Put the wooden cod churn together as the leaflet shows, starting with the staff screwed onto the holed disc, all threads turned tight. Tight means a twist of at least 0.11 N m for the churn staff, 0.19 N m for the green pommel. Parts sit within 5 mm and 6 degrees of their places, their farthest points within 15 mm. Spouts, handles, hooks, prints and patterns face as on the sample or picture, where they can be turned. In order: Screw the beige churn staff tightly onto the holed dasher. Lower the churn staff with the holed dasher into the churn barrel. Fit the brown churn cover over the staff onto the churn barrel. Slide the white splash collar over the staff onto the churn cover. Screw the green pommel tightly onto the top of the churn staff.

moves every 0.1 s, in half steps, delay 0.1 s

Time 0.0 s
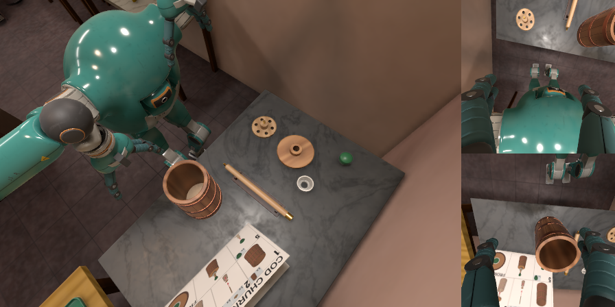C565 R427631298501600500556500583126t500425646i512574647m488574647e363592268 L461604377500600499444499417126t500575645i512426647m488426647e504570434

hold
R500496500 L500496500e504502493
R500484500e504496496 L499484501e509502483
R500468500e507490493 L499470501499500499500e511494476
R499456501499500499500e506476495 L499456501e508484479
R499446501e504466499 L497446500e501472480
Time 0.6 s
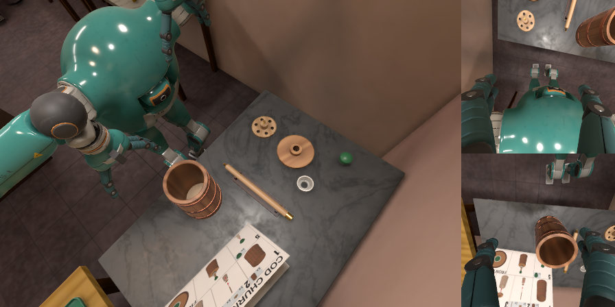C565 R427625298501600499556500583126t500425646i512574647m488574647e364591267 L461599377501600498444499417126t500575645i512426647m488426647e506570431

R499444501e506466500 L496444501499500499500e498468483
R499450501e503464500 L497452503e496468490
R499458501501500499500e497462503 L499458501e496466498
R500456503500500497500e496460504 L499456501e493462501
R499454501e497458506 L499454501e489460502
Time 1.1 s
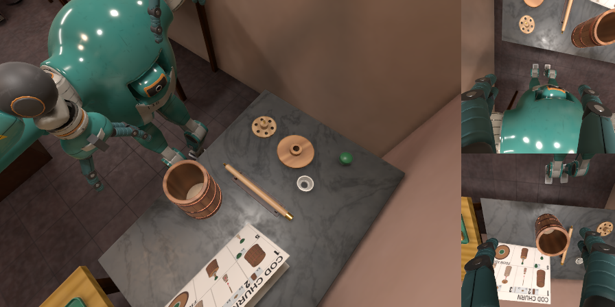C565 R427611299502600499556500583126t500425646i512574647m488574647e364581267 L460585377501600498444499417126t500575645i512426647m488426647e505562428

R500458500e498460507 L500458500e488462505
R500462500e498462507 L500462500e488466505
R500462500e497464508 L500462500e487466507
R501466499e500470508 L501464499e483472508
R503478500501500501500e501478510 L506478497501500501500e485480511
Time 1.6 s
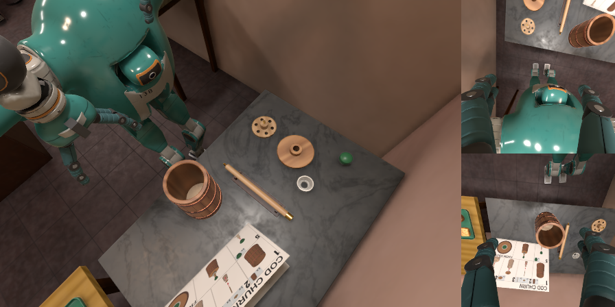C565 R427601299503600499556500583126t500425646i512574647m488574647e363570269 L460574377501600498444499417126t500575645i512426647m488426647e502552429

R506494497503500503500e505492506 L509492495501500501500e490492507
R504508496e508510500 L509504495503500503500
R503510497e510514496
Re503500500
R499494501500500500500 L497496503
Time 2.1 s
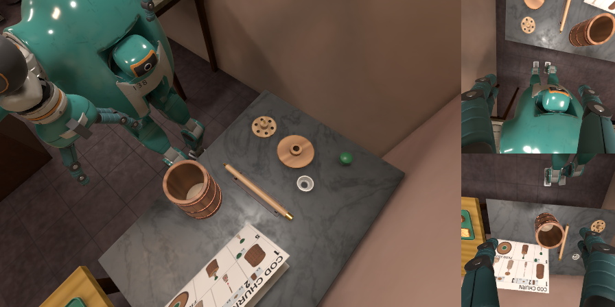C565 R428599298501600500556499583126t500425646i512574647m488574647e364569270 L462573376499600500444499417126t500575645i512426647m488426647e500550431

hold
R499498501 B503499501
B513497506
B528494512
B542491517
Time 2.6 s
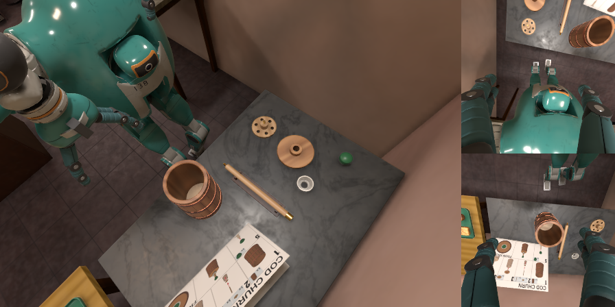C565 R430598297501600500555499584126t500425646i512574647m488574647e367569268 L463572376500600499445499417126t500575645i512426647m488426647e501550430

B552490521
B555489522
B551489521
B542491518
B530494513
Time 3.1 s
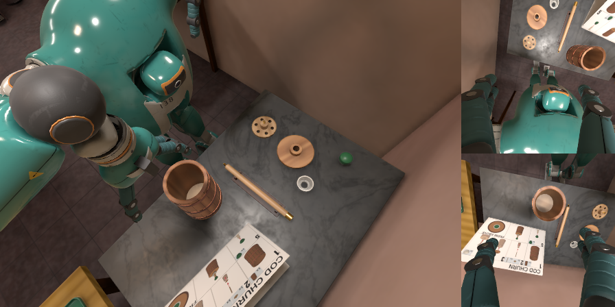C565 R460599280500600501548499588126t500425646i512574647m488574647e396569248 L487572361499600499451499413126t500575645i512426647m488426647e518550419

B515497506
hold
hold
hold
hold
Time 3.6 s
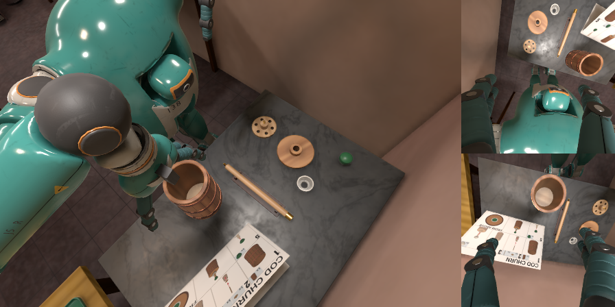C565 R464598277501600500547499588126t500425646i512574647m488574647e406569242 L490572359500600499453499412126t500575645i512426647m488426647e523550416

hold
hold
hold
hold
hold
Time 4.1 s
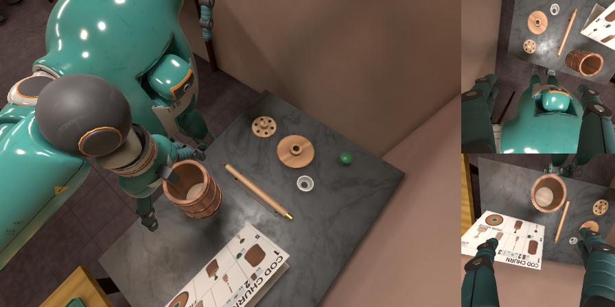C565 R465598277501600500547499588126t500425646i512574647m488574647e405569242 L490572359500600499453499412126t500575645i512426647m488426647e523550416

L502512493t500498500i500502500m500502500e498496504
L504528485500502500500t500490500i500510500m500510500e497492510
L505548474500504500500t500488500i500512500m500512500e494488509
L507568462500504500500t500489500i500511500m500511500e495490504
L509582456500506500500t500492500i500511500m500511500e503508488
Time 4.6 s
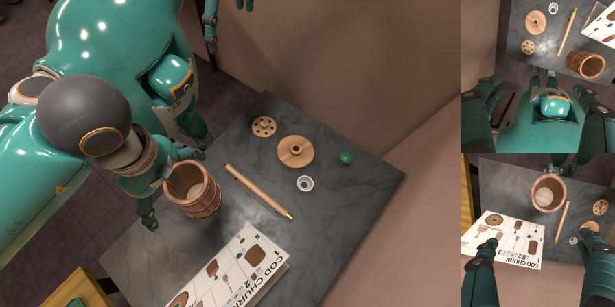C565 R465598277501600500547499588126t500425646i512574647m488574647e406569242 L492580354500600500451500413111t500565646i512437647m488437647e523548418

L511594452500506500500t500494500i500511500m500511500e514534469
L511598449500506500500t500495500i500511500m500511500e517546460
L510596447499506498500t500494500i500511500m500511500
L510596447497506500500t500493500i500511500m500511500
L510596447497506500500t500492500i500511500m500511500
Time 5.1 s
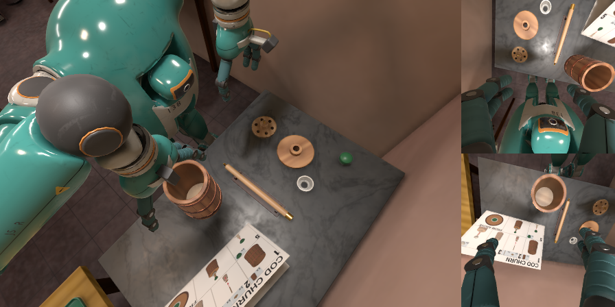C565 R465599277501600500547499588126t500425646i512574647m488574647e406569242 L494605341500600500446500416086t500555646i512452647m488452647e525556409

L511596449500506500500t500492500i500511500m500511500
L511596449500506500500t500491500i500512500m500512500
L510596450499506498500t500491500i500505500m500505500
L510596450499506498500t500491500i500505500m500505500
L511596449500506500500t500490500i500504500m500504500
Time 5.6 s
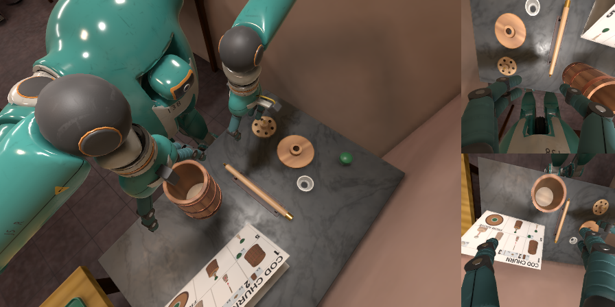C565 R465598277501600500547499588126t500425646i512574647m488574647e406569242 L497632326500600500442500419060t500543646i512466647m488466647e527572397

L510596447500506500500t500498499i500504499m500504499
L510596447499506498500t500486497i500513497m500513497
L511596449497506500500t500495500i500501500m500501500
L511596449497506500500t500488498i500507499m500507499
L510596450499506498500t500501501i500495501m500495501
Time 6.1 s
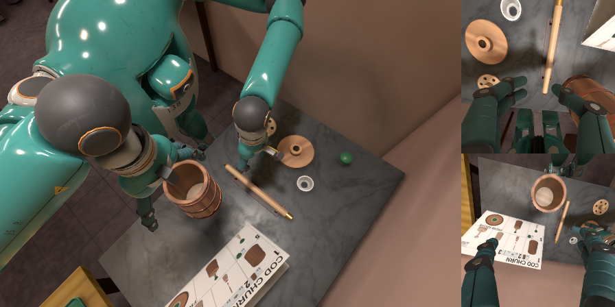C565 R465598277501600500547499588126t500425646i512574647m488574647e406569242 L500658312499600500437500422039t500530645i512474646m488474646e523588384

L509588453499506498500
L509576458
L506554471499504498500
L504532482
L503514490
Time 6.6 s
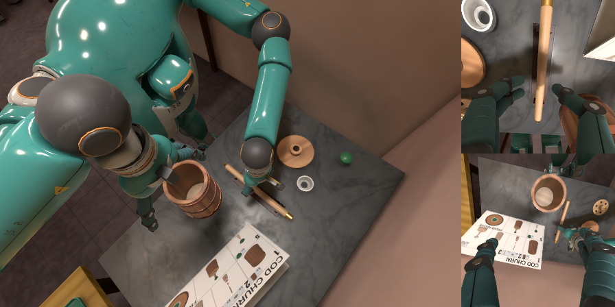C565 R465599277501600500547499588126t500425646i512574647m488574647e406569242 L502678301500600500433500425043t500531645i512470646m488470646e514601374

L500508497
hold
L500500500
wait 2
L496504501
L492510503
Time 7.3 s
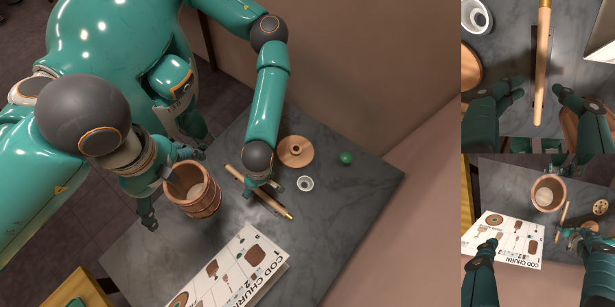C565 R465598277501600500547499588126t500425646i512574647m488574647e405569242 L503680301501600500434500425044t500531645i512470646m488470646e513603373

L486518505501500502500
L485526506t500496500i500504500m500504500
L488532507t500495500
L491536504t500495500i500504500m500504500
L496534501498500501500t500497499
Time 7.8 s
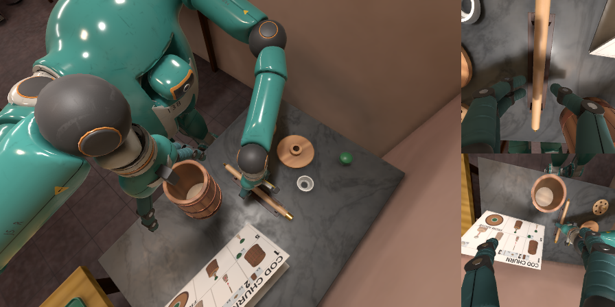C565 R465599277501600500547499588126t500425646i512574647m488574647e405569242 L499686302500600500434500425037t500527645i512473646m488473646e513606373

L498528501t500489497i500508498m500508498
L500518500t500493500i500506500m500506500
L500510500t500490501i500511501m500511501
Lt500497501i500504501m500504501
Lt500488495i500510497m500510497
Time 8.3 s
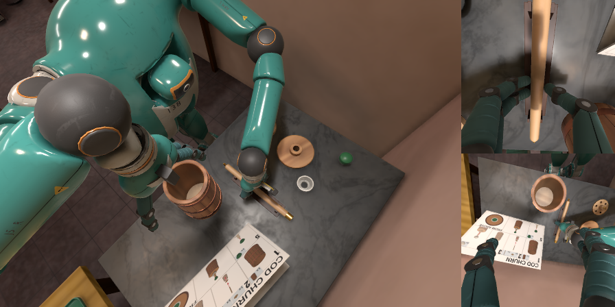C565 R465598277501600500547499588126t500425646i512574647m488574647e405569242 L499692302499600500434499425019t500517645i512481647m488481647e511610373

Lt500477487i500518491m500518491
Lt500470482i500524488m500524488
hold
Lt500470482i500524489m500524489
R501500502500498500500t500504500i500496500m500496500
R506500511500492500500t500512500i500488500m500488500e507494502 L500492500t500470483
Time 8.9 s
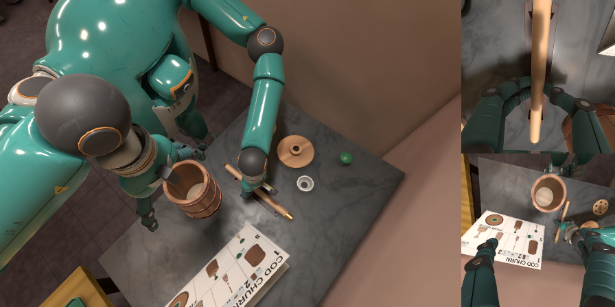C565 R465598277501600500547499588126t500425646i512574647m488574647e405569242 L499692302499600500434499425014t500515644i512484645m488484645e511610373

R514502525500482500500e515482506 L500482500
R522504546500468500500t500510499i500490499m500490499e534476512 L501462502501498504500
R532506566500454500500t500507499i500490499m500490499e558484514 L502446506502494513500
R542504579500444500500t500506500i500489500m500489500e577490519 L506426515504486525500
R545506586500438500500t500506500i500488500m500488500e584486529 L510414527505480534500
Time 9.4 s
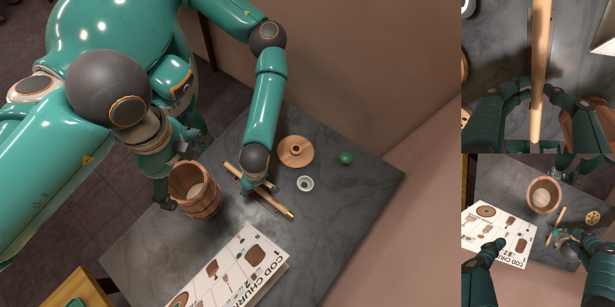C565 R470599286501600500525500597102t500439645i512558647m488558647e413565245 L499684303495600500435497424014t500515644i512484645m488484645e514606374

R546504588502436499500t500506500i500487500m500487500e585486536 L516408541505476544500
R545506589502436499500t500507500i500488500m500488500 L517414555507472550500
R546508588500436500500t500508500i500488500m500488500e588494547 L519426571508470554500
R546504588500434500500t500509500i500488500m500488500e578482554 L521434582508470554500
R546504591502436499500t500509500i500488500m500488500e576490558 L525446594508470554500
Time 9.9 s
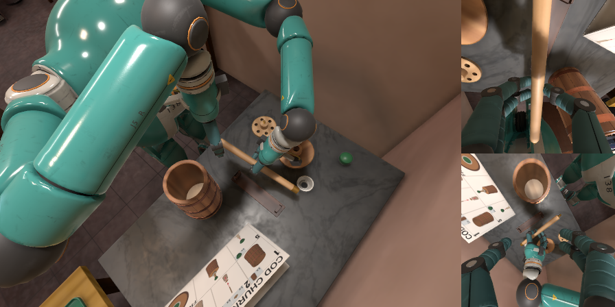C565 R482601310500600500466500594075t500449646i512541647m488541647e437563255 L502661315456590500459480411014t500515644i512484645m488484645e525602390

R545504589502436499500t500509500i500489500m500489500e577502562 L525454599508470554500
R546506588502436499500t500509500i500495500m500495500e575508566 L524466602508470554500
R546506588500436497500t500512500i500495500m500495500e570508573 L523474600508470554500
R546506588500436497500t500512500e562506576 L522482599509470556500
R545504589502436499500t500503500e547486579 L521486594509470556500
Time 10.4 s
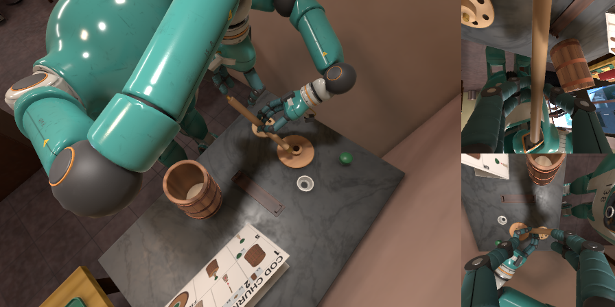C565 R495602334500600500418500558048t500463646i512528647m488528647e458562273 L508649341420558487498476403014t500515644i512484645m488484645e531610420

R545506586502434499500t500513497i500489497m500489497e543486583 L518494584508470557500
R545506586502436499500t500503500i500498500m500498500e542498586 L515496574507470555500
R543508580502440499500t500513497i500492498m500492498 L511500557507472550500
R536506571500446497500t500499501i500505501m500505501 L509502541507476542500
R526502551500462497500t500498501i500505501m500505501 L505500524504484532500
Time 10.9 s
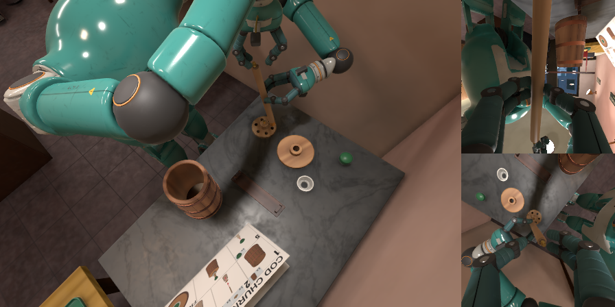C565 R508604357499600500400499502029t500475645i512521646m488521646e470562296 L513646362408515465534491407014t500515644i512484645m488484645e526620444

R516500531502476499500 L501500512503490520500
R508500514500488500500 L500500503503494510500
R504502505500496500500 L498502501
hold
R500500500
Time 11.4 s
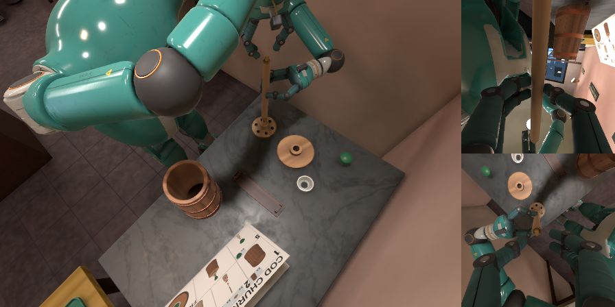C565 R512604365500600500402500481035t500473645i512526646m488526646e473563305 L513646366410500456544501410014t500515644i512484645m488484645e523623449

hold
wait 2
L503504500498500501500
L503508500
L503510500498500501500
L502512499
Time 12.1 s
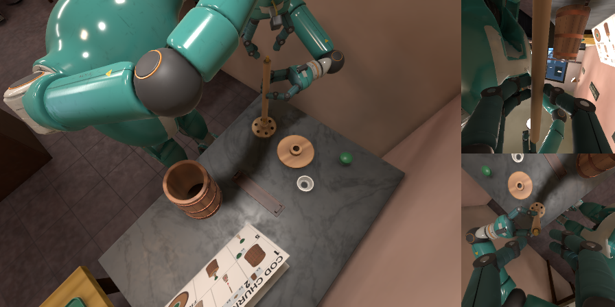C565 R512604365500600500402500481035t500473645i512526647m488526647e473563305 L514647366410499456544500410014t500515644i512484645m488484645e523624448

L502512499
L500510500
L500510500
L500512500
L500512500
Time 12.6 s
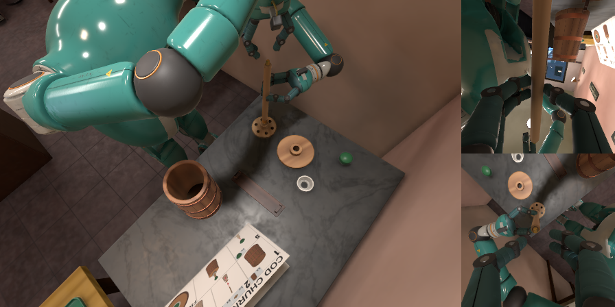C565 R512604365500600500402500481035t500473645i512526647m488526647e473563305 L514650366410499456544500410014t500515644i512484645m488484645e523626447

L500510500
L500508500
L500508500500500500500
L500500500
hold
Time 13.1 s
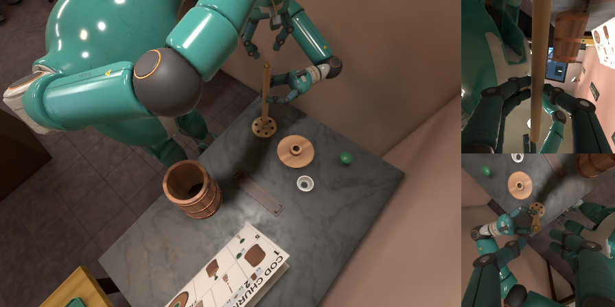C565 R512604365500600500402500481035t500473645i512526647m488526647e473563305 L514652366410498456544500410014t500515644i512484645m488484645e522627446

hold
hold
hold
hold
R503506500
R503514500
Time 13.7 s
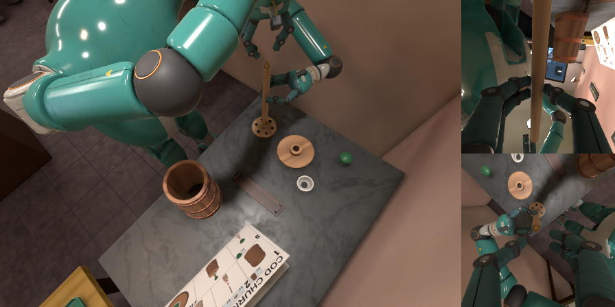C565 R512604365500600500402500481035t500473645i512526647m488526647e473563305 L514652366410499456544500410014t500515644i512484645m488484645e522627447

R504528499
R506540501
R506554501t500504499i500497499m500497499
R504564499t500502500i500498500m500498500
R503566500t500505499i500496499m500496499
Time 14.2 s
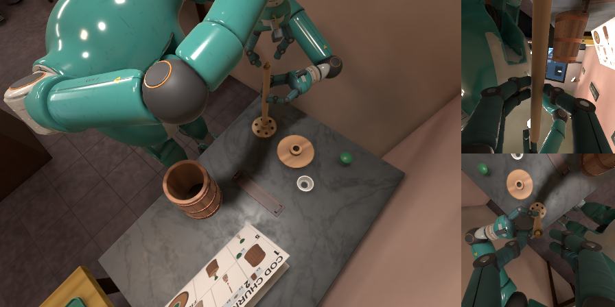C565 R513613365500600500402500481035t500474645i512525646m488525646e474568304 L514652366410499456544500410014t500515644i512484645m488484645e522627447

R501562502t500499500i500501500m500501500
R498552501t500499500i500500501m500500501e502522493
R500536500t500503501i500497501m500497501
R499520498t500511501i500489501m500489501
R500510500i500488500m500488500 Lt500477488i500519492m500519492
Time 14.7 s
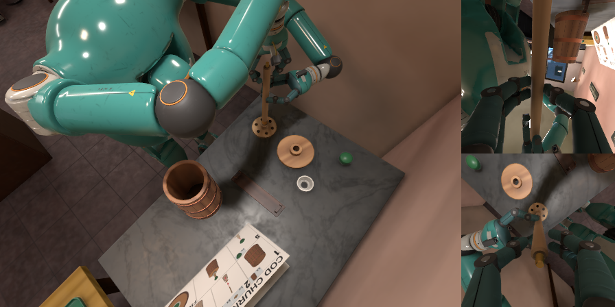C565 R514628365500600500402500481031t500476645i512523647m488523647e476576302 L514652366410499456544500410014t500515644i512484645m488484645e522627447

Rt500509497i500492498m500492498 Lt500492497i500507498m500507498
Rt500519490i500484493m500484493 L500502500499500498500t500501500i500499500m500499500
Rt500513494i500488495m500491496 L500510500502500493500t500502500i500498500m500498500
Rt500515493i500485494m500491496 L500524500510502487500t500503500i500497500m500497500
Rt500513494m500493497 L500546500519502476500t500504500i500497500m500496500
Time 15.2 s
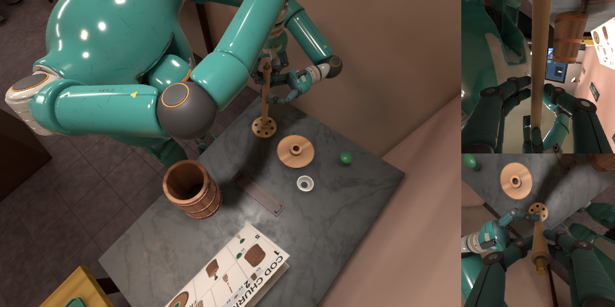C565 R514629365500600500402500481010t500486644i512516647m488510645e476576302 L514652366410501456544499410018t500517644i512481646m488481646e523626447

Rt500515493i500484494m500492497 L499566498525502464500t500514500i500488500m500488500
L496582498531504454500t500513501
L496590498536504448500i500491500
L496592498537504447500t500505501m500496501
L496590498534504449500
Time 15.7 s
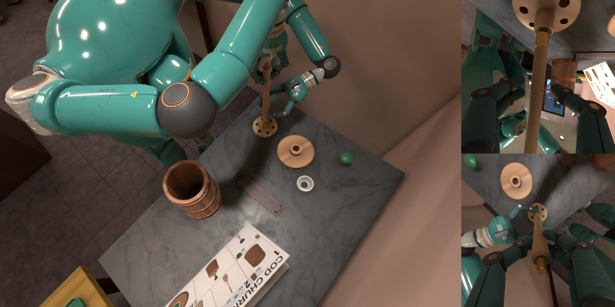C565 R514629365500600500402500481010t500486644i512515647m488510645e476576302 L513672365416541464542507410043t500530645i512470646m488470646e525621446

L496580498529504458500
L496566498522502469500
L497550500513502480500
L497534500506502491500
L500520500502500496500i500499501
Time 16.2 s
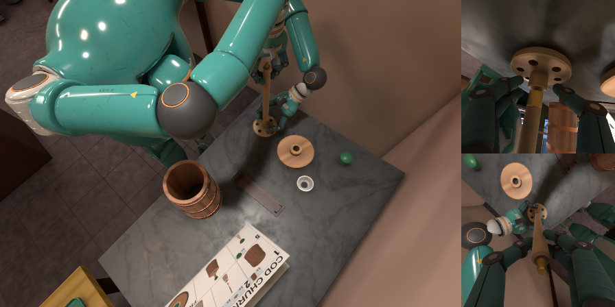C565 R514629365500600500402500481010t500486644i512515647m488510645e476576302 L513691365435573479543513411047t500532645i512469646m488468647e527619442

L500518503
Rt500518491i500482492m500490496 L500518503t500502500
Rt500520490i500481491m500489495
Rt500521490i500480491m500488495 Lt500503501
Rm500489495 Lt500504501
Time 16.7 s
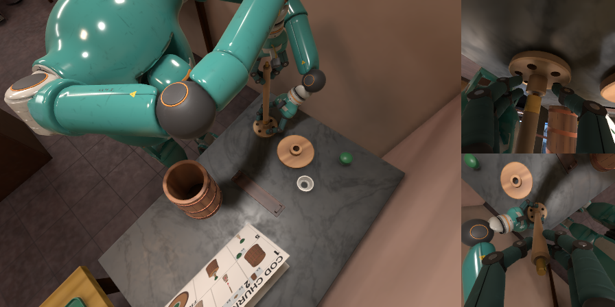C565 R514629366500600500402500481009t500486644i512515646m488509645e476576302 L513693365436574481543514411045t500531645i512468645m488469647e527620440

R500498497499506498500 Li500500503
R500498497499544498500 Lt500505501
R500500497498584501500
R499500496498602501500e497488500 Lt500506501
R499502498498604501500
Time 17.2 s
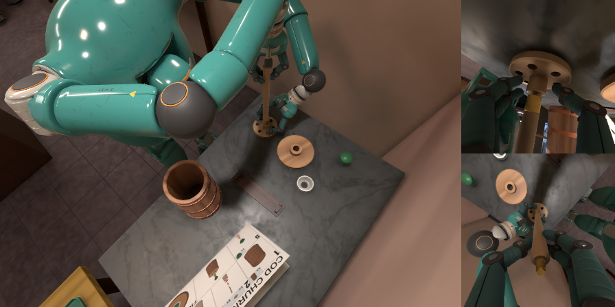C565 R514629366500600500401500512009t500486644i512515646m488509645e476576302 L513693365436574481543515411045t500531645i512468646m488469647e527620440

R499502498500606500500
R499502498498606501500e499488498 Lt500507501
R499502498498606501500t500520490m500490496
R500502500498606501500
R497502500501606502500e496484501 Lt500508501
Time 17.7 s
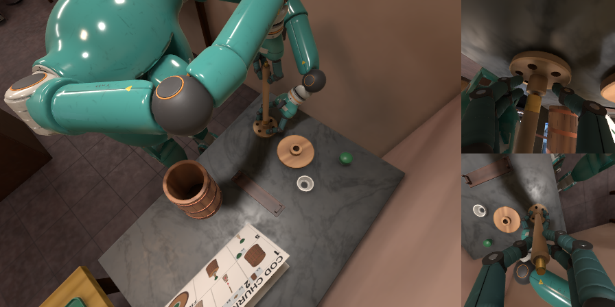C565 R514629365501600499454501589009t500486644i512515646m488509645e475573302 L513693365436574481543515411045t500531645i512469646m488469647e527620440

R497502500501606502500
R498502501498606501500
R500502500498606501500 Lt500509501i500499502
R498502501498606501500e497482502
R498502501500606500500 Lt500509501
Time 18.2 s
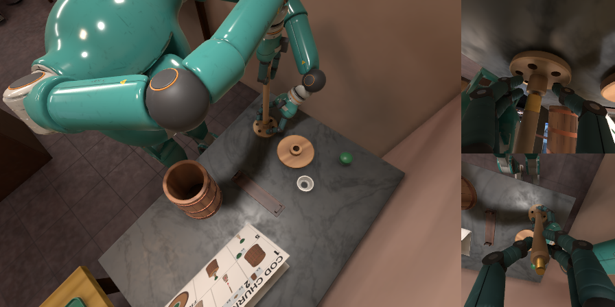C565 R514629365501600500548500588009t500486644i512515646m488509645e474570303 L513693365436575481543514411046t500531645i512469647m488469647e527619440

R500502503500608500500 Lt500510501
R500502503500606503500e496482505 Li500498502
R501502502500606503500
R501502502500606500500 Lt500510501
R501502502500606500500e495480506 Lt500510501i500497502
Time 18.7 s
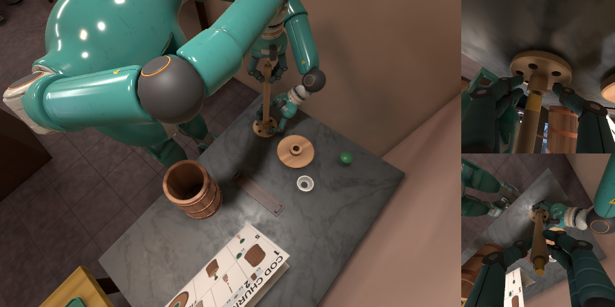C565 R514629365500600500598500519009t500486644i512515646m488509645e473565304 L513693365436575481543515411046t500532645i512469646m488469647e527619440

R501502502498606501500
R501502502498606501500 Lt500510501
R503502500500604500500e495478506 Li500496502
R502502499500604500500 Lt500510501
R502502499498606501500t500515493i500485494m500493497
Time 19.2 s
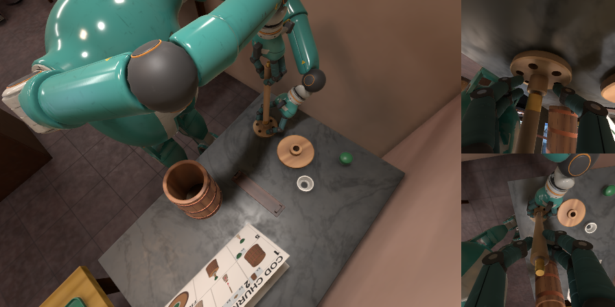C565 R513629366501600500563499422009t500486644i512515646m488509645e472560305 L513693365436575481543515411046t500532645i512469647m488469647e527619440

R503502498498606501500t500505498i500495498m500498499e493478510 Lt500511501
R503502498500598500500t500499500i500501500m500501500 Li500495502
R502502496500564500500t500498500i500502500m500502500
R502502496500528500500t500498500i500504500m500504500
Rt500498500i500504500m500504500 Li500494502
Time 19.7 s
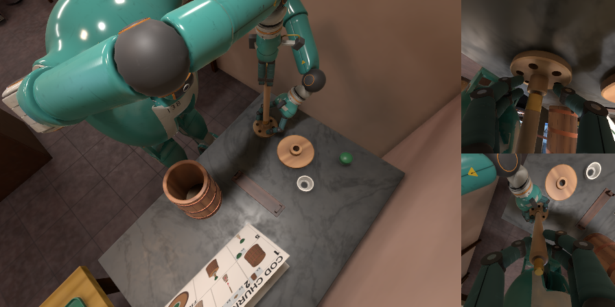C565 R513629366501600500483500402013t500483645i512516646m488510645e471555308 L513693365436575481543515411047t500533645i512469646m488469647e527620441

hold
R503502498t500499499
Rm500501500 Li500494502
Li500493502
hold
R504502499
hold
Rt500501500 Li500492502
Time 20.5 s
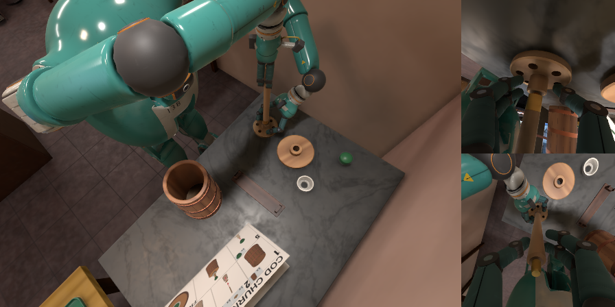C565 R513629365501600500479500402020t500480644i512520646m488514645e470555308 L513693365436575481543515411046t500532645i512469646m488469647e527619441

hold
hold
R503500500501454502500t500496501i500503500m500507501e503508498
R503500500501408502500t500495501m500508501
R503502500500390500500m500507501
R502502499500390500500t500498500m500504501e506522491 Lt500511502i500491502
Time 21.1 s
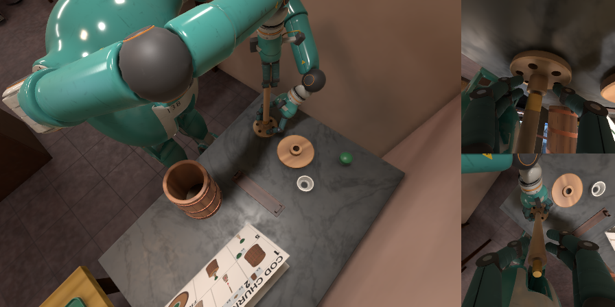C565 R514629365500600500522500403027t500477645i512522646m488520646e471557307 L513693365436575481543514411046t500532645i512469646m488469647e527620441

R503500500502388499500
R503500500502388499500
R502504499501388502500e507522492
R503502500501388502500
R503500500500390500500m500501500 Lt500512501
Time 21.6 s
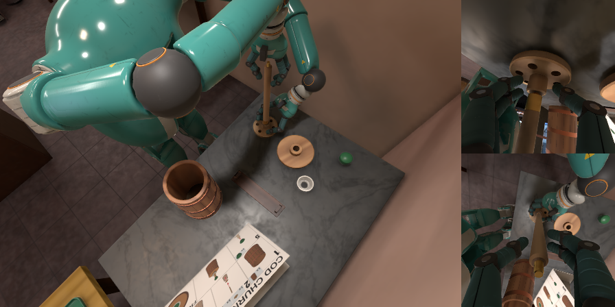C565 R514630365500600500595500470030t500476645i512523646m488522646e473563304 L513693365436575480544514411046t500532646i512468646m488469647e527619441

R501500502502390499500e503516498 Li500491502
R501500502502388499500
R503500500500388500500
R502504499500388500500
R503502500500390500500e503512498
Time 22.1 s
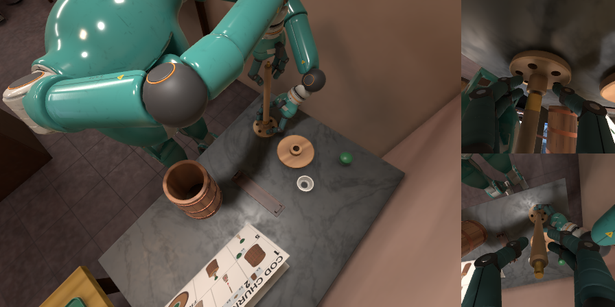C565 R514630366500600500574500567030t500476645i512523646m488523646e474568303 L513693365436575480544514411046t500532646i512468646m488469647e527619441

R503500500500390500500
R503500500500388500500 Lt500512500
R503500500503388500500e503512498
R503502500501388502500
R503500500500388500500 Lt500512501
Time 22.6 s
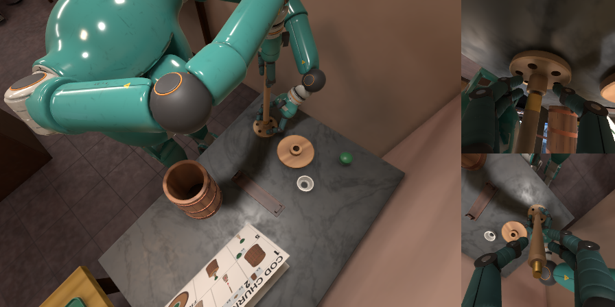C565 R514630366500600500491500600030t500476645i512523646m488523646e475572303 L513693365436575481544514411046t500532645i512468646m488469647e527620441

R501500502502388499500 Li500490503
R502500499502390499500e499508498
R502502499500390500500t500503500i500498500m500497500
R503502500500388500500t500505499i500495499m500496499
R503504500500388500500t500502500i500498500m500497500e503510498
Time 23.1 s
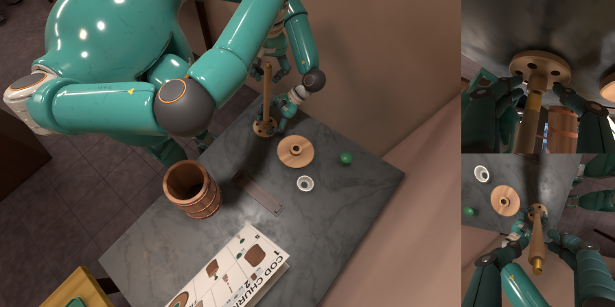C565 R514629366500600500406500533028t500477645i512522646m488522646e475575303 L513693365436575481543514411047t500532645i512468647m488469647e527619440

R503500500502388499500t500506499i500494499m500495499
R502500499502388499500t500514496i500489497m500489497 Li500490502
R502500499500390500500t500503501i500496501m500496501e500504500 Lt500511502
R503500500500396500500t500496501i500498501m500498501
R501500502500434500500t500503499i500498499m500500501
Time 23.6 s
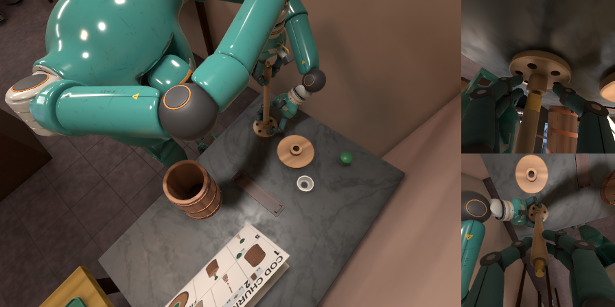C565 R514629366500600499423500436015t500483645i512515646m488514646e476578303 L513693365436575481543514411047t500532645i512468647m488469647e527619441

R500502500500476500500t500518492i500487494m500489495
Rt500530484i500478489m500479489
Rt500523488i500481491m500484492
R502500499500508500500t500522488
R502500499500546500500t500525486i500478490m500484492
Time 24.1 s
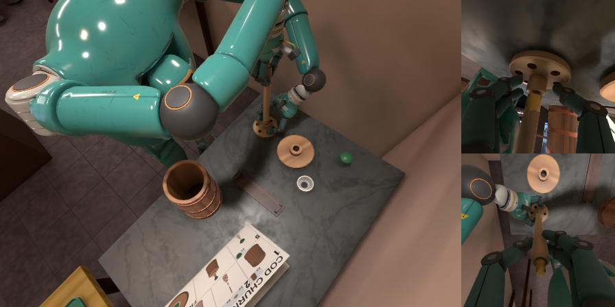C565 R514630366500600499437500422009t500486643i512514645m488511644e476578303 L513693365436575480544514411047t500532645i512468647m488469647e527619441

R502502499500588500500t500526484i500477489m500482491
R502502499501608502500t500528484i500476489m500481491e497490500
R502502499501612502500
R500502500498612501500t500527484i500476488
R500502500498612501500e500490500 L498520504
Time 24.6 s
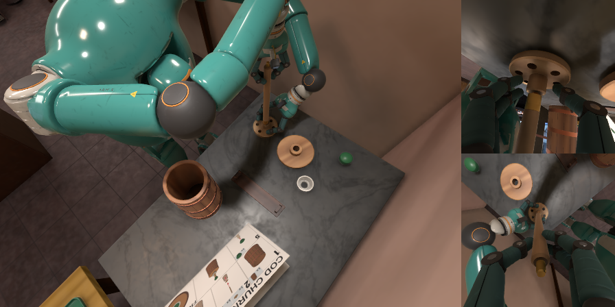C565 R514630366501600500400500496009t500487643i512514645m488511644e476577303 L513693365436575480543514411047t500532645i512468647m488469647e527619441

R500502500500612500500
R500502500501612502500
R498502501501612502500e498488501
R500504503498612501500
R500504503498612501500
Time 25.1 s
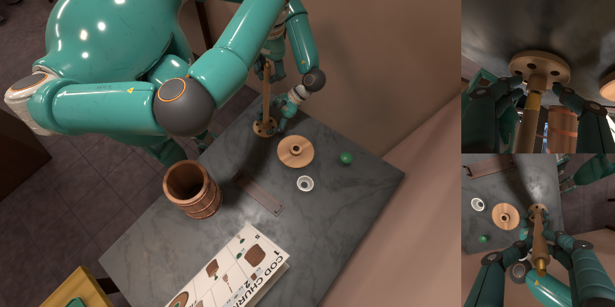C565 R514630365501600500446501584009t500487643i512514645m488511644e475574303 L513693365436575480543513411046t500532645i512468647m488469647e527619441

R500504503501612502500e498488501 Li500491501
R500504503501612502500
R500504503498612501500 Lt500512501
R499504506498612501500e498484504
R501504504500612500500 Li500492502
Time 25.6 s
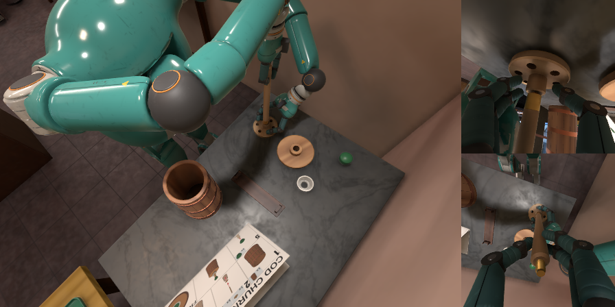C565 R514630365500600499546501589009t500487643i512514645m488511644e475571303 L513693365437575480544513411046t500531645i512467646m488469647e527619441

R501504504500612500500 Lt500513502
R502504503501610502500e496484505
R502504503501612502500
R502504503500612500500 Li500492502
R502504503498612501500e497482510 Li500493502
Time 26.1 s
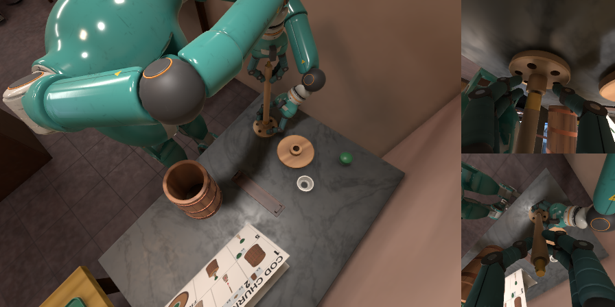C565 R514630365500600500600500505009t500487643i512514645m488511644e474566304 L513693365437575480544513411047t500532645i512467646m488469647e527619441

R505504504500612503500
R505504504500612500500
R504504502500612500500e494476509 Li500493502
R506504501500612500500
R506504501500612500500t500521489i500482492m500486494
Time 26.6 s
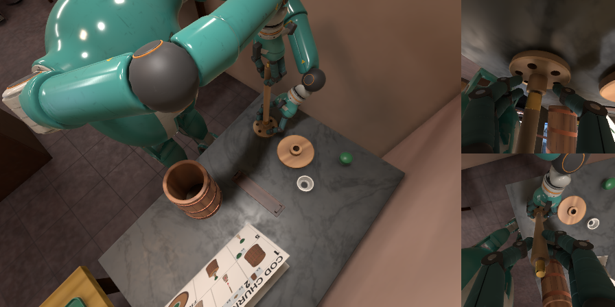C565 R514630366500600500555499416009t500487643i512514645m488511644e473561306 L513693365437575480544513411047t500532645i512467646m488469647e527619441

R504504499500612500500t500508497i500493498m500495498e493478510 Li500493502
R505504496500606500500t500499500i500501500m500501500 Lt500512501
R504504499500568500500t500498500i500502500m500502500 Li500494502
R503506498501528502500i500502500m500502500
R503504498501508502500
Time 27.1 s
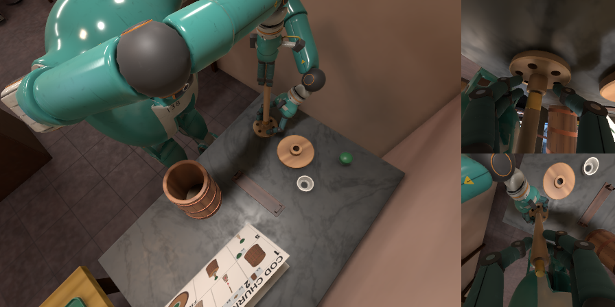C565 R514630366501600500476500403013t500484644i512515645m488513644e471556308 L513693365437575480544513411047t500532645i512468647m488469647e527619441

hold
hold
R503502500500456500500t500497500i500503500m500504500 Lt500511501
R503502500500412500500e505516494
R502502499500396500500t500497500m500504500
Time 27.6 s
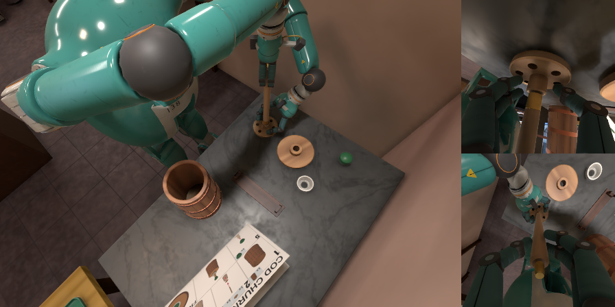C565 R514630366500600500496500400017t500482644i512517645m488515644e471557308 L513693365437575480544513411047t500532645i512468647m488469647e527619441

R503500500500396500500i500502500m500504500
R503500500501396502500t500498501i500503501m500504501e507520492
R503502500503396500500t500497502i500503501m500504502
R502502499502396499500i500503501m500503502
R503500500502396499500t500498501m500502501e504516495
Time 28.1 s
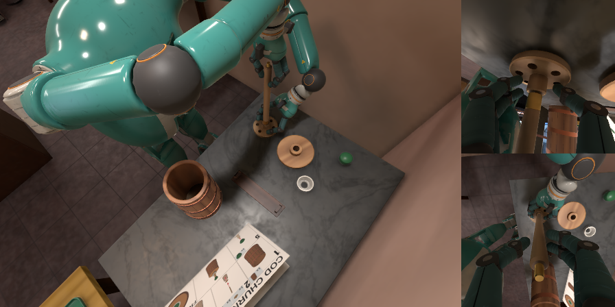C565 R514630366500600500580500440026t500478645i512521646m488521646e473562305 L513693365436575480544514411047t500532645i512468647m488469647e527620441

R503500500500394500500
R503500500500394500500t500499500m500501500 Lt500510501
R502502499500396500500 Li500495502
R502502499500396500500e503514498
R503502500501396502500
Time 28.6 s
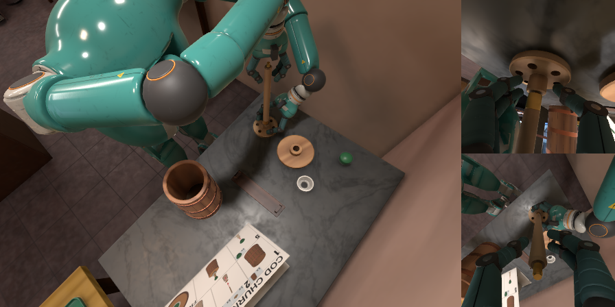C565 R514630366500600499594500533029t500476646i512522646m488523646e474568304 L513693365436575480544514411047t500532645i512468647m488469647e527619441

R503502500503396500500
R503502500502394499500e503512498
R503500500500394500500 Lt500510502
R503500500500396500500
R502502499500396500500e502512499
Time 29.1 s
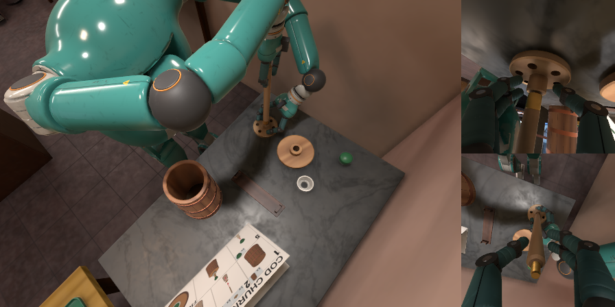C565 R514630366500600500525500597029t500476646i512522646m488523646e475571303 L513693365436575480543514411047t500532645i512468647m488469647e527619441

R502502499502396499500
R503500500502394499500
R503502500500394500500e501510502
R503502500500396500500 Lt500510501
R503500500500396500500 Li500496502
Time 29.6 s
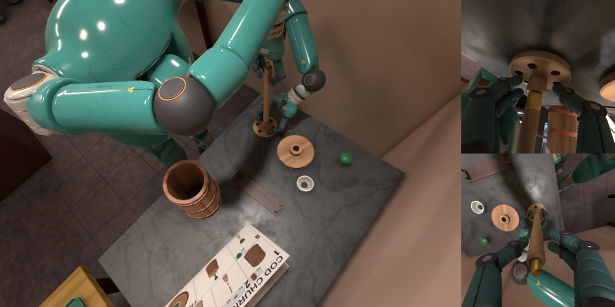C565 R514630366500600500434501575029t500476646i512522646m488523646e475575303 L513693365437575480544513411047t500532645i512468647m488469647e527619441

R502502499500396500500t500502500i500498500m500497500e502508499
R502502499500396500500t500505498i500497499m500496499
R503500500502396499500t500502500i500498500m500498500
R503500500502394499500t500506498i500496499m500496499
R502502499500394500500t500501501i500498501m500498501e501504502
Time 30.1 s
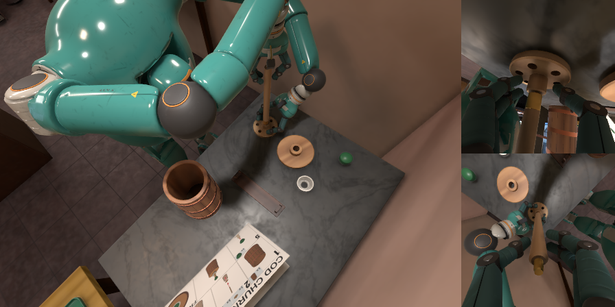C565 R514630366501600500401501488024t500479645i512520646m488520646e476577303 L513693365436575480544514411047t500532645i512468647m488469647e527619441

R503502500500396500500t500503501i500496501m500496501
R503500500500402500500t500502501i500497501m500496501
R502500499500438500500t500504500i500495500m500495500 Li500496501
R503502500500478500500i500497500m500498500
R503502500t500510496i500491497m500492497
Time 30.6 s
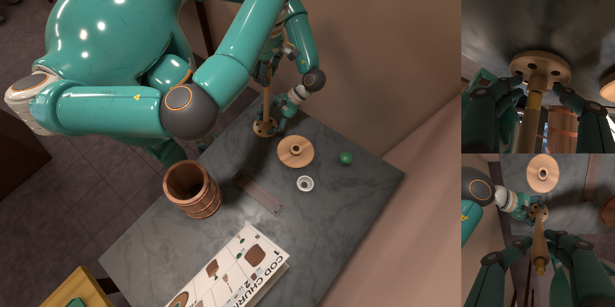C565 R514630366500600499437500423015t500484645i512517647m488515647e476579303 L513693365436575480544514411047t500532645i512468647m488469647e527619441

Rt500517492i500485493m500487494
R502502499500508500500t500511495i500488495m500491496
R502502499500546500500t500512495i500487495m500492497e499492498
R502502499501586502500t500513494i500486495m500492497
R503502500501606502500t500515493i500485494m500490496 Li500497502
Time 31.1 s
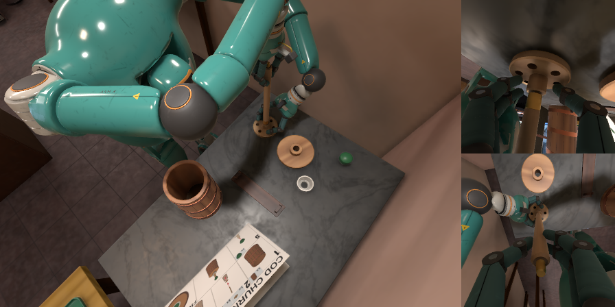C565 R514630366501600499421500439010t500486644i512515646m488511645e476579303 L513693365437575480544513411047t500532645i512468646m488469647e527619441

R502502499498610501500
R500504500498610501500t500518492i500483493m500489496e498488501
R500504500498610501500t500520490i500481492m500488495
R500502500501610502500t500522488i500480491m500487494
R500504503501610502500t500522489e500492500
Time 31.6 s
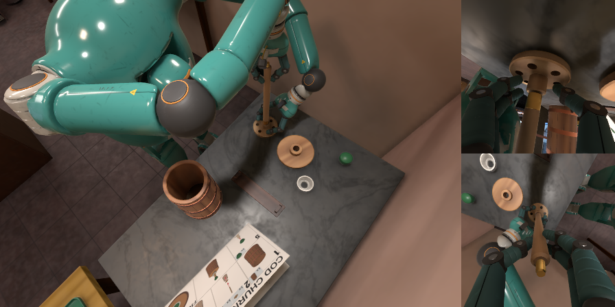C565 R515630366500600499407501536009t500486644i512515646m488510645e476576303 L513693365436575480543513411047t500532645i512468647m488469647e527619441

R500504503498610501500i500481492m500488495 Li500498501
R500504503498612501500t500521490 Lt500510501i500498501
R500504503501612502500e497490500
R500504503501610502500
R500504503500610500500
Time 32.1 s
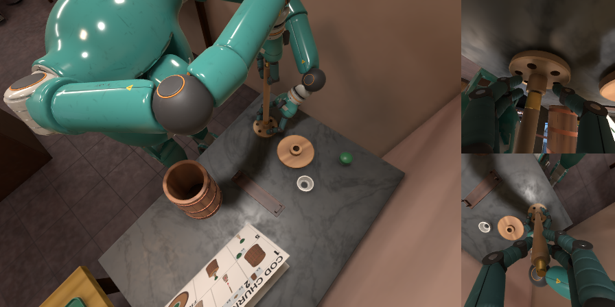C565 R515630366500600500483500599009t500486644i512515646m488510645e475574303 L513693365437575480543513411047t500532645i512467647m488469647e527619441

R501504504500610500500e500486503 Li500499501
R501504504501610502500
R501504504501610502500
R501504504500610500500m500489496e498486507
R501504504498610501500
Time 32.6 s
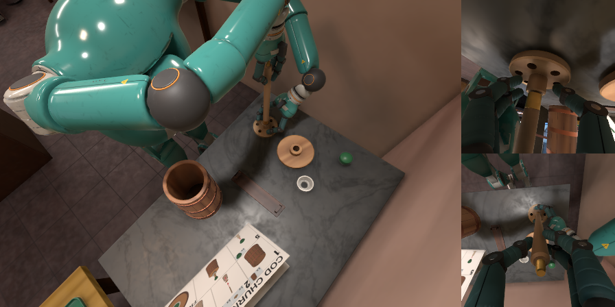C565 R514630365500600500575500566009t500486644i512515646m488510645e475570303 L513693365437575480544513411047t500532645i512467647m488469647e527619441

R501504504501610502500 Lt500511502
R504504505500610500500e498482504 Li500500501
R504504502500610500500t500520490i500482492m500490495
R504504505500610500500
R505504504500610500500e494480509
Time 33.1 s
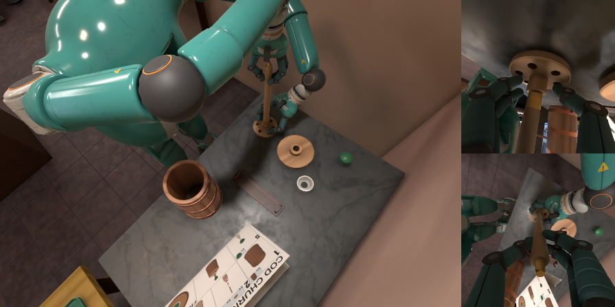C565 R514630366500600499595500470009t500486644i512515646m488510645e474566304 L513693365437575480544513411047t500532645i512468646m488469647e527619441

R504504502500610500500
R504504502500610500500t500521490i500481492m500489496
R506506501500608500500e494480509
R506504501500596500500
R506504501500582500500t500516493i500485494m500491497
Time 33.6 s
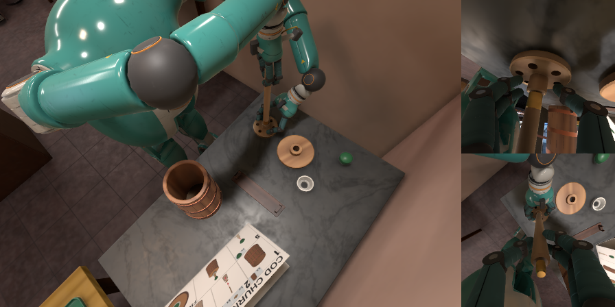C565 R514630366501600499525499403009t500487644i512515646m488510645e472560306 L513693365437575480544513411047t500533645i512468646m488469647e527619441

R507504500500576500500t500505498i500494498m500497499 Lt500509501
R506504498500570500500t500499500i500501500m500501500e496484508
R506506498500546500500t500498500i500502500m500502500
R503506498500520500500t500497500i500503500m500503500
R503504498501506502500t500497500i500503500m500504500
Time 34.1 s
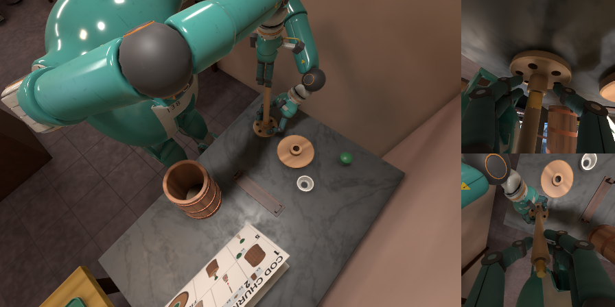C565 R514630366500600499469500405013t500485645i512517647m488512645e471556308 L513693365437575480544513411047t500533645i512468646m488469647e527619441

Rt500497500i500503500
Ri500501500m500503500
Rm500503500 Lt500509502i500499502
R503502500500492500500t500496501i500503500m500506501
R503502500500454500500t500496501m500506501 Lt500508502
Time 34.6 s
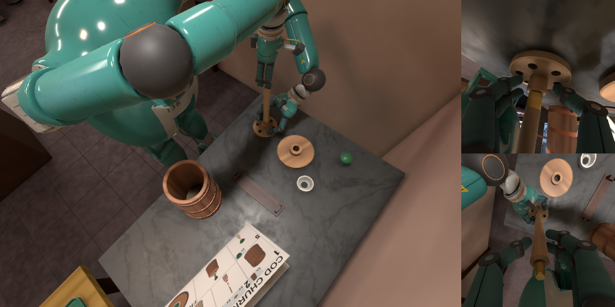C565 R514631366500600500468500405020t500481645i512520647m488517645e471556308 L513693365437575480544513411047t500533645i512468647m488469647e527619441

R503502500500414500500t500496501m500505501 Lt500508501
R502500499500396500500t500497500e506518491
R502500499502394499500
R503500500502392499500m500501500
R503500500501392502500e505520494
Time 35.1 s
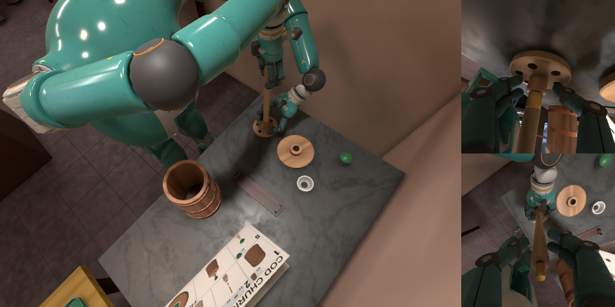C565 R514631366501600500548500412029t500476645i512523647m488522646e473561306 L513693365437575480544514411047t500532645i512468647m488469647e527619441

R503500500501392502500
R502502499500392500500 Li500500501
R502502499502392499500e504516495
R502502499502392499500
R503500500500392500500
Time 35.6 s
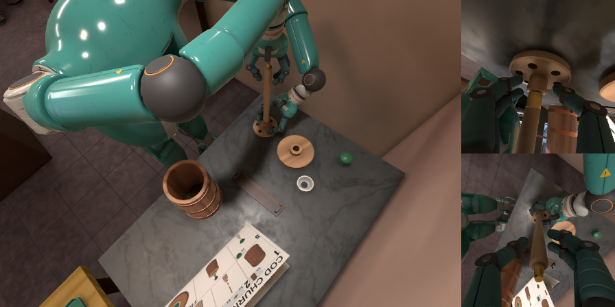C565 R514630366501600500600499494030t500476645i512523647m488523646e474566304 L513693365437575480544514411047t500532645i512468647m488469647e527619441

R503502500500392500500
R503500500500392500500e503512498
R502500499501392502500t500503500i500498500m500498500
R502502499501392502500t500505499i500495499m500496499
R503502500502392499500t500502500i500498500m500498500e502512499
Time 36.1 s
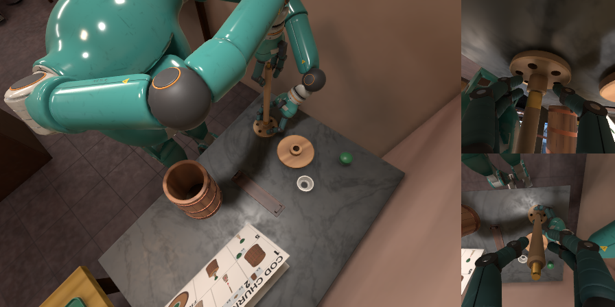C565 R514630366500600500567500575029t500476645i512522647m488522646e475571304 L513693365437575480544514411047t500532645i512468647m488469647e527619441

R503500500502392499500t500506499i500495499m500495499
R503500500500392500500t500513496i500490497m500490497 Li500500501
R503502500500392500500t500523490i500483494m500483494e503510500
R503500500502398499500t500530483i500478490m500478490
R502500503502436499500m500480491 Lt500508501i500500501
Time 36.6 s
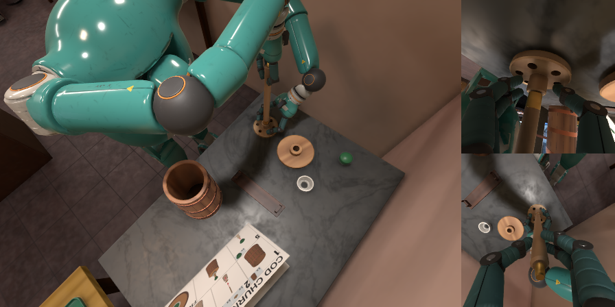C565 R514630366500600500464501593010t500485644i512511644m488514644e475574303 L513693365437575480544514411047t500532645i512468647m488469647e527619441

R502498503500478500500t500529484i500481492m500477490
R501498504500496500500i500482492
Li500500501
R502500503500506500500 Lt500509501i500500501
R502500503500532500500t500529483 Li500500501
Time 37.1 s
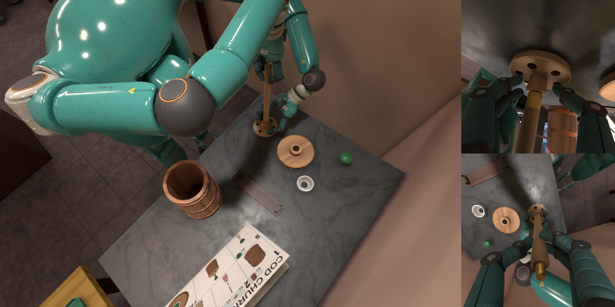C565 R514630366500600500447501585009t500486643i512510644m488513645e476575303 L513693365437575480544513411047t500532645i512468647m488469647e527619441

R502502503500560500500 Li500500501
R502502503500574500500e497488502 Li500500501
R502502503500576500500 Li500500501
R502502503500576500500
R504502502501578502500
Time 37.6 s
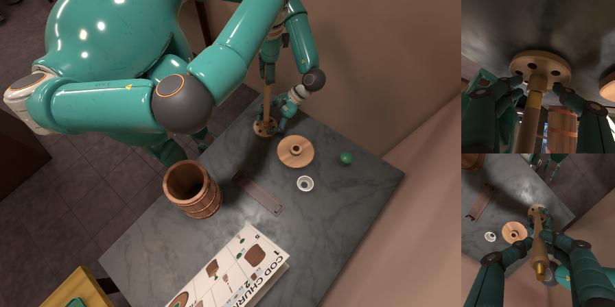C565 R514631366501600499500501600009t500486643i512509644m488513645e475573303 L513693365437575480544513411047t500532645i512468646m488469647e527619441

R504502502501578502500e500488503
R502502503500578500500
R502502503498576501500 Li500500501
R502502503498576501500
R504502502500578500500
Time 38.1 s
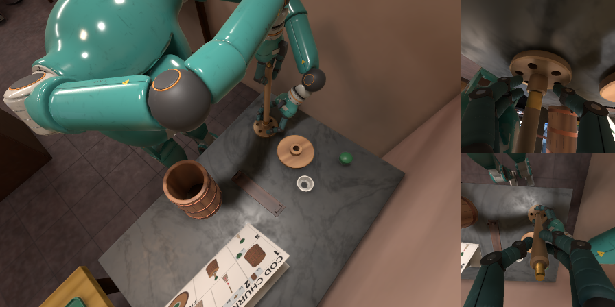C565 R514631366500600500564500577009t500486643i512509644m488513645e475571303 L513693365437575480544514411047t500532645i512468646m488469647e527619441

R504502502500578500500e497486502
R503502500500578500500
R503502500501578502500
R504502502501576502500
R504502502498576501500e498486507
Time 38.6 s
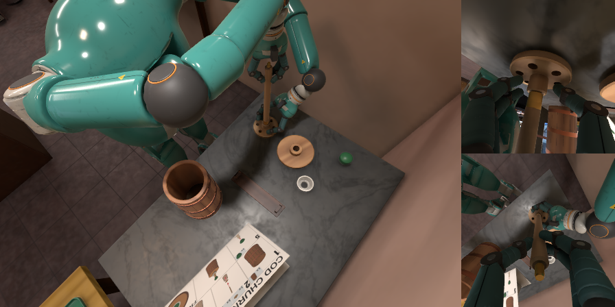C565 R514631366501600500598499517009t500486643i512509644m488513645e474568304 L513693365437575480544514411047t500533645i512468646m488469647e527619441

R503502500498578501500 Lt500508502
R503502500501578502500
R503502500501576502500t500528484m500477489
R503502500498576501500e496484508
R501502502498574501500
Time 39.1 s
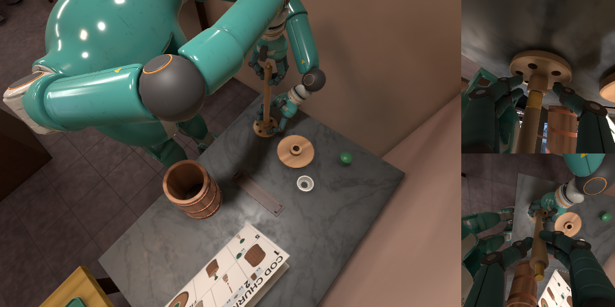C565 R514631366501600500586499449009t500486643i512509644m488513645e474566304 L513693365437575480544514411047t500532646i512468646m488469647e527619441

R500504500501574502500 Li500499502
R502504499501576502500
R502504499500576500500e496482508
R500504500498574501500 Lt500508501
R500504500501574502500
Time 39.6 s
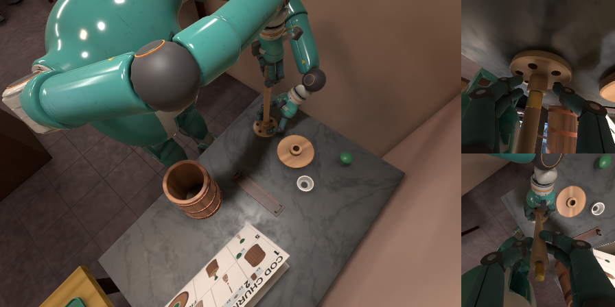C565 R515631366501600499533499406009t500486643i512510644m488513645e473561306 L513693365436575480544514411047t500532646i512468646m488469647e527619441

R500504500501574502500
R500504500501570502500t500522489i500487494m500482492
R498504501501546502500t500508497i500495498m500493498
R498504501501520502500t500499500i500501500m500501500e498490504
R498504501500506500500t500498500i500502500m500502500
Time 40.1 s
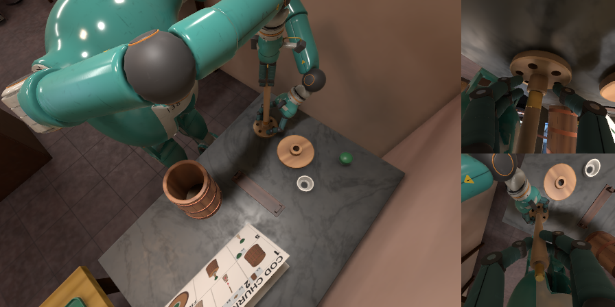C565 R515631366501600500479500402010t500485644i512510644m488514645e472558307 L513693365436575481543514411047t500532646i512468646m488469647e527619441

Rt500498500i500502500
Lt500508500
hold
R502500499500500500500
Ri500502501
Li500498502
hold
R501502502501496502500t500499500i500502500m500502500
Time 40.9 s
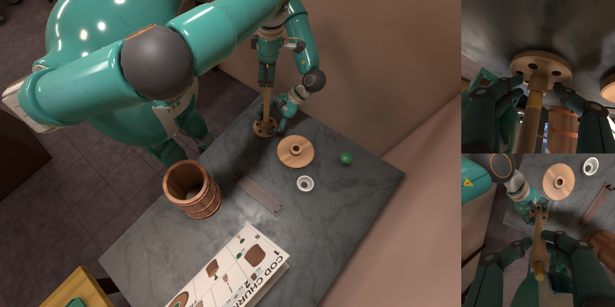C565 R515631366501600499476500403015t500482644i512513644m488516645e471557308 L513693365436575481543514411047t500533645i512469646m488469647e527619441

R501502502501466502500t500498500i500504500m500503500
R500504503501426502500
R498504501500404500500 Lt500507501
R500502500500400500500e505518494 Li500497502
R503500500500400500500i500499500
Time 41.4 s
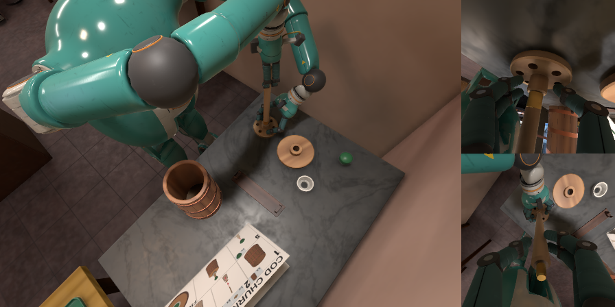C565 R514631366500600500522500402020t500481644i512517645m488519645e473561306 L513693365436575481543514411047t500533645i512469646m488469647e527619440

R503502500500400500500
R501502502501400502500t500499501i500502501m500501501e504518495
R501502502501400502500t500498502i500504502m500501502 Lt500507502
R501500502502400499500t500500501i500502501m500501501
R503502500502400499500t500499501i500502501m500500501e504516495
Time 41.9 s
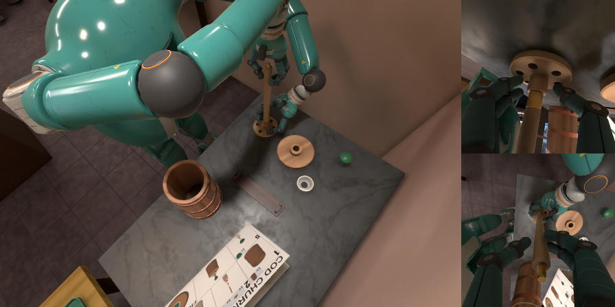C565 R514631367500600500591500460023t500480645i512518645m488520646e474565305 L513693365436575481543514411047t500533645i512469646m488469647e527619440

R503502500500400500500 Lt500507501i500497502
R501502502500400500500t500502500i500499501m500498500
R500502500501400502500t500505500i500496501m500495500e503514498
R503502500500402500500t500505500m500495500
R503502500500434500500t500505500i500494500m500495500
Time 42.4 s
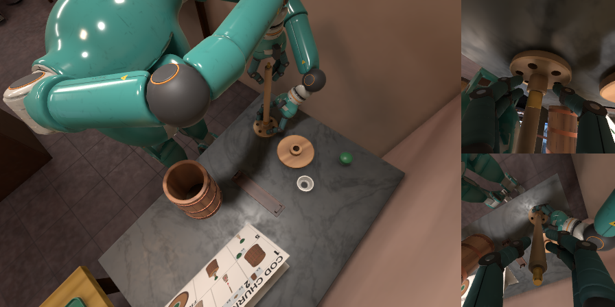C565 R514631367500600500587500549021t500481646i512519647m488519647e475570304 L513693365436575481544514411047t500532646i512468647m488469647e527619441

R503502500500474500500t500502499i500498499m500499499 Li500497502
Rt500511495i500492496m500493497
Rt500520490i500486494m500486494
Rt500528485i500481491m500480491
R504500499500524500500t500528484i500484492m500478489
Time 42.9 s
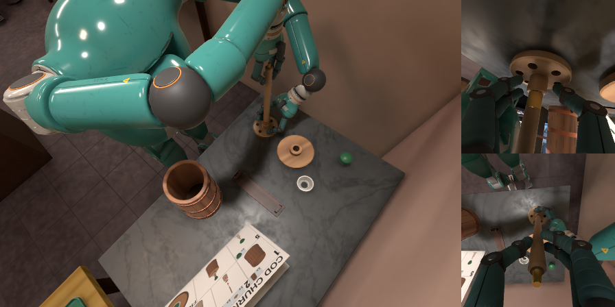C565 R513631367500600499568501573011t500484645i512509644m488515646e475571304 L513693365436575481544514411047t500532646i512468647m488469647e527619441

R504500499500554500500t500527485i500490495m500476489
R506502501500570500500t500524487i500497499e498486501
R507502500500572500500t500522489i500500501m500476490
R506502498500558500500t500521489
R506502498500540500500t500520491i500500501m500477491 Li500496501
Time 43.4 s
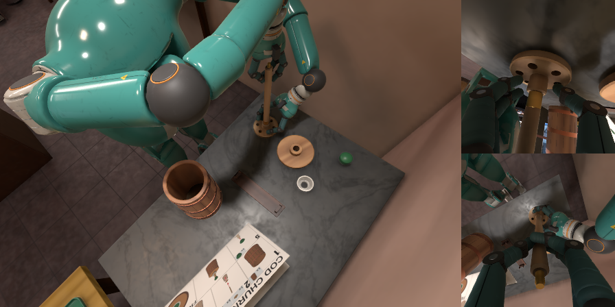C565 R513631367500600500593500538002t500488644i512496639m488516646e475569304 L513693365436575481544514411047t500532646i512468647m488469647e527620441

R503502498500488500500m500476490 L502502499500500500500t500507500
hold
Ri500498500m500475490 Li500497501
L500502500i500501500
Lt500505501i500502500
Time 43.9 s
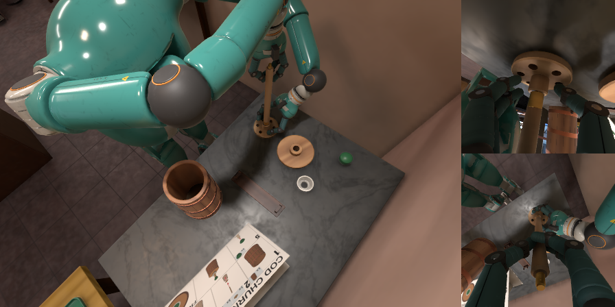C565 R514631367501600500594499535000t500490644i512497640m488517646e475569304 L514693365437575481543515411050t500534645i512465647m488469647e527619441

Rt500515494i500501501m500480493 L500506500t500499500i500503499m500502499
Rt500510496i500504502m500484495 L502514499t500493499i500506498m500505499
R500504500500506503500t500507497i500507503m500486495 L500520500t500489498i500509498m500508498
R502504499500520503500t500505498i500508503m500488496 L498520501t500490498i500511498
R503504500500532500500t500502499i500508503m500490497 Lt500503501i500504501m500496501
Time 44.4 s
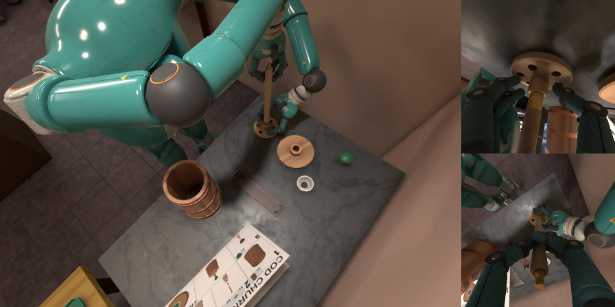C565 R513631367500600500594500533003t500489645i512500642m488516647e475569304 L513693364436575481544515411044t500530644i512465646m488473646e527620440

R502504499500538500500m500491497 L500518503t500506502i500505501
R500504497498532501500 Lt500507502i500506501
R500504497498518501500t500504499m500488496 Lt500505501i500507501m500497500
Rt500505499i500499500m500487496 Li500508502
Rt500505498
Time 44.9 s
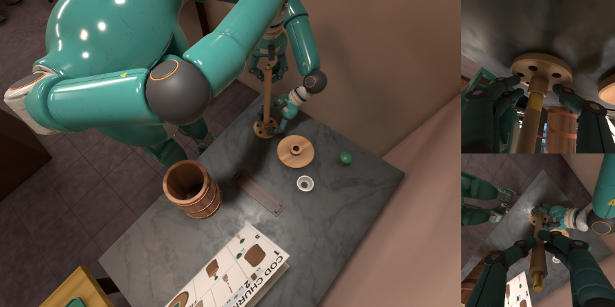C565 R514631368501600500600499508007t500488645i512507644m488516647e475569305 L514694364436574482543516411048t500532646i512465646m488469647e527620439

Rt500504498m500490497 Lt500504500i500508501
R499502496501504502500t500502499i500501500m500491497 Li500509501
R499502496501514502500t500501500i500502501m500492498e499492498
R498504497498520501500 Li500509501
R498504497498522501500 Li500510501
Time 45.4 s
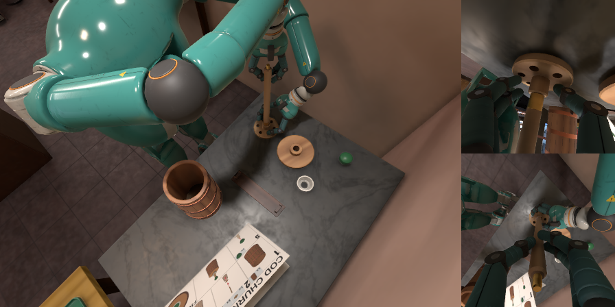C565 R514631368501600500600499501007t500488645i512508645m488515647e475568305 L514693364436574483543517411049t500533645i512466646m488468646e527620439

R498504497498520501500
R499504496501512502500t500501499i500501500m500493498
Ri500502500m500494498 Li500510500
R499504496498502501500m500495499 Lt500502500
Rm500493498 Lt500502501i500511500
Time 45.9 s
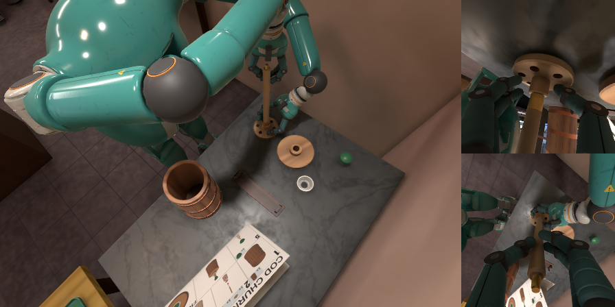C565 R514631368501600501600500490008t500487645i512509645m488515646e474567305 L514693365435574483543517411049t500534645i512466647m488468646e527620439

Rt500504499i500498500m500490497
R499502496501504502500t500507498i500495499m500488496 Lt500501501i500511500
R498502497501512502500 Lt500501500
R499504498498520501500t500505498i500498499m500490497 Li500512500
R500504497498524501500t500502499i500501500m500492497
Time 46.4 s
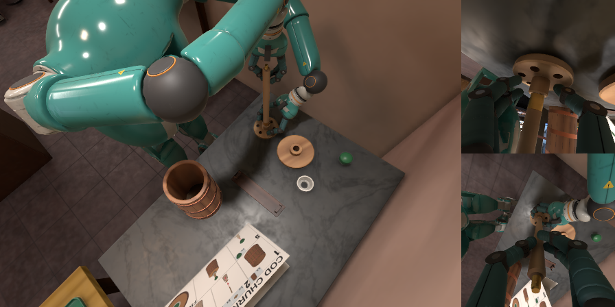C565 R514631368500600501599500484004t500489645i512506644m488514647e474567305 L514693364436574483543516411049t500534646i512466647m488468646e527620439

R499502496498520501500t500502499i500503501m500495499 Lt500501500
R499502496500512500500t500501499i500504501m500496499 Li500513500
Rt500500499
Ri500503501m500496499
R498504497500500503500t500501500i500501501 Li500514499
Rt500504498i500498499m500494498
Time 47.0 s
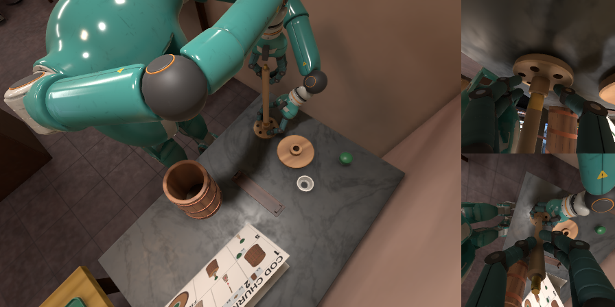C565 R514631368501600500596499473006t500489644i512510645m488514647e474566305 L514693365436574483543516411049t500534646i512467647m488468646e527620439

Rt500507497i500495498m500491497 Lt500500499
R502500499500500500500 Li500514499
Rt500505498
Lt500499500
Li500515499
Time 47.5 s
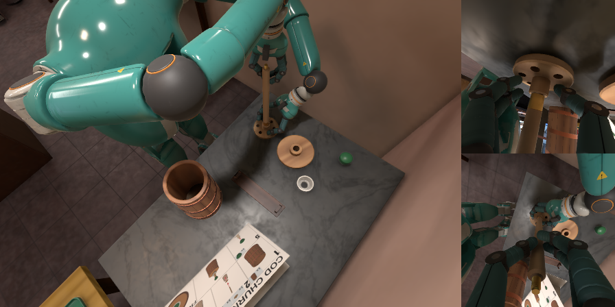C565 R514631368501600500596499473002t500491644i512505644m488514647e474567305 L514693365435574483543517411049t500534645i512467647m488468646e527620439

Rt500503499m500493498
R498502497t500501500m500498500
R496502495500502503500t500499500i500501500m500501500 Lt500498500
Rt500498500i500503500m500502500
R499502496498502501500t500496500i500505501m500503500 Li500516498
Rt500494500i500507500m500503499 Lt500498500
R498502497500502500500t500489501i500512502m500506499 Li500513499
R499500498i500511502 Li500507499
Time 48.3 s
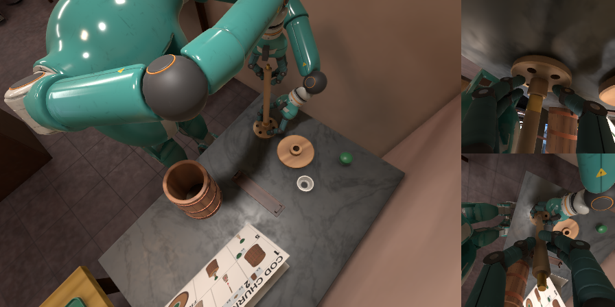C565 R514631367500600500596500472011t500487644i512510644m488521648e474567305 L514694365436575482543516411044t500531645i512472646m488468646e527620439

Rt500493501i500509502m500504499
Rt500496501i500505501m500501500 Lt500501501i500505500
Ri500503501m500498500
Li500504500
R502500496 Lt500502500i500503500
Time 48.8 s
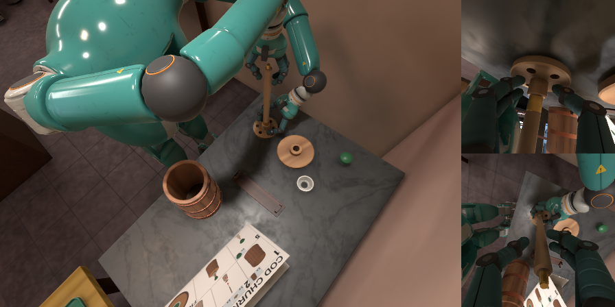C565 R514631367501600500596499471029t500477645i512521646m488525647e474566305 L514694365436575481543514411044t500531645i512472646m488468646e527620440

R501500492i500501500
R500502490 Lt500503500i500502500
R502502489 Li500501500
Lt500504501
R500502497 Li500500501
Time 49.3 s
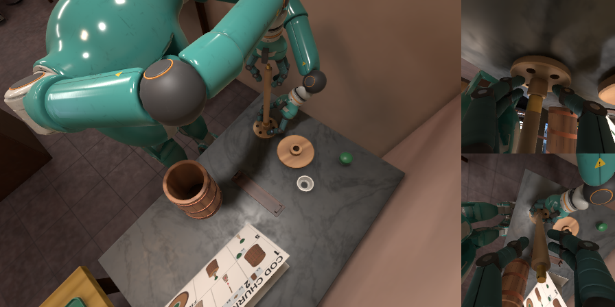C565 R514631365501600500596499471029t500477645i512523647m488523646e474566303 L514694364437575481543514411044t500531645i512471646m488468646e527620440

Rt500501500i500499500 Li500500501
Rt500509500i500490500m500491500 Lt500505501i500499501
Rt500504499i500496499m500497499 Li500498501
R502500499t500515494i500488496m500488496
Rt500505500i500495500m500495500 Lt500506501i500497501
Rt500502501i500497501m500501501
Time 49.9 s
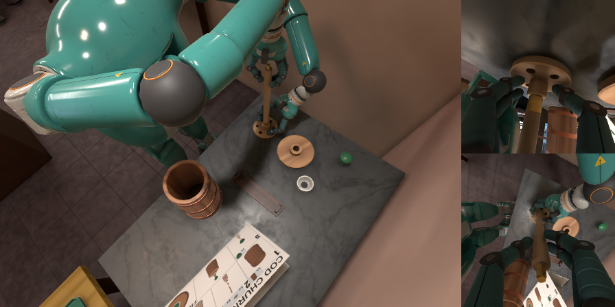C565 R514631365501600500596500471016t500484644i512516646m488518645e474566303 L514694364437575481543514411044t500531645i512471646m488468646e527620440

Rt500505499i500496499m500495499 Lt500507501i500496502
Rt500519490i500486493m500484493
Rt500523486i500482490m500480491 Li500496502
R502502499t500517491i500488494m500486494 Lt500508501
Rt500519491i500486495m500483494 Li500495501
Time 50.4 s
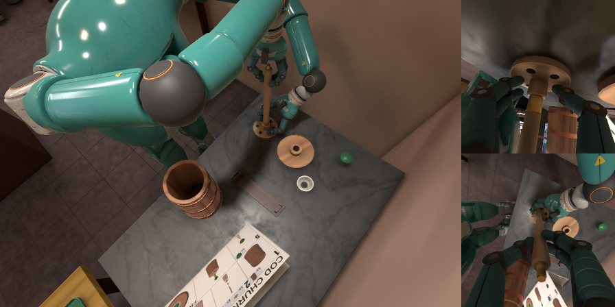C565 R514631365500600500596500471010t500487644i512512645m488515645e474566303 L514694364437575481543513411045t500531645i512470646m488468646e527620440

Rt500520490i500485494m500482493
Rt500521490i500484494 Li500494501
Rt500522489i500484493m500481492 Lt500509502
Li500494502
Li500493502
R502502499500510503500 Lt500510501
R502502499500526503500 Lt500510501
R502502499500534500500 Lt500511501i500492501
R502502499500536500500t500525486i500482492m500478491
R502502499500528500500t500526485i500481491m500478490 Li500491501
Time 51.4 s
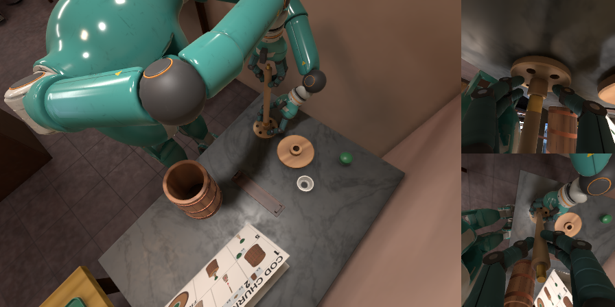C565 R514631365500600500591500460009t500487644i512512645m488515645e474566303 L514694365437575480543513411045t500532645i512470647m488468646e527620440

R502502499500514500500 Lt500511501
Rt500525486i500482492 Li500490501
Ri500483492 Lt500512501
Li500489501
L498504501t500518501i500484501m500495500
L498492501t500519500i500482501
L506480505t500519500i500481501
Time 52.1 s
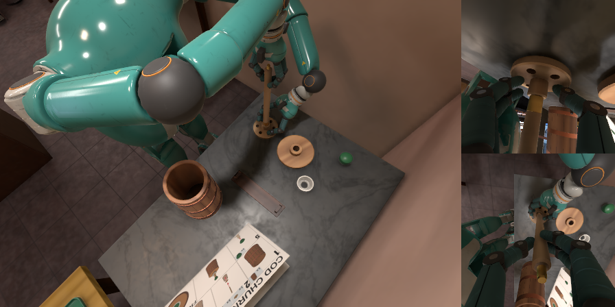C565 R514631365501600500584500446009t500488644i512511645m488516646e474565303 L514694365437575481543513411046t500532645i512470646m488468646e527620440

Rt500524487i500484493 L522472509t500518500i500480501
L542472519i500498500
Rt500521489i500486494m500481492 L557474529t500494500i500508499
R500496500t500516492i500490495m500485494 L566468538t500488500i500511499
R500486500 L564456542t500487500i500507500
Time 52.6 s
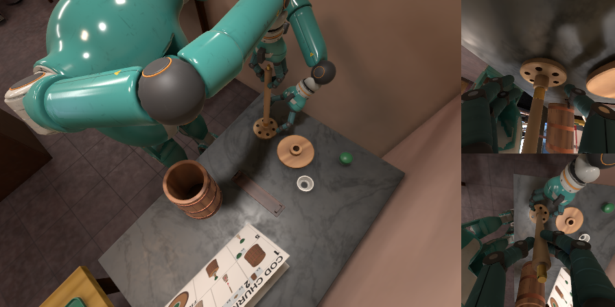C565 R514631365501600500584499446009t500488644i512511645m488515646e474565303 L522688369437575481543514411073t500550646i512456647m488464646e528616443

R497474502 L553448540
R489466506t500517492i500488495m500484494 L538442537
R471466514t500519491i500486495m500482493e491472504 L523450528i500501500
R452472526t500522488i500484493m500480491e490470507 L512464519
R438484534t500524486i500482492m500477490e493474508 L504480509
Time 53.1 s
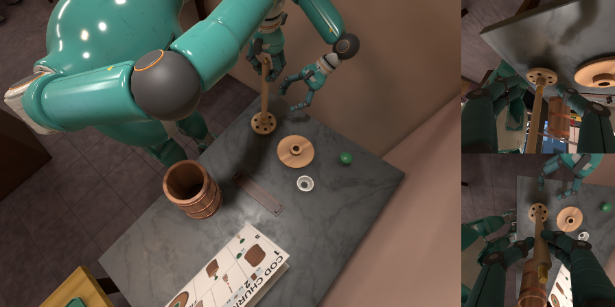C565 R511624366500600500584500446009t500488644i512512645m488516646e472561303 L535674379437575481544514411057t500538646i512463647m488464646e529608448

R429494539
R438498531500502503500t500524487
R457498523t500523487m500478490
R477500512
R491500504
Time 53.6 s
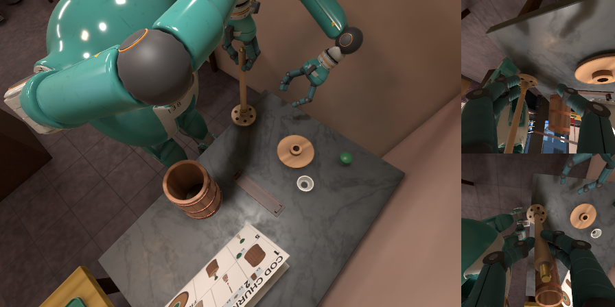C565 R495622375500600500584500445008t500488643i512512645m488516646e471556305 L535671380437575481543514411057t500538646i512463647m488464646e529606449

hold
hold
hold
hold
hold
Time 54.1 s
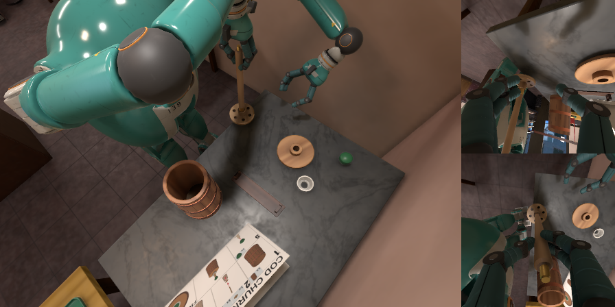C565 R494622375500600500584500445008t500488643i512512645m488516646e471556306 L535671380437575481543514411057t500538646i512463647m488464646e529606449

R498500501
hold
Rt500522488i500483492
R500498500
hold
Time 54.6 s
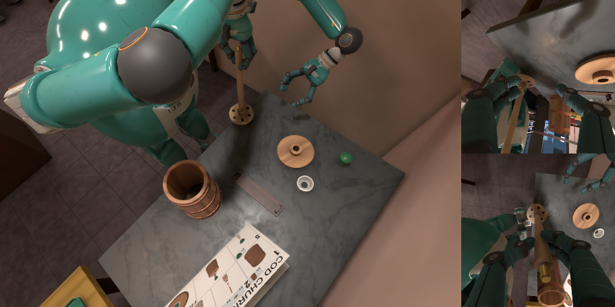C565 R494622376500600500584500445009t500488643i512512645m488516646e471556306 L535671380436575481543514411057t500538646i512463647m488464646e529606449

B500500499
B500502491
B500505477
L501500502 B501508462
B501511449
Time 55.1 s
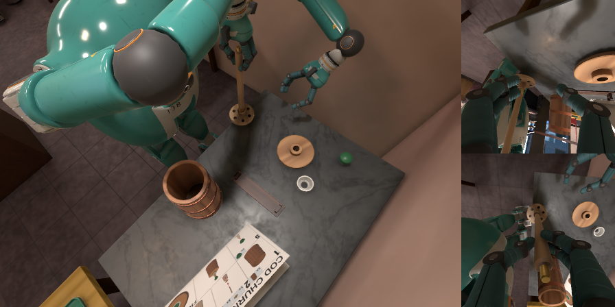C565 R494622374500600500582500443009t500488643i512512645m488516646e469556305 L535671377436575483541514410057t500538646i512463647m488464646e532606446

B501513439
B501515432
B502515429
B502515429
B502514433
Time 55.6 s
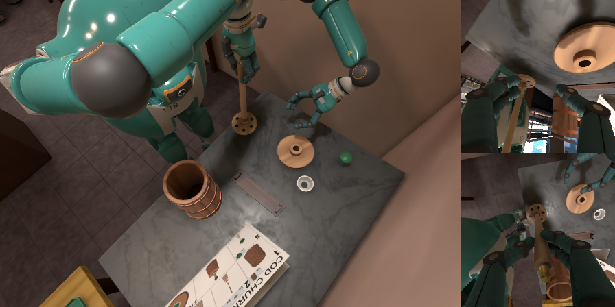C565 R496622362500600500567500425009t500488643i512512645m488516646e456556301 L537671356434575498519514403057t500538646i512463647m488464646e549606424

B501513440
B501511451
B501508464
B500504478
hold
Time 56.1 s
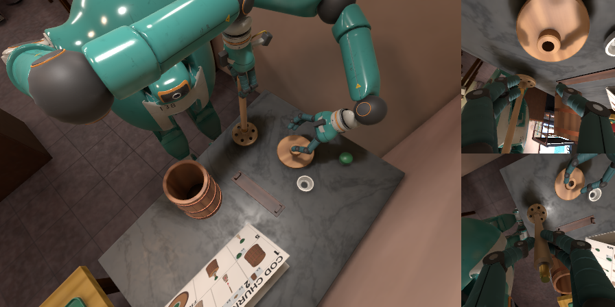C565 R495622352500600500550500413009t500488643i512512645m488516646e443556299 L534671337435575512498514401057t500538646i512463647m488464646e559606401

hold
hold
hold
hold
hold
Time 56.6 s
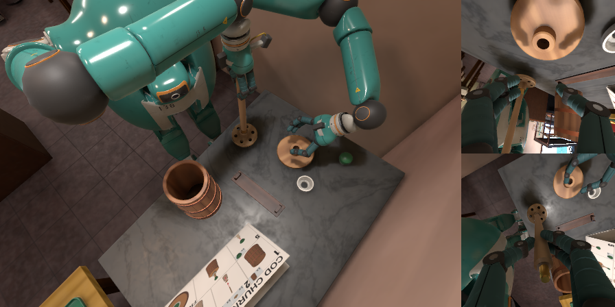C565 R495622351500600500549500413009t500488643i512512645m488516646e442556300 L533671335435575513497514401057t500538646i512463647m488464646e560606399

hold
hold
hold
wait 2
R497486496 L504506502499502493500t500502500i500498500m500498500
R494470490t500522489i500483493m500477489 L507512503497504483500
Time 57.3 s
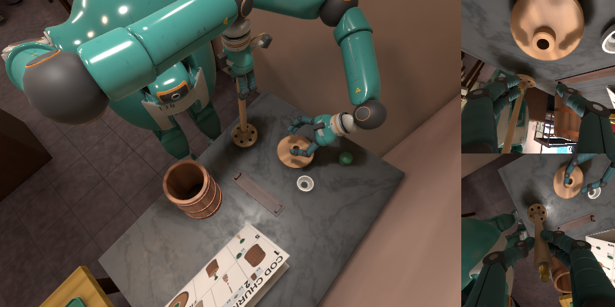C565 R495622351500600500549500413009t500488643i512512645m488516646e442556300 L533672335435575513497514401057t500538646i512463647m488464646e560606399

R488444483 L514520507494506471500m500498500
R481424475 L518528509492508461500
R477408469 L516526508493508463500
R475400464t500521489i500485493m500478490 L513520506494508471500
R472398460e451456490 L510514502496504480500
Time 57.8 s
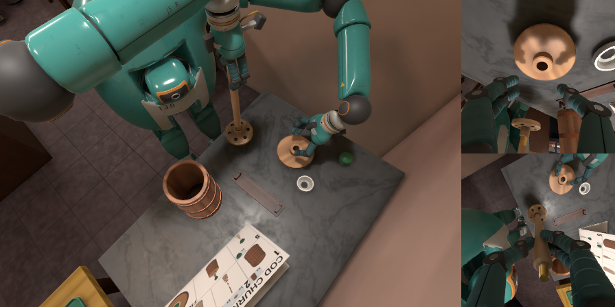C565 R491606346500600500549500413009t500488644i512511646m488515646e435549297 L537677337457590511495510401060t500539646i512462647m488462646e561603402

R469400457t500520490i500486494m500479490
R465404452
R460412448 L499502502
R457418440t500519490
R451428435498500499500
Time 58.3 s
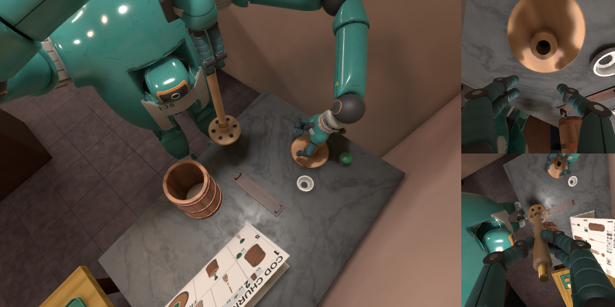C565 R480578332500600501549501413009t500488644i512511646m488515646e421540293 L539679337466593510494509401060t500539646i512462647m488462646e561602403

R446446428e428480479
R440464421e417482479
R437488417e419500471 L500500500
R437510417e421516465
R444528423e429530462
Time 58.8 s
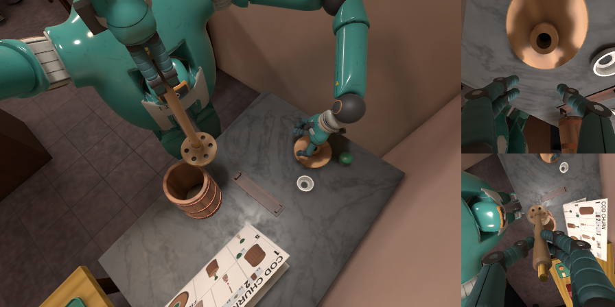C565 R464568311501600500549500413009t500488644i512511646m488515646e402536287 L539679337465593510494509401060t500539646i512462647m488462646e561602403

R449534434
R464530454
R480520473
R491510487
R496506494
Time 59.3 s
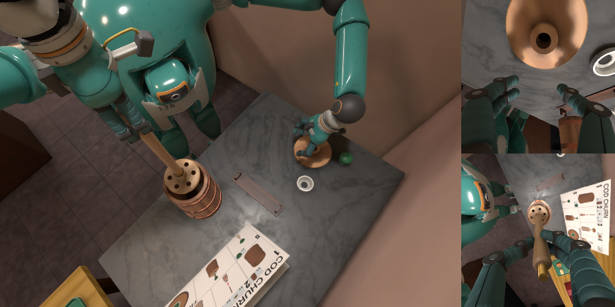C565 R454576298500600500549500413009t500488644i512511646m488515646e387543279 L539679337466593510494509401060t500539646i512462647m488462646e561602403

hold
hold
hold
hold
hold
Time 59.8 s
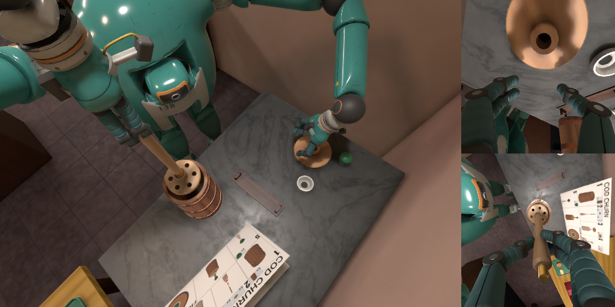C565 R453576298500600500549500413009t500488644i512511646m488515646e387544279 L539679337465593510494509401060t500539646i512462647m488462646e561602403

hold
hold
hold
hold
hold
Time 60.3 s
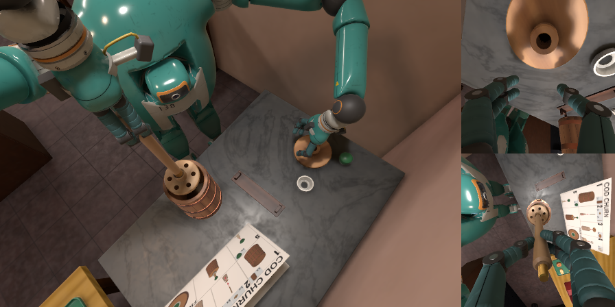C565 R453576298500600500549500413009t500488644i512511646m488515646e387544279 L539679337465593510494509401060t500539646i512462647m488462646e561602403

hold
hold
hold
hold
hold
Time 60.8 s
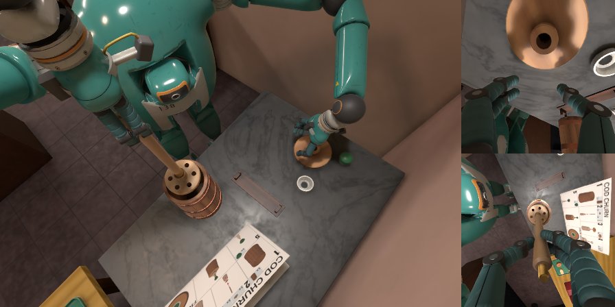C565 R453576298500600500549500413009t500488644i512511646m488515646e387544279 L539679337465593510494509401060t500539646i512462647m488462646e561602403

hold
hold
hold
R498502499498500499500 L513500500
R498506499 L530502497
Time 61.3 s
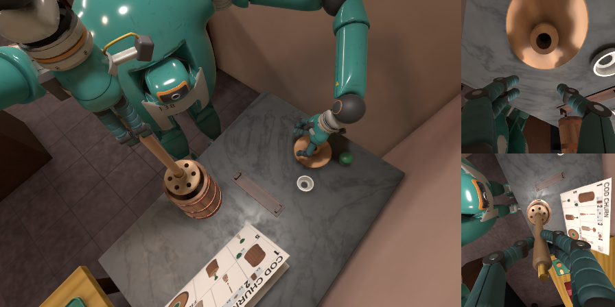C565 R453576298500600500549500413009t500488644i512511646m488515646e387544279 L539679337465593510494509401060t500539646i512462647m488462646e561602403

R497516501499500497500 L549502494
R497528501499500497500 L559502492
R498542499 L554502494501502498500
R498554499 L537502496
R500568500 L521502499
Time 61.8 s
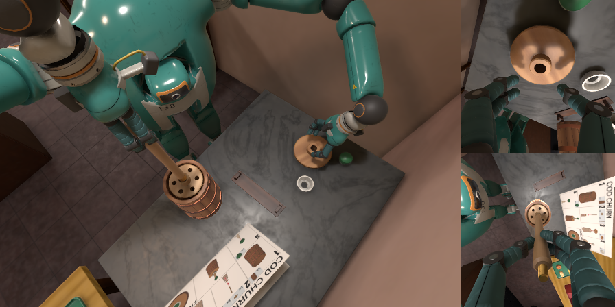C565 R453584297502600498549498413009t500488644i512511646m488515646e385546277 L552680336466593511493509401060t500539646i512462647m488462646e561603400

R499578502 L509500500
R499588502e493530486 L503500499
R500596500e494534484
R500598500e497538483
R498596499e501542483
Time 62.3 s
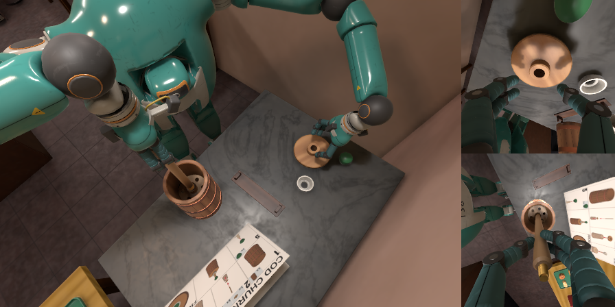C565 R453608297502600498549498413009t500488644i512511646m488515646e383554273 L554680336466593511493509401060t500539646i512462647m488462646e560603399

R499580502e500532487
R499568502
R500548500
R500528500
R500516500
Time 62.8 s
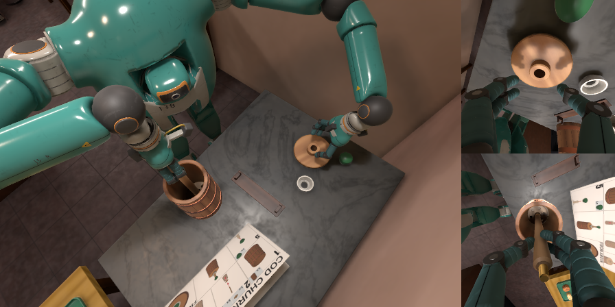C565 R453626297502600498549498413009t500488644i512511646m488515646e384564269 L554680336466593511493509401060t500539646i512462647m488462646e560603399

R500510500t500515493i500490495m500484493
Rt500505498i500496499m500494498
R500500500500502500500t500499500i500501500m500501500
Rt500498500i500502500m500502500 L500500500
Rt500497500i500503500m500503500
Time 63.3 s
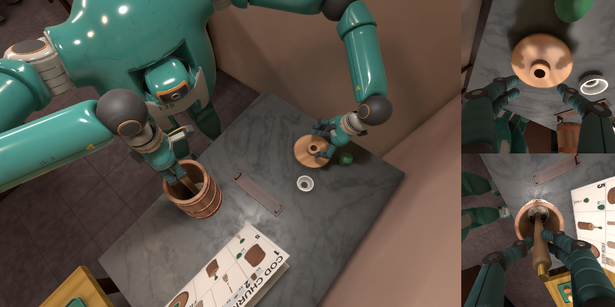C565 R453628297502600498548498412012t500486644i512513646m488517646e384565269 L554680336466593511493509401060t500539646i512462647m488462646e560603399

Rt500496500i500504500m500504500
Rt500487500i500515500m500512500
Rt500486501m500510501
Rt500490501i500510501m500506501
Rt500497501
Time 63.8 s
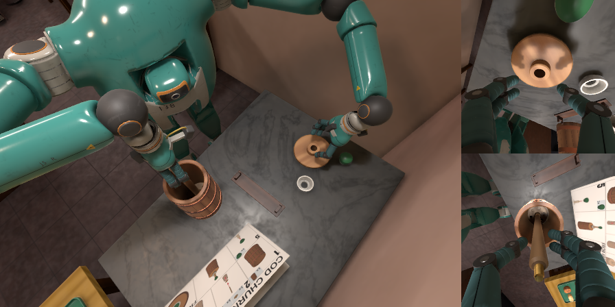C565 R453628297502600498548498412036t500473645i512525646m488527647e384565269 L554680336466593511493509401060t500539646i512462647m488462646e560603399

R500494500 L500504500
R500482500 L500508500
R500464500 L500518500t500497500i500502500m500502500
R500444500 L500530500499498502500t500489498i500508499m500508499
R501430498 L500536500t500496500i500503500m500503500
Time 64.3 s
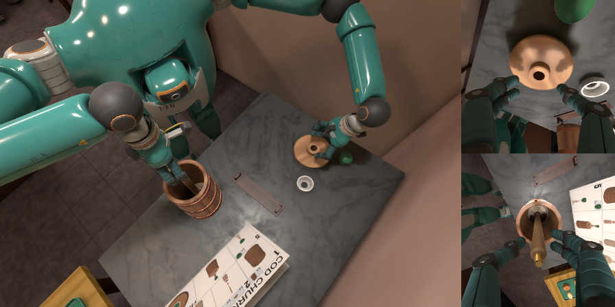C565 R453622297502600498548498412039t500472646i512528647m488527647e384563270 L554683335466593511493509401059t500538646i512462647m488463646e560604399

R501426498 L500536500t500487498i500511499m500510499
R500436500 L501530498t500495501i500506501m500505501
R500456500 L502522501i500510500m500510500
R500476500 L500512500t500497501i500504501m500504501
R500490500 L500506500t500496500i500500499m500505500
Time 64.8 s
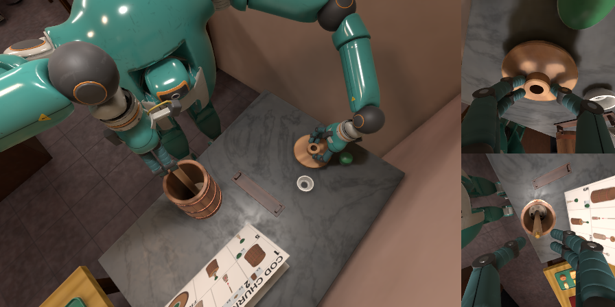C565 R453607297502600498548498412039t500472646i512528647m488527647e383556272 L554690335465593511494509401038t500527645i512472647m488472646e559609397

Lt500487496i500509497m500509498
Lt500476490i500519494m500519494
Lt500470486i500525492m500525491
Lt500472488i500523493m500523492
Lm500523492
R493498501 L500498500498500499500t500473489i500522493m500522493
R482492500 L500490500t500474489i500521493
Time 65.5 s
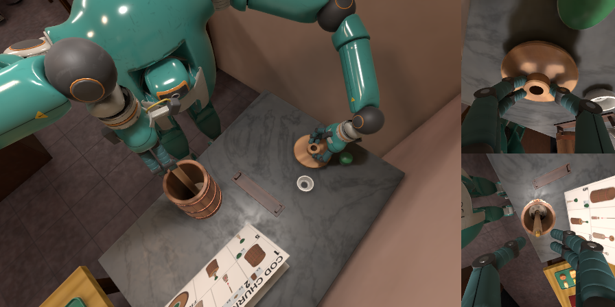C565 R453606297502600498548498412039t500472646i512528647m488527647e383556272 L554691335465593511494509401033t500524645i512475646m488474646e559609397

R462482502 L498474499m500521493
R438472506 L493452497t500480492i500517495m500517495
R417464507e417482521 L486432493t500483494i500514496m500514496
R405460508 L477416492t500482494i500515496m500515496
R404460508 L468404487t500479492i500518495m500518495
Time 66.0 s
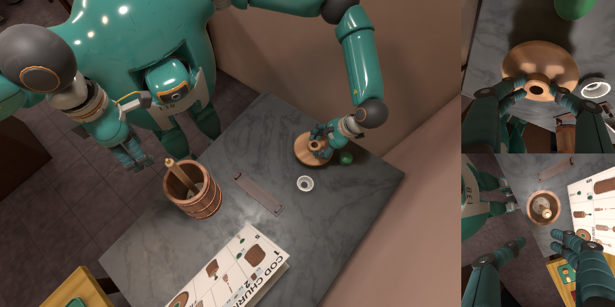C565 R440600298502600498548497412039t500472646i512528647m488527647e370553275 L553681335466593510494508401033t500525645i512475646m488474646e560604400

R411462507 L463398485t500476491i500520494m500520494
R429468506 L460398486t500475490
R452478504 L458398485e499450493
R475488501 L459400483t500476491
R491496500 L456400481t500477491
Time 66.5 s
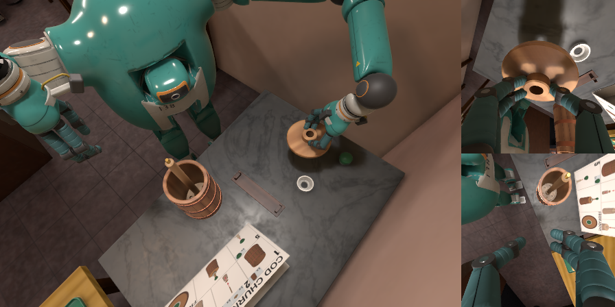C565 R420592300503600498548497412039t500472646i512528647m488527647e349553283 L544657332466594510494508401033t500524645i512475646m488474646e561591400

L451404481
L450402479
L449404478
L444406478i500518494m500519494
L438408477t500478491
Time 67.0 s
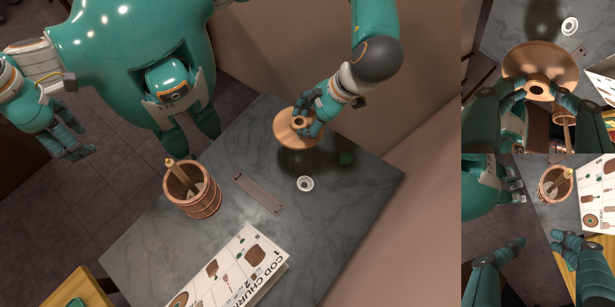C565 R418591301502600498548498412039t500472646i512528647m488527647e348553283 L530628326466593510494508401033t500524645i512475646m488474646e560580395

L435412474
L431418472
L428422470e472456451
L421430470
L414440466
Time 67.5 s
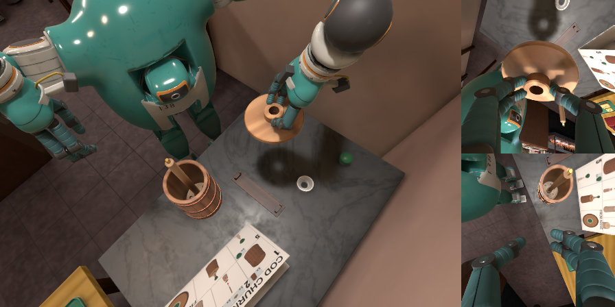C565 R418591301502600498548498412039t500472646i512528647m488527647e348553283 L511604319466593510493508401033t500524645i512475646m488474646e554570382

L409450464
L405462462
L401478462
L397492460
L398506458
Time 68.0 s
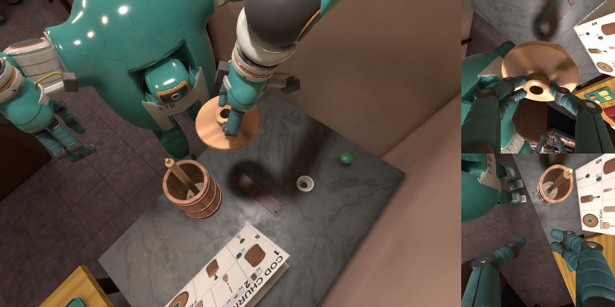C565 R418591301502600498548498412039t500472646i512528647m488527647e348553283 L486592310466593511493509401033t500524645i512475646m488474646e541562366

L400516459
L405526462
L414530466498498499500
L432526475
L457518484
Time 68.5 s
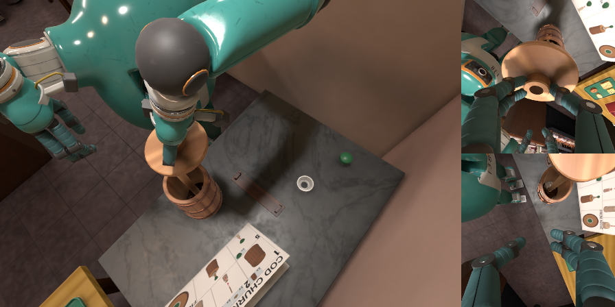C565 R418591301502600498548498412039t500472646i512528647m488527647e348553283 L462596301466593511493509401033t500524645i512475646m488474646e525562350

L478510490
L491506496
hold
hold
hold
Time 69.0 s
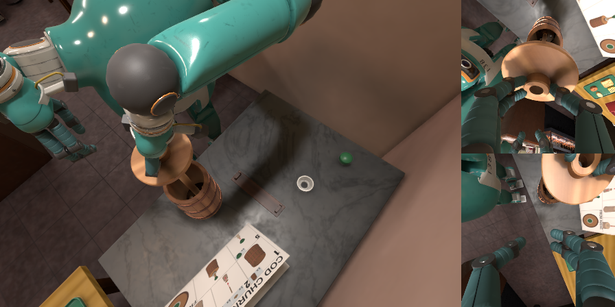C565 R418591301502600498548498412039t500472646i512528647m488527647e348553283 L453600297466593510494509401033t500524645i512475646m488474646e521562347

L500502500502500501500
L501508498504500502500
L502516496506502505500
L502520496506500505500
L501526498505500503500
L501532498
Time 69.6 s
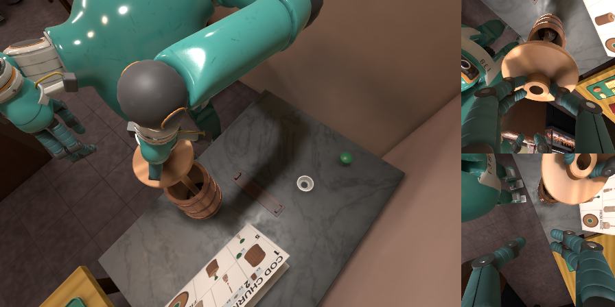C565 R418591301502600498548498412039t500472646i512528647m488527647e348553283 L453603297463592514493512401033t500524645i512475646m488474646e521565346

L501542498
L500550500
L500560500
L501570498e510530498
L500574500e509532500
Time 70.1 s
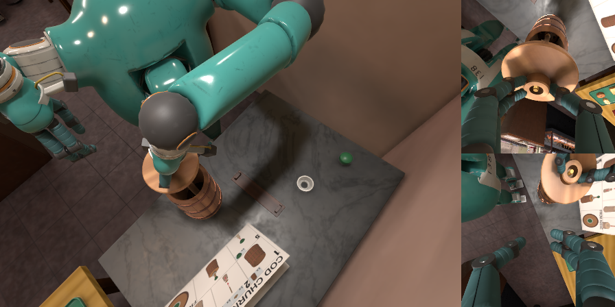C565 R418591301502600498548498412039t500472646i512528647m488527647e348553283 L453615296463592515493513401033t500524645i512475646m488474646e522572345

L500574500
L500566500
L500556500t500483495i500514496m500515496
L501536498t500482494i500515496m500516495
L500518500t500480493i500517495m500518495
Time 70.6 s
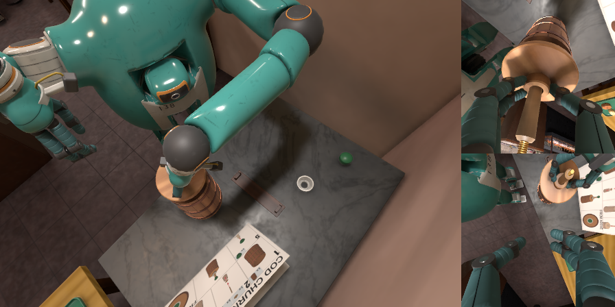C565 R418591301502600499548498412039t500472646i512528647m488527647e348553283 L453634296463592515493513401033t500524645i512475646m488474646e524581345

L500508500t500477491i500519494m500519494
L500506500t500483494i500514496m500515496
Lt500485495i500513496m500513496
Lt500484495m500514496
Lt500481493i500515495m500516495
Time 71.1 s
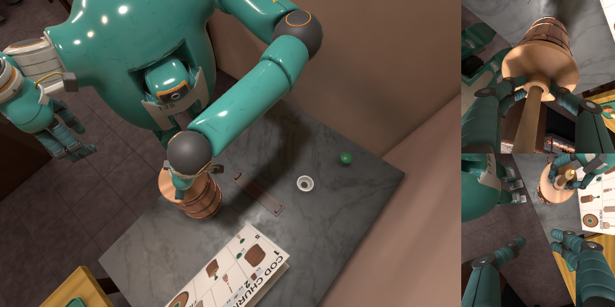C565 R418591301502600498548498412039t500472646i512528647m488527647e348553283 L453637296463592515493513401033t500525645i512475646m488474646e524583345

Lt500479492i500517495m500518494
Lt500478492i500518495
L500502500
L500506500
L502512501t500479492
L500516500
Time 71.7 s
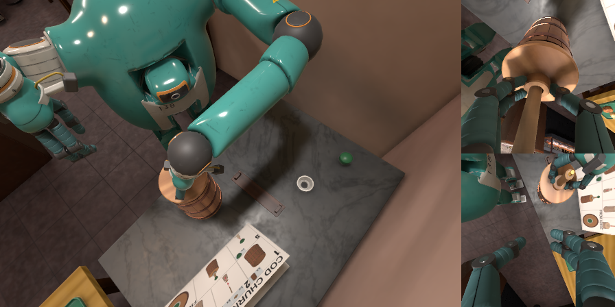C565 R418591301502600498548498412039t500472646i512528647m488527647e348553283 L453638296463592515493513401033t500525645i512475647m488474646e524583345

L500516500
L500510500
L500506500t500480493i500516495m500517495
hold
L500502500
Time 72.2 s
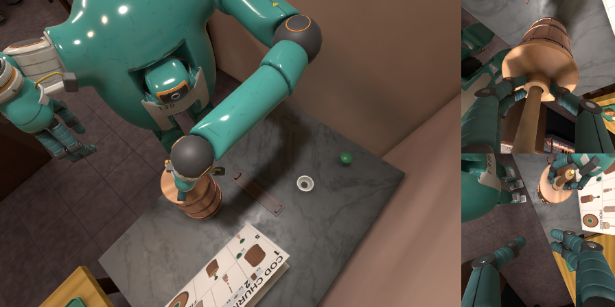C565 R418591301502600498548498412039t500472646i512528647m488527647e348553283 L453641296463592515493513401033t500525645i512475647m488474646e524585344

hold
hold
Lt500485495i500513496m500513496
L501500498500502500500t500495499i500504499m500504499
L501498498t500501500i500499500m500499500
L501496498502498501500t500502500i500498500m500498500
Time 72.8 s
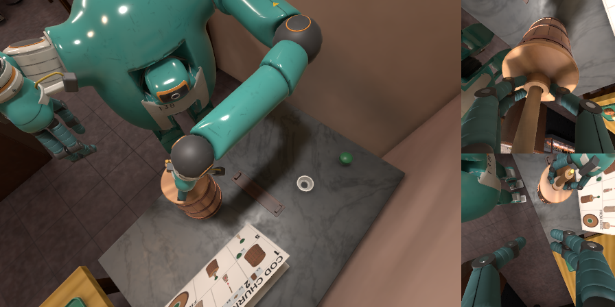C565 R418591301502600498548498412039t500472646i512528647m488527647e348553283 L454641296463592515493513401034t500525645i512474647m488474646e524585345

L508490497502498501500t500503500i500497500m500497500
L519484493t500504500i500496500m500496500
L541478488t500512500i500489500m500489500
L562476485t500505500i500497500m500497500
R500500500 L584482491498500499500t500510500i500491500m500491500
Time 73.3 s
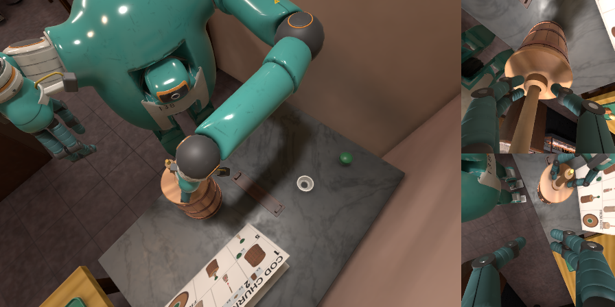C565 R418591301502600498548498412039t500472646i512528647m488527647e348553283 L458638295463592515493513401045t500531645i512469647m488468647e526584346

L598490500496500498500t500510500i500490500m500491500
L606500510495500496500t500510500m500491500
L609506518495500496500m500494500
L607516522495500496500
L605524521495502496500
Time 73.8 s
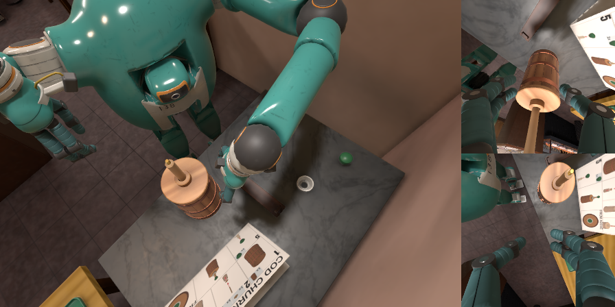C565 R418591301502600498548498412039t500472646i512528647m488527647e348553283 L484636295465593512494510401070t500544645i512457647m488457647e538583356

L602534522495502496500
L601542521495500496500
L595552518495500496500
L591562518495500496500
L585570518
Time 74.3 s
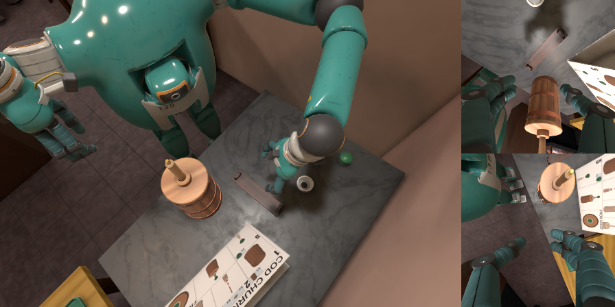C565 R418591301502600498548498412039t500472646i512528647m488527647e348553283 L512646300468594508493506400072t500545645i512456647m488456647e549587369

L578576517496500498500
L572582516495500497500
L568586515495500496500
L563586512497500496500
L553582510497500496500
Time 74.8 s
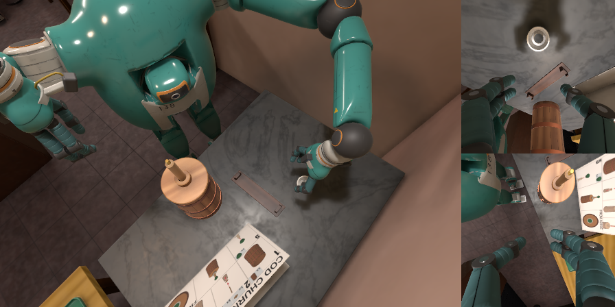C565 R418591301502600498548498412039t500472646i512528647m488527647e348553283 L533667305470595504494502400072t500545645i512456647m488456647e553597376

L540564508
L526544506
L514524504498500499500
L505510503
hold
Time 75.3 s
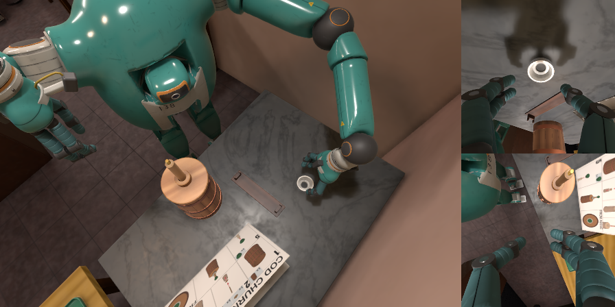C565 R418591301502600498548498412039t500472646i512528647m488527647e348553283 L543682306471596503494501400072t500545645i512456647m488456647e552605377

hold
hold
L499506497
L501512494
L499524493
L499530493498500499500t500497500i500503500m500503500
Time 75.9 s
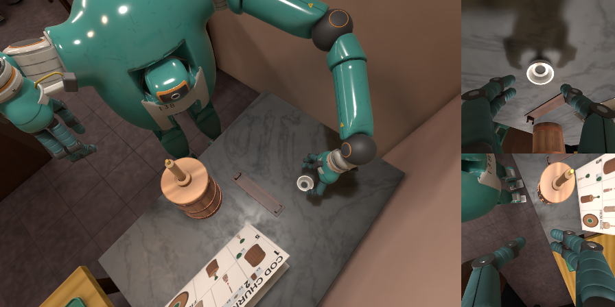C565 R418591301502600498548498412039t500472646i512528647m488527647e348553283 L543683306472596502494500400072t500545645i512456647m488456647e552606376

L500536496t500493500i500505500m500505500
L503536499t500497500i500503500m500503500
L500528500t500490500i500509500m500510500
L498518499t500495500i500504500m500504500
L500510500t500481497i500514498m500514498
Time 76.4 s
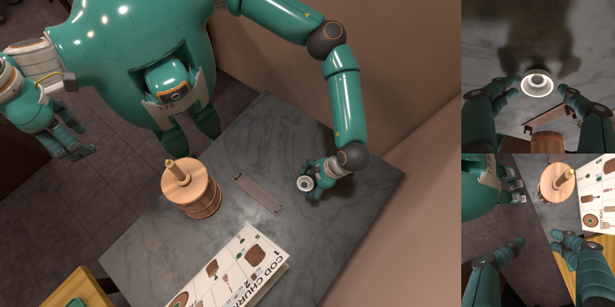C565 R418591301502600498548498412039t500472646i512528647m488527647e348553283 L543692305472596502493500400062t500540645i512460647m488461647e549611374

L500504500t500495500i500505500m500505500
Lt500501500i500505500m500501500
Lt500493499i500505499m500508499
Lt500481495i500512497m500515497
Lt500474492i500516496m500519496
Lt500478493i500514497m500517496
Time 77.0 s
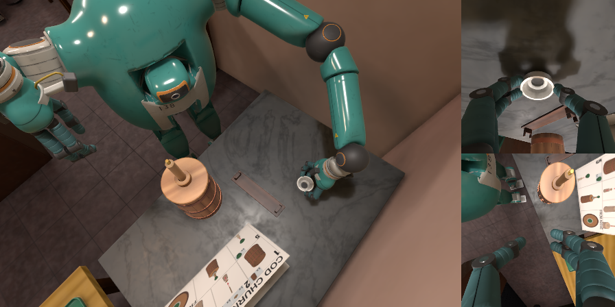C565 R418591301502600498548498412039t500472646i512528647m488527647e348553283 L543693305472596502493500400046t500531645i512469646m488467646e549612374

L500492500t500480494
L500482500t500483495i500512497m500515497
L496464498t500484496i500511498m500514497
L492446498t500485496i500510498e514462507
L484424497t500486497m500513498
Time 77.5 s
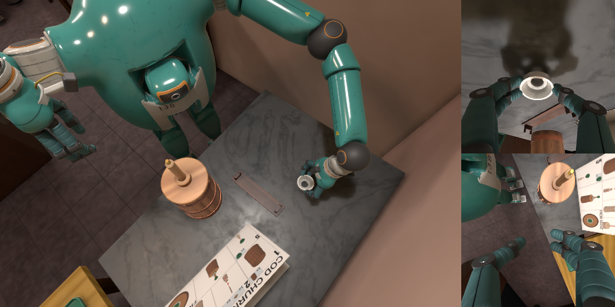C565 R418591301502600498548498412039t500472646i512528647m488527647e348553283 L543691305472596502493500400045t500530645i512469646m488467646e550610375

L477410498i500509498m500512498
L469400496t500486497
L466396497t500487497
L462396495
L461396495
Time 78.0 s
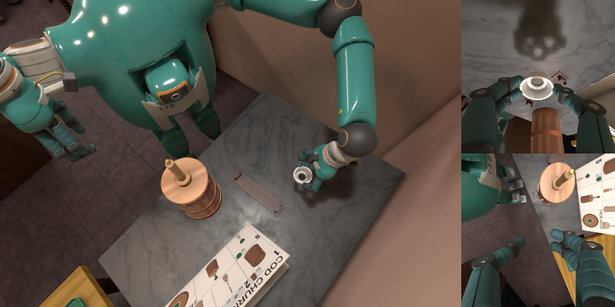C565 R418591301502600498548498412039t500472646i512528647m488527647e348553283 L536665304472596501493499400046t500531645i512469646m488467646e554595377

L458398496
L458396496i500508499m500511498
L456398495
L452400495
L448404493
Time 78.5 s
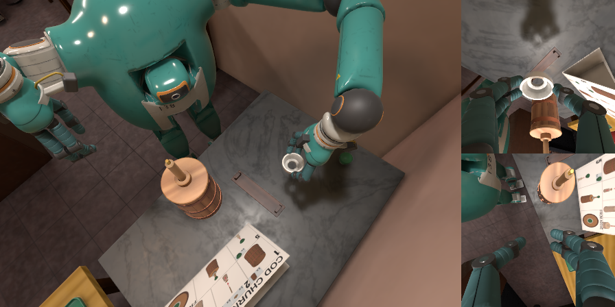C565 R418591301502600498548498412039t500472646i512528647m488527647e348553283 L525637303472596501493499400046t500531645i512469647m488467646e553582376

L443406493
L439408493e475448477
L435412493
L428418493
L422426492
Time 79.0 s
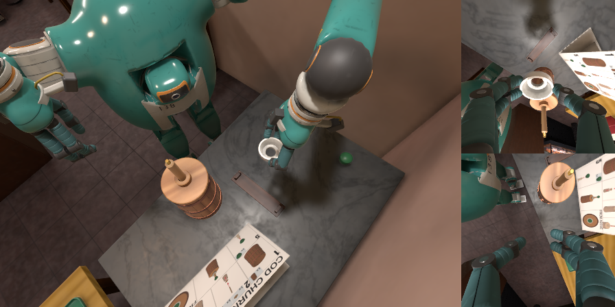C565 R418591301502600498548498412039t500472646i512528647m488527647e348553283 L509611302472596502493500400046t500531645i512469647m488467646e548569371

L412436489500500500500
L406448489
L399466490
L394484490
L394504490
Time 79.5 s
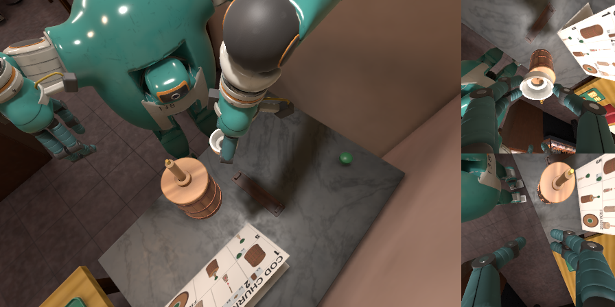C565 R418591301502600498548498412039t500472646i512528647m488527647e348553283 L485596299472596502493500400046t500531645i512469647m488467646e536559361

L397518489
L405528491
L418530492
L444524496
L468516498
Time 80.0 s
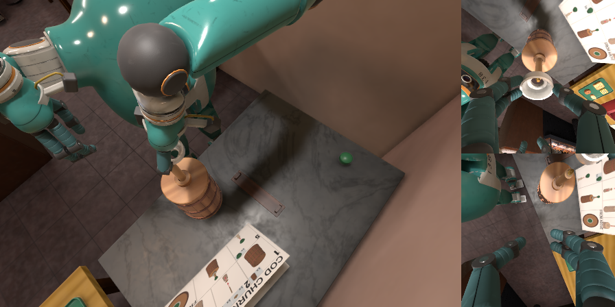C565 R418591301502600498548498412039t500472646i512528647m488527647e348553283 L458601297472596502493500400046t500531645i512469647m488467646e524559351

L485508499
L494504499
hold
hold
hold
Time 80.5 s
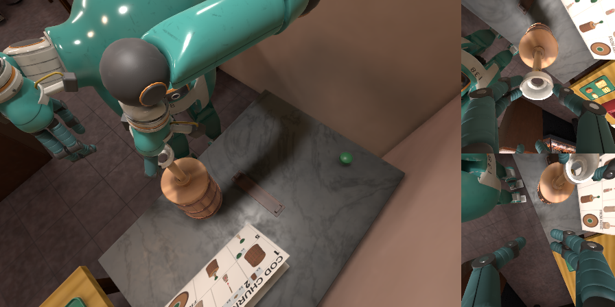C565 R418591301502600498548498412039t500472646i512528647m488527647e348553283 L453603297472596502493500400046t500531645i512469647m488467646e521560349

L500502500
L502508501
L502516501
L502522501
L501528503
L502532501
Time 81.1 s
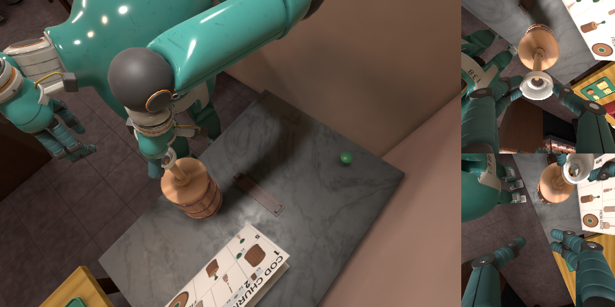C565 R418591301502600498548498412039t500472646i512528647m488527647e348553283 L453607297472596502493500400046t500531645i512469647m488467646e522561349

L502542501e505512498
L500552500
L500562500
L500568500
L500564500
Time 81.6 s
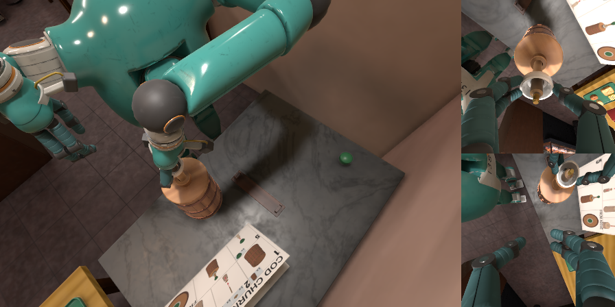C565 R418591301502600498548498412039t500472646i512528647m488527647e348553283 L453621297472596502493500400046t500531645i512469647m488467646e524566348

L500554500
L500540500
L500528500
L501518498
L501512498
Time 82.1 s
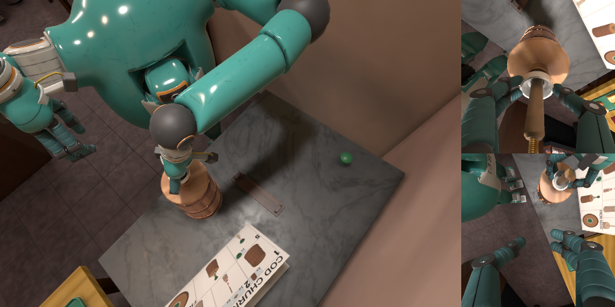C565 R418591301502600498548498412039t500472646i512528647m488527647e348553283 L454633297472596502493500400046t500531645i512469647m488467646e525573347

L500506500
L499504502
hold
hold
L500500500500502500500t500494498i500504499m500505499
Lt500501500i500501500m500501500
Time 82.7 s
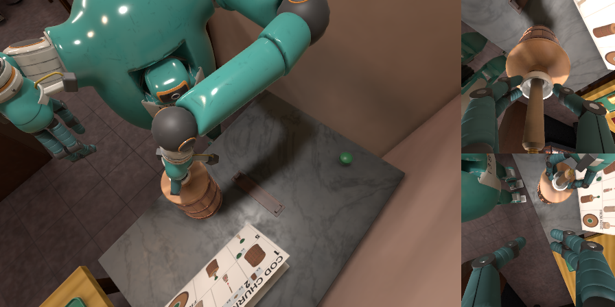C565 R418591301502600498548498412039t500472646i512528647m488527647e348553283 L454634297472596502493500400046t500531645i512469647m488467646e525574347

Lt500502500i500498500m500499500
L503496499t500502500i500497500m500497500
L509490500500498500500t500503500i500496500m500496500
L521484499t500508500i500492500m500492500
L540480499501496498500t500511500i500490500m500491500
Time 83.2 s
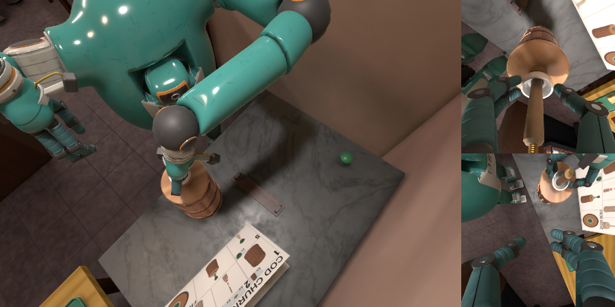C565 R418591301502600498548498412039t500472646i512528647m488527647e348553283 L455632297472596502493500400053t500535645i512465647m488464647e526574347

L562482500501492498500t500503500i500498500m500499500
L579494506503480499500m500503500
L591512514505466498500
L596528521508450497500
L596538526508442497500
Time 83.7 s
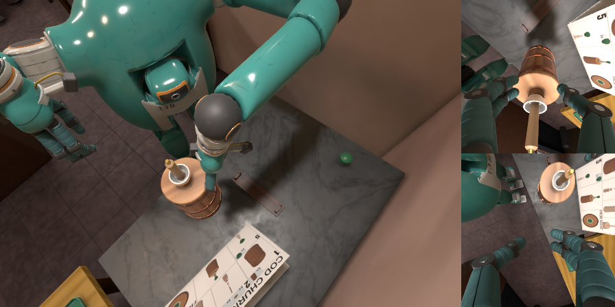C565 R418591301502600498548498412039t500472646i512528647m488527647e348553283 L474632298473596499513503401061t500539645i512462647m488461647e536573356

L597542528508438497500
L597542528509436495500
L595544527509436495500
L594544526509438495500
L595544529509438495500e528500553
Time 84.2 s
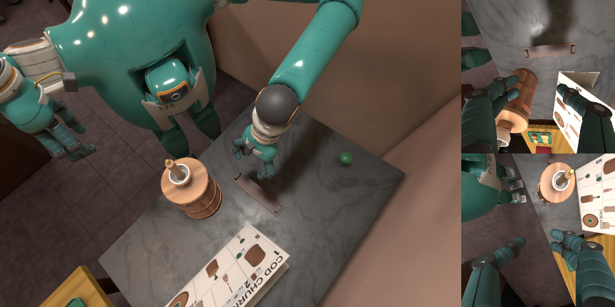C565 R418591301502600498548498412039t500472646i512528647m488527647e348553283 L501643305478597492566509426060t500539645i512462647m488462647e550574373

L595542529508436497500
L595542527508436497500
L595544527511436496500
L595544527509436495500
L594542526509438495500
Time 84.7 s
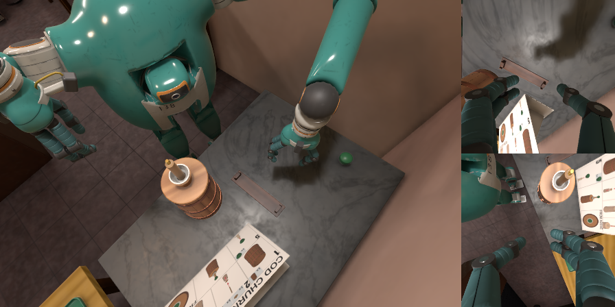C565 R418591301502600498548498412039t500472646i512528647m488527647e348553283 L527655313487599490597511477060t500539645i512462647m488462647e557576386

L594542526509438495500
L595544527509438495500
L596542526508436497500e506510516
L595542525508436497500
L595542525509438495500
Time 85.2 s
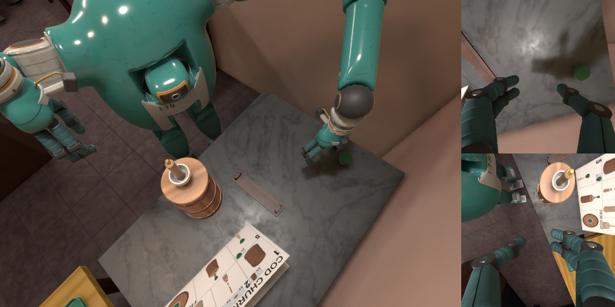C565 R418591301502600498548498412039t500472646i512528647m488527647e348553283 L554667320495600493593508537060t500539645i512462647m488462647e559580393

L594542526509438495500
L586540525509442495500
L575534520506450496500
L553524514504464495500
L533514509504478497500
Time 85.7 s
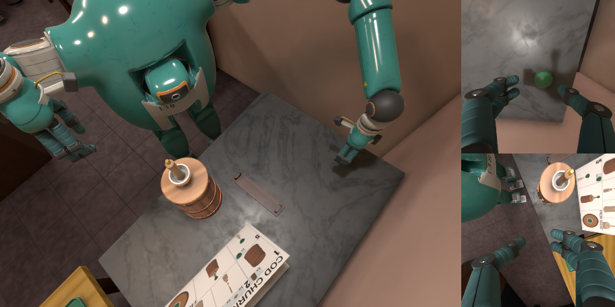C565 R418591301502600498548498412039t500472646i512528647m488527647e348553283 L577677326500600499562501579060t500539645i512462647m488462647e560586393

L516506503503490499500
L506504501
L502502501
hold
hold
hold
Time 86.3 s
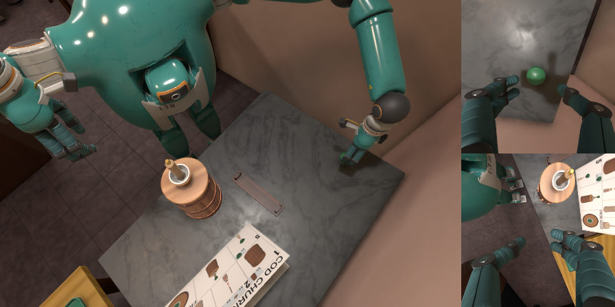C565 R418591301502600498548498412039t500472646i512528647m488527647e348553283 L580679327500600500556500583060t500539645i512462647m488462647e559588392

L500506500
L498514499500498500500
L498524499
L498532499t500496500i500504500m500504500
L498538499t500492499i500506499m500506499
L498538499t500497500i500503500m500503500
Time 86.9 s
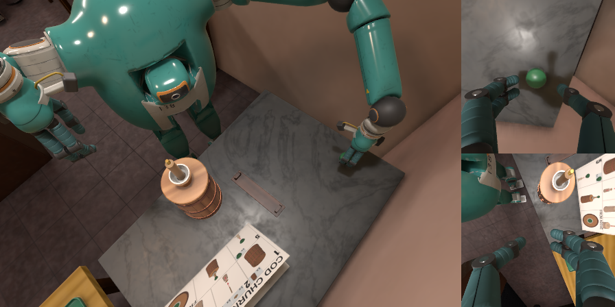C565 R418591301502600498548498412039t500472646i512528647m488527647e348553283 L580682327500600500555500583060t500539645i512462647m488462647e559591390

L500530500t500491500i500509500m500509500
L500522500t500489500i500512500m500512500
L500512500t500492500i500508500m500508500
Lt500488497i500509498m500509498
Lt500477491i500517494m500517494
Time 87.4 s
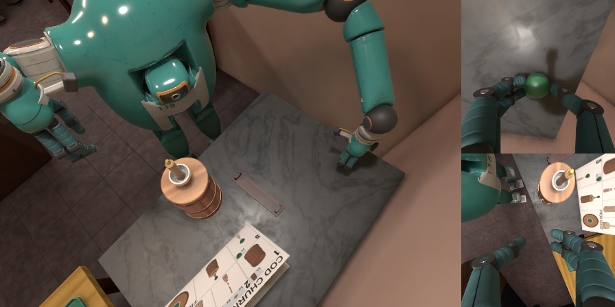C565 R418591301502600498548498412039t500472646i512528647m488527647e348553283 L579691327500600500555500583037t500527645i512473646m488473646e559595389

Lt500467484i500525490m500525490
Lt500470486i500524491m500524491
Lt500469486i500525491m500525491
hold
L500492500
L497484501
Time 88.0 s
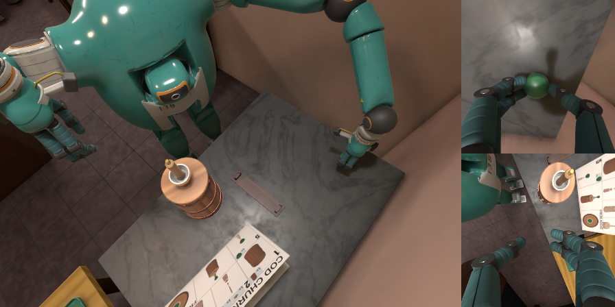C565 R418591301502600498548498412039t500472646i512528647m488527647e348553283 L579690327500600500555500583032t500524644i512475646m488475646e559595389

L489470504500504500500
L475458510499506502500
L454450518499512502500
L433448524500518500500
L418446528500522500500e504444537
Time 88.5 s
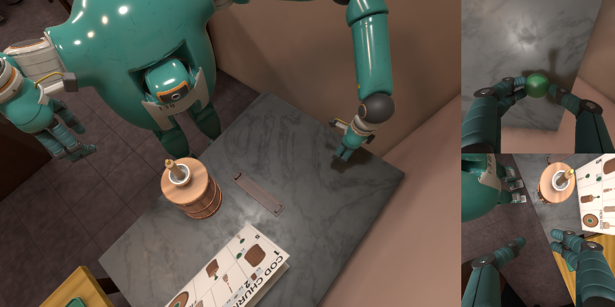C565 R418591301502600498548498412039t500472646i512528647m488527647e348553283 L572680329500600500561500579032t500524644i512475646m488475646e560588394

L409446528500522500500
L405444524500524500500
L404444521501526503500t500471486
L404442517501526503500
L405442513502526501500
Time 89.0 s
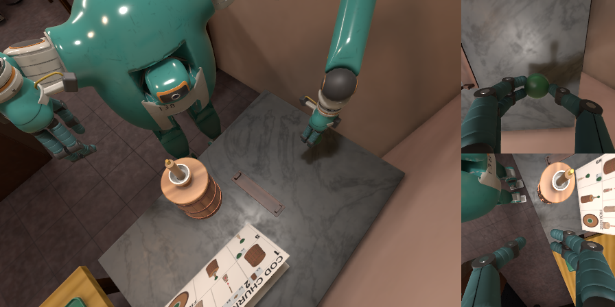C565 R418591301502600498548498412039t500472646i512528647m488527647e348553283 L547665336500600499577500563032t500524644i512475646m488475646e560575403

L406442507502526501500
L405442499501526503500
L405440495499528502500e484464468
L405438491500528500500
L408440485502526501500
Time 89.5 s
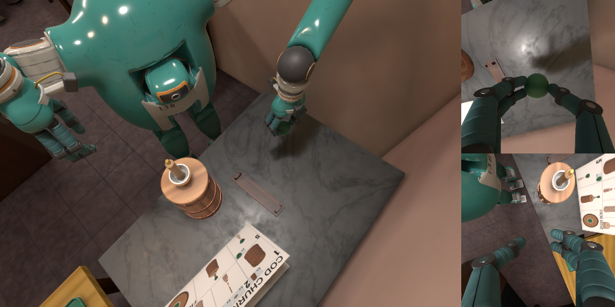C565 R418591301502600498548498412039t500472646i512528647m488527647e348553283 L521649337501600499591500542032t500524644i512475646m488475646e558567400

L408442479502526501500
L411440473499528502500
L411438469499528502500
L413440464500526500500
L413440459500526500500e448464431
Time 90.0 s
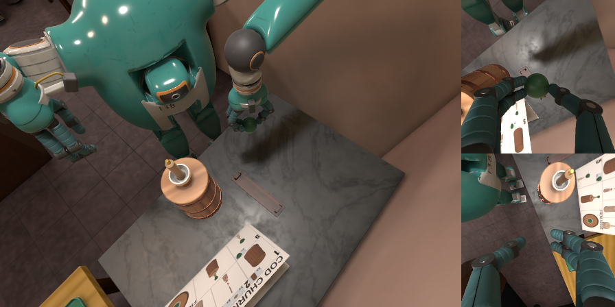C565 R418591301502600498548498412039t500472646i512528647m488527647e348553283 L496632331500600499598500517032t500524644i512475646m488475646e550558384

L418440454500526500500e443466433
L420442449500526500500e439470436
L422444445501526503500
L422442441499526502500
L426444436500526500500
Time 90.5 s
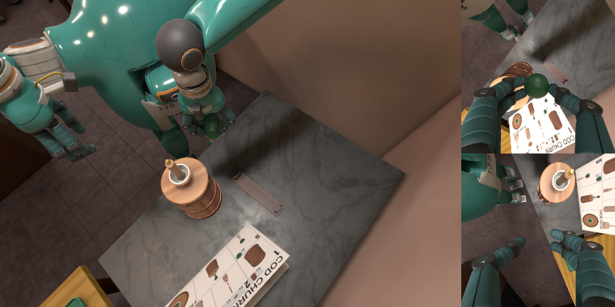C565 R418591301502600498548498412039t500472646i512528647m488527647e348553283 L474617318500600500600500493032t500524644i512475646m488475646e535550366

L429444435500524500500
L433448435499522502500
L440454439497522501500
L456464453498516499500
L472478467498510499500
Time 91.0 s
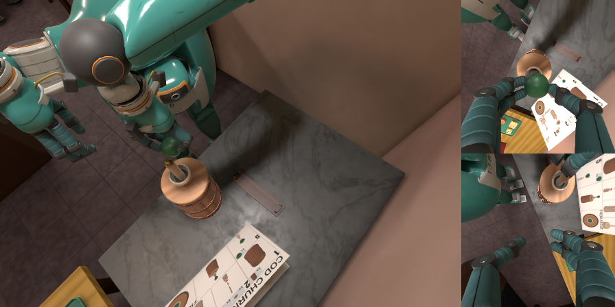C565 R418591301502600498548498412039t500472646i512528647m488527647e348553283 L456603301500600499596500471032t500524644i512475646m488475646e514547351

L484488482500506500500
L494494493
L499498497
L500500500497500501500
hold
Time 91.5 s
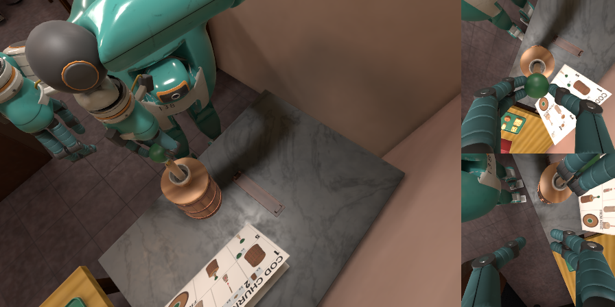C565 R418591301502600498548498412039t500472646i512528647m488527647e348553283 L453600297500600500595500468032t500524644i512475646m488475646e508547348

hold
L501504498502500501500
L501510498504500502500
L501512498
L501508498502500501500
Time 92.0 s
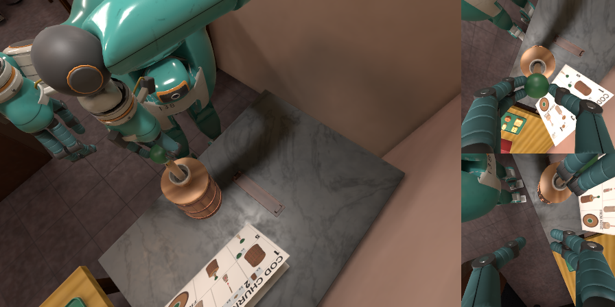C565 R418591301502600498548498412039t500472646i512528647m488527647e348553283 L453602297499600500595501468032t500524644i512475646m488475646e509548348

L500504500503500499500
L500504500
hold
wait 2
L500502500
L498504499
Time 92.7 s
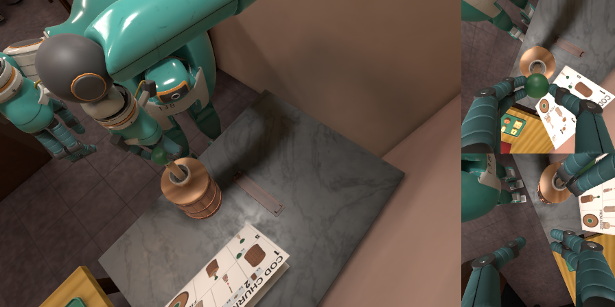C565 R418591301502600498548498412039t500472646i512528647m488527647e348553283 L453603297499600502595501468032t500524644i512475646m488475646e508549347

L498508499
L498510499
L500512500
L500512500
L500512500
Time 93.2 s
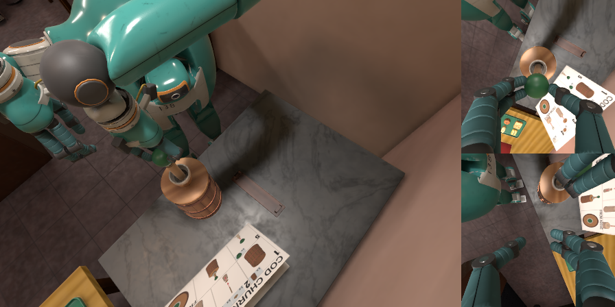C565 R418591301502600498548498412039t500472646i512528647m488527647e348553283 L453605297499600502595501468032t500524644i512475646m488475646e508549347

L500512500
L503512499
Lt500470487i500526491m500526491
L500500500
hold
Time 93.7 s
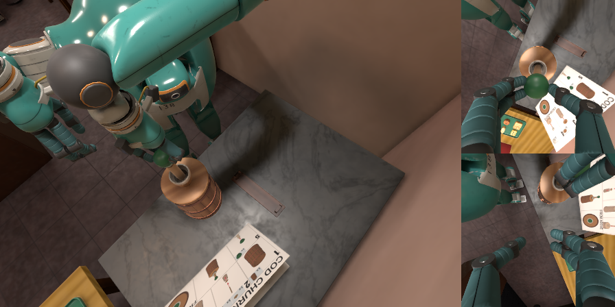C565 R418591301502600498548498412039t500472646i512528647m488527647e348553283 L453606297499600501595501468031t500523644i512475646m488475646e509550347

hold
hold
hold
hold
L501502498501546503500
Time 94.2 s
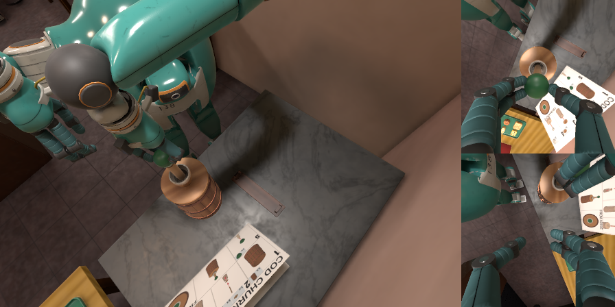C565 R418591301502600498548498412039t500472646i512528647m488527647e348553283 L453606297499600501595501468032t500524644i512475646m488475646e509550347

L501504498501592503500
L500506500499610502500t500471488i500525491m500525491
L500508500499612502500
L500508500501614503500
L500510500501614503500
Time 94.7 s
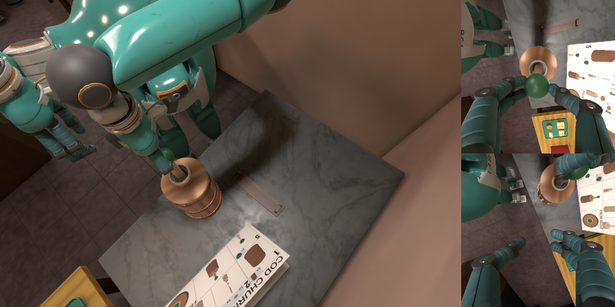C565 R418591301502600498548498412039t500472646i512528647m488527647e348553283 L453606297499600501548501412032t500524644i512475646m488475646e510555345

L500510500501614503500
L502510501501612503500
L502510501501612503500
L504510502499612502500
L503510499499612502500
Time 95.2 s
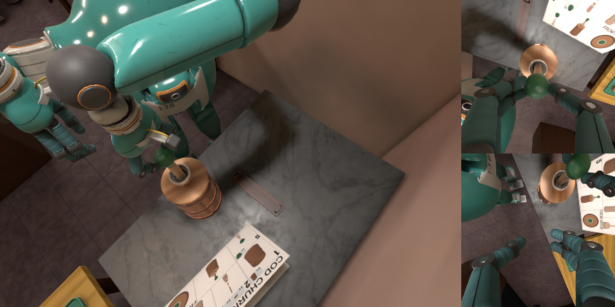C565 R418591301502600498548498412039t500472646i512528647m488527647e348553283 L452606297499600501448501415032t500524644i512475646m488475646e511561343

L503510499502614501500
L503510499502612501500e500502500
L503510499499612502500e503496504
L503510499499612502500
L503510499501614503500e501506498
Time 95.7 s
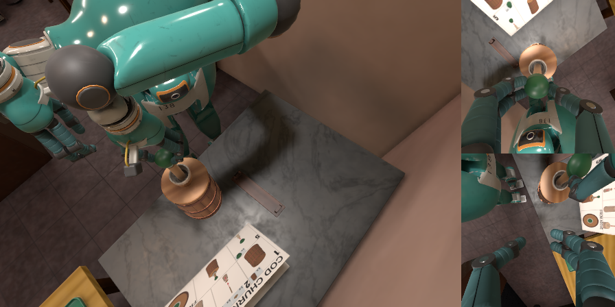C565 R418591301502600498548498412039t500472646i512528647m488527647e348553283 L453606297499600501400499501032t500524644i512475646m488475646e511563342

L503510499501614503500e502500501
L503510499499612502500e504510497
L503510499499612502500e502512496
L503510499501612503500e501502498
L501510498501612503500
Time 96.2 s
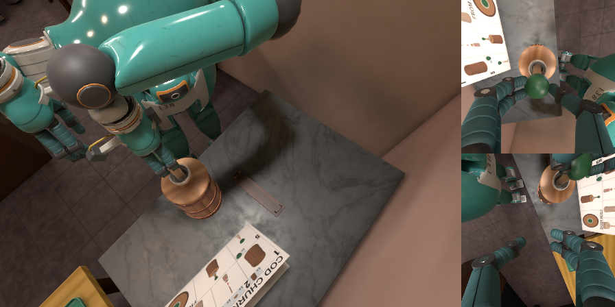C565 R418591301502600499548498412039t500472646i512528647m488527647e348553283 L453606297499600501451499587032t500524644i512476646m488476646e511564342

L501510498501614503500
L501510498499614502500e500516496
L501510498500606500500t500478492i500518495m500518495
L501510498500568500500t500492498i500506499m500506499
L501510498502530501500t500501500i500499500m500499500
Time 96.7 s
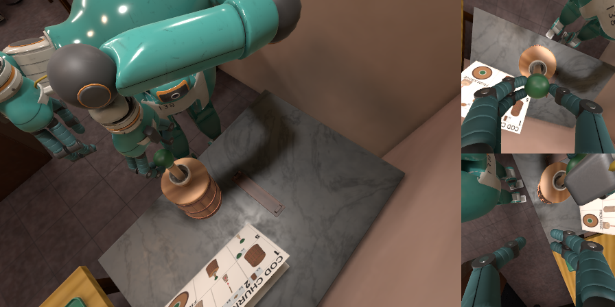C565 R418591301502600498548498412039t500472646i512528647m488527647e348553283 L453606297499600501549500587032t500524644i512476646m488476646e511566341

Lt500502500i500498500m500498500
L501510498t500503500i500497500m500497500
Lm500497500
Li500498500
Li500499500m500499500
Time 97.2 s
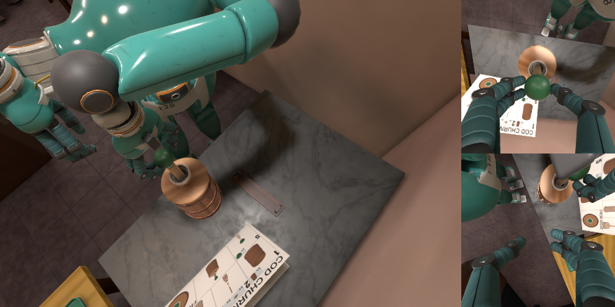C565 R418591300502600498548498412039t500472646i512528647m488527647e348553283 L453608297499600502560499580039t500528645i512472646m488472646e511567341

hold
hold
L500500500500454500500t500504500i500497500m500497500
L500500500501408498500i500496501m500496501
L500498500502392496500t500504501
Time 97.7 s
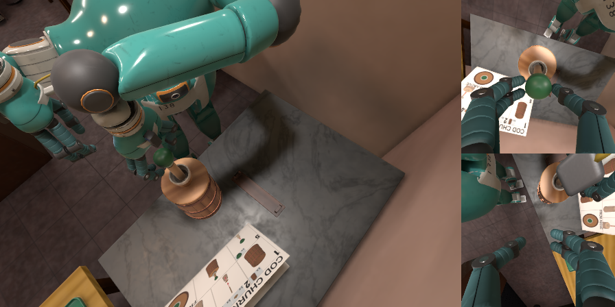C565 R418591301502600498548498412039t500472646i512528647m488527647e348553283 L453608297499600502540499592043t500531645i512470646m488470646e511567341

L500500500501390498500
L501500498499388497500
L502498501501388498500t500501500i500499500m500499500
L500498500501390498500e498474508
R500500500 L500500500502390496500
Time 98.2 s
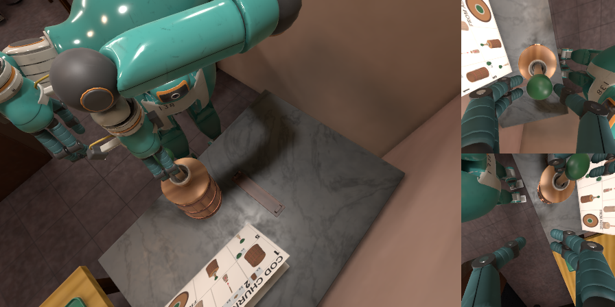C565 R418591301502600498548498412039t500472646i512528647m488527647e348553283 L453607297499600502442498582049t500534646i512468647m488468647e511562342

L500500500499388497500
L500498500499388497500
L500498500501390498500
L500498500501390498500
L500500500501390498500
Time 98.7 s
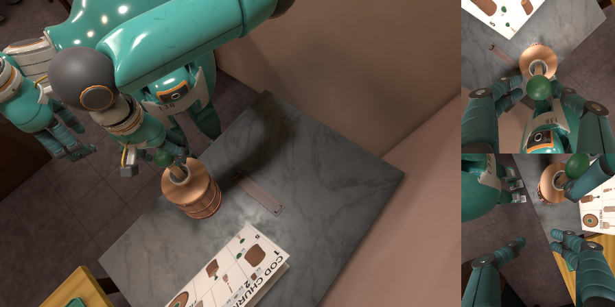C565 R418591301502600498548498412039t500472646i512528647m488527647e348553283 L453607297499600502400499492050t500534645i512467647m488467647e510556345

L500500500501390498500
L500500500501390498500e490470511
L500498500502388496500
L500498500502388496500
L500498500501390498500
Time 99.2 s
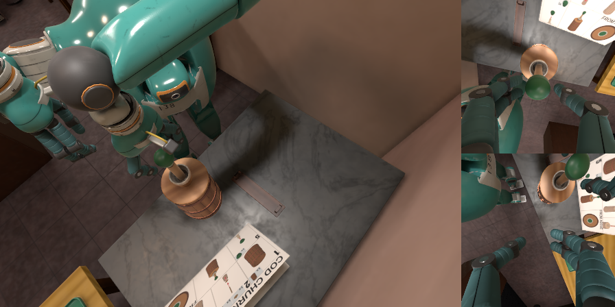C565 R418591301502600498548498412039t500472646i512528647m488527647e348553283 L453607297499600502456501410050t500534645i512467647m488467647e508549347

L501498498499390497500
L500500500501390498500
L500500500501390498500
L500498500502388496500t500497500i500502500m500503500e477466516
L500498500502388496500t500495499i500504499m500504499
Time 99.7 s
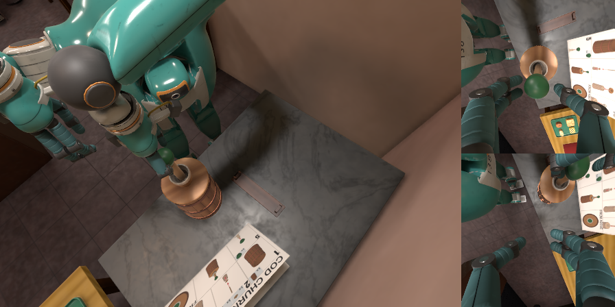C565 R418591301502600498548498412039t500472646i512528647m488527647e348553283 L453606297499600502554502416050t500534645i512467647m488467647e505542350

L500498500501390498500t500498500i500502500m500502500
L500498500501390498500t500494499i500505499m500505499
L500498500501390498500t500497500i500504500m500504500
L500500500502390496500t500496500i500505500m500505500
L500500500502398496500t500497501i500504501m500504501
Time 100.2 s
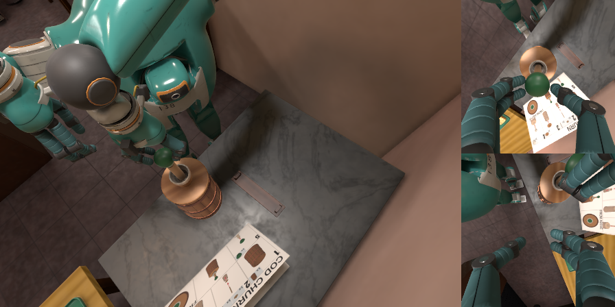C565 R418591301502600498548498412039t500472646i512528647m488527647e348553283 L453606297499600502600501504038t500528645i512472646m488473646e499534354

L500498500499434497500t500496500i500504500m500504500
Lt500495499i500504499m500504499
L500500500t500481493i500514495m500514495
Lt500470487i500523492m500523492
L500500500499508502500t500470487i500523492m500522492
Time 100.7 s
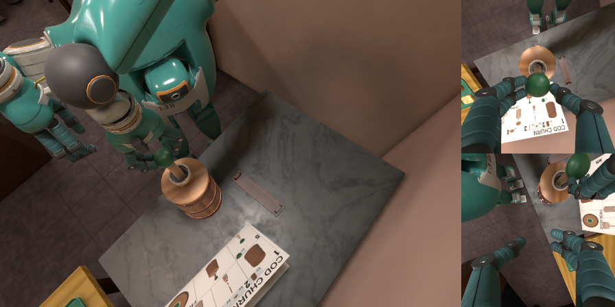C565 R418591301502600498548498412039t500472646i512528647m488527647e348553283 L453606297500600502591500542033t500526645i512475646m488476646e495531356

L500502500501544503500i500524492m500523492
L500504500501584503500i500523492
L500504500499604502500t500473488m500522492
L500506500499608502500
L500508500499610502500t500474489
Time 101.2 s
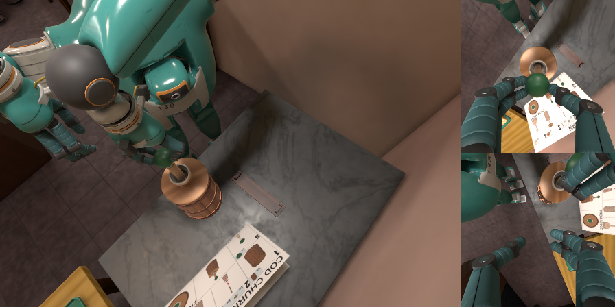C565 R418591301502600498548498412039t500472646i512528647m488527647e348553283 L453606297499600502598501481032t500524644i512475646m488476646e499535354

L502508501499610502500e524528487
L502508501501608503500e518526486
L502508501501608503500
L502508501501608503500
L502508501499610502500
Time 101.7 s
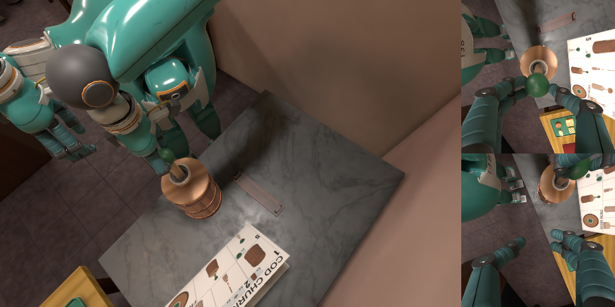C565 R418591301502600499548498412039t500472646i512528647m488527647e348553283 L453606297499600501536502407032t500524644i512475646m488476646e505542351

L502508501499610502500
L502508501501608503500
L500510500502608501500
L500510500500608500500
L502510501501610503500e507524490
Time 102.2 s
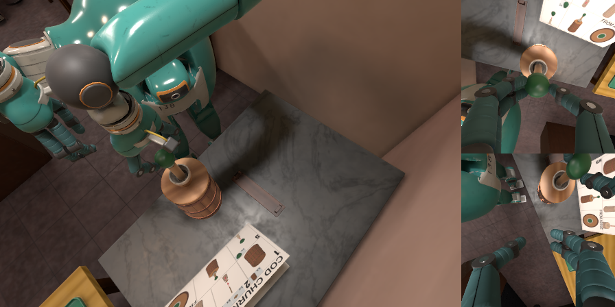C565 R418591301502600498548498412039t500472646i512528647m488527647e348553283 L453606297499600501449500414032t500524644i512475646m488476646e509549347

L502510501501610503500
L503510499499608502500
L502510501501608503500
L502510501502610501500
L501510498500610500500
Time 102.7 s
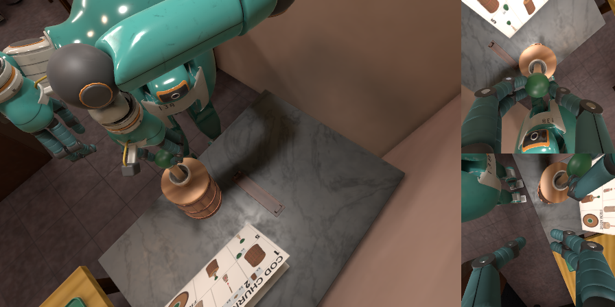C565 R418591301502600498548498412039t500472646i512528647m488527647e348553283 L453606297498600501400498507032t500525644i512476646m488476646e511556345

L501510498499608502500
L500510500501608503500
L502510501502608501500
L503510499501608503500t500473488
L501510498501610503500
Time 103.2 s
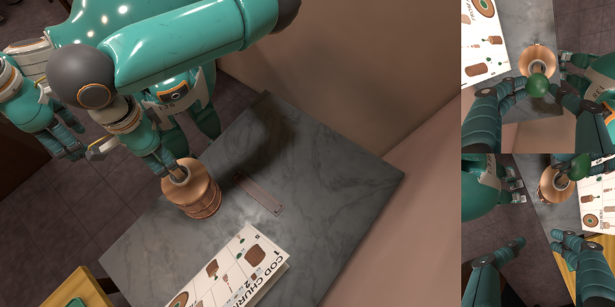C565 R418591301502600498548498412039t500472646i512528647m488527647e348553283 L453606297499600501453498588032t500525644i512476646m488476646e511562343

L500510500499610502500e500514496
L500510500500608500500
L501510498500602500500t500479492i500517495m500517495
L501510498502568501500t500493498i500506499m500506499
L501510498502528501500t500501500i500499500m500499500
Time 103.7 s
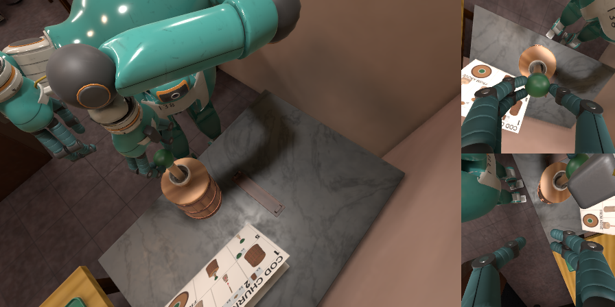C565 R418591301502600498548498412039t500472646i512528647m488527647e348553283 L453606297499600501539500592032t500525644i512476646m488476646e511565341

Lt500502500i500498500m500498500
L500508500t500502500i500496500m500496500
Lt500502500
hold
hold
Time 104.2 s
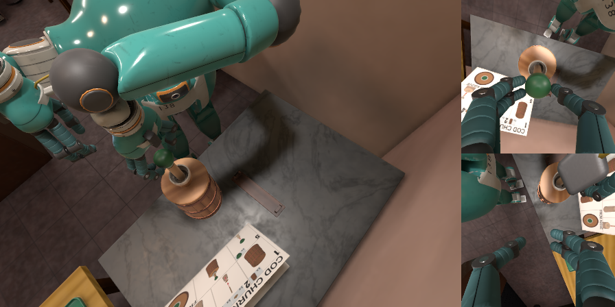C565 R418591301502600498548498412039t500472646i512528647m488527647e348553283 L453607297499600502550499587040t500529645i512472646m488473646e511567341

L500500500500502500500
hold
L500502500500498500500t500501500i500499500m500499500
L500502500501466498500t500504500i500496500m500496500
L500500500501422498500m500495500e500468509
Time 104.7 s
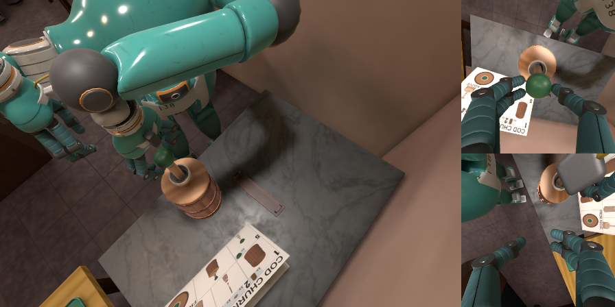C565 R418591301502600498548498412039t500472646i512528647m488527647e348553283 L453607297499600502548499588041t500530645i512471646m488472646e511567341

L500498500501396498500t500503501
L500498500499390497500t500502501e499468511
L500500500499388497500
L500500500501388498500
L500500500501388498500m500500501
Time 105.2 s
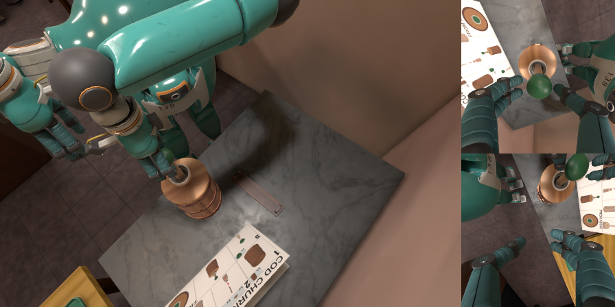C565 R418591301502600498548498412039t500472646i512528647m488527647e348553283 L453607297499600501454498589049t500534645i512468646m488467646e511559343

L500500500501388498500
L500500500501390498500e495472511
L500500500501390498500
L500498500499388497500
L500500500501388498500
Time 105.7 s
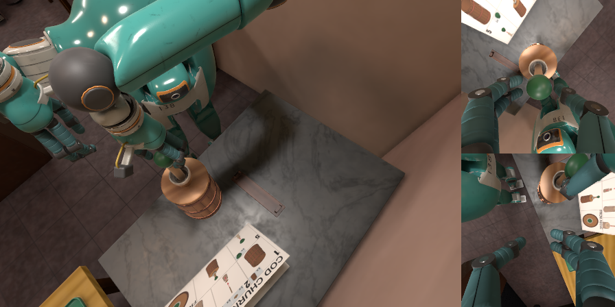C565 R418591301502600498548498412039t500472646i512528647m488527647e348553283 L453607297499600502400499506050t500534646i512468646m488467647e510553346

L502500501502388496500
L501500498502388496500
L500500500501388498500
L500498500501388498500
L500498500501390498500
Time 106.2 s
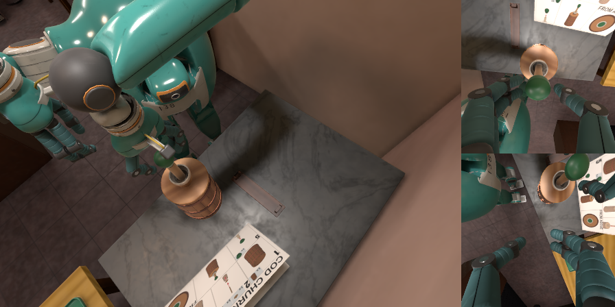C565 R418591301502600498548498412039t500472646i512528647m488527647e348553283 L453607297499600502445501417050t500534646i512468646m488467647e507547348

L500500500501388498500
L500500500502388496500
L500500500502388496500
L500500500500390496500
L500500500499390497500t500498500i500501501m500502500
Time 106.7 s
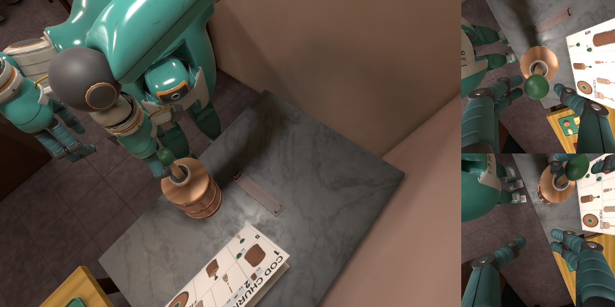C565 R418591301502600498548498412039t500472646i512528647m488527647e348553283 L453607297499600502544502410050t500534646i512468646m488467647e503540351

L500498500501388498500t500497499i500502500m500503499
L500498500501388498500t500499500i500500501m500501500e469470514
L498500499501388498500t500495499i500503499m500504499
L500500500501390498500t500500501i500501500m500501500
L500496500501390498500t500496500i500505500m500505500
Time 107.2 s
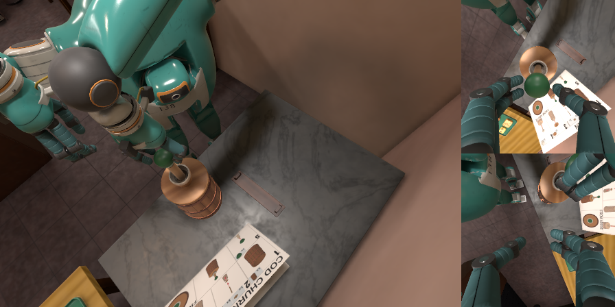C565 R418591301502600498548498412039t500472646i512528647m488527647e348553283 L453607297499600502600501493044t500531645i512469646m488470646e496532355

L499498502502390496500t500496500m500504500
L500500500501422498500t500495500i500505500m500504500
L500500500500466500500t500495500i500505500m500505500
Lt500499500i500501500m500502500
Lt500485495i500511497m500510497
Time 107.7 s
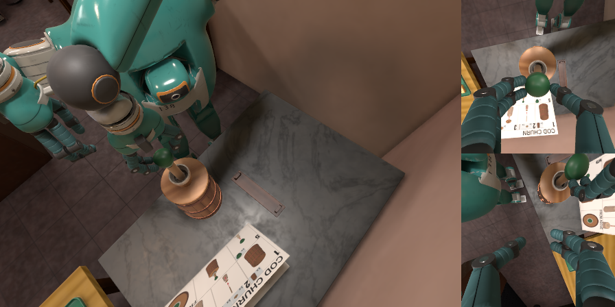C565 R418591301502600498548498412039t500472646i512528647m488527647e348553283 L453607297499600502583500556036t500527646i512473647m488475646e490527358

L500500500500502500500t500473489i500521493m500520493
L500502500500534500500t500469486i500525491m500523491
L500504500499578502500t500476490i500521493m500519494
L500504500499604502500t500480493i500518495m500516496
L503506499499612502500t500479492i500519494m500517495
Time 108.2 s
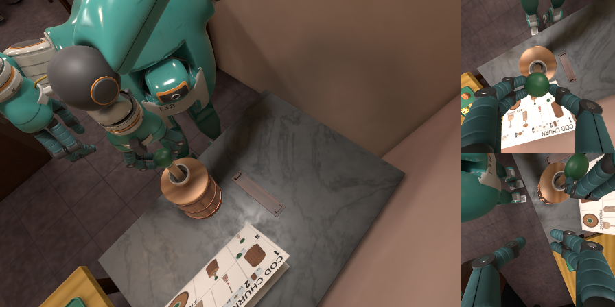C565 R418591301502600498548498412039t500472646i512528647m488527647e348553283 L453607297499600501598501522032t500524645i512474646m488476646e492529357

L502508501499612502500t500476490i500522493m500520493e527526484
L500508500499612502500t500474489i500524492m500522492
L500508500499612502500
L502510501501612503500
L502510501502612501500
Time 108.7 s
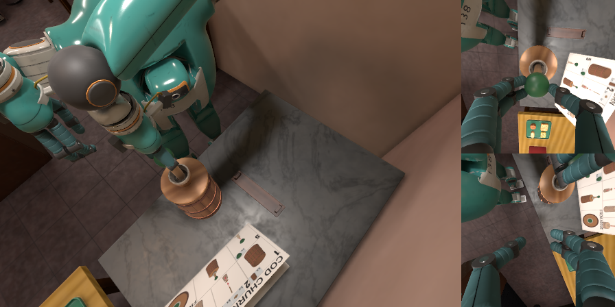C565 R418591301502600498548498412039t500472646i512528647m488527647e348553283 L453607297499600501575502434032t500524644i512474646m488476646e501536353

L502510501500612500500
L502510501499612502500
L502510501501612503500e517528488
L502510501501612503500
L502510501499614502500
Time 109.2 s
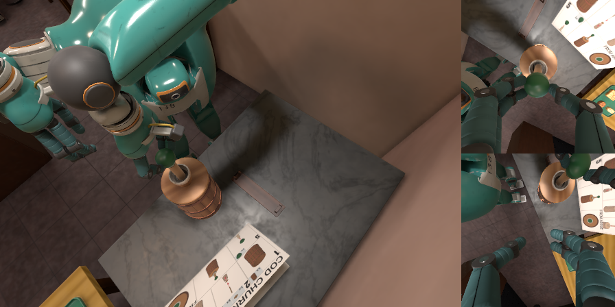C565 R418591301502600498548498412039t500472646i512528647m488527647e348553283 L453607297499600501481501402032t500524644i512474646m488476646e506544349

L502510501499614502500
L502510501501612503500
L500510500502612501500
L501510498500612500500e505526489
L501510498499612502500e506524492
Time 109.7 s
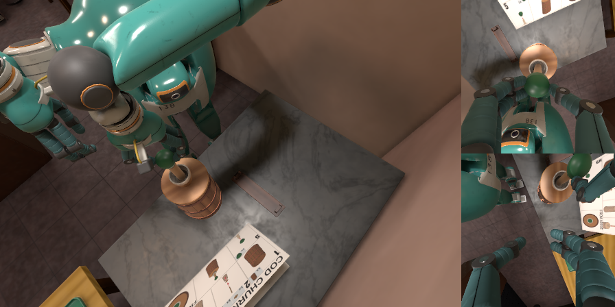C565 R418591301502600498548498412039t500472646i512528647m488527647e348553283 L453607297499600501403499477032t500524644i512474646m488476646e509552346

L502510501501612503500e509526491
L502510501501612503500e507528490
L500510500501614503500
L500510500501614503500
L500510500501612503500
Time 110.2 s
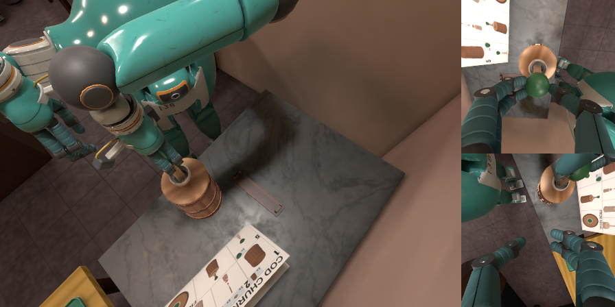C565 R418591301502600498548498412039t500472646i512528647m488527647e348553283 L453607297499600501431498572032t500524644i512475646m488476646e511557344

L500510500499612502500
L500510500500612500500
L500510500502612501500
L500510500502612501500t500476490i500522493m500520493
L500510500502582501500t500489497i500510498m500509498
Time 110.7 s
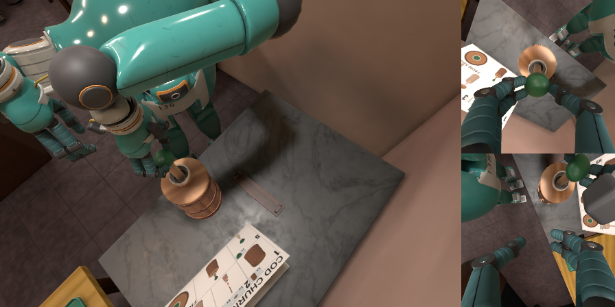C565 R418591301502600498548498412039t500472646i512528647m488527647e348553283 L453607297499600501527499596032t500524644i512475646m488476646e511564342

L500510500502540501500t500501500i500500501m500499500
Lt500501500i500498500m500498500
Lt500502500i500497500m500497500
Lt500502500i500497500m500497500
Lt500502500
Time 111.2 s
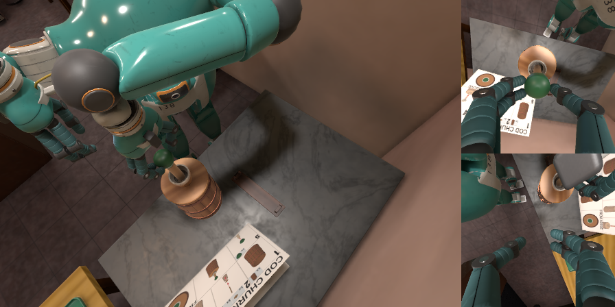C565 R418591301502600498548498412039t500472646i512528647m488527647e348553283 L453608297499600502553499585037t500527645i512472646m488474646e512566341

Li500498500
Li500499500m500499500
Lt500501500m500498500
L500500500500478500500t500504500i500497500m500495500
L500500500501436498500t500505501e500482504
L500498500501404498500m500496501
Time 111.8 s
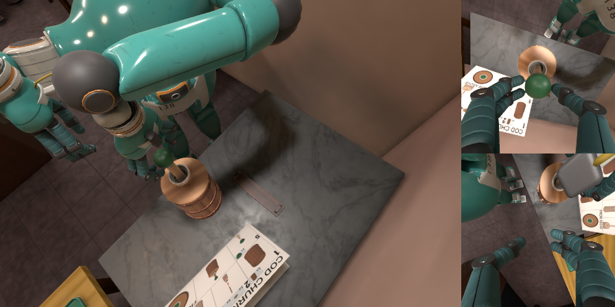C565 R418591301502600498548498412039t500472646i512528647m488527647e348553283 L453608297499600502542499591044t500531645i512469647m488470646e511566341

L500498500501394498500
L500498500501394498500i500499500
L500500500502394496500
L500498500500392496500
L500498500499392497500
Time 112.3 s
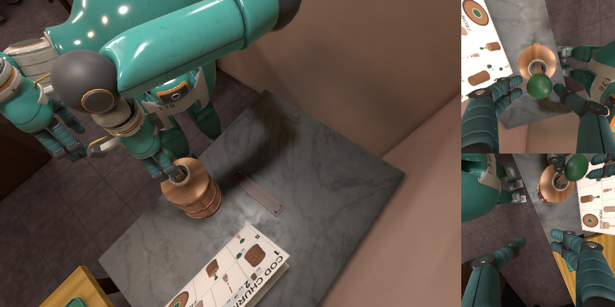C565 R418591301502600498548498412039t500472646i512528647m488527647e348553283 L453608297499600502448498585050t500534646i512467646m488467647e511561343

L500498500501394498500e497472512
L500500500501394498500
L498498499499394497500
L500500500501394498500
L500498500501394498500
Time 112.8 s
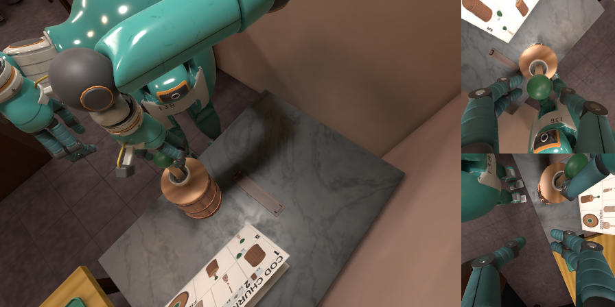C565 R418591301502600498548498412039t500472646i512528647m488527647e348553283 L453607297499600502400499503050t500534646i512467646m488467647e510554345

L500498500501394498500
L500498500501392498500
L500498500501392498500
L500498500502394496500t500497500i500502500m500502500e487470514
L500498500502394496500t500491498i500506499m500507499
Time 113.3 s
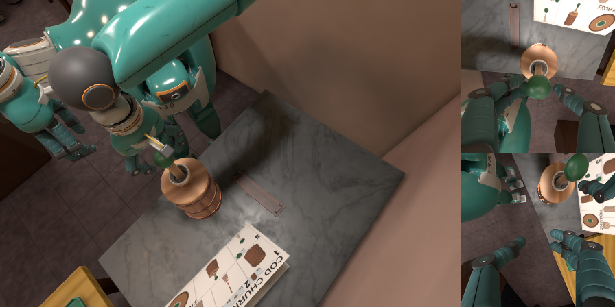C565 R418591301502600498548498412039t500472646i512528647m488527647e348553283 L453607297499600502444501417050t500534646i512467646m488467647e508548348

L500498500499394497500t500496499i500503500m500503499
L500500500499394497500t500501500i500501500m500501500
L499498502501394498500t500497501i500504501m500504501
L499498502501394498500
L500498500501418498500i500505500m500505500e481476511
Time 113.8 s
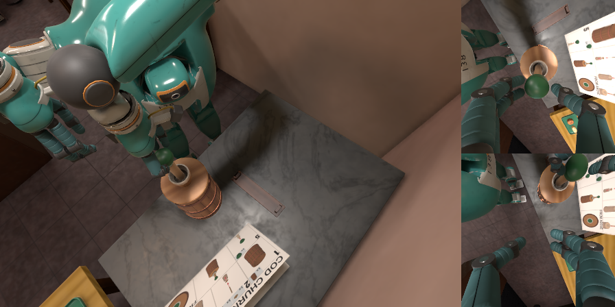C565 R418591301502600498548498412039t500472646i512528647m488527647e348553283 L453606297499600501538502408040t500528645i512472647m488472647e504540351

L500500500500460500500t500499500i500505500m500501500
Lt500487496i500509497m500511497
Lt500475490i500518494m500520493
Lt500472488i500520493m500522492
L500506500500508500500t500479492i500514495m500517495
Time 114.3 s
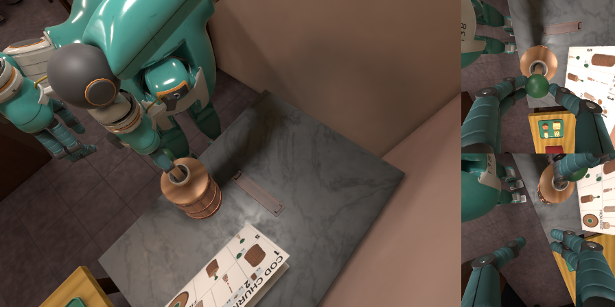C565 R418591301502600498548498412039t500472646i512528647m488527647e348553283 L453606297499600501562502422032t500525645i512476646m488474647e502537353

L500516500500522500500t500482494i500512496m500515496
L500524500502542501500t500482493i500513496m500516495
L500524500502560501500t500479492i500515496m500518495
L502520501502572501500t500476490i500518494m500520493
L501516503500576500500t500471488i500522493m500523492
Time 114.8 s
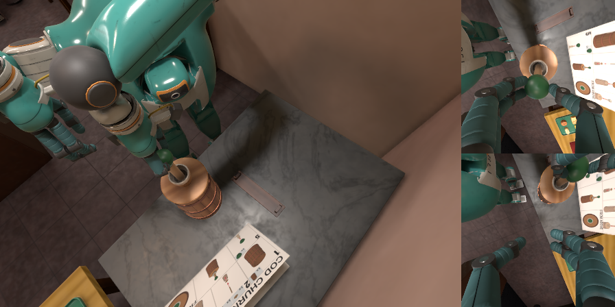C565 R418591301502600498548498412039t500472646i512528647m488527647e348553283 L452607297498600501532501405032t500524644i512476646m488475646e504540351

L501516503500576500500t500470487m500524492
L501514503500576500500t500470486i500523492m500525491
L501514503502574501500
L501514503502574501500
L502516501500576500500
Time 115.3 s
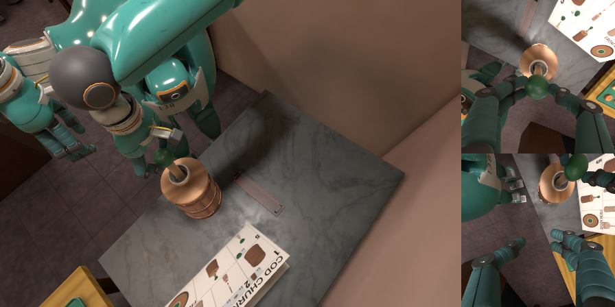C565 R418591301502600498548498412039t500472646i512528647m488527647e348553283 L452607297498600501464501407031t500524644i512477645m488475646e507545349

L502514501500576500500
L501514503500576500500
L500516500500576500500
L502516501502576501500
L502514501502574501500
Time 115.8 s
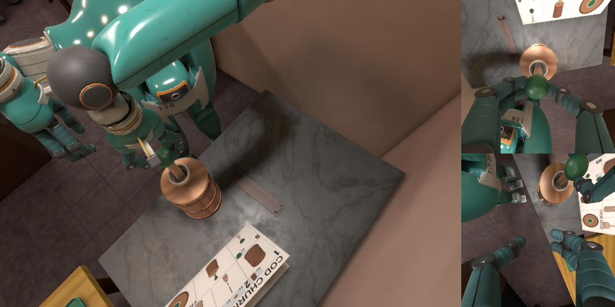C565 R418591301502600498548498412039t500472646i512528647m488527647e348553283 L452607297499600501413500451031t500524644i512477645m488475646e509551347

L502514501501574503500
L502516501501576503500
L502516501499576502500
L502514501501576503500
L502514501502576501500
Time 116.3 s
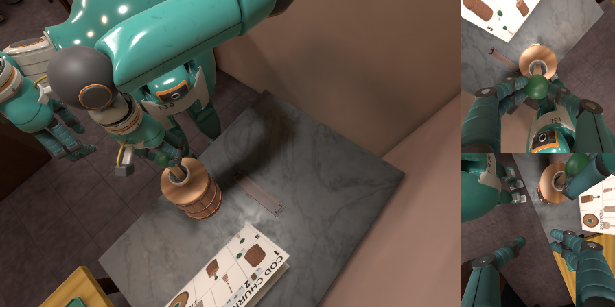C565 R418591301502600498548498412039t500472646i512528647m488527647e348553283 L452607297499600501401499511031t500524644i512477645m488475646e510555345

L502516501502576501500
L502516501501574503500
L504514502501574503500
L504514502502576501500
L502516501502576501500
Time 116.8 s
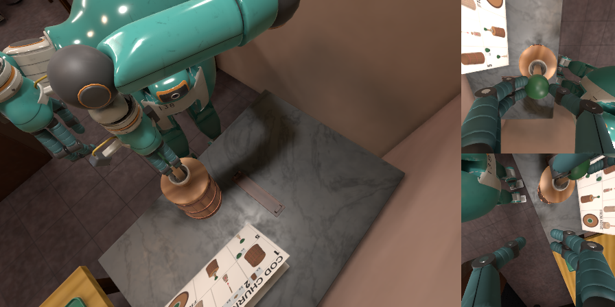C565 R418591301502600498548498412039t500472646i512528647m488527647e348553283 L452607297499600500435499576031t500524644i512477645m488475646e511560343

L503516499502576501500
L503514499504576502500
L503514499504574502500
L503516499502574501500
L502516501502576501500
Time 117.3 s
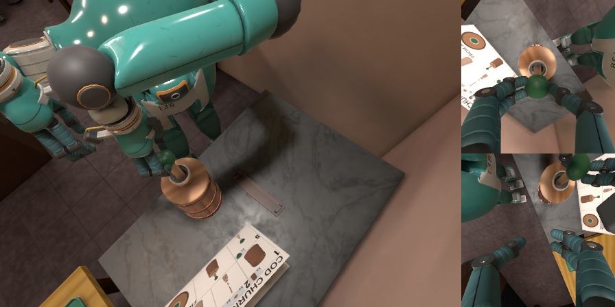C565 R418591301502600498548498412039t500472646i512528647m488527647e348553283 L452607297499600501498499600031t500524644i512477645m488475646e511564342

L502514501504576502500
L503514499504576502500
L501514498502576501500
L500514500502560501500
L500514500503530499500
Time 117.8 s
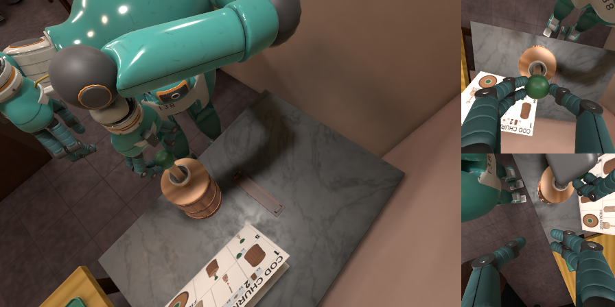C565 R418591301502600498548498412039t500472646i512528647m488527647e348553283 L452607297499600500561500579031t500524644i512477645m488475645e511567341

hold
hold
Lt500476491i500517495m500519495
L502512501503504499500t500492498i500506499m500507499
L502510501t500501500i500499500m500499500
L500510500503504499500t500502500i500498500m500498500
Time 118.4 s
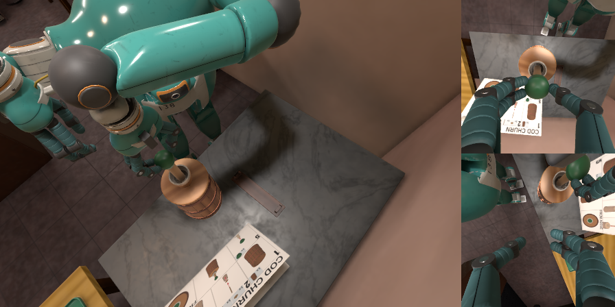C565 R418591301502600498548498412039t500472646i512528647m488527647e348553283 L453607297499600501567500574033t500525645i512476645m488474646e511567341

L500508500t500503500i500497500m500497500
L501504498500496500500
L501500498501456498500
L502500501501414498500e499480506
L500500500501396498500e500460513
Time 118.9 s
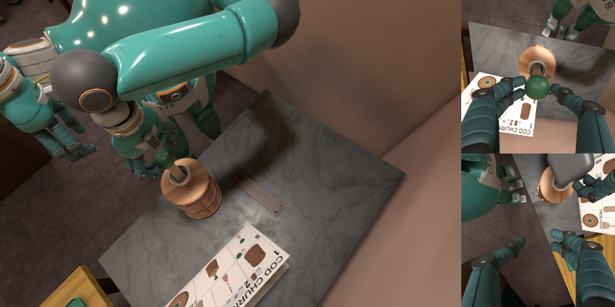C565 R418591301502600498548498412039t500472646i512528647m488527647e348553283 L453608297499600502550499587039t500528645i512473646m488471646e511567341

L502500501501392498500t500498501i500502501m500503501
L503500499501390498500t500497501i500503501
L501500498501398498500t500497501i500499501m500504501
L501500498501436498500t500499500m500505500
Lt500494498i500505499m500504499
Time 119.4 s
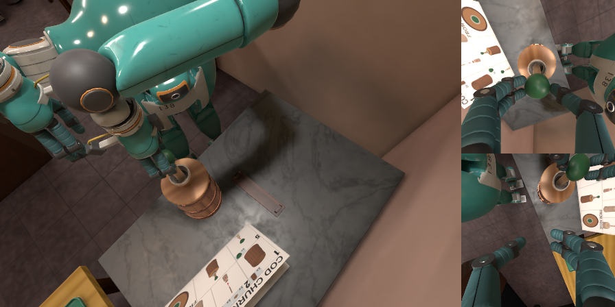C565 R418591301502600498548498412039t500472646i512528647m488527647e348553283 L453607297499600502459498591037t500527646i512473647m488474647e511560343

Lt500481494i500515496m500513496
Lt500479492i500517495m500515495
L500502500499502502500t500477491i500518494m500517494
L500506500499514502500t500479492i500516495m500516495
L500512500500530500500t500481493m500515496
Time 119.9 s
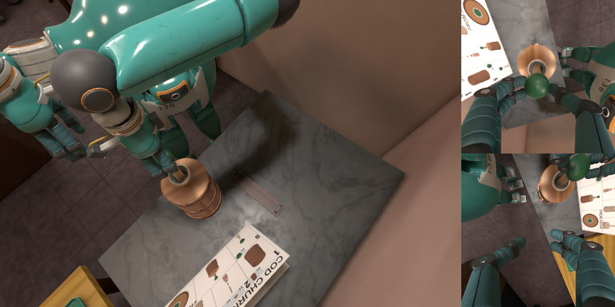C565 R418591301502600498548498412039t500472646i512528647m488527647e348553283 L453608297499600502456498590032t500525645i512475646m488475646e511560343

L500516500500538500500t500480492m500515495
L500516500502538501500t500477491i500519494m500517494
L500516500502538501500t500475490i500521494m500520494
L500516500502538501500t500472488i500523492m500522493
L500516500500524500500t500472487i500524492
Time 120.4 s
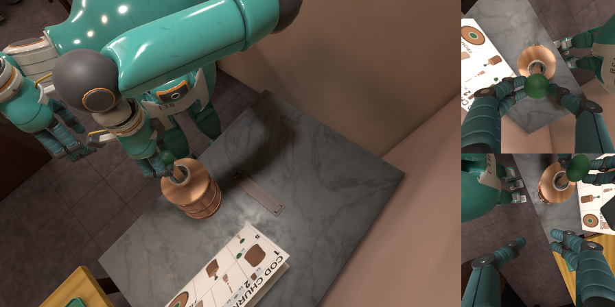C565 R418591301502600498548498412039t500472646i512528647m488527647e348553283 L453608297499600501487499599032t500524644i512475646m488476646e511562343

L500516500501510498500
hold
Lt500471487m500523492
L501500498500500500500i500525492m500524492
Li500525491
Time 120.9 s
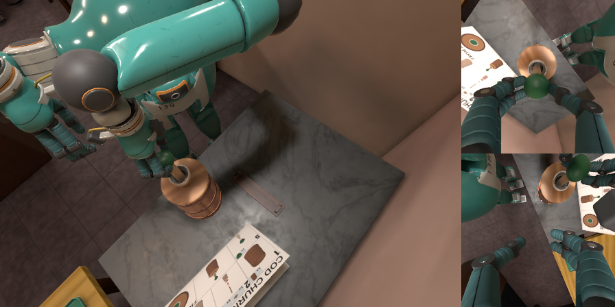C565 R418591301502600498548498412039t500472646i512528647m488527647e348553283 L453608297499600501494499600032t500524644i512475646m488476646e511562343

hold
hold
L500508500502502501500t500475489i500522493m500521493
L500514500502504501500t500489497i500509498m500509498
Lt500501500i500499500m500499500
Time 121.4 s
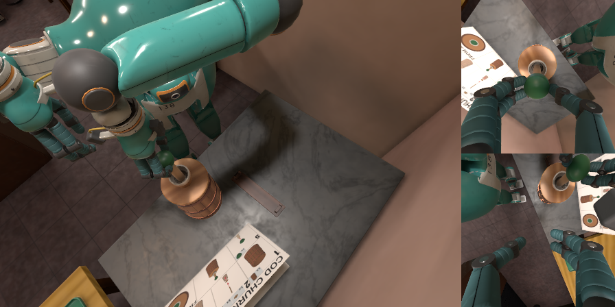C565 R418590301502600498548498412039t500472646i512528647m488527647e348553283 L453608297499600501494499600032t500524644i512475646m488476646e512562343

L500510500t500502500i500498500m500498500
L500506500503500499500t500502500i500497500m500497500
L500496500t500503500i500496500m500496500
L500478500t500511500i500489500m500489500
L500462500t500515501i500487500m500486500
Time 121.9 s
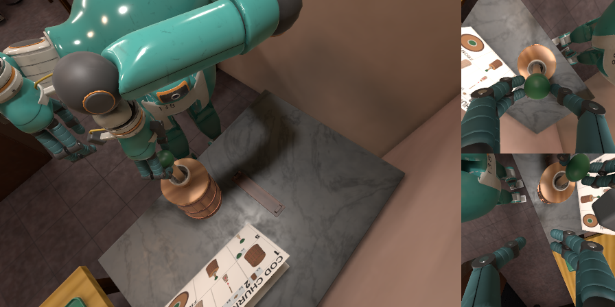C565 R418591300502600498548498412039t500472646i512528647m488527647e348553283 L453608297499600502495498600040t500528644i512470646m488472646e511562342

L500446500
L500434500e483454512
L498430499e478444518
L501436498e480454515
L501452498e483468512
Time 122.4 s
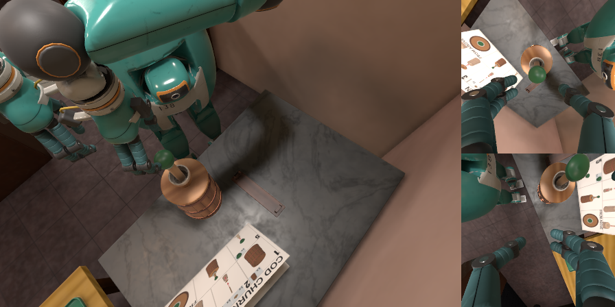C565 R418590301502600498548498412039t500472646i512528647m488527647e348553283 L453591297499600502495498600066t500542645i512459646m488459646e508553345

L501474498e491480509
L500484500
hold
L500500500
hold
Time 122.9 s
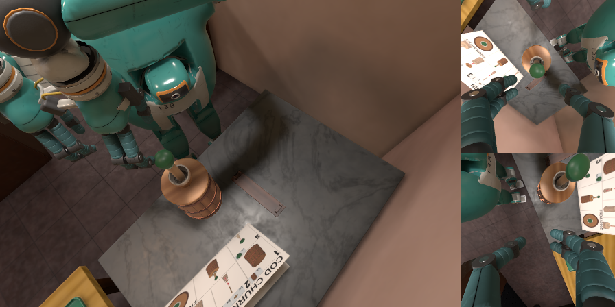C565 R418591301502600498548498412039t500472646i512528647m488527647e348553283 L453586297499600502495498600066t500542645i512459646m488459646e505547347

hold
hold
hold
L501502498
hold
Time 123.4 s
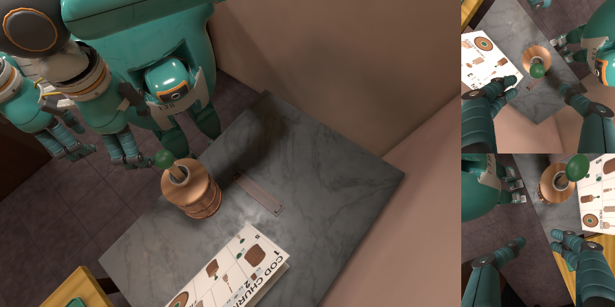C565 R418591301502600498548498412039t500472646i512528647m488527647e348553283 L453586297499600502495498600066t500542645i512459646m488459646e505547347

hold
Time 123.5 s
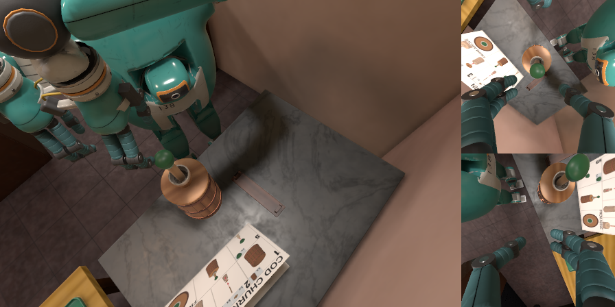C565 R418591301502600498548498412039t500472646i512528647m488527647e348553283 L453586297499600502495498600066t500542645i512459646m488459646e505547347

hold
hold
hold
hold
hold
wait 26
done
